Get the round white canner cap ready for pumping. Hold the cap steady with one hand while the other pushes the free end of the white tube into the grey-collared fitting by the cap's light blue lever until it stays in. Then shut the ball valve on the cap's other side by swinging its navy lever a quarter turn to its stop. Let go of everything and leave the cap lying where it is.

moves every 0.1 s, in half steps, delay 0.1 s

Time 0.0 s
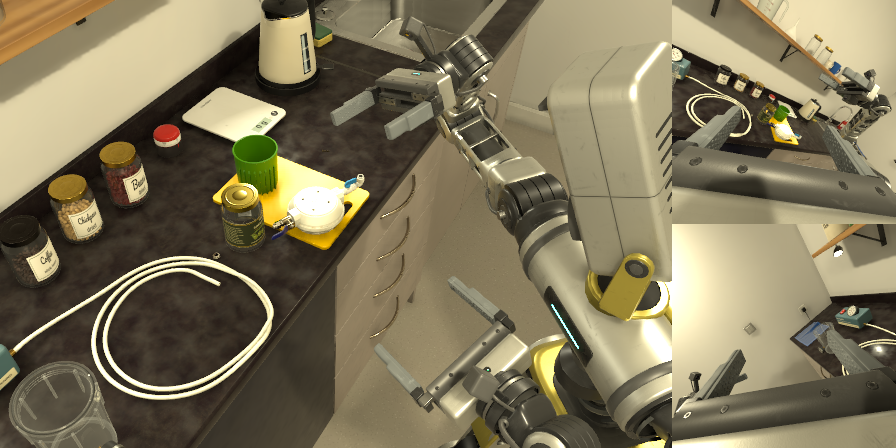C546 R515633428425507434440536572110e566686506 L531656366441507580574465558110e572706274

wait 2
R498502498
R496504499504500499500
R493504497506498499500
R491506496508498498500
R489510494508498498500
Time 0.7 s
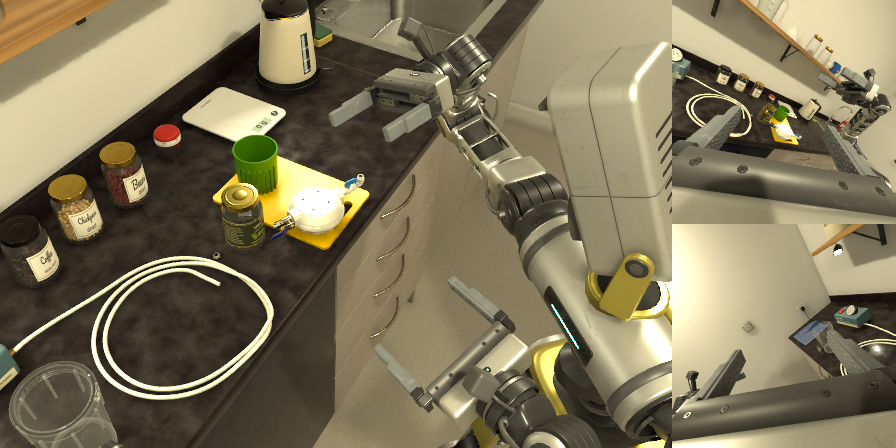C546 R514633427426509434440535572110e566685507 L531656366441507580574465558110e572706274

R486512492510498498500e489492498
R482514493514498497500e487488498
R480516494516498499500e489486498
R478518494518496499500e494482499
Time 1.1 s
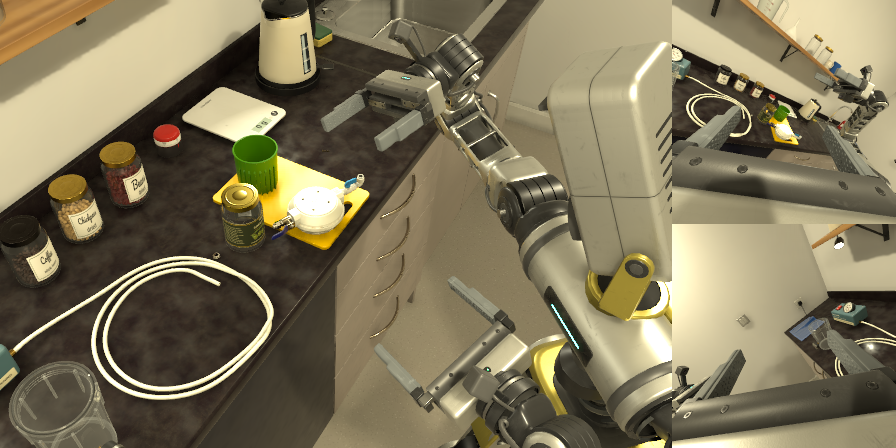C546 R511636426427515434439530574110e565683506 L531656366441507580574465558110e572706274

R477520496520496496500e494482501
R475524497522498496500e492478500
R473528499522498498500
R472530503524498497500
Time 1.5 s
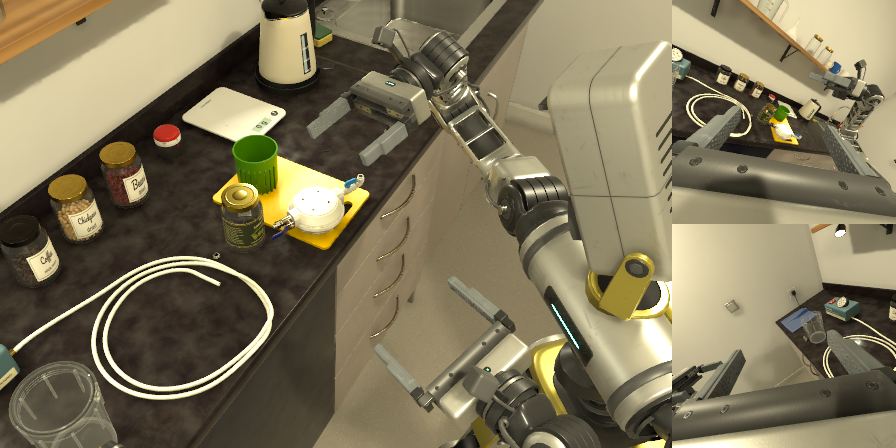C546 R506640425429526435438520576110e563679506 L531656366441507580574465558110e572706274

R469532510526498495500
R470534514527500495500
R469538518527500493500
R468538526527500493500e502480502
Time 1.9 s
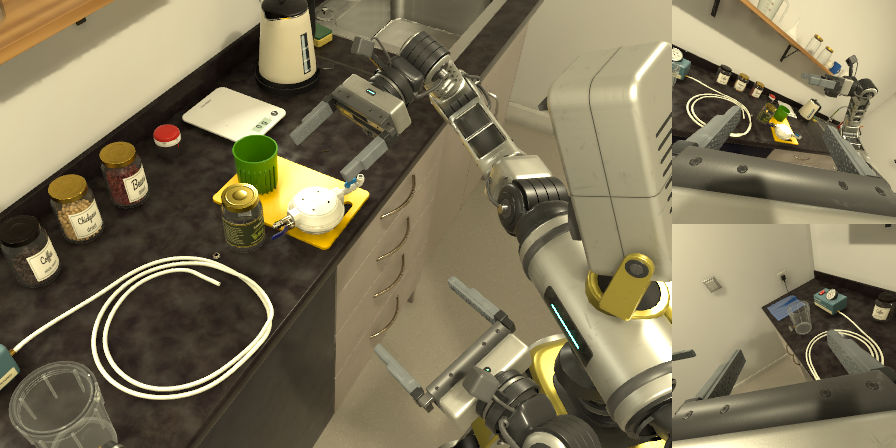C546 R499647426430539440437508578110e563674506 L531656366441507580574465558110e572706274

R470540534527502493500e511474502
R471540542527502493500e521472504
R472546554529504490500e525476505
R476548564529504490500e523478502
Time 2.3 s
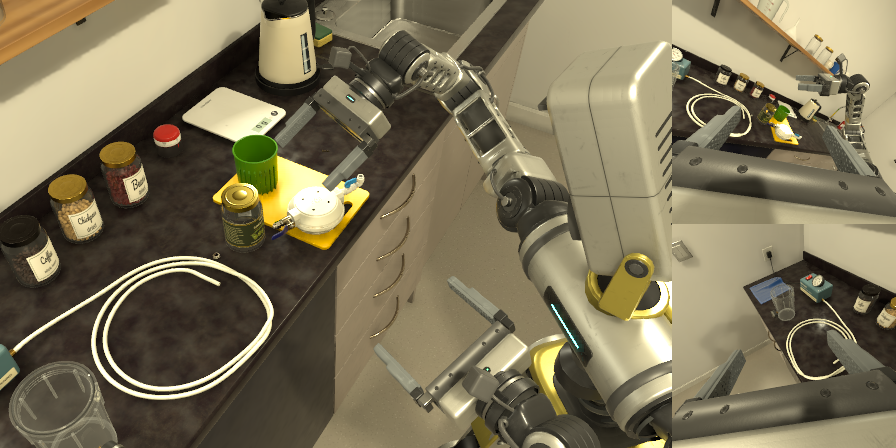C546 R493655433432554450438495578110e565669506 L531656366441507580574465558110e572706274

R480546567526504489500e527478503
R485546572522506488500e531482504
R490548577520506488500e531490504
R495548582520506486500e531492504
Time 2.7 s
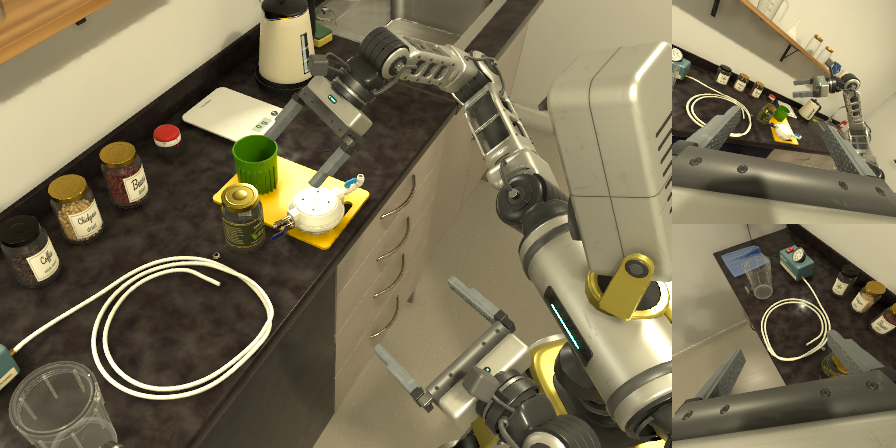C546 R488665447436567463439485578110e571665507 L531656366441507580574465558110e572706274

R501550587517506484500e533494504
R506552586515506485500e533500504
R512552585511506486500e533506504
R518552584509506484500e535506503
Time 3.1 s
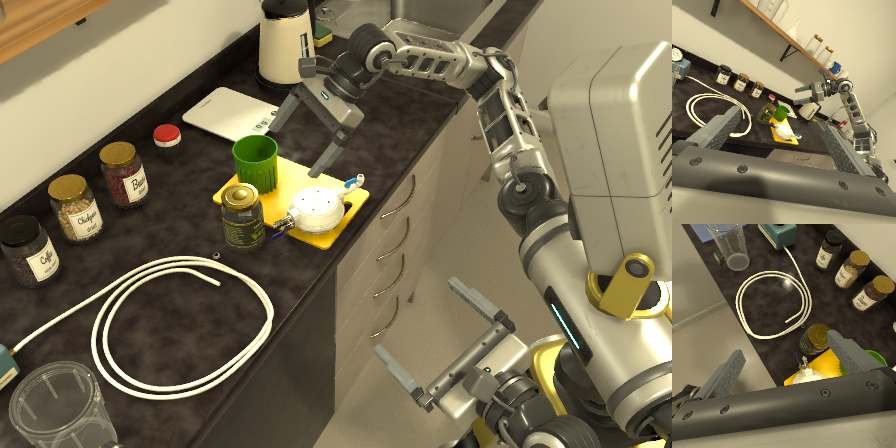C546 R488675465442577475441481578110e578664508 L531656366441507580574465558110e572706274

R524552581507504484500e531508502
R528554574505504485500e531512502
R529556568503504485500e531516502
R532554563501502485500e527516501
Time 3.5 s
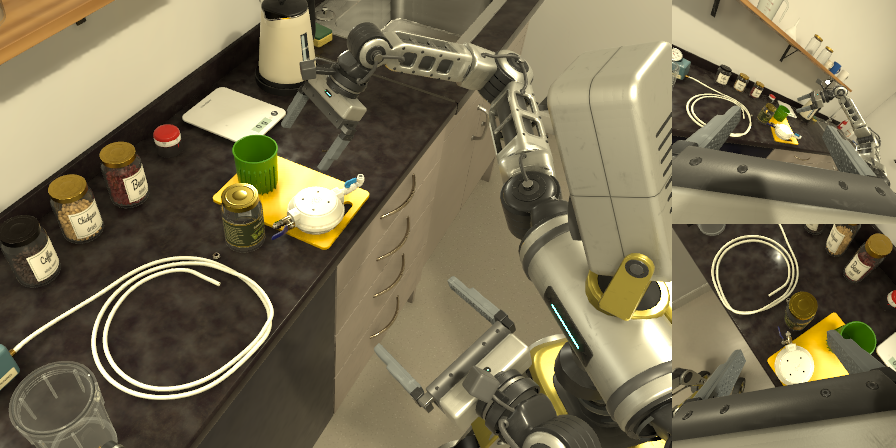C546 R492686482450584481441483579110e585666509 L531656366441507580574465558110e572706274

R533552557499502486500e529516501
R534550548498502488500e522514500
R533550543496500489500e522518500
R530546537496500489500e520520500
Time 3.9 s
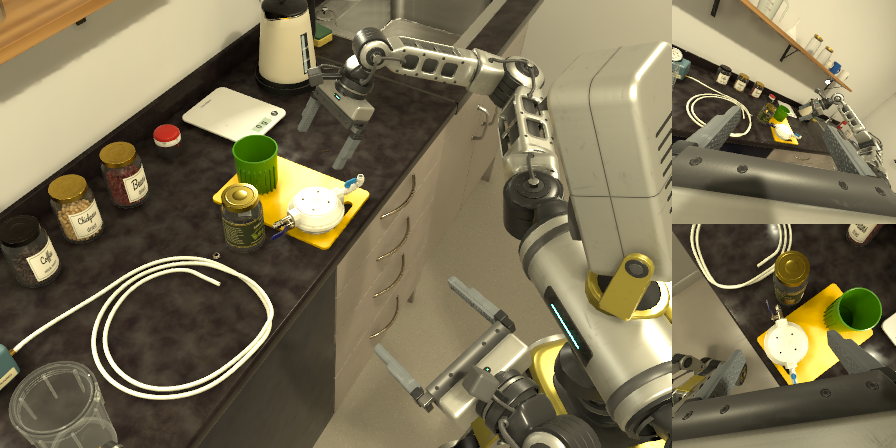C546 R499698494458589481441489580110e591669509 L531656366441507580574465558110e572706274

R528542529496500491500e514516499
R525538524497500493500e516514499
R522534518497500494500e514516499
R519526515497500494500e508510498
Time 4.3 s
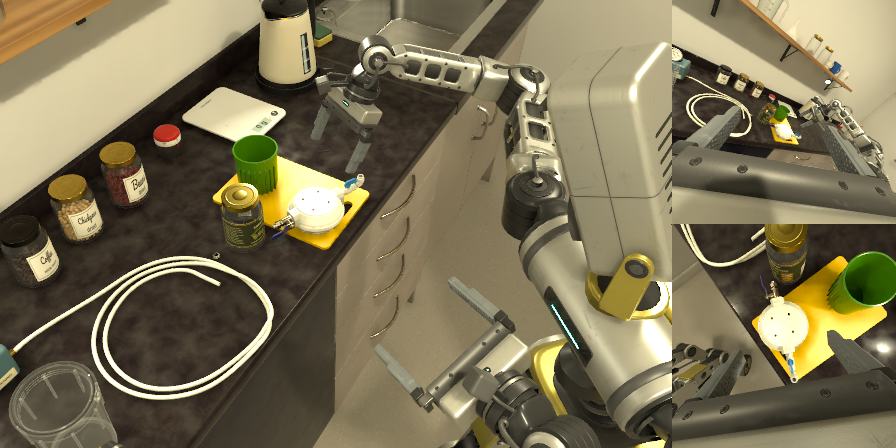C546 R505707501464591478440496580110e595673509 L531656366441507580574465558110e572706274

R516522511497500494500e506510501
R509516506
R503508504
hold
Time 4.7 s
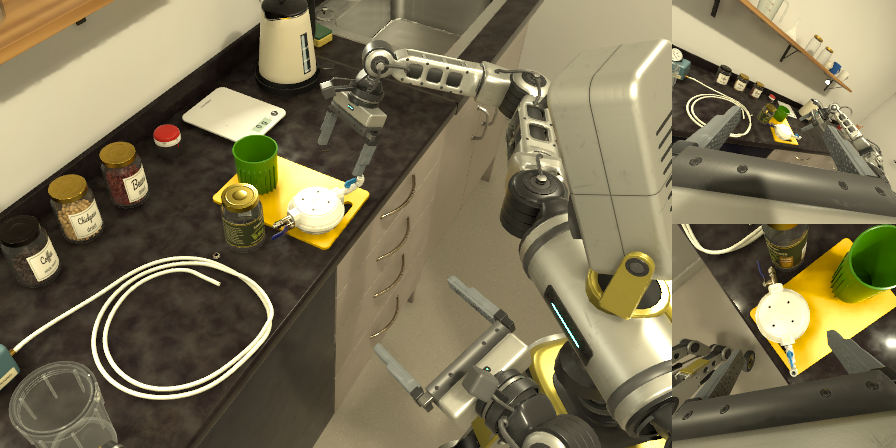C546 R508712504467591476440500580110e597675509 L531655366441507580574465558110e572705274

hold
hold
Re498502500 Le494502501
R502508500e498510500 L500508500e494510501
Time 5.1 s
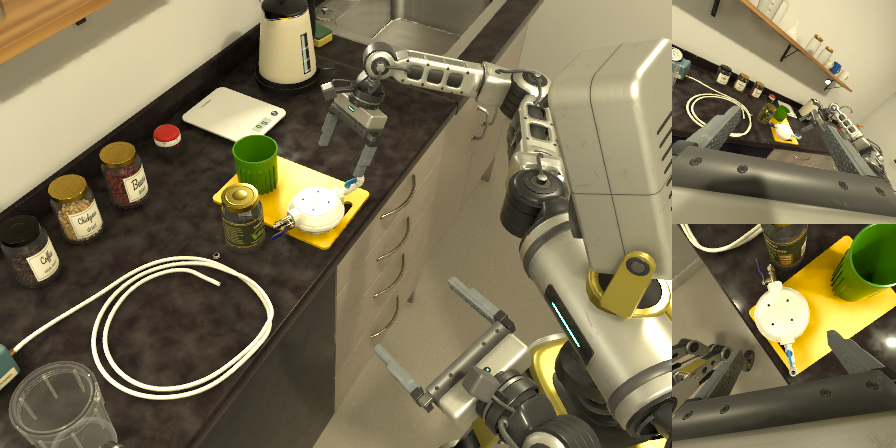C546 R508712504467591476440500580110e597675509 L531656366441507580574465558110e573706274

R500524500e500524500 L500524500e498524500
R500538500e500534500 L500540500e504538499
R500548500e500540500 L500550500e506548499
R500550500e500542500 L500550500e504548499
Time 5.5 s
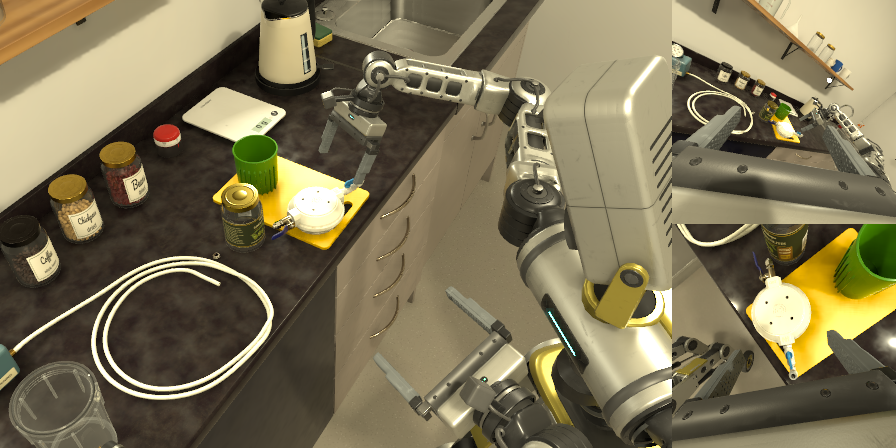C546 R508718504467591476440500580110e597679509 L531662366441507580574465558110e572711274

R500542500e498544500 L500542500e498542500
R500526500e498540500 L500526500e492528502
R500510500
hold
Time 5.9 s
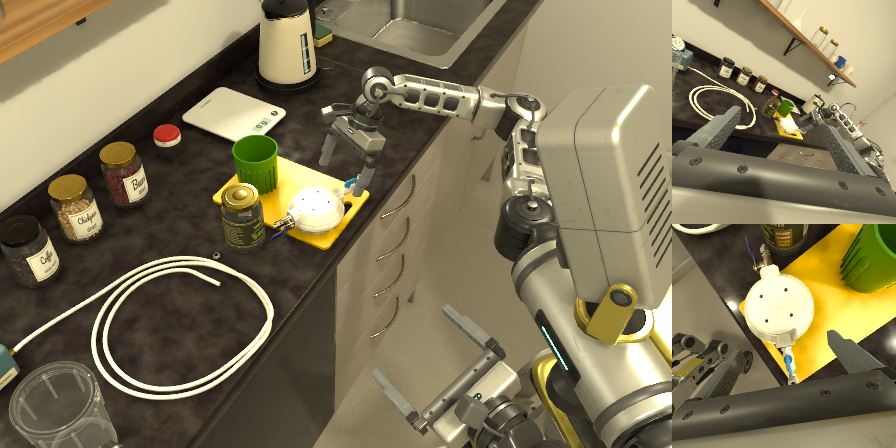C546 R508726504467591476440500580110e597688509 L531669366441507580574465558110e572720274

hold
hold
hold
R500506500
R502516498500498500460
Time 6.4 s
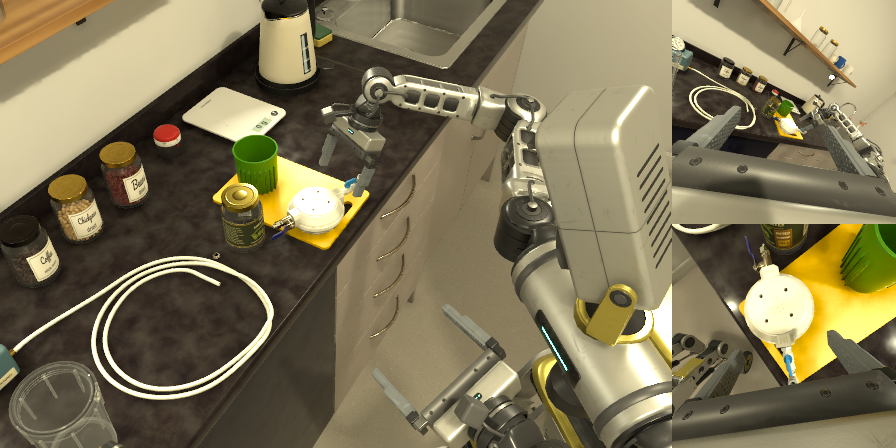C546 R508726504467591476440500580110e597689509 L531669366441507580574465558110e572720274

R502528498500498498460
R502536498498500498460
R500538500498500500473
R502534500
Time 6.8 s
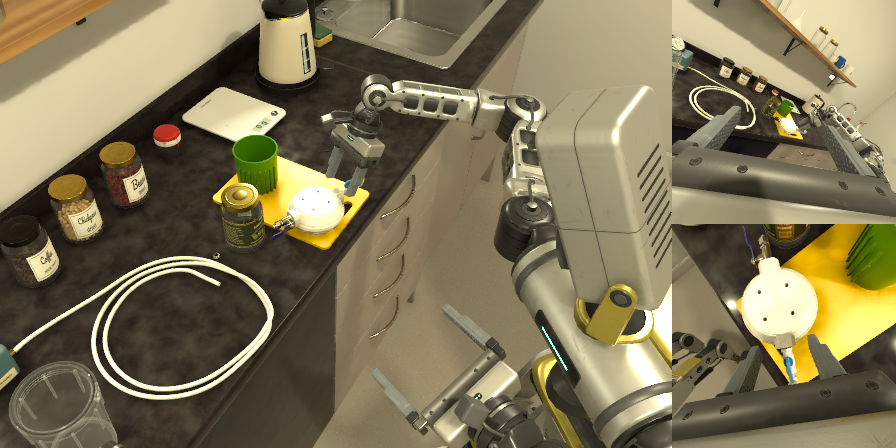C546 R509731503468591475440501580061e597689509 L531669366441507580574465558110e572720274

R502526500
R500516500
hold
hold
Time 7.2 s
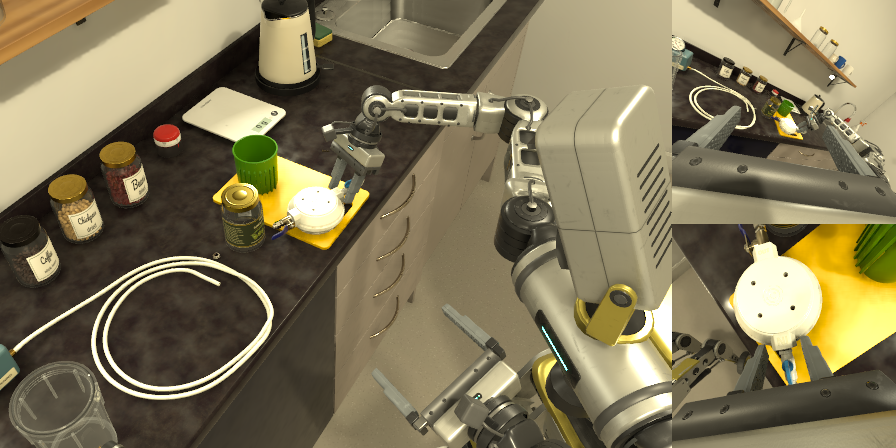C546 R509737503468591475439501580044e598689509 L531669366441507580574465558110e572720274

R500500500500500500460
R500500500500500500460
R500500500500500500470
hold
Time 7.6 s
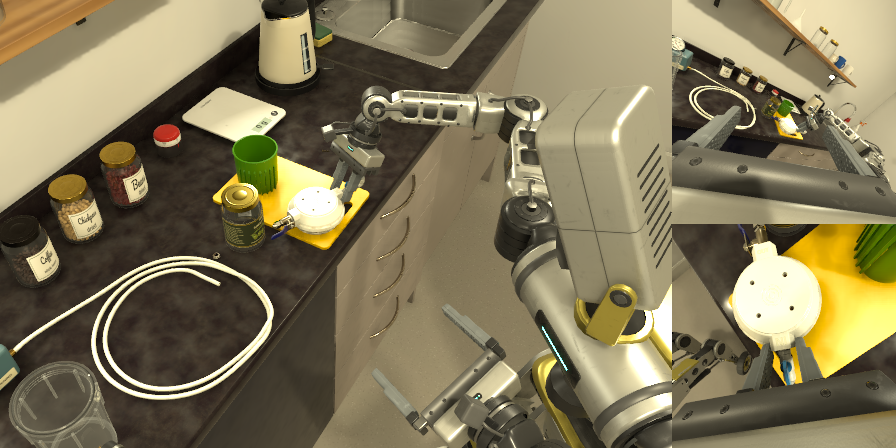C546 R509737503468591475439500580030e598689509 L531669366441507580574465558110e572720274

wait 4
R500494500
R500484498
R497472493500498500500
R493464483
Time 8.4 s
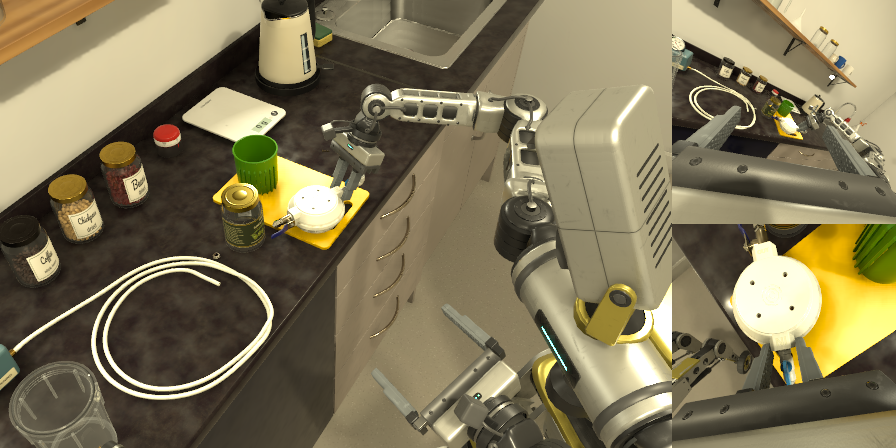C546 R509735503468592475439501580030e598689509 L531669366441507580574465558110e572720274

R487468464498494502500
R479476445498490502500e478508504
R470486426500488500500
R463494415500486500500
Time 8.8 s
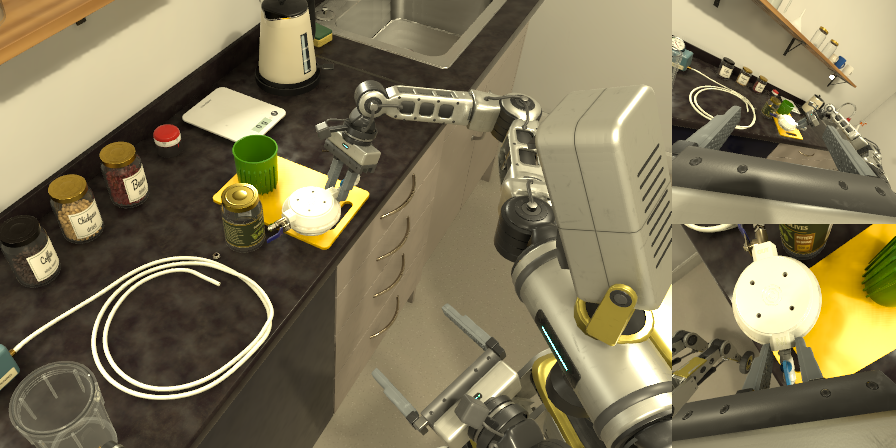C546 R505729494469591474435500576030e595689509 L531669366441507580574465558110e572720274

R462498410498484502500
R462498410498486502500
R463498411498486500500
R459498412498484500500
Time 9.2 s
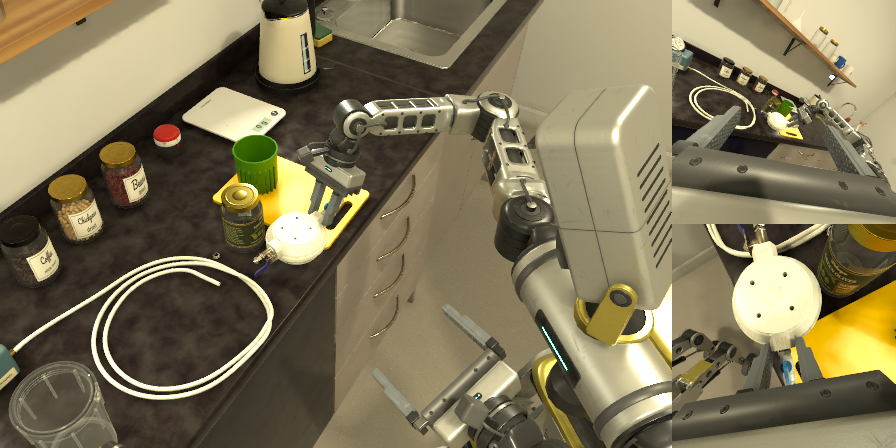C546 R498729475473592471428500569030e584688510 L531669366441507580574465558110e572720274

R452498418498484502500
R444498423498486502500
R438498431498486502500
R432498434498486500500
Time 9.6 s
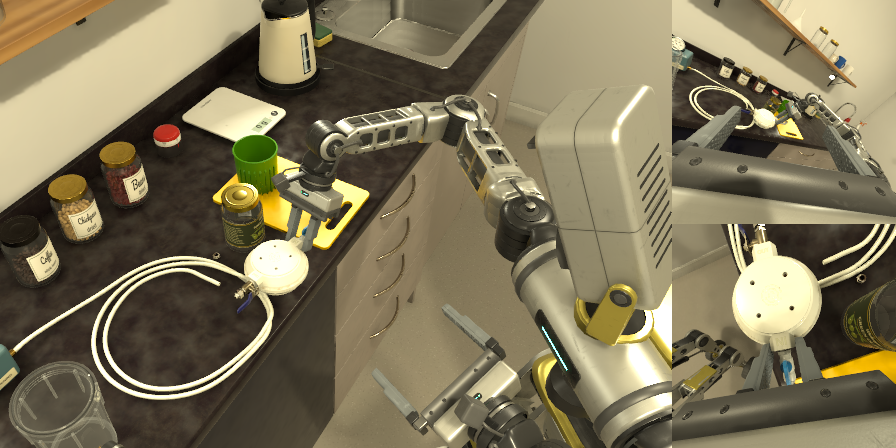C546 R487729458476591468420501560030e567689507 L531669366441507580574465558110e572720274

R428498434498486500500
R428498434500486502500
R429498436500486502500
R431500438498488502500e423498448 Le500500498
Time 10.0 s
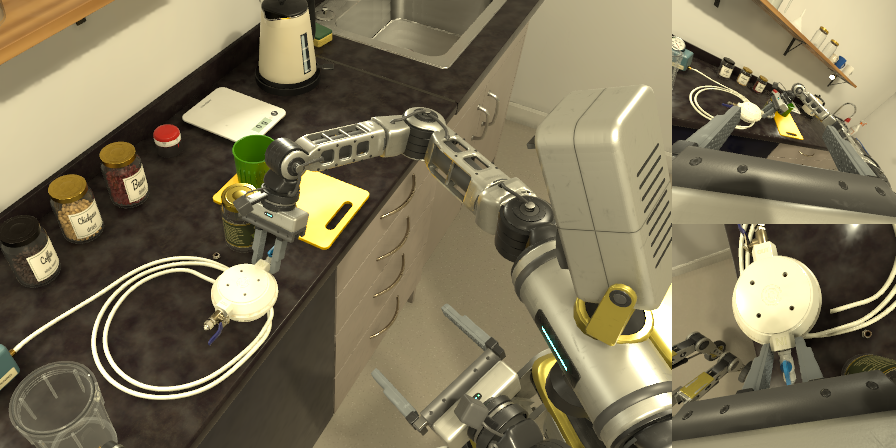C546 R472729443480592465414501551030e547691499 L531669366441507580574465558110e572720274

R441508446498490502500
R453516458498490502500
R470528473
R483536487
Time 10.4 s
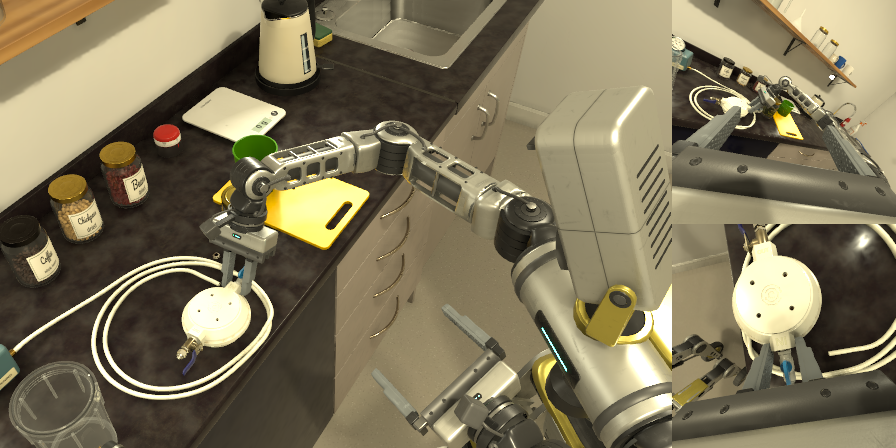C546 R461732433483591463410501545030e534691488 L531669366441507580574465558110e572719274

R493534497
R498528500
R500516500
R502510500500498500514
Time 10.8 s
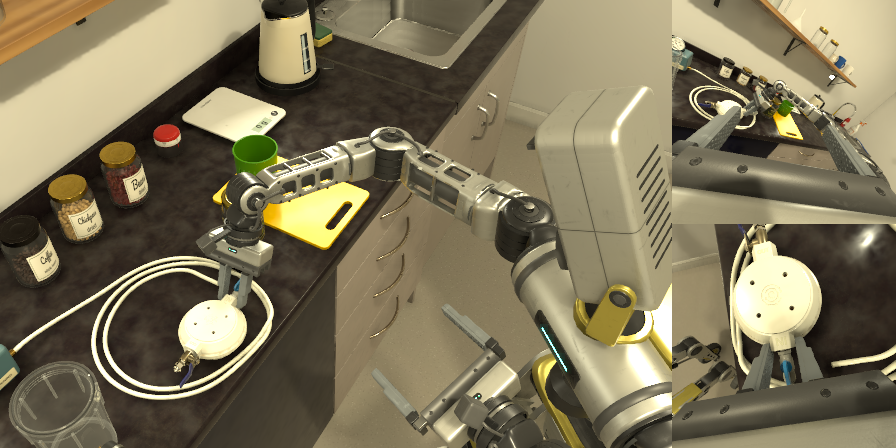C546 R459739432482591463411500545030e532693487 L531669366441507580574465558110e572719274

hold
hold
hold
R500498500
R500488500
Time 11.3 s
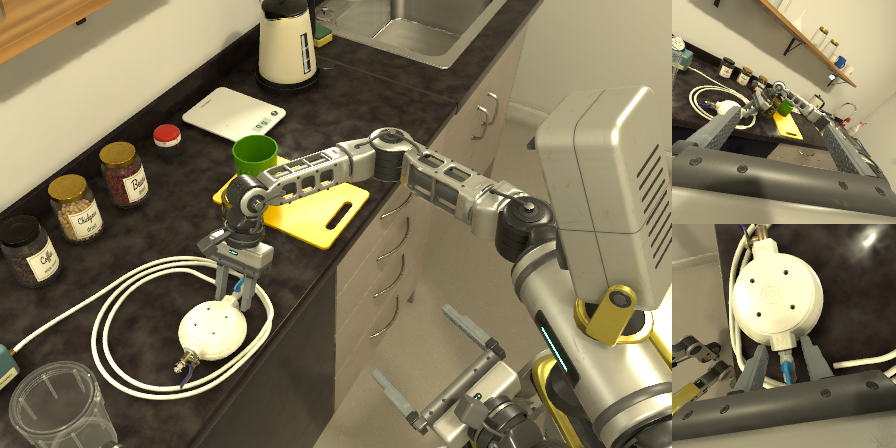C546 R459740432483591463410501544044e532694487 L531669366441507580574465558110e572719274

R500476500
R498462502500504500500
R495456505502508498476
R491460508501516496500
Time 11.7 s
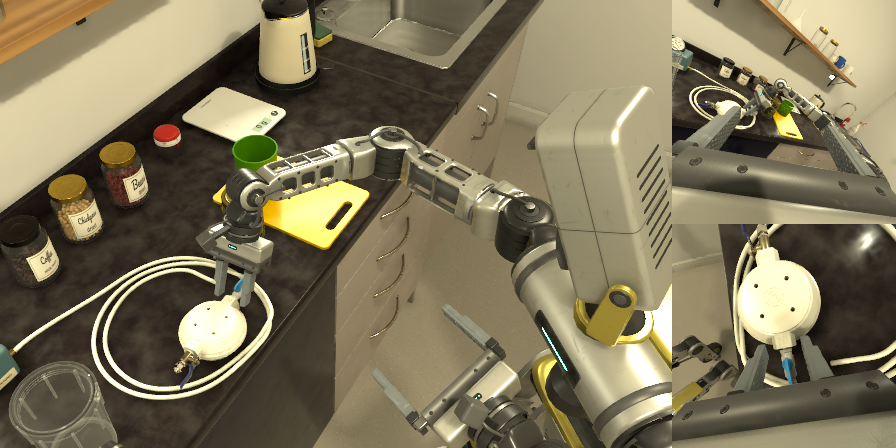C546 R459735432482591463411501545044e532693487 L531669366441507580574465558110e572719274

R490468512503524493500
R487478517502530491500
R485486517502534489500
R483492518502534489500
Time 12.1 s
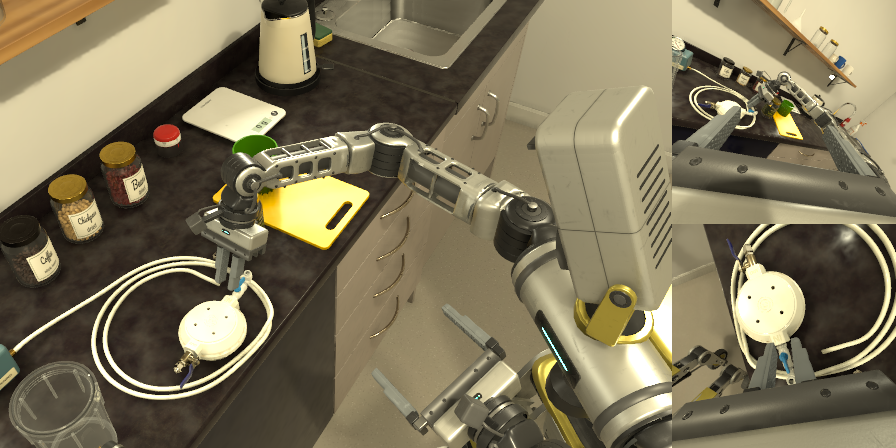C546 R457728434481593468419504559020e530690485 L531669366441507580574465558110e572719274

R483492519504534491500
R485492519504534491500
R485492519504536491500
R485492519504536489500
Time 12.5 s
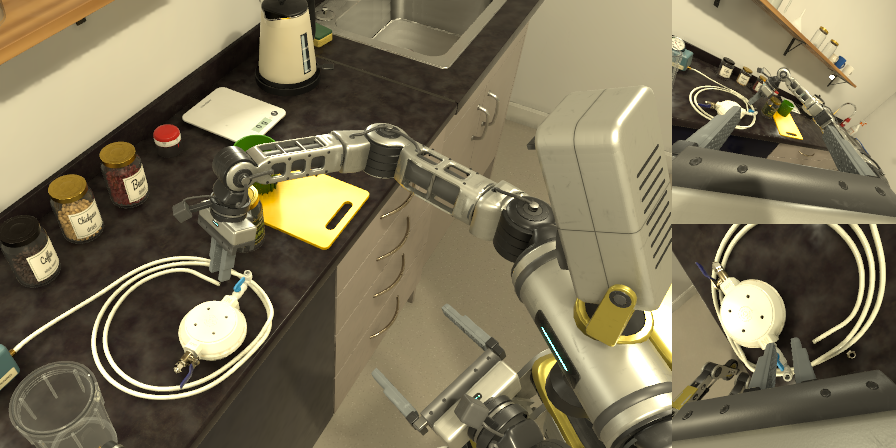C546 R454726438480595475437507577020e528688482 L531669366441507580574465558110e572719274

R485492517502534489500
R485490519502534491500
R485492519504536491500
R485492519504536489500
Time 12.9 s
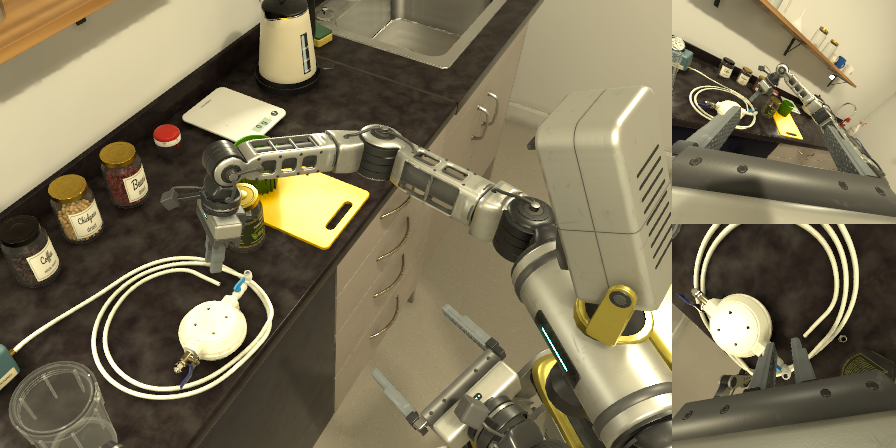C546 R450724442482597482460509591020e526686479 L531669366441507580574465558110e572719274

R485492517504534489500
R487498517502534491500
R489506516502534491500
R489518516504536491500
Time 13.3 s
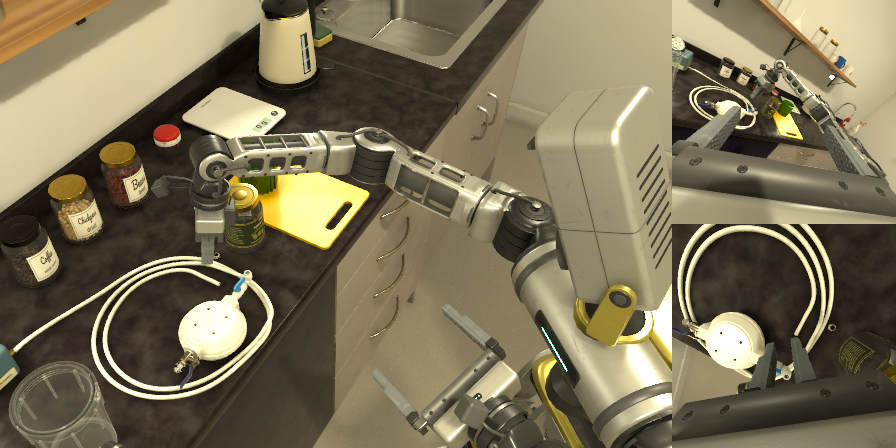C546 R447723446486598489485509599020e522684474 L531669365441507580574465558110e572719274

R490526514504536491500
R492534512504534489500
R494538511502534489500
R494540509502534491500
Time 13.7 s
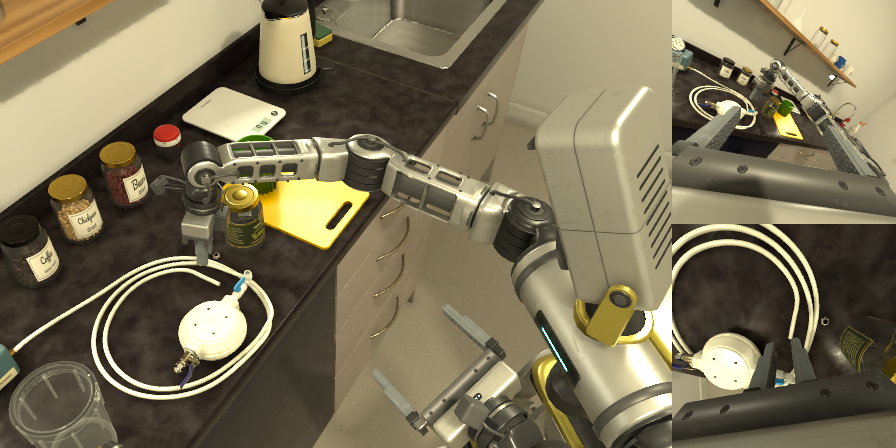C546 R445728449491599494512507599020e519685469 L531669366441507580574465558110e572719274

R494538511504534491500
R494534511504532491500
R493530507502528491500
R495522505501520496500
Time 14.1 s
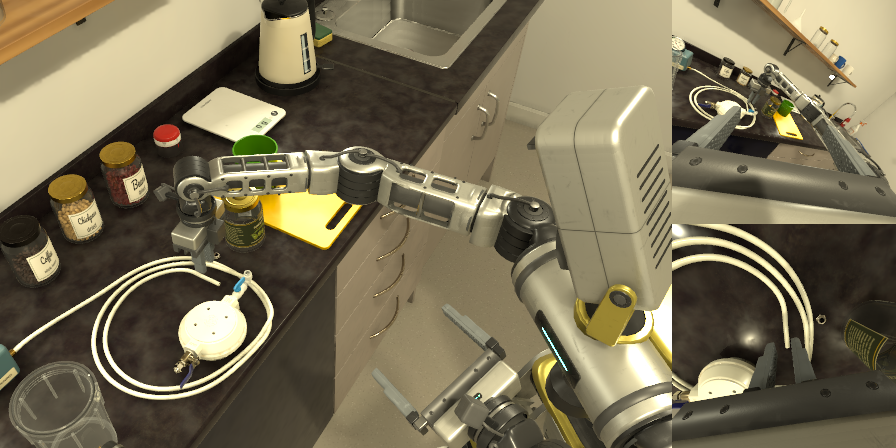C546 R444736451497600499537503593020e517687463 L531669366441507580574465558110e572719274

R498514502502512498500
R498506502502506498500
R500502500
R500500500
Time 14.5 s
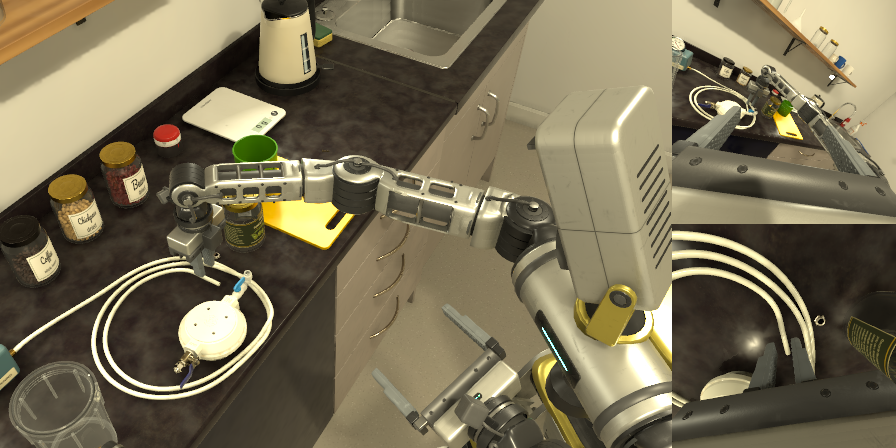C546 R443739452500600500547500588020e515689459 L531669366441507580574465558110e572719274

hold
hold
R500506498
R500514498
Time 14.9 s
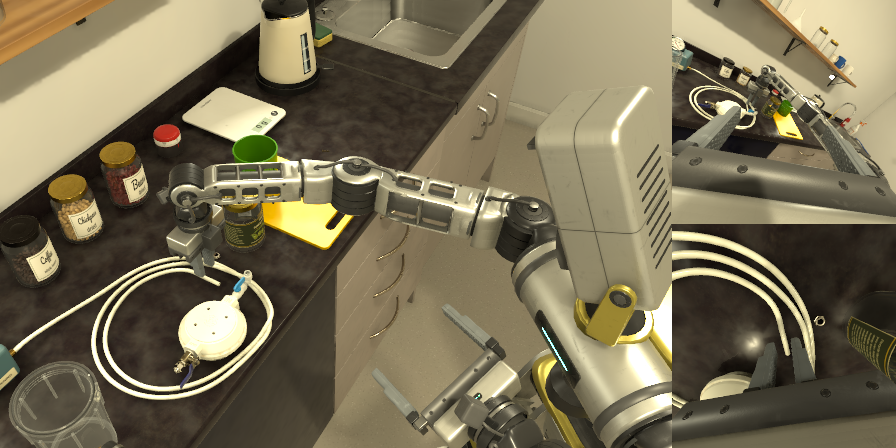C546 R443740452500600500547500588020e515689458 L531669366441507580574465558110e572719274

R500524500
R498530500
R500530500
R500526500
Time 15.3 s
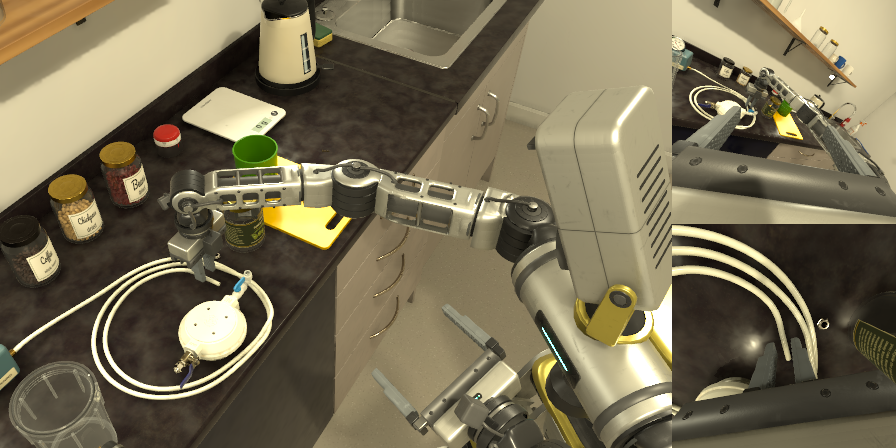C546 R443744452500600500547500588020e515691458 L531669366441507580574465558110e572719274

R500518502
R500510500
hold
hold
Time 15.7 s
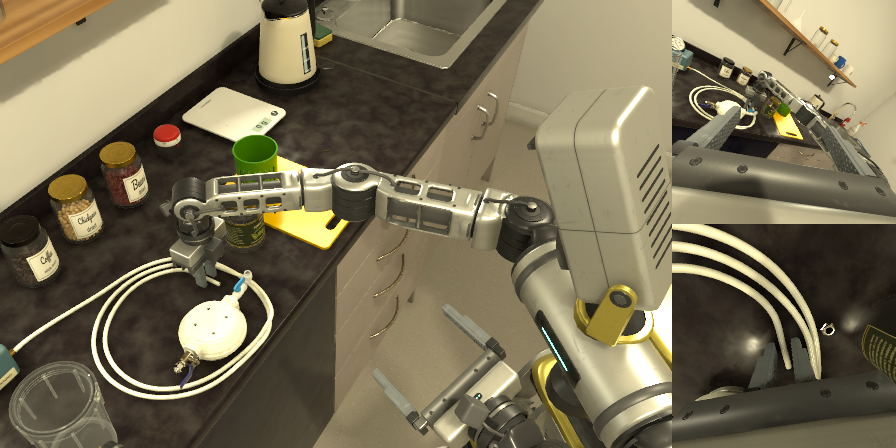C546 R443748452500600500547500588020e515692459 L531669366441507580574465558110e572719274

R500504498500500500480
hold
hold
hold
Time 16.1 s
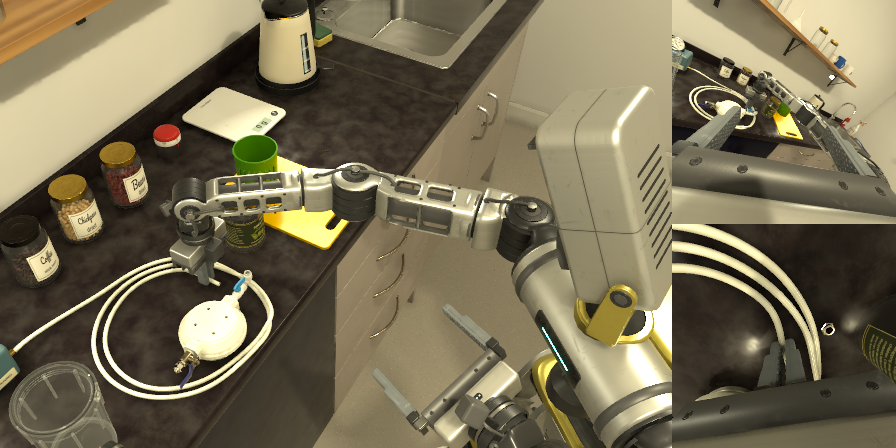C546 R443748452500600500547500588006e515692459 L531669366441507580574465558110e572719274

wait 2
R500500498499498504500
R500492498497494507500
R500482498496490513500
R497470496498484519500
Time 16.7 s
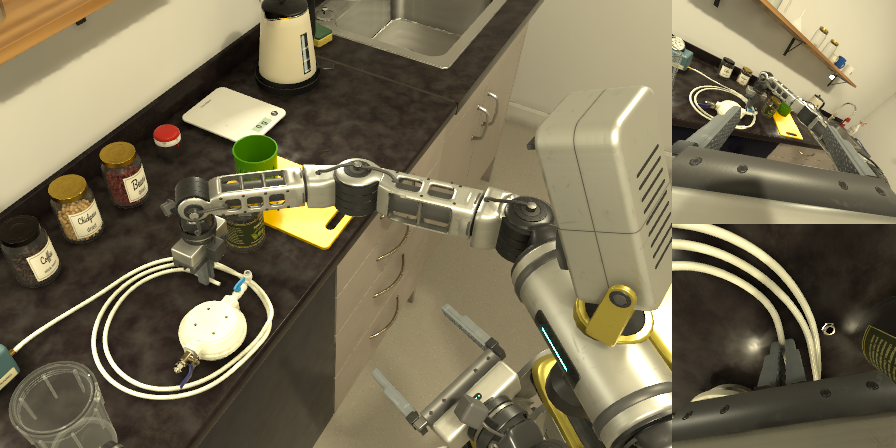C546 R443747452497600499544503590006e516693462 L531669366441507580574465558110e572719274

R499462496498480523500e530484561
R499458496497478525500e533482557
R501456496495478525500
R501456494495478525500
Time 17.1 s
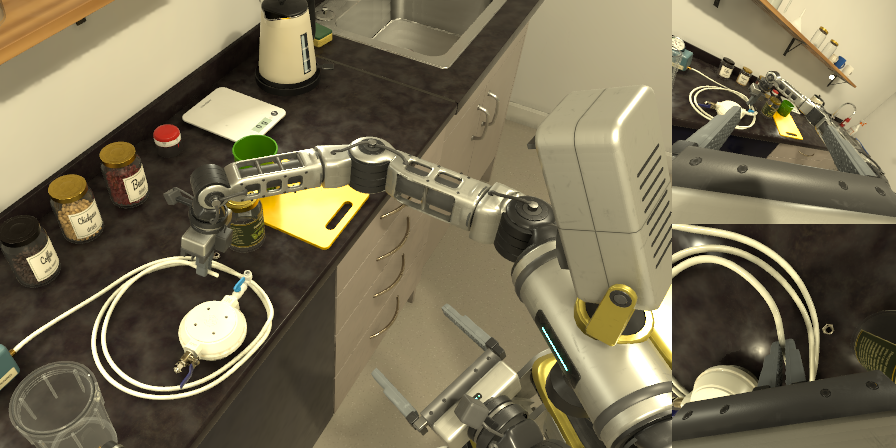C546 R443739451480598495529511595006e522690474 L531669366441507580574465558110e572719274

R501458494495478527500
R503462493495478527500 L498502500
R507466495497478527500 L489506506498498500500
R511468494497476527500 L476514515496498499460
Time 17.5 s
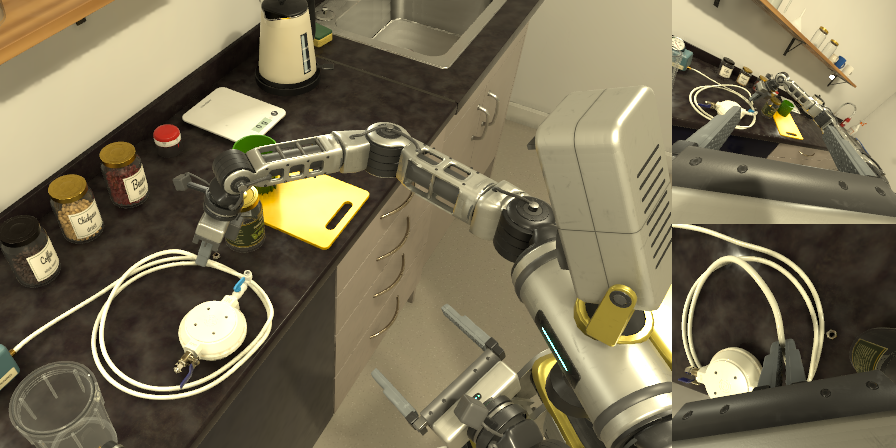C546 R444730450462592487510518598006e529689484 L531670366441507580574465558110e572720274

R513472495495476527500 L456528527491496498460
R513474495495478527500 L440540538487492498460
R513472495497478525500 L426548547485490497460
R513472493497478525500 L416552551483490497460e457506551
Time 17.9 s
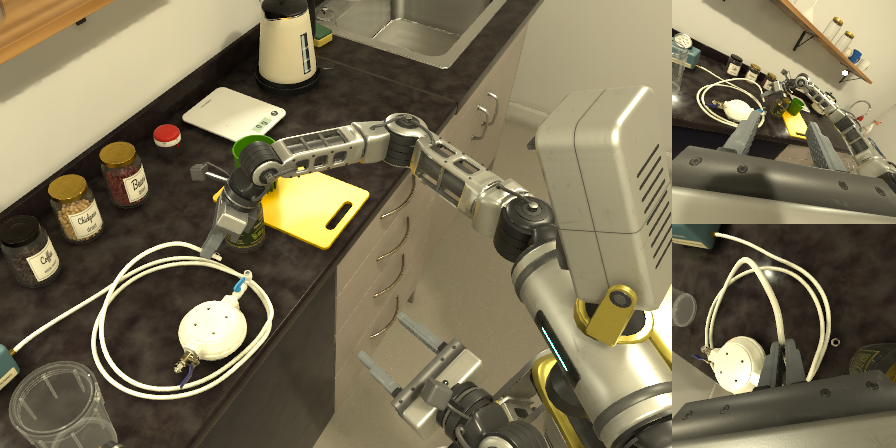C546 R446724449447582477490521597006e538690492 L521676372437513577571468563047e567720279

R515474493495478527500 L412554552481490498482e458506555
R515474493495478527500 L414556551481490498500
R517476493495476527500 L414556551483490497500
R519480492497476527500 L412554552483490497500
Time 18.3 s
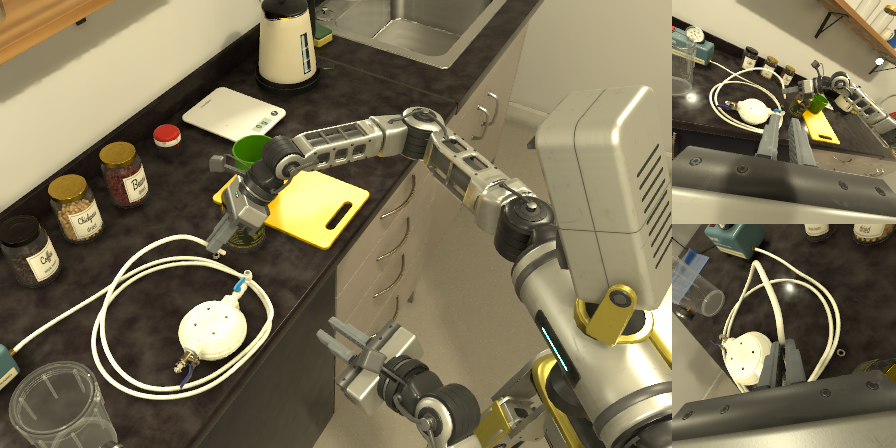C546 R450718447437569465470520593006e547690499 L502688383433525570565475572014e558720290

R521486494497478527500 L412554552483490497500
R523492492495478525500 L414554551483490497500
R526500489495476525500 L414554551483490497500e470490569
R528508488497476527500 L414554551483490497500e472486575
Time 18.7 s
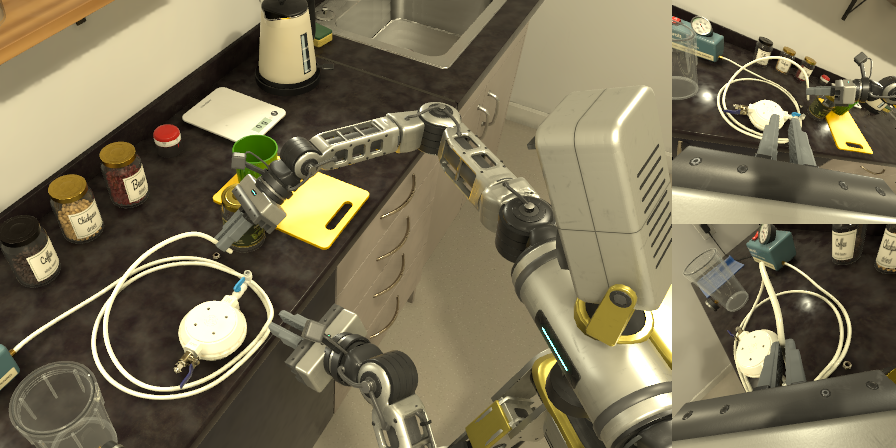C546 R454715445432555452451515586006e555691503 L483700394429535561560483579014e550718302

R530516488497476527500 L414556549483490497500e476482576
R528522488495476525500 L415554547483490497500
R525526491497480525500 L421554544485490497500
R523526494498482523500 L430556540487492498500
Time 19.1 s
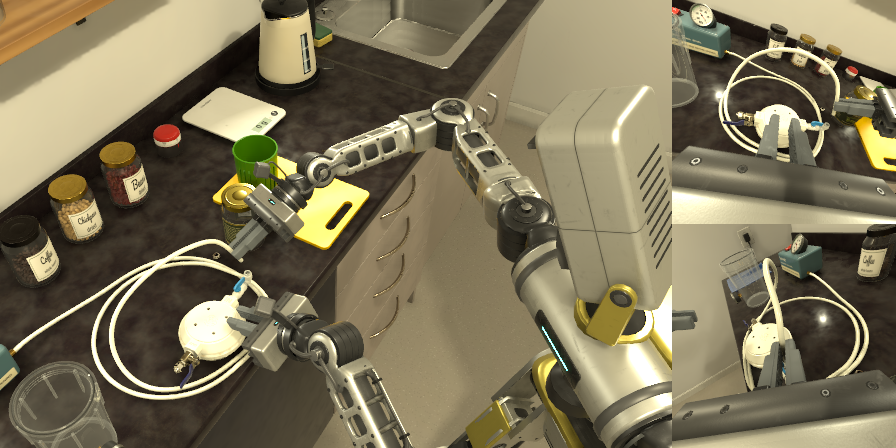C546 R460719443432540439435507576006e563690506 L465711404426544551554492584014e545714318

R517520495499486516500 L441560534489494498500e492476563
R511510496498492511500 L450560528491494498500e494472556
R506504497499496504500 L457556522494494499500e498474551
L465552517496496501500e501484549
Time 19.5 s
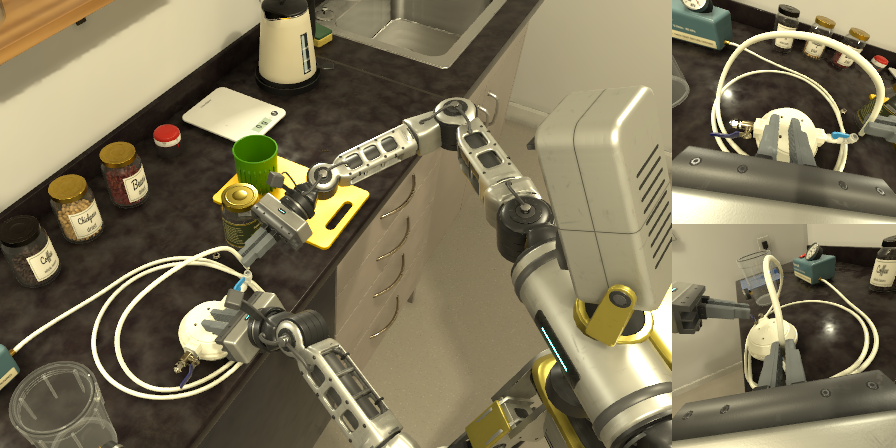C546 R464723442433532433429501571006e566691507 L453724411425549544550498587014e543708332

L474542511498498500500
L485532507498498498500
L494520503
L498512500
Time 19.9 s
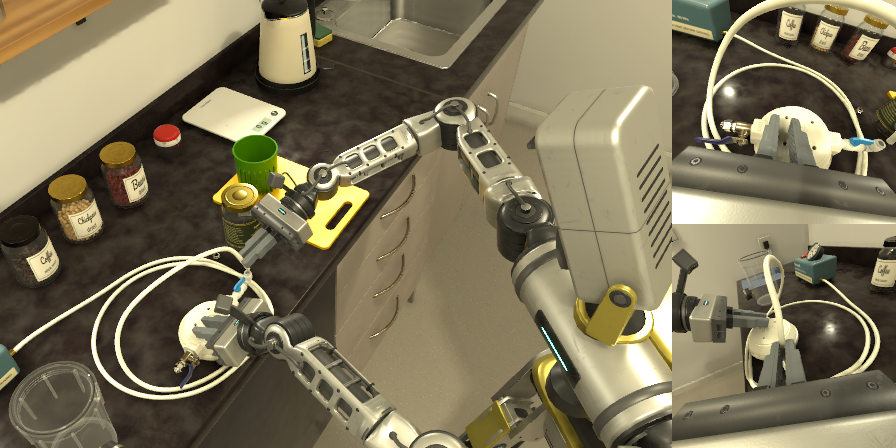C546 R464723442433532433429500570006e566690507 L448732413424550542548500588014e543706341

hold
hold
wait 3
R496506501
R496512499
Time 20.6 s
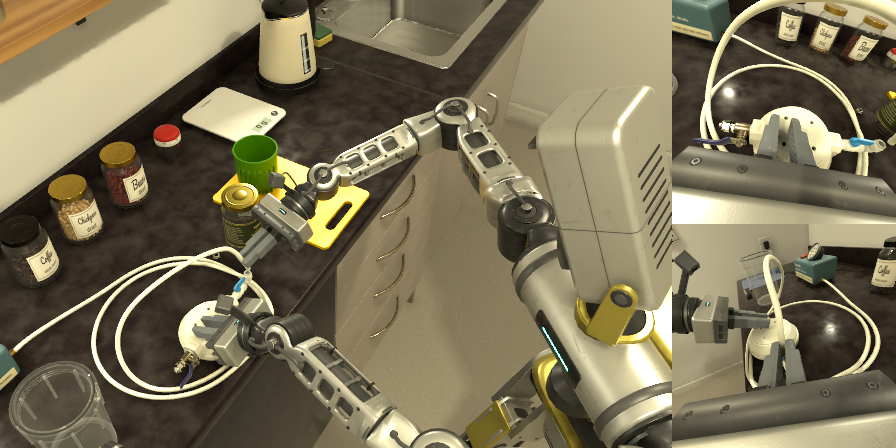C546 R464723442433532433429500570006e565690507 L448732413424549542548500588014e543707342

R496514499
R498512500
R498508500
R498506500
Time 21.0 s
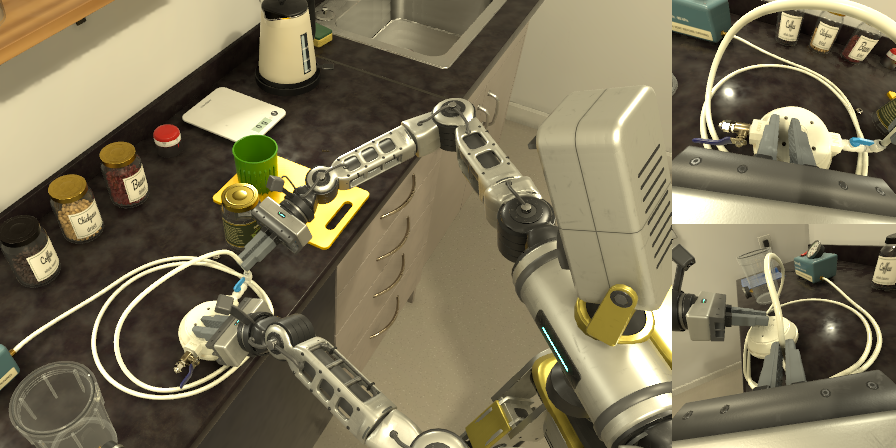C546 R463725442433532433429500570006e565691507 L448732413424549542548500588014e543707342

hold
R498504498500500502500
R498504498496500503500
R498504498495498505500
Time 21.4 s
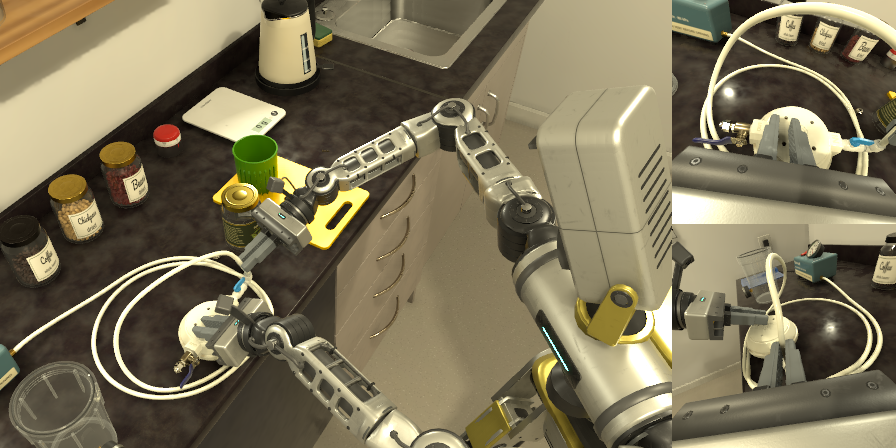C546 R463725442433532433429500570006e564691506 L448732413424549542548500588014e543707342

R500504498490498510500
R500502500487500515500
R502502502483500518500
R505504503481498518500
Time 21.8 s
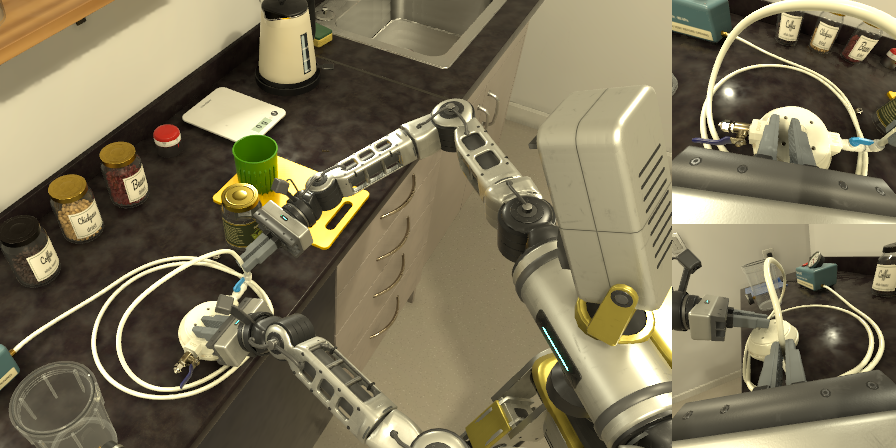C546 R464725442432522430429500570006e565691507 L448732413424549542548500588014e543707342

R505504505481500518500
R503504506485500515500
R503504504490500510500
R501506504
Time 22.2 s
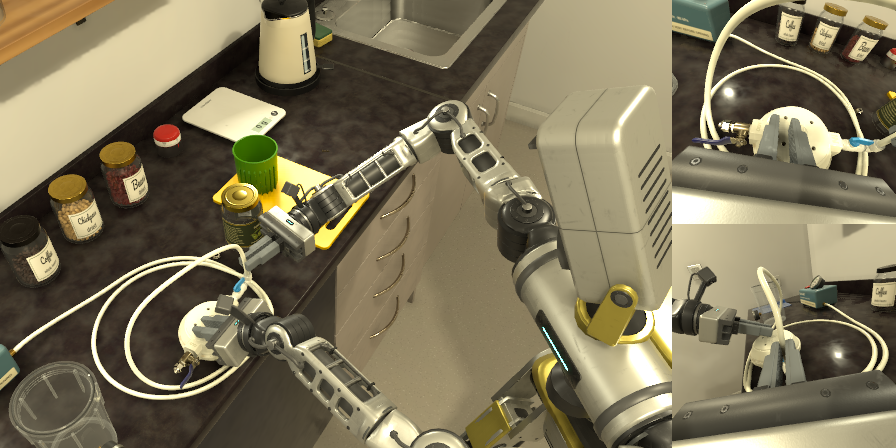C546 R465725443430503429428500570006e563692506 L448732413424549542548500588014e543707342

hold
hold
hold
hold
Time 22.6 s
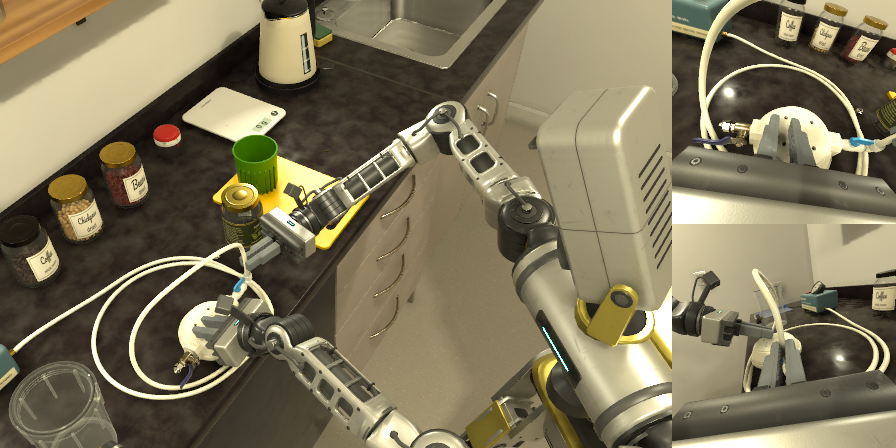C546 R465725443430500428428500570006e563692506 L448732413424549542548500588014e543707342

hold
hold
hold
hold
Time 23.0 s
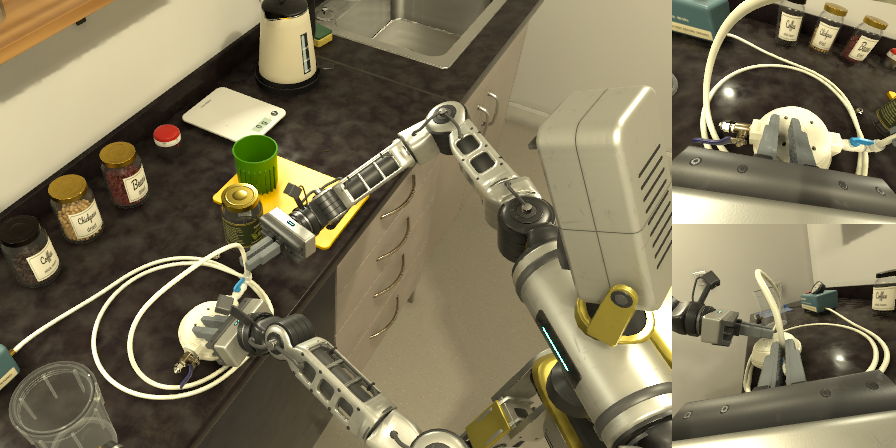C546 R465725443430500428428500570006e563692506 L448732413424549542548500588014e543707342

R498502502
R498498502
R498496500505500495500
R496498501509500492500
R496498499512500488500
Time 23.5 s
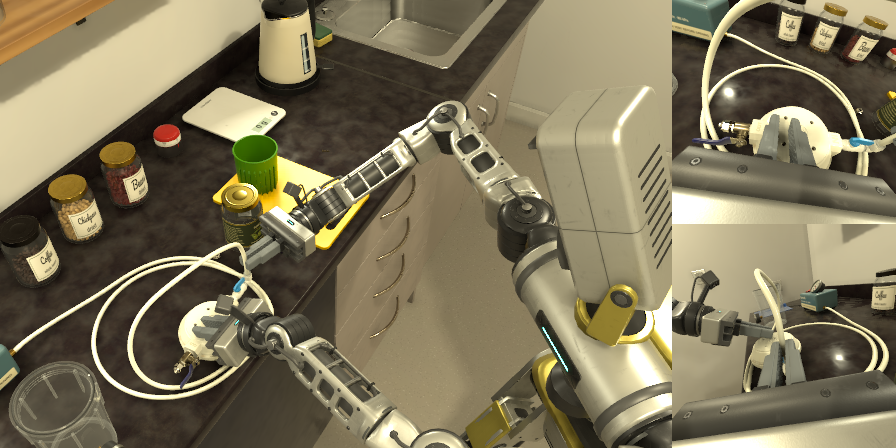C546 R465725443430502428428500570006e564692506 L448732413424549542548500588014e543707342

R495498497515500485500
R495500497517500482500
R495502497519500482500
R495504497517500482500
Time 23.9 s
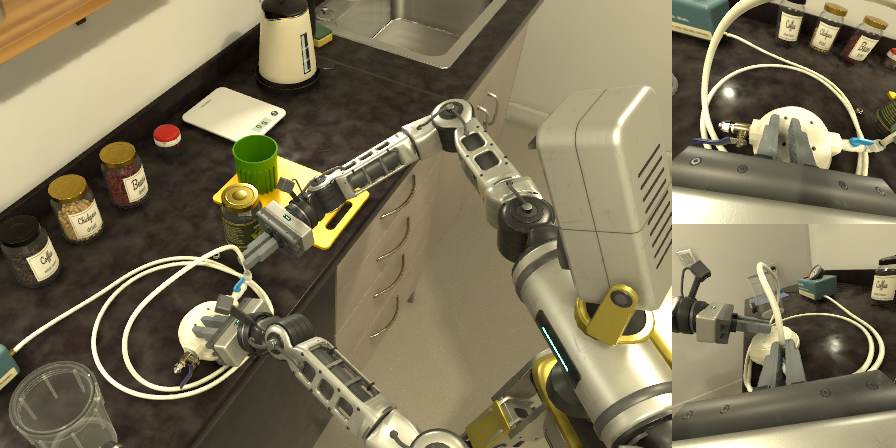C546 R464724443431517429428500570006e565691507 L448732413424549542548500588014e543707342

R496504499513500483500
R498506500508502490500
R498508500
R498506500
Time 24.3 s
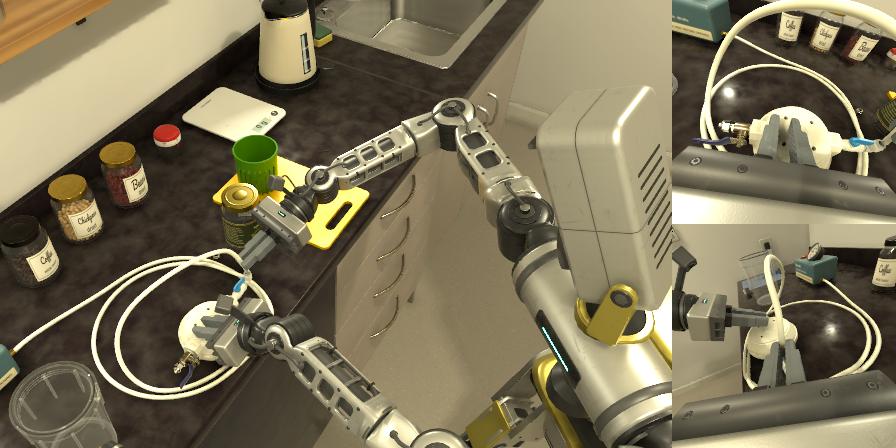C546 R463725442433531432429500570006e565691507 L448732413424549542548500588014e543707342

R498506500
hold
R498504498
R497504496498498500500
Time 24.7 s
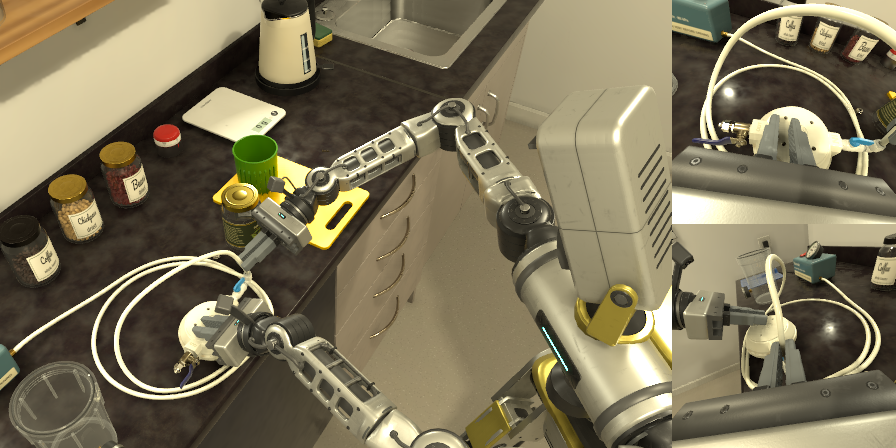C546 R463725442433531433429500571006e564691507 L448732413424549542548500588014e543707342

R497504496495498505500
R500502500490500510500
R502502502485500515500
R502500502483498518500
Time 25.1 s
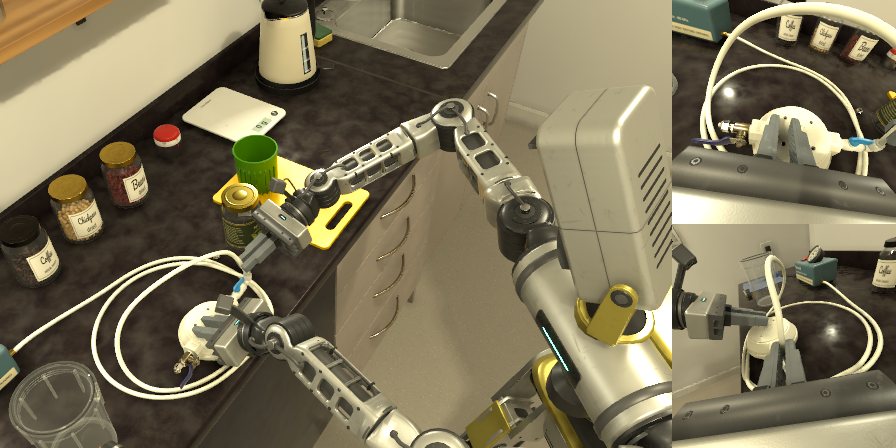C546 R463726442432526431429500570006e564691507 L448732413424549542548500588014e543707342

R503500504481498520500
R503500504481500520500
R503500504483502516500
R501500504490502510500
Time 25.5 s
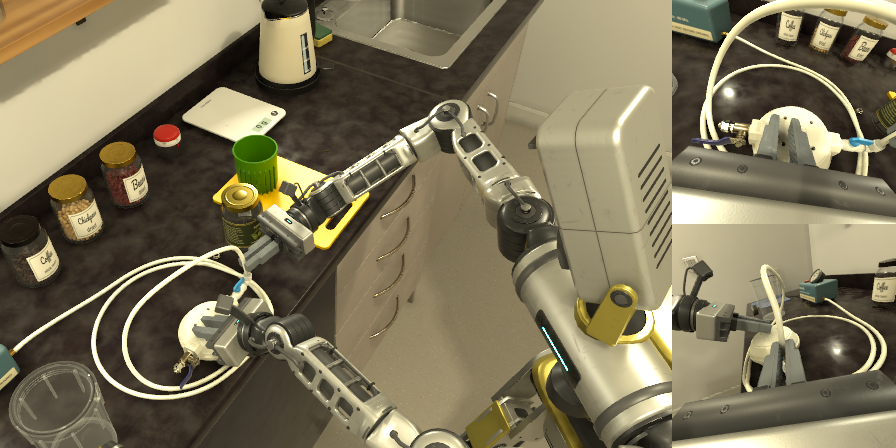C546 R464726443430508429428500570006e564692506 L448732413424549542548500588014e543707342

R500502502495500505500
hold
R498500500500500500500
hold
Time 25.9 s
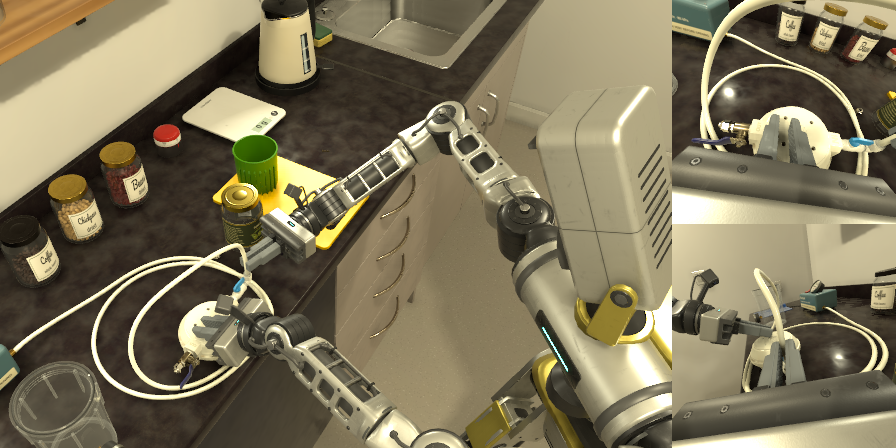C546 R465726444430500429429500570006e563692506 L448732413424549542548500588014e543707342

hold
hold
hold
R498502502
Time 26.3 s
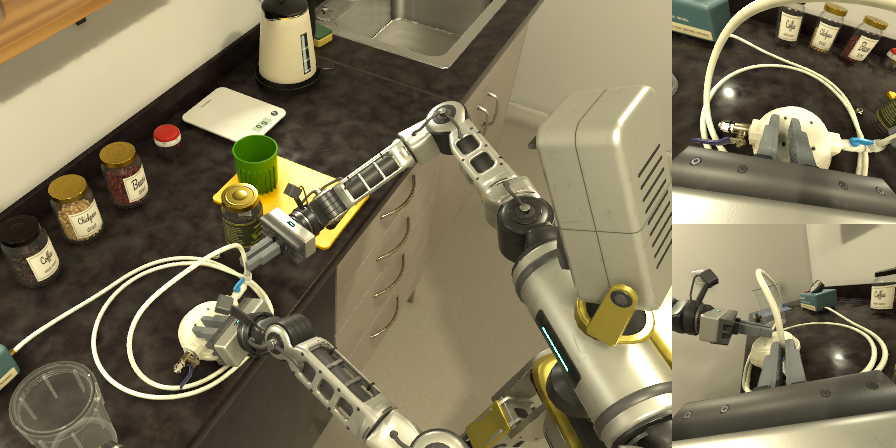C546 R465726444430501429429500570006e563692506 L448732413424549542548500588014e543707342

hold
R498502500
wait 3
R498504500 L500514498
R498506500502500498500 L500516498
R498512500504500497500 L500520498
R498516500504500497500 L497524496
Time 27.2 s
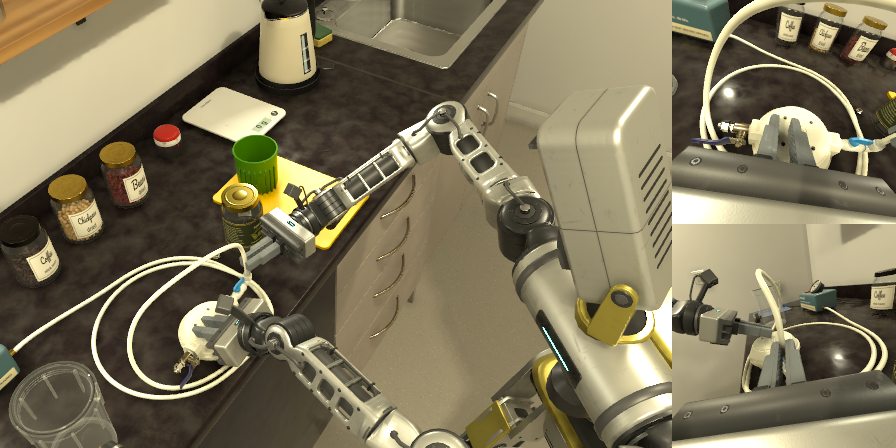C546 R465726444430501429429500570006e563692506 L448732413424549542548500588014e543707342

R498522500 L497526496
R498528500503500495500
R496534501505500493500
R496538501
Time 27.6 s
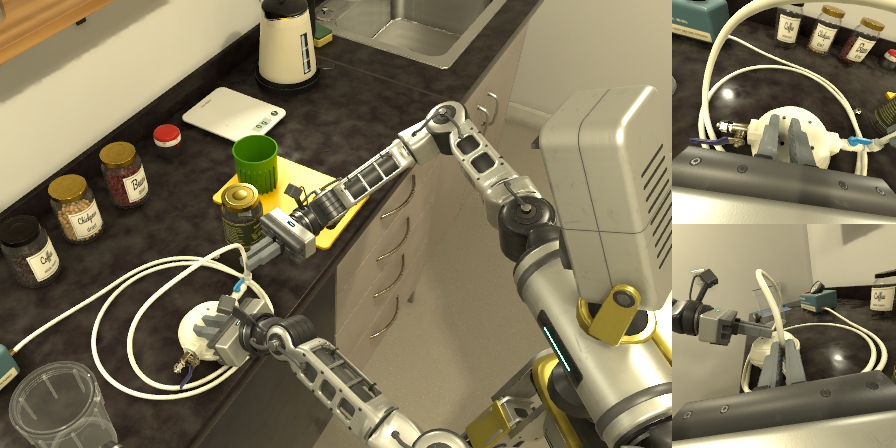C546 R465726444430500429429499570006e562693506 L449732414423548543549500587014e544707342

R496540501506500489500 L495528495
R496542501
R496538501
R496536501506502491500
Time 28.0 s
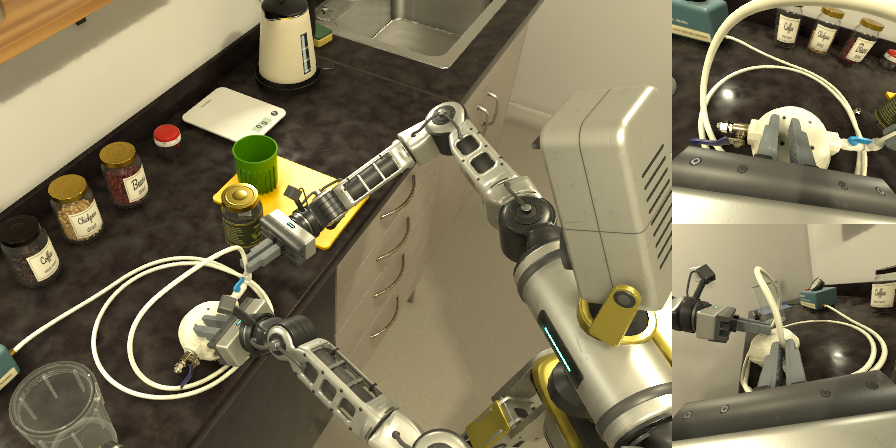C546 R465727444430502428428499570006e562693506 L449732414423547543549500587014e544707342

hold
hold
hold
hold
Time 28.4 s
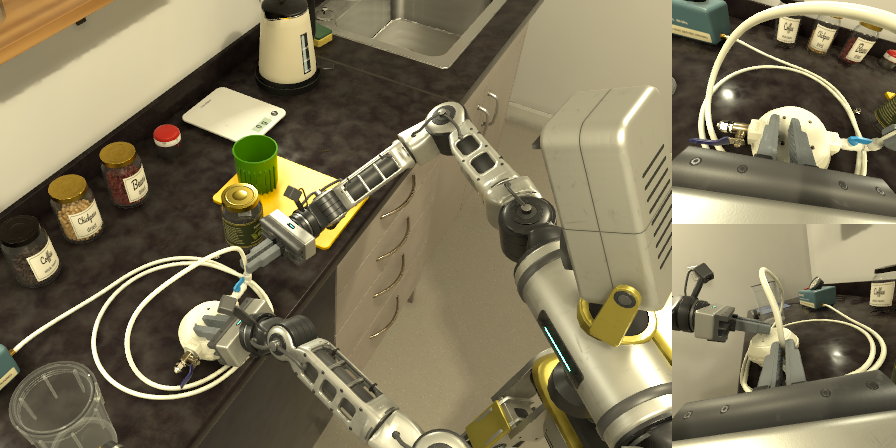C546 R465728444430502429429499570006e562693506 L449732414423547543549500587014e544707342

R498534500 L495530493
R498534500503500493500 L495532493
R498534500 L497534494
R498534500
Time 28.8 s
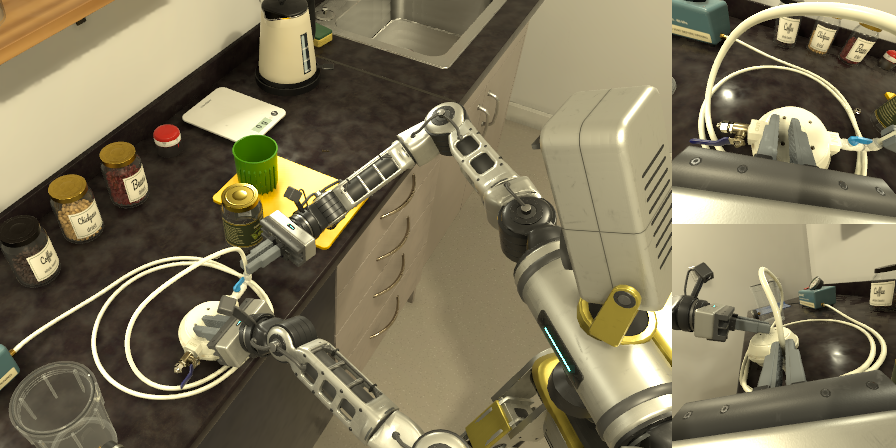C546 R465728444430502429429499570006e562693506 L449732414423547543549500587014e544707342

R498536500 L495534493497498493500
hold
hold
hold
hold
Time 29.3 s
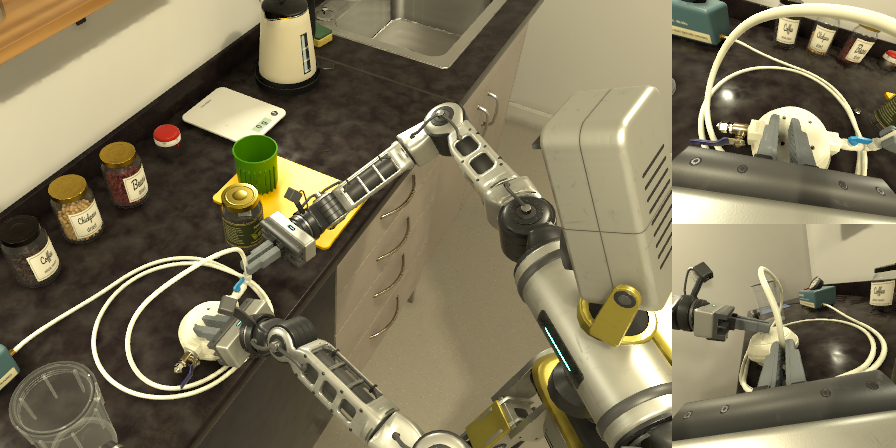C546 R465729444430501429429499570006e561693505 L449732414423547543549500587014e544708342

R498534500504500491500
R498536500 L497536494
hold
L495536493
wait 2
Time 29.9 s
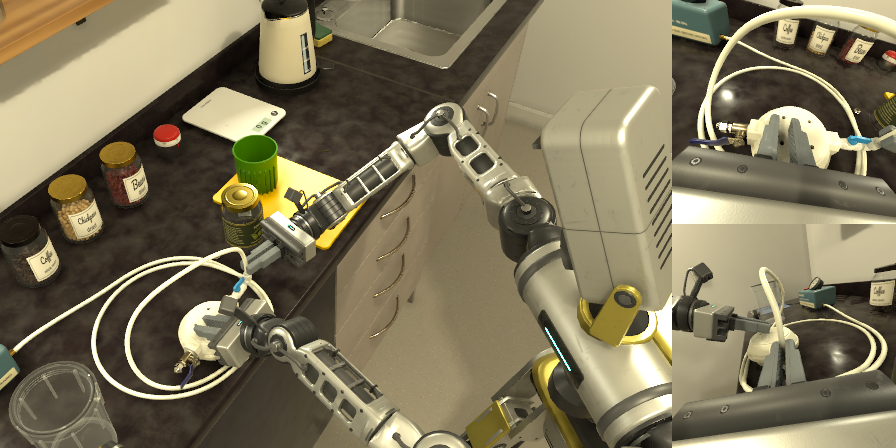C546 R465729444429501429429499571006e561693505 L449732414423546543549500587014e544708342

hold
R498528500 L495532495
R498520500505500493500 L495528493
R498512500502498498500 L497524493
R498504500498500500500 L497520494
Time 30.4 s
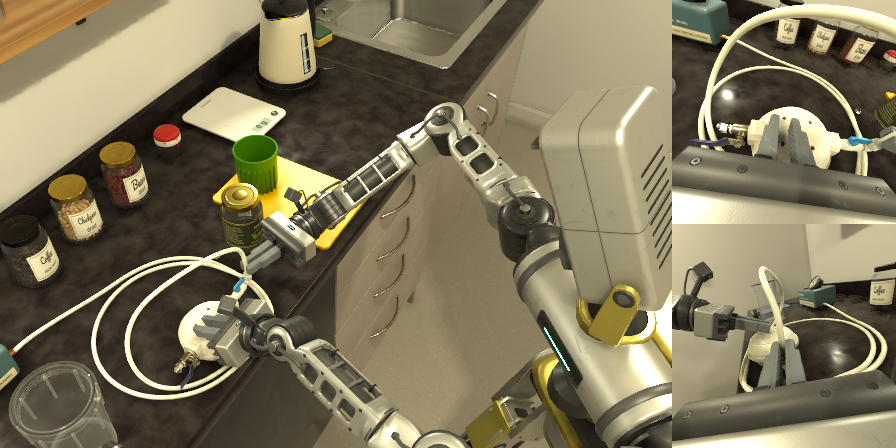C546 R465729444430502429429499570006e562693506 L448732414423547543549500587014e544708342

R498500500498500500500
R498496500498500500500 L499518496
L499518494
R498496500498500502500
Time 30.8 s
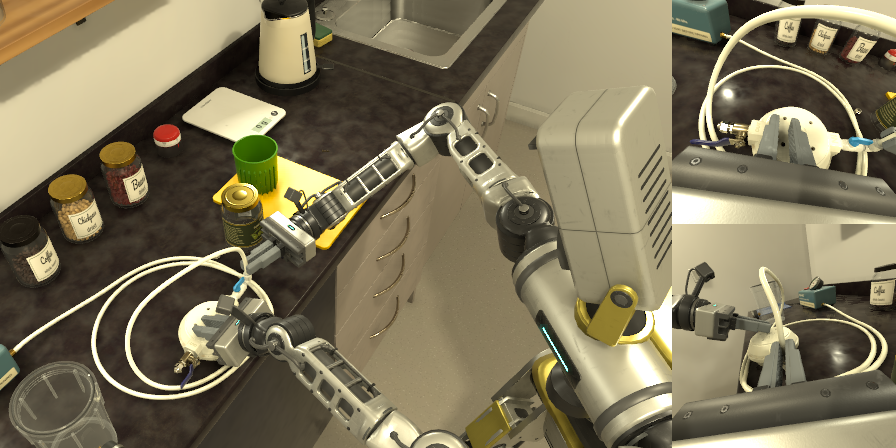C546 R465729444430501429429500570006e562693506 L448732414423548543549500587014e543707342

R498496500
hold
hold
R498500500 L499512496
R498504500498500500518 L499508496
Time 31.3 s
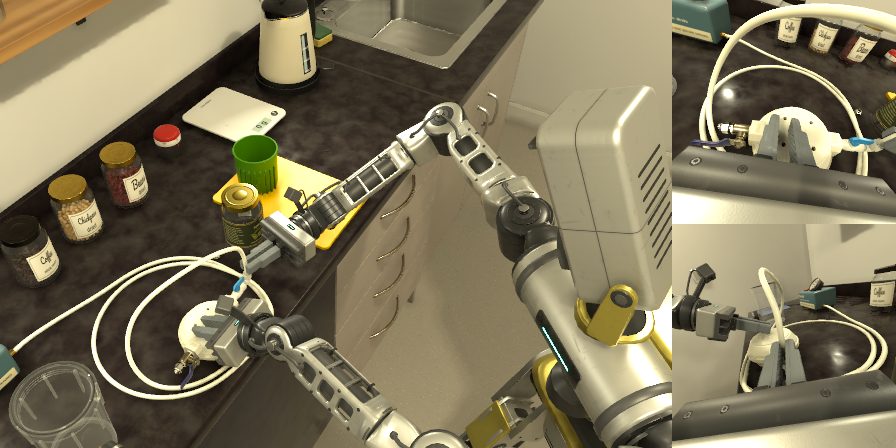C546 R465728444430501429429500570006e562693506 L448732413423548543549500587014e543707342

hold
hold
L502506498
R500504502
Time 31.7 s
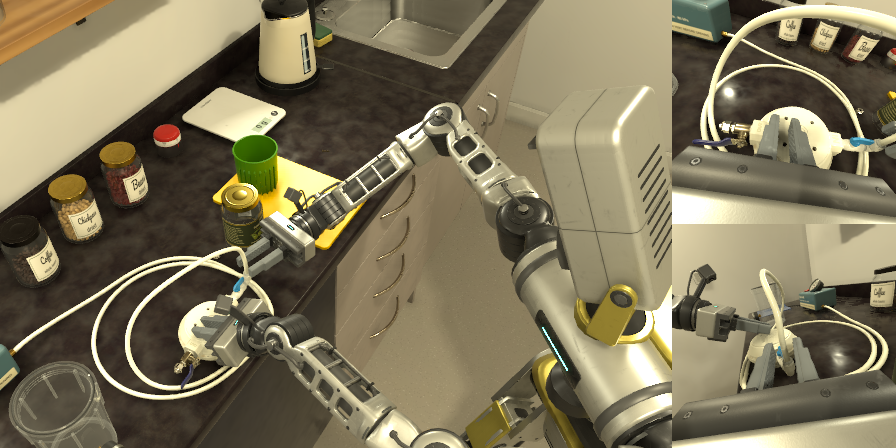C546 R464728444430500429429500570024e562693506 L448732413424549542548500588014e543707342

R503502504504498497500 L502500498
R507498507507498495500 L506492497504498497500
R512494510512496489500 L513480491509494494500
R519492515517494484500 L520470486515492491500
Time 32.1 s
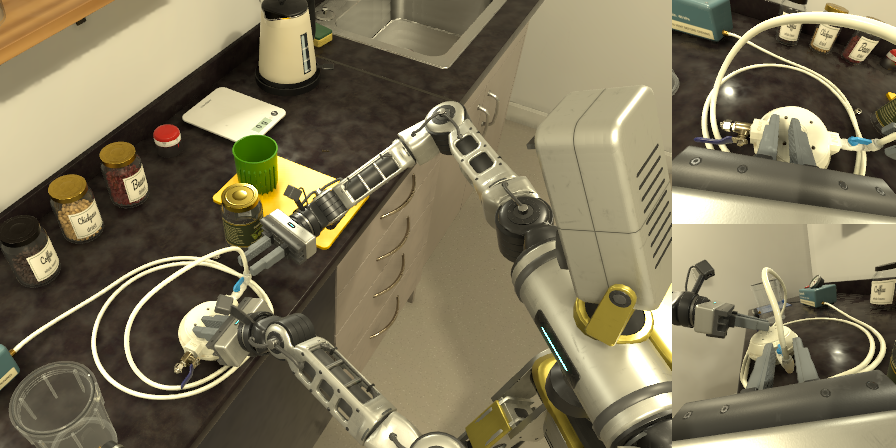C546 R465728445431504428428500570024e563692506 L449731413424550542547498588014e543707341

R524490520523494481500 L525468481520488488500
R527488523526494479500 L524472477526486485508
R529488525526494479500 L517482474527486483500
R528490519526494477500 L509494472527484483500
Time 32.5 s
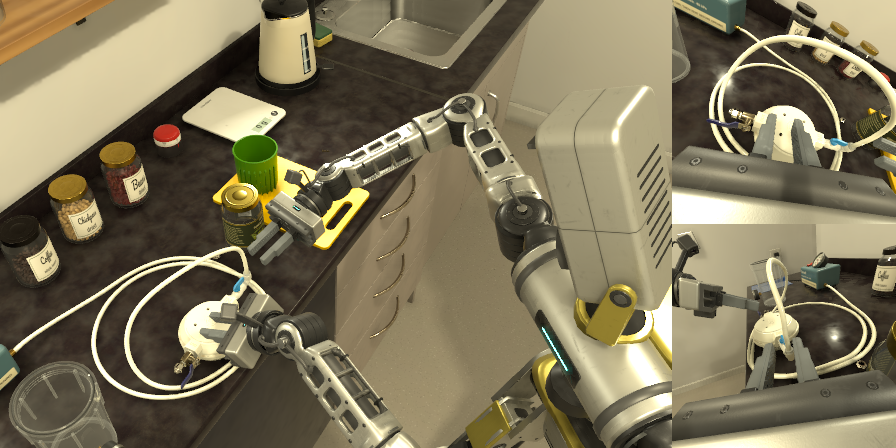C546 R470725449436526428425498566024e571689508 L454724408425550543538480590022e543708333

R529492505528494476500 L503500473527484483500
R530492488528494476500 L501504471527484483500
R520494468526494477500 L498504470529484482500
R507496450524494479490 L499504472530484484500
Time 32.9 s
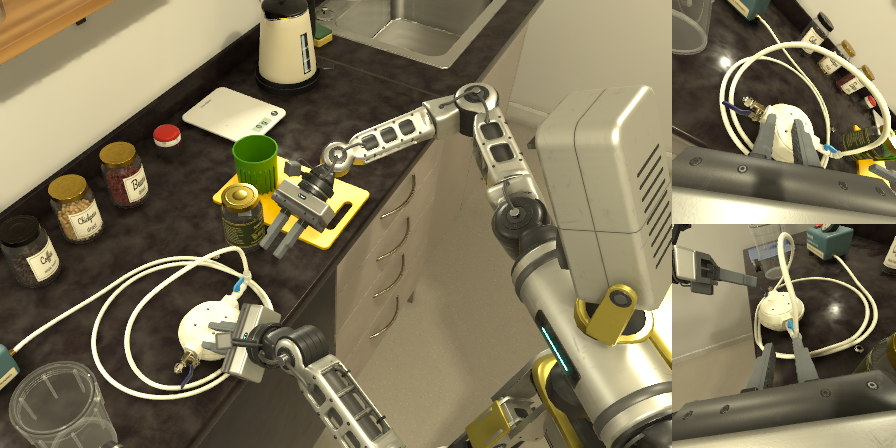C546 R477723449445550433422497562024e574683508 L455724402426550545523457587022e544712327

R484500436523494481500 L499504472528484485500
R462502432521496482500 L499504472527484483500
R444504429519498484500e387580461 L499504472527484483500
R435504427519498484500e376572438 L499504472527484483500
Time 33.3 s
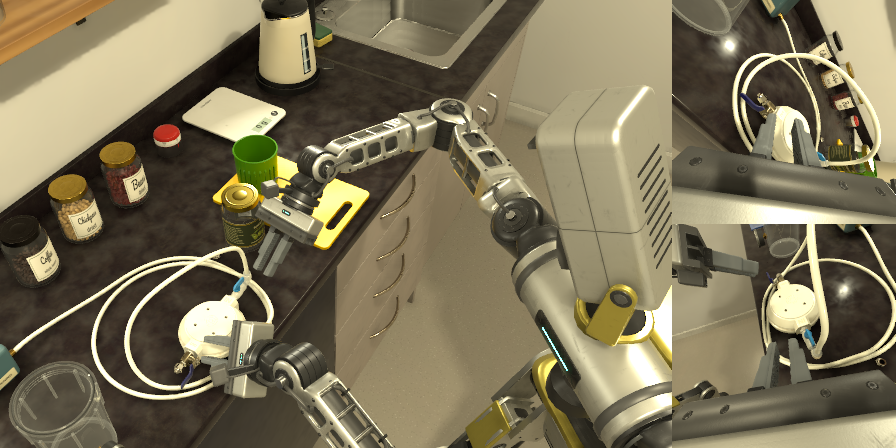C546 R472723435456567440419499558014e561690506 L455725396427550546507438578022e545717323

R432504423520496486500e375552420 L499502472528484485500
R435508425518496486500e388528414 L499504472528484485500
R442516432518496486500e406512414 L499504472529484482500
R453524444516496489500e428508422 L499504474529484482500
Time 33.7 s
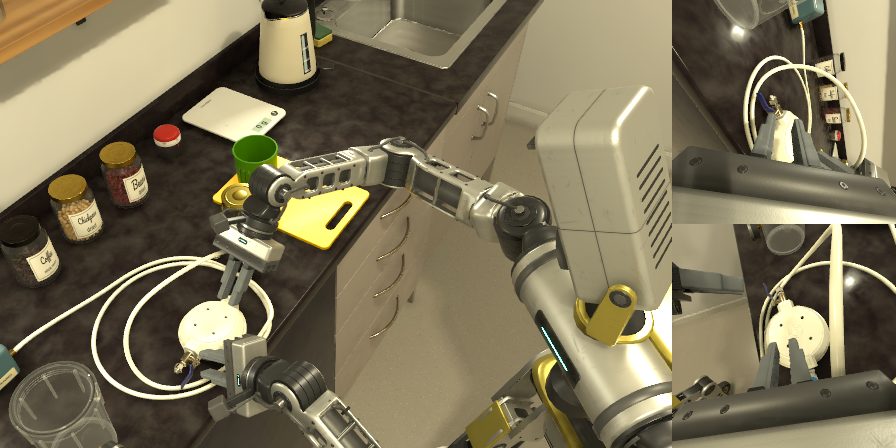C546 R458724419465579449417500556014e536702490 L455726390427548548490423563022e547721320

R468534459511498492500 L497504474527484483500
R479540474507498495500 L496510478528486485500
R489538486 L489518488528484485500
R495532493502500500500 L485528497527484483500
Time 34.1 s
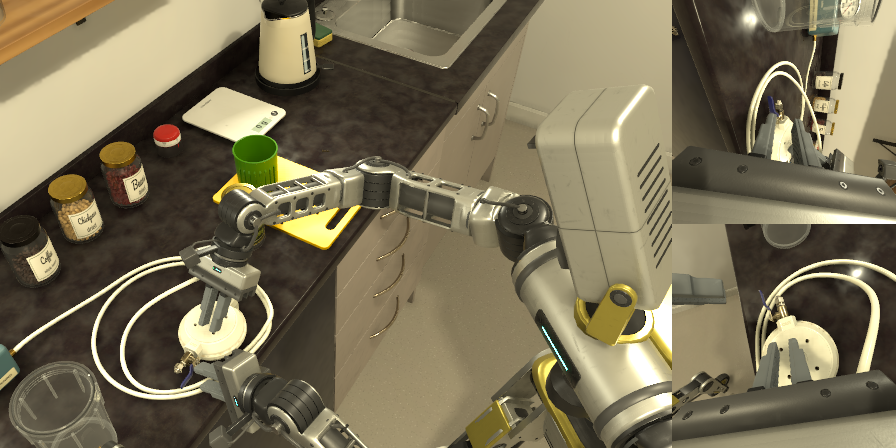C546 R452731411471585455416500554014e525703477 L454727385427547550474414543022e550725319

R498526500 L481532510526486485500
R500528500 L480538512522488488500
R500532500 L482532512517490491500
R500536500 L485522507509494492500
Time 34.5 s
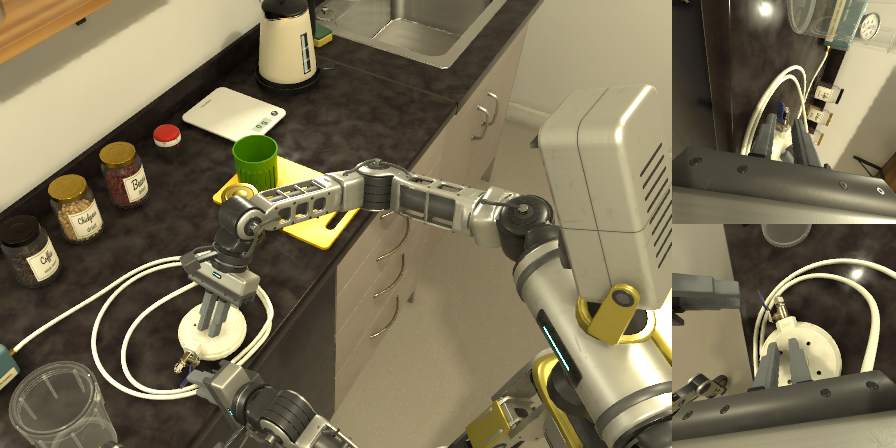C546 R452733411470584454416499554014e525705476 L450734386427545551462411524022e551728323

L491512504
L494506501502500500500
hold
hold
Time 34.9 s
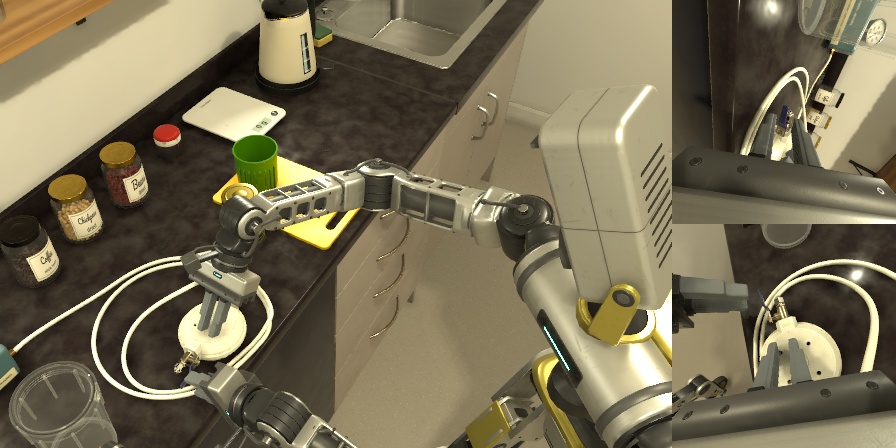C546 R452733411470583454416499554014e525705476 L449736387427545551460411520022e551728326

L496502501
hold
L494502501
L492504502
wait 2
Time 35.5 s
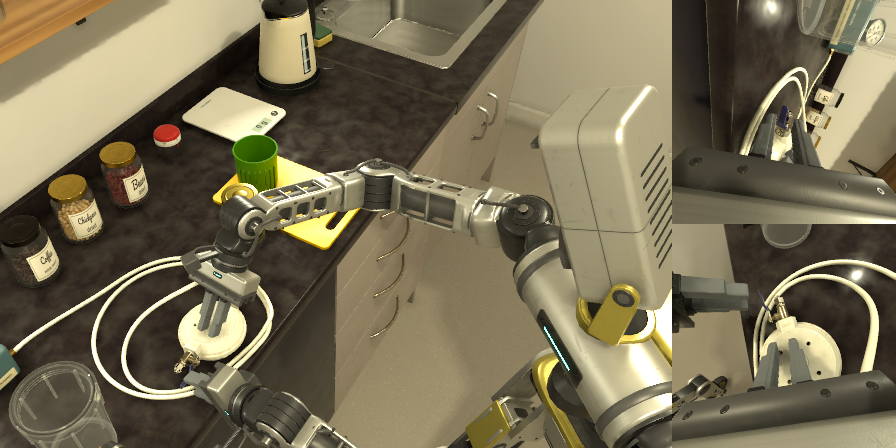C546 R452733411470583454416499554014e525705476 L449736387427545551460411521022e550728326

hold
L491506504
L485510509
L476516515500498498500
L472520515
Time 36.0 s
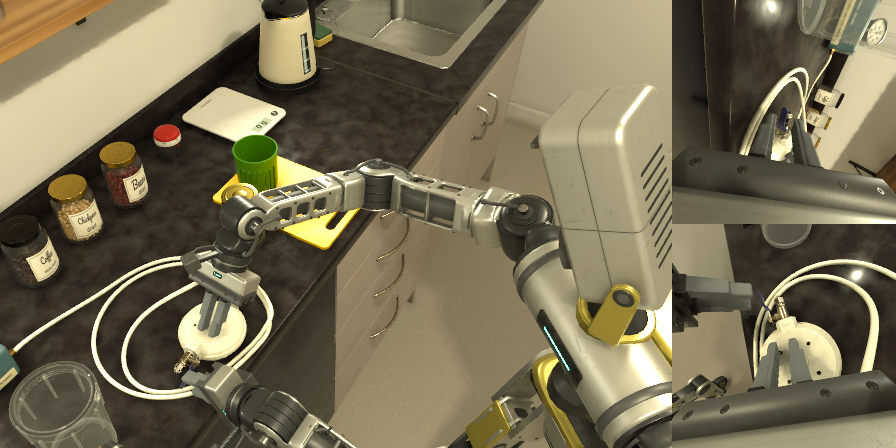C546 R452733411470583454416499554014e525705476 L448736388427545551460411520022e550727327

L474516515
L481512510
L489508504
L494506501
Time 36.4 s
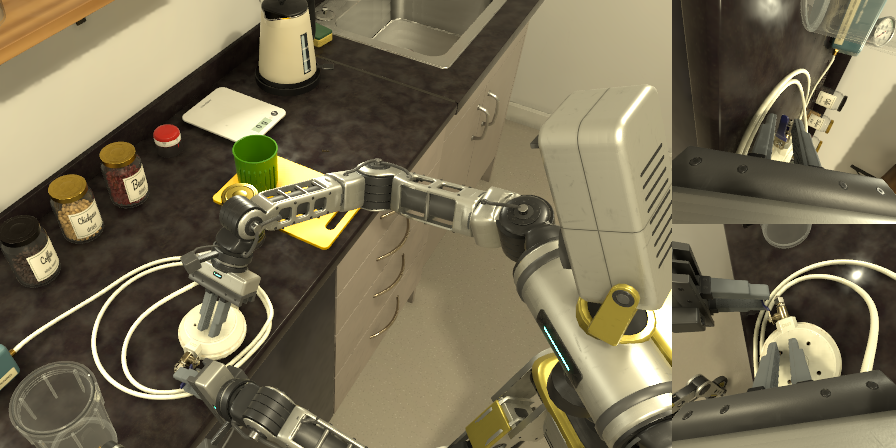C546 R452733411470583454416499554014e525705476 L443739391427545551459411520022e548723332

hold
L496504501500500500478
L496504501
hold
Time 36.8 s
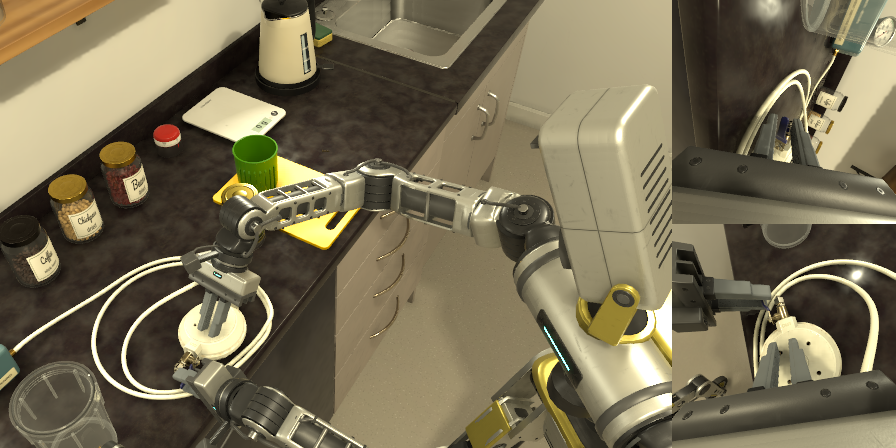C546 R452733411470583454416499554014e525705476 L443739391427545551459411520010e548722333

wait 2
L496502501496502501500
L496500501493506503500
L496496501487508509500
L496492503482512514500
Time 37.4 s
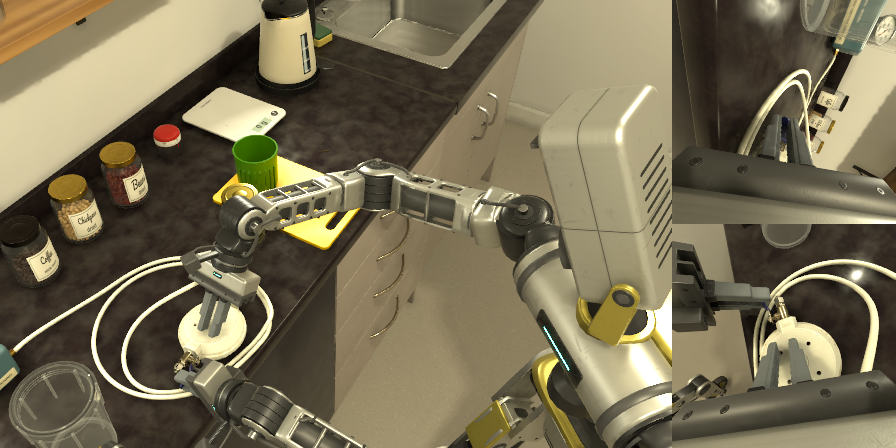C546 R452733411470583454416499554014e525705476 L443739391427546551460411523010e547722333

L496488503477514519500
L498488502477516519500
L501486504477518519500
L501486504477518519500
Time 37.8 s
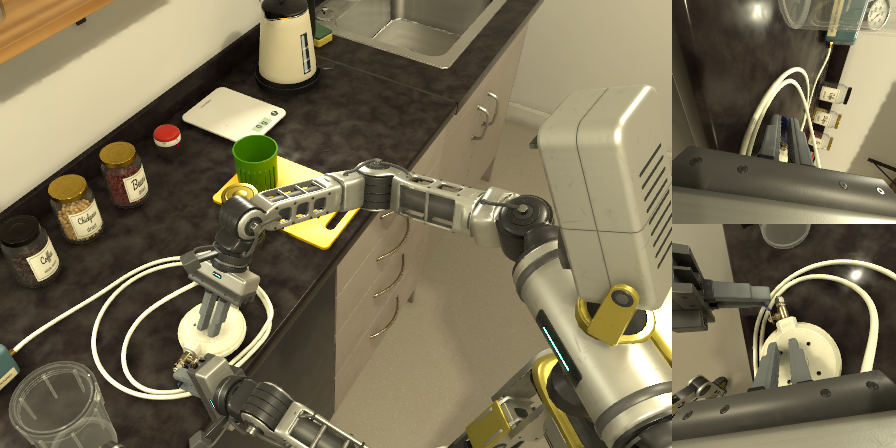C546 R452733411469583454416499555014e525705476 L443738391426546549469412536011e547720332

L503486506477518519500
L503486506477520519500
L503486506475520519500
L503488507475520519500
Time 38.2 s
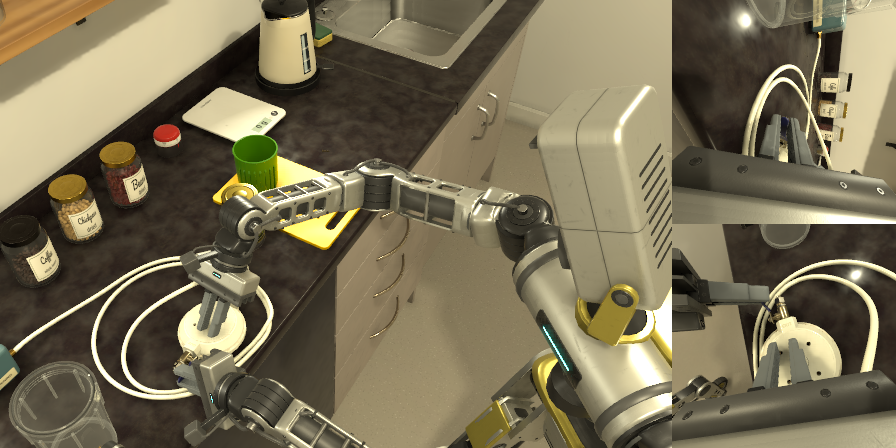C546 R452733411469583454416499555014e525705476 L443736392426546550482416551011e546719331

L503488507475520517500
L504488509475520517500
L506490509475520519500
L506490509475520519500
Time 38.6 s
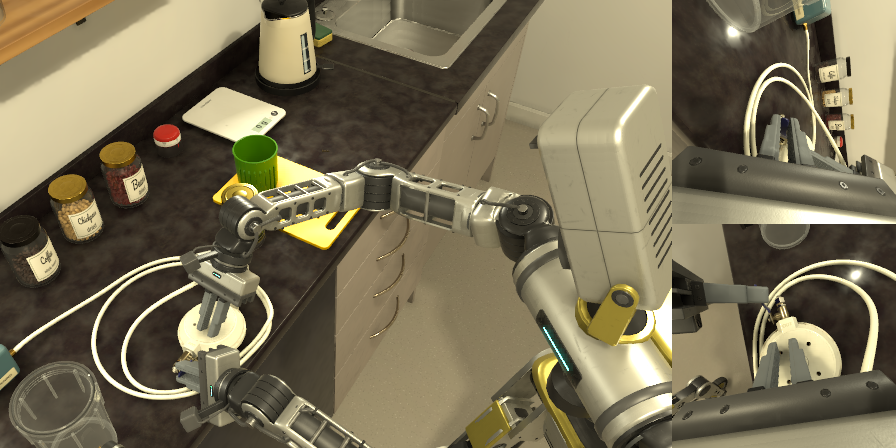C546 R451733411469583454416499555014e525705476 L443734392426546550497424565011e545717330

L506492509473520517500
L506492511471520518500
L506494511473520517500
L506494511473520517500
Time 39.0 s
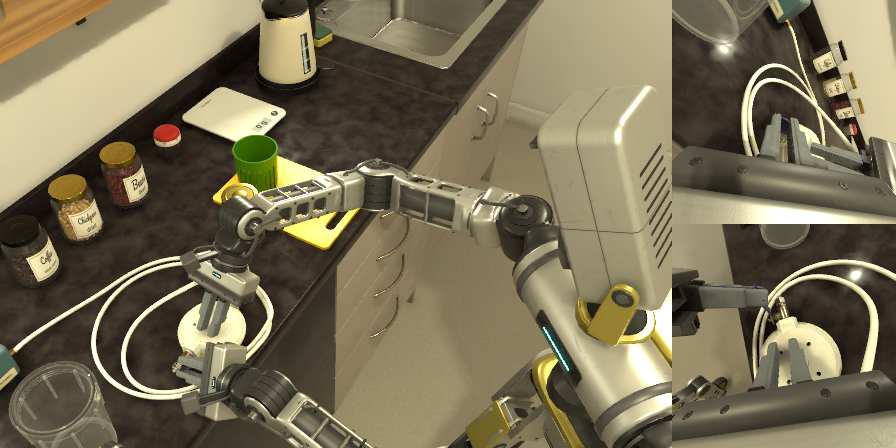C546 R451733411469583454416499555014e525705476 L444732394426545550513436576011e545716328

L506496511471520518500
L507496513471520518500
L505498513470520516500
L505498513470520516500
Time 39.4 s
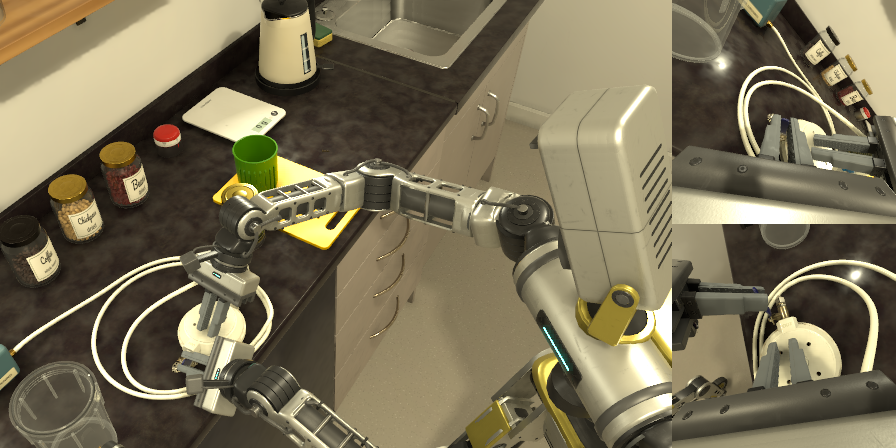C546 R451733411469583454416499555014e525705476 L445731395426544550528452583011e544715327

L507498513470520516500
L507500513471520518500
L507500513470520516500
L507502513469518516500
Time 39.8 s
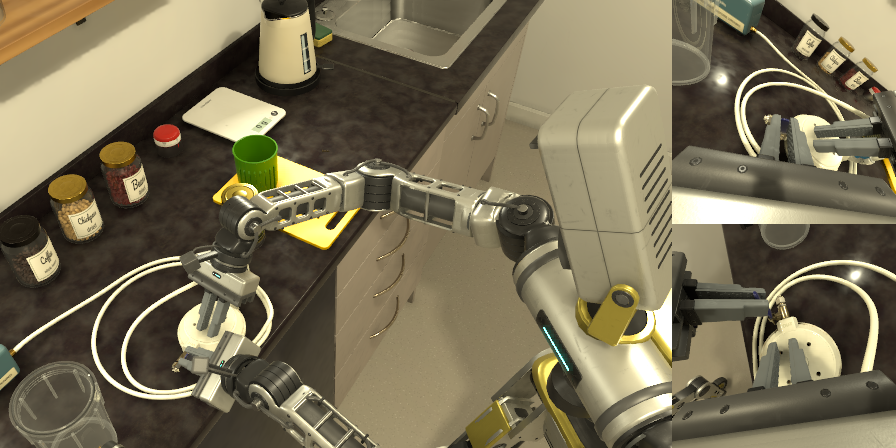C546 R451733411469583454416499555014e525705476 L445730397426544551542472586011e544713327

L505502515469518518500e493474495
L505502515471518518500e491468494
L505504515473518517500e491466494
L505504515473518517500e491468498
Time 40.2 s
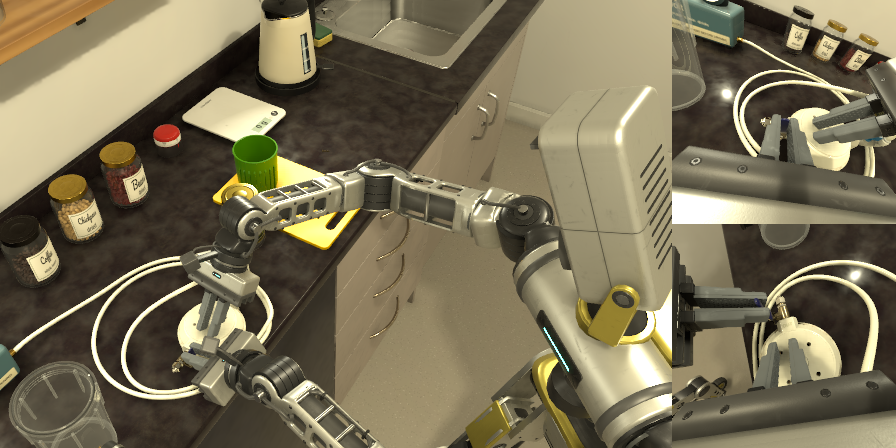C546 R451733411469583454416499555014e525705476 L446730399426545550554494584011e543709325

L505504515473518517500e494468499
L505504515474516515500e494472503
L503506516480512512500e497476505
R504536499503498493500 Le499490506
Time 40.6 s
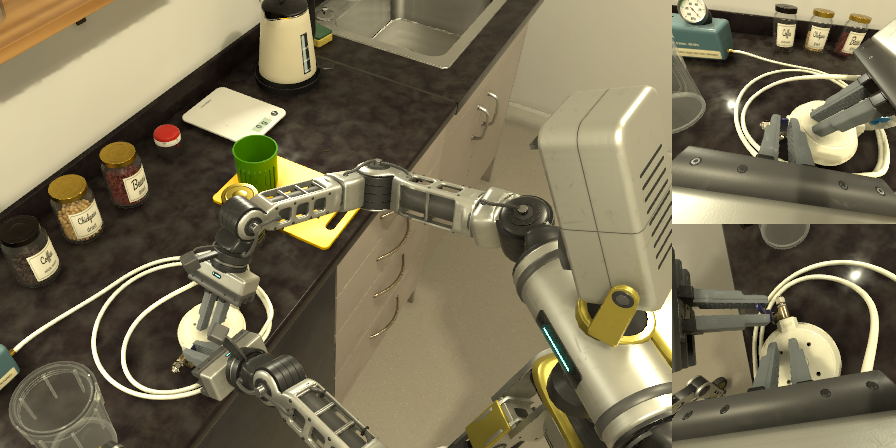C546 R451733411469583454416499555014e525705476 L447730399427545551561512578012e541703324

hold
L503506514491504504500
hold
hold
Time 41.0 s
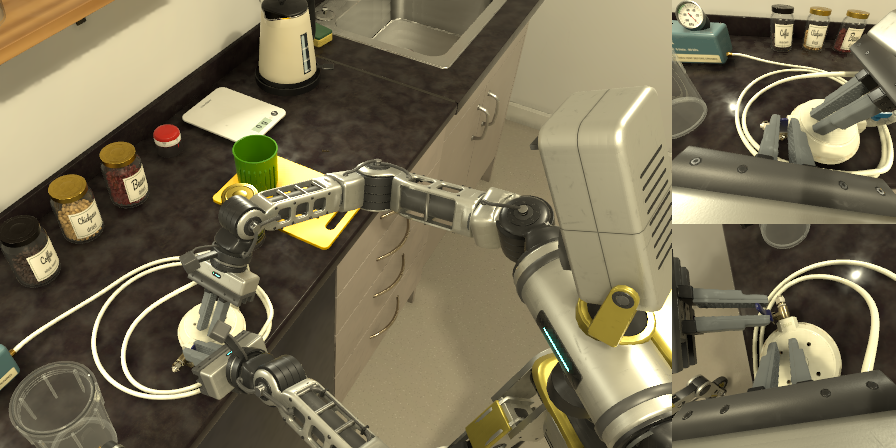C546 R451733411469584454416499555014e525705476 L447729400426544551562515577013e541702324

R502534500 L498506513498500498513e498490511
R502532500 L494506511505496493500e498486513
R502530500 L491504504510492490500e498490511
L492504491512490489500
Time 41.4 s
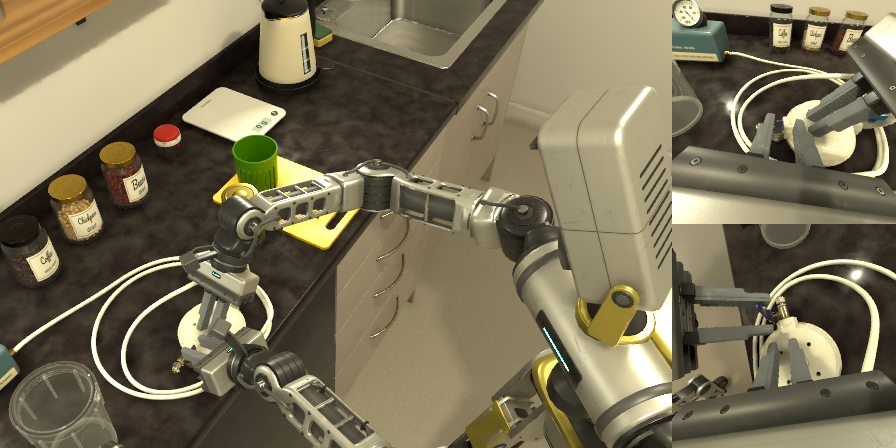C546 R451733411470583454416500554014e525705476 L447730401427545551562511578026e541700325

R502528500 L502500489509494492500
R502526500 L510494488
R502520500 L523484481500498498500
R502510502 L536474473497496496534
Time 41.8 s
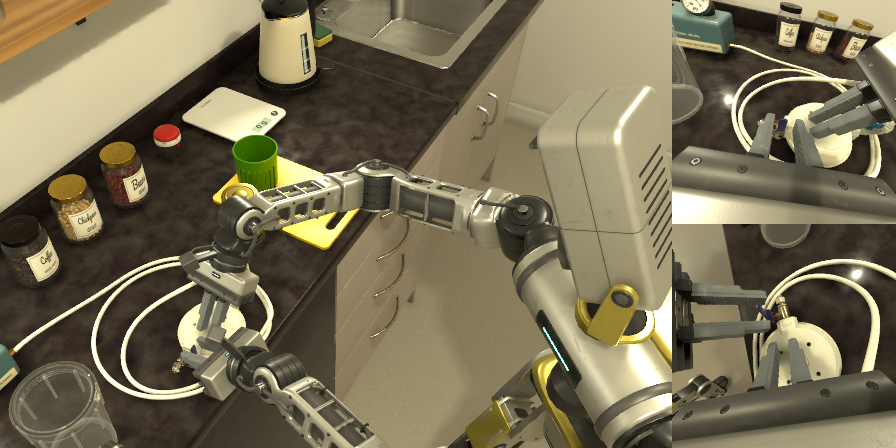C546 R451733411470584454416500554014e525705476 L448729399427545551559503581026e541700323

R505500503505498495500 L547460467497492493500
R506490509509498494530 L554446463493488487500
R507484515515498491500 L560434464492484481500
R508486521520498486500 L562430464492480479500
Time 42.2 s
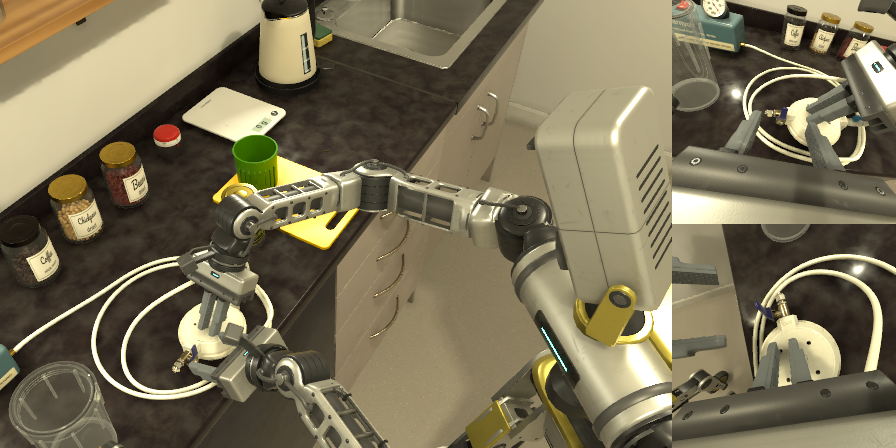C546 R452732412473586457416500554023e524704475 L457721393427550546554502584060e542695311

R509496527525496483500 L557436467492480479500
R510502531529496482500 L550444472492484479500
R510502531531496482500 L537458479493488483500
R512502530531496482500 L524474487496492489500
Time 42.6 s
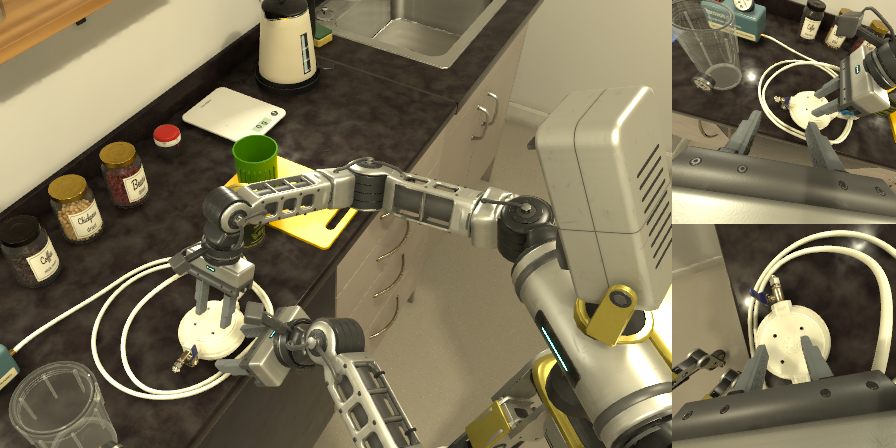C546 R454731417484595473414500552044e520699470 L469707386430563533542500591060e544683306

R510502533531496482500 L511488494
R510502533531496482500
R512502530529496482500
R512506530526496485500
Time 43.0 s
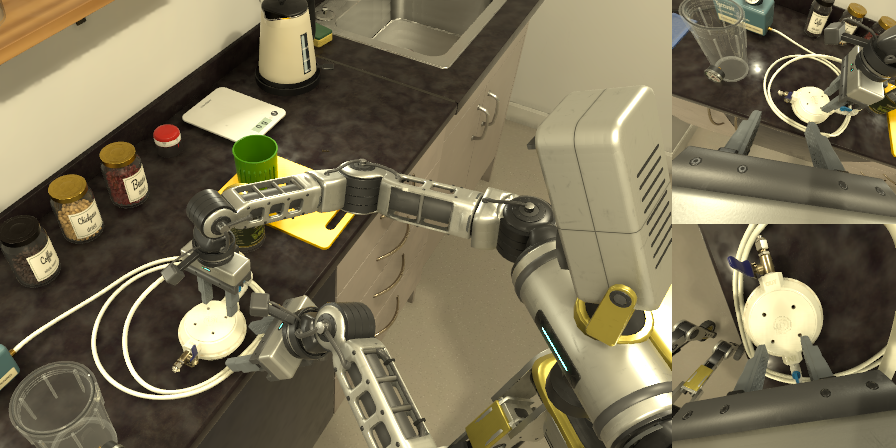C546 R456731424497600495413500549044e517694463 L473703384432567529539500592060e545679306

R512516528520498488500
R511526524515498491500e500496500
R508532519e504500509
R505530513e505506513
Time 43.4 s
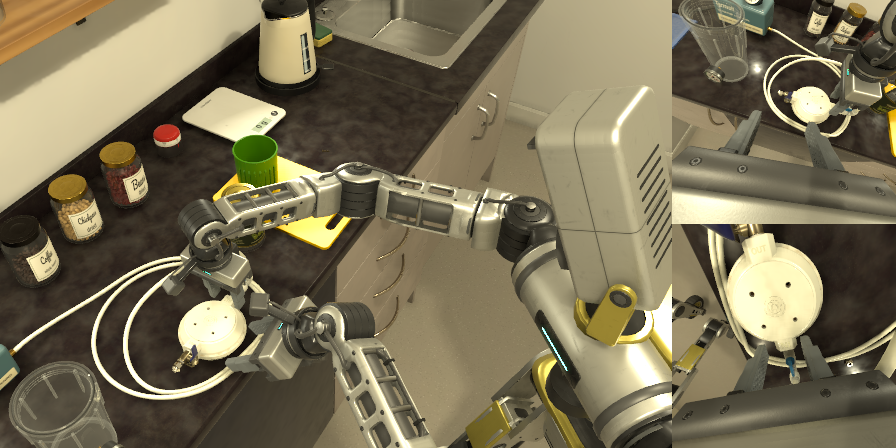C546 R459734430506599511412500547044e516693460 L473703384432567529539500592060e544679306

R503526506e502506508
R502516502
R500506498500500500500
hold
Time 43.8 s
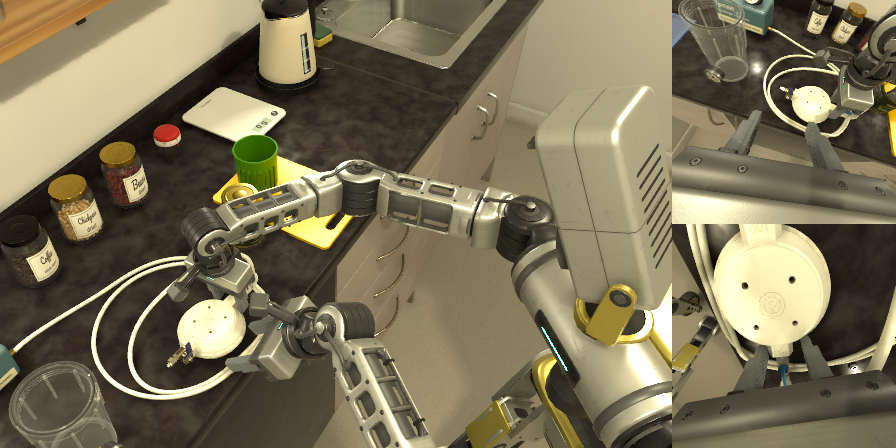C546 R459739432507599512412500547044e516693462 L473703384432567529539500592060e544679306

hold
R500500500500500500460
R500500500500500500460
R500500500500500500460
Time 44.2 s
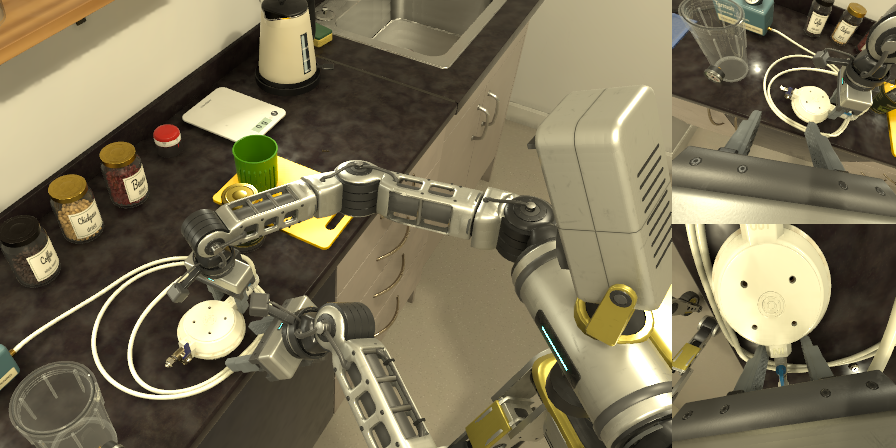C546 R459739431507599512412500547044e516693462 L473703384432567529539500592060e544679306

R500502500500500500490
R500502500500500500490
R500502500500500500490
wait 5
L502500500
L504498499
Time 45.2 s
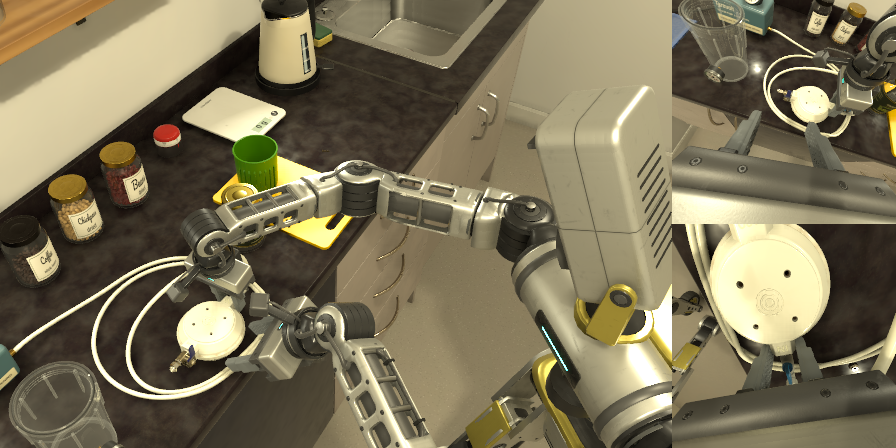C546 R459739431507599512412501547030e516693462 L473703384432567529539500592060e544679306

hold
hold
hold
R500494500
R500484500
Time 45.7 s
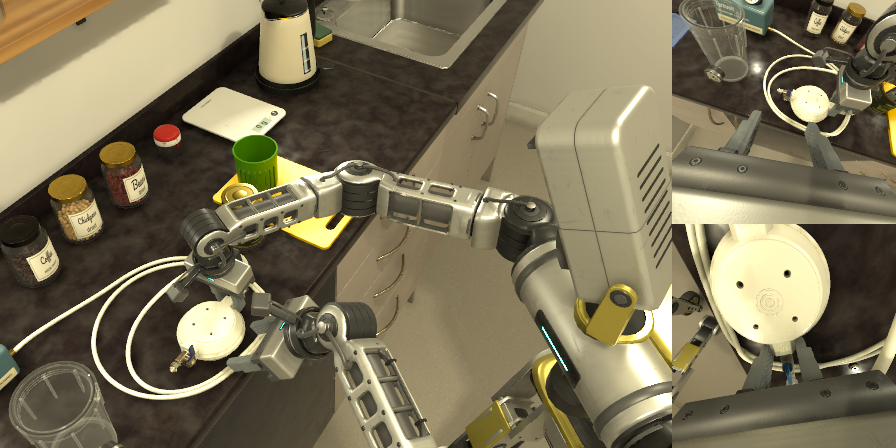C546 R459739431508599512412501547030e516693462 L473703384432567529539500592060e545679306

R502470500500502502500
R507460503498504502500
R519458515498506500500e511476526 Le500502500
R532464530498508500500e521472545
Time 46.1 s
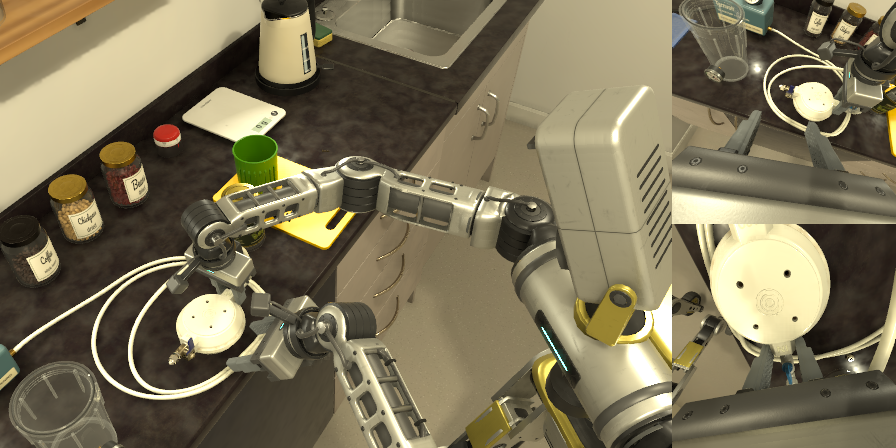C546 R460733432507599512413500549030e516691462 L473703384432567529539500592060e545679306

R550480547500512500500e535476567
R564492557498512500500
R571496564498512500500
R574498565500512498500
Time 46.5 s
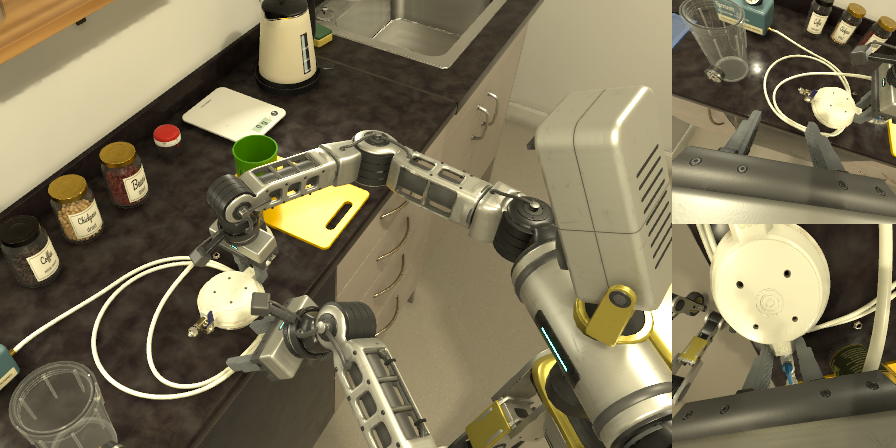C546 R471729443508599511417500556030e523687476 L473703384432567529539500592060e545679306

R574498565500512498500
R572498566500514500500
R568500568500514500500
R563500571498512500500
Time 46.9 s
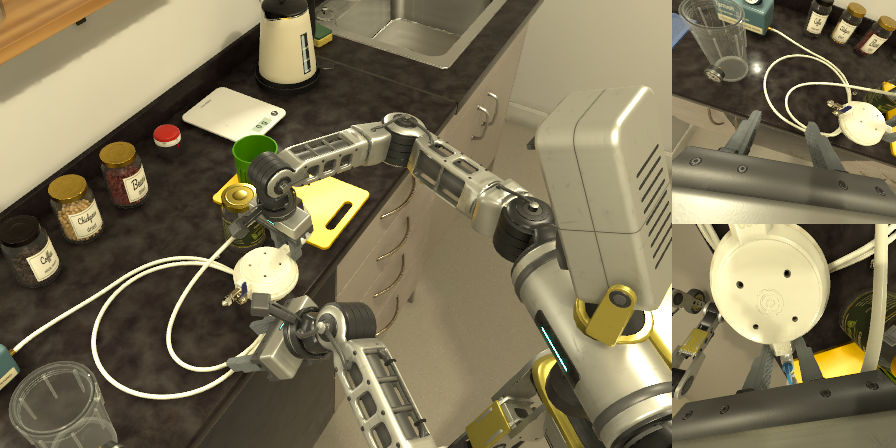C546 R487729457509599511423500563030e537688491 L473703384432567529539500592060e545679306

R554498579498512500500
R545498585500512500500
R539498588500514500500
R535498589500514500500
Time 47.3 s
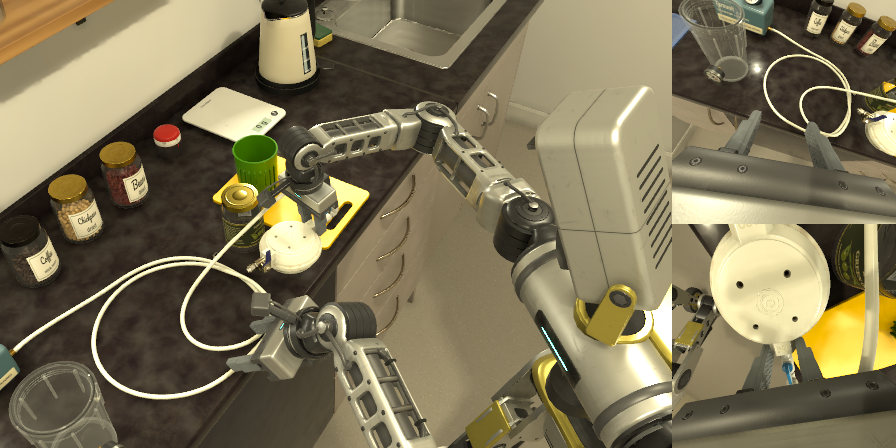C546 R497729474510599510429501570030e552689502 L473703384432567529539500592060e545679306

R536498591500512500500
R535500589500512500500
R534504581500512500500
R528510572500510500500
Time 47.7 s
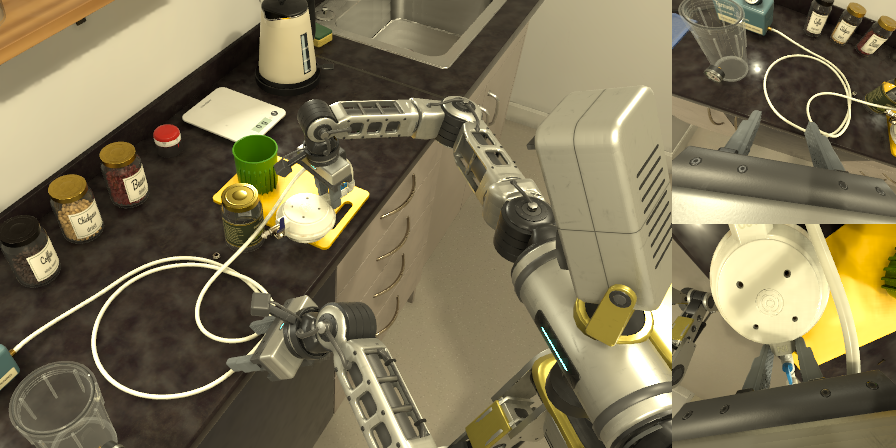C546 R505729493511599508436501577030e566689507 L473703384432567529539500592060e545679306

R520520553500508502500
R512528532
R507528515500502500500
R503526504
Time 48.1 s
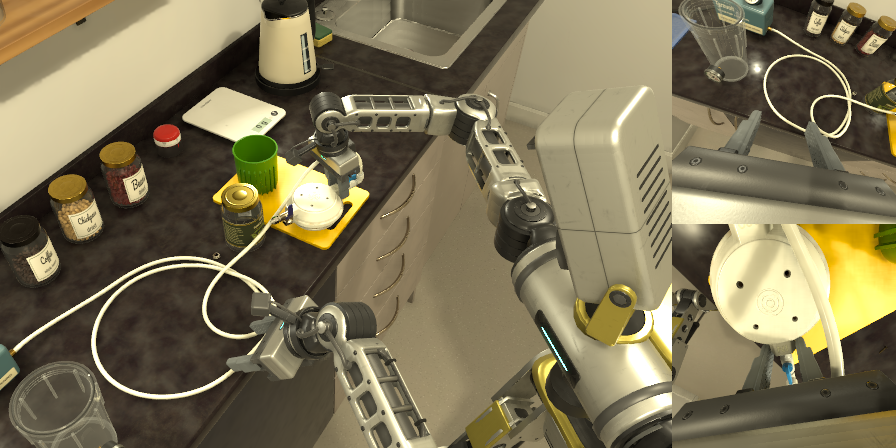C546 R509734504511599508439501580030e573689509 L473703384432567529539500592060e545679306

R500518500
R500510498500500502514
hold
hold
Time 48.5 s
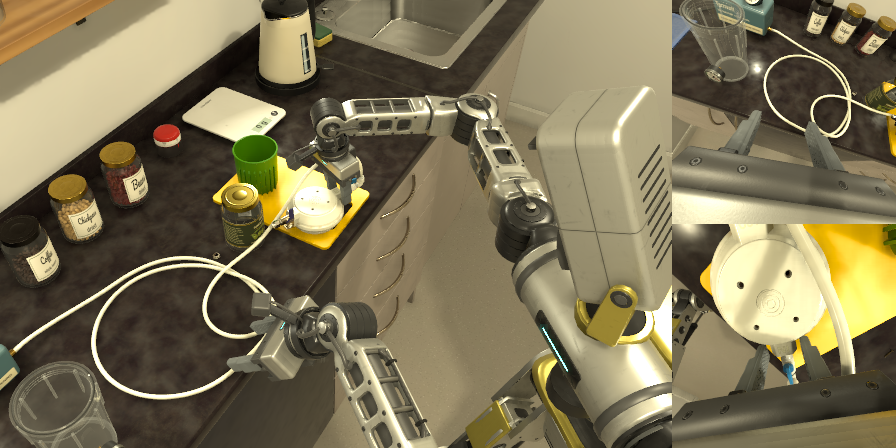C546 R509738504511599508440500580044e574689509 L473703384432567529539500592060e545679306

hold
R498500500
R498492500
R500480500
R504460497502500502500
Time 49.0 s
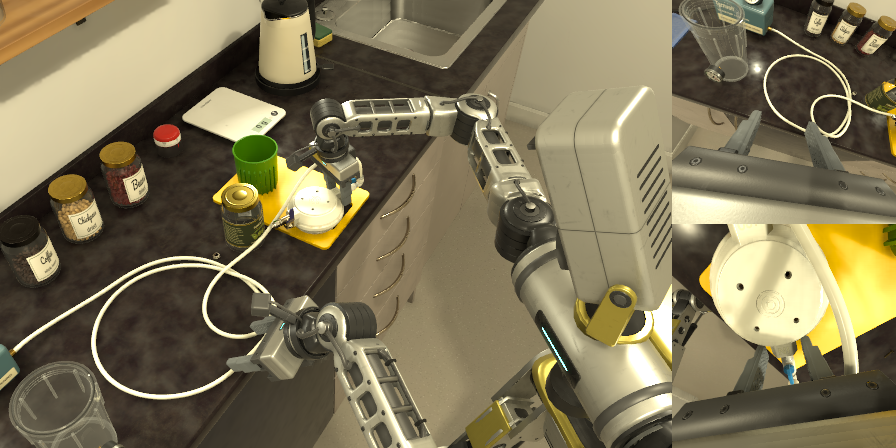C546 R509737504511599508440500580044e574689509 L473703384432567529539500592060e545679306

R505444495505500505500
R512434489508500511500
R517428484513500516500
R524428479520500521500
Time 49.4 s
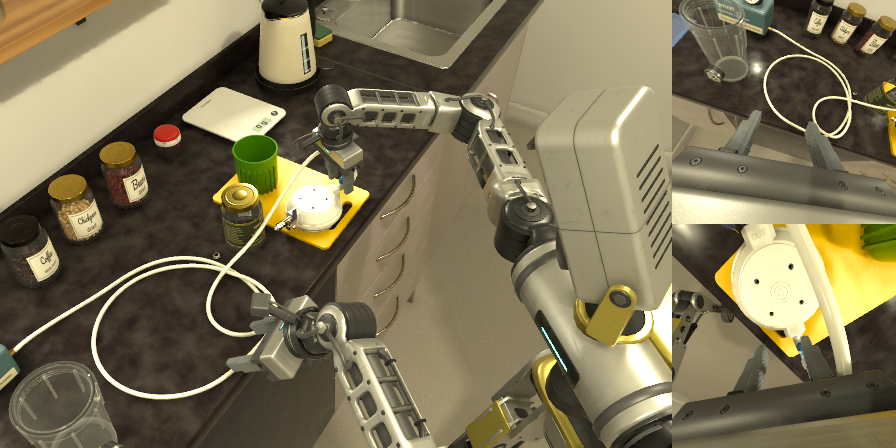C546 R510726502507599512440495580044e575689509 L473703384432567529539500592060e545679306

R526432477523500524500
R526438477521500523500
R523446479516500519500e522488500
R515462485513500514500e518480499
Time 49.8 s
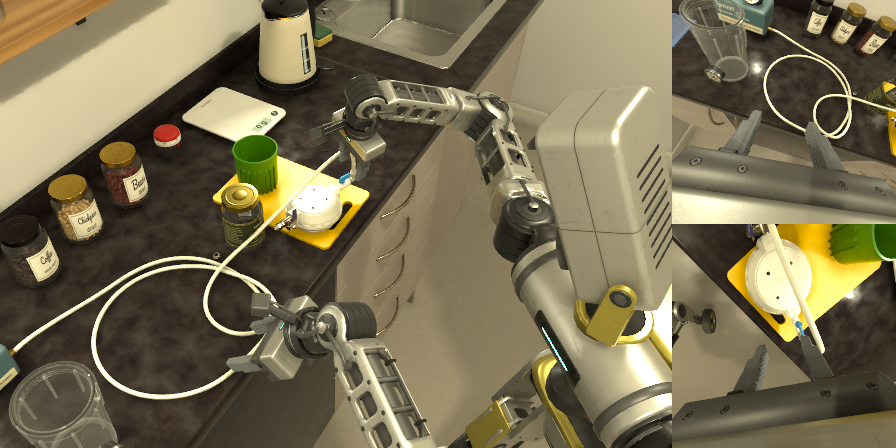C546 R515712498490596526442473577044e581689509 L473703384432567529539500592060e545679306

R511478492508500509500e512482498
R505490495
hold
R500500500500500500500
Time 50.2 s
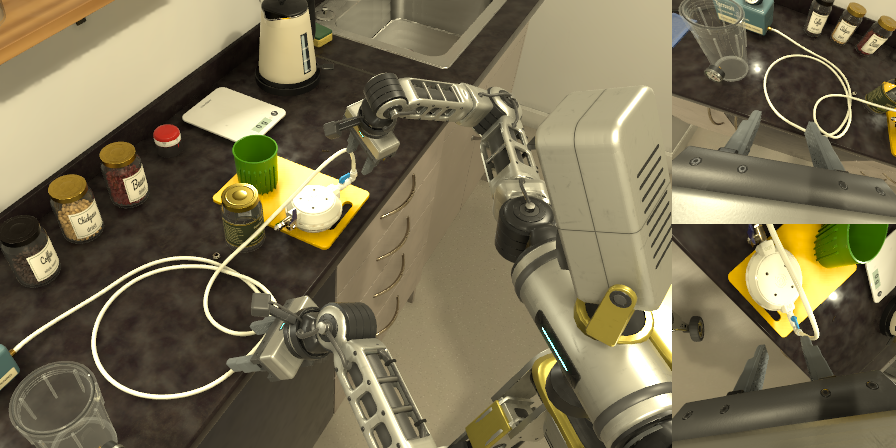C546 R518706496483593532445464575044e584686509 L473703384432567529539500592060e545679306

hold
hold
hold
hold
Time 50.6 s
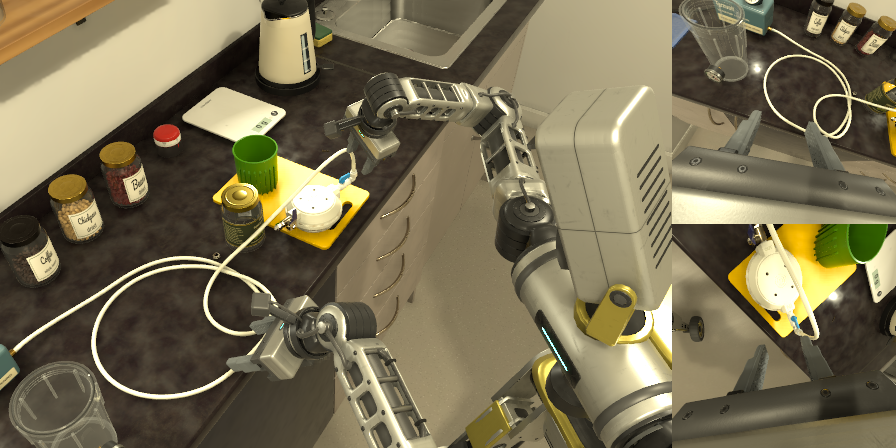C546 R518706496483593532445464575044e584686509 L473703384432567529539500592060e545679306

hold
hold
hold
hold
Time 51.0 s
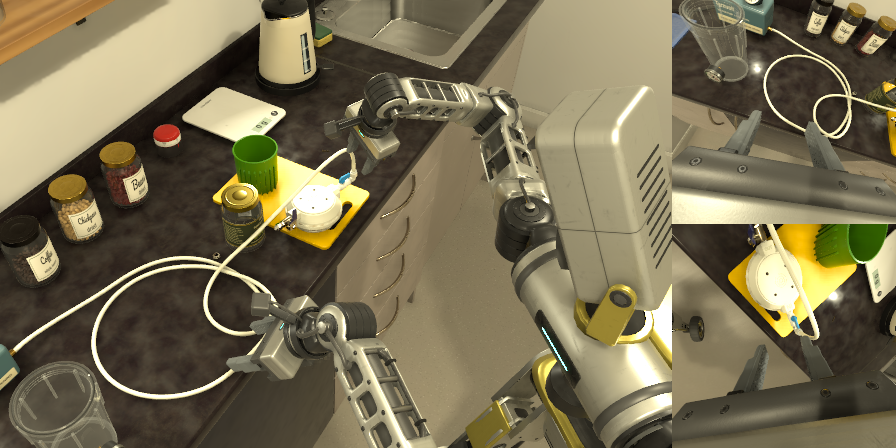C546 R518706496483593532445464575044e584686509 L473703384432567529539500592060e545679306

done
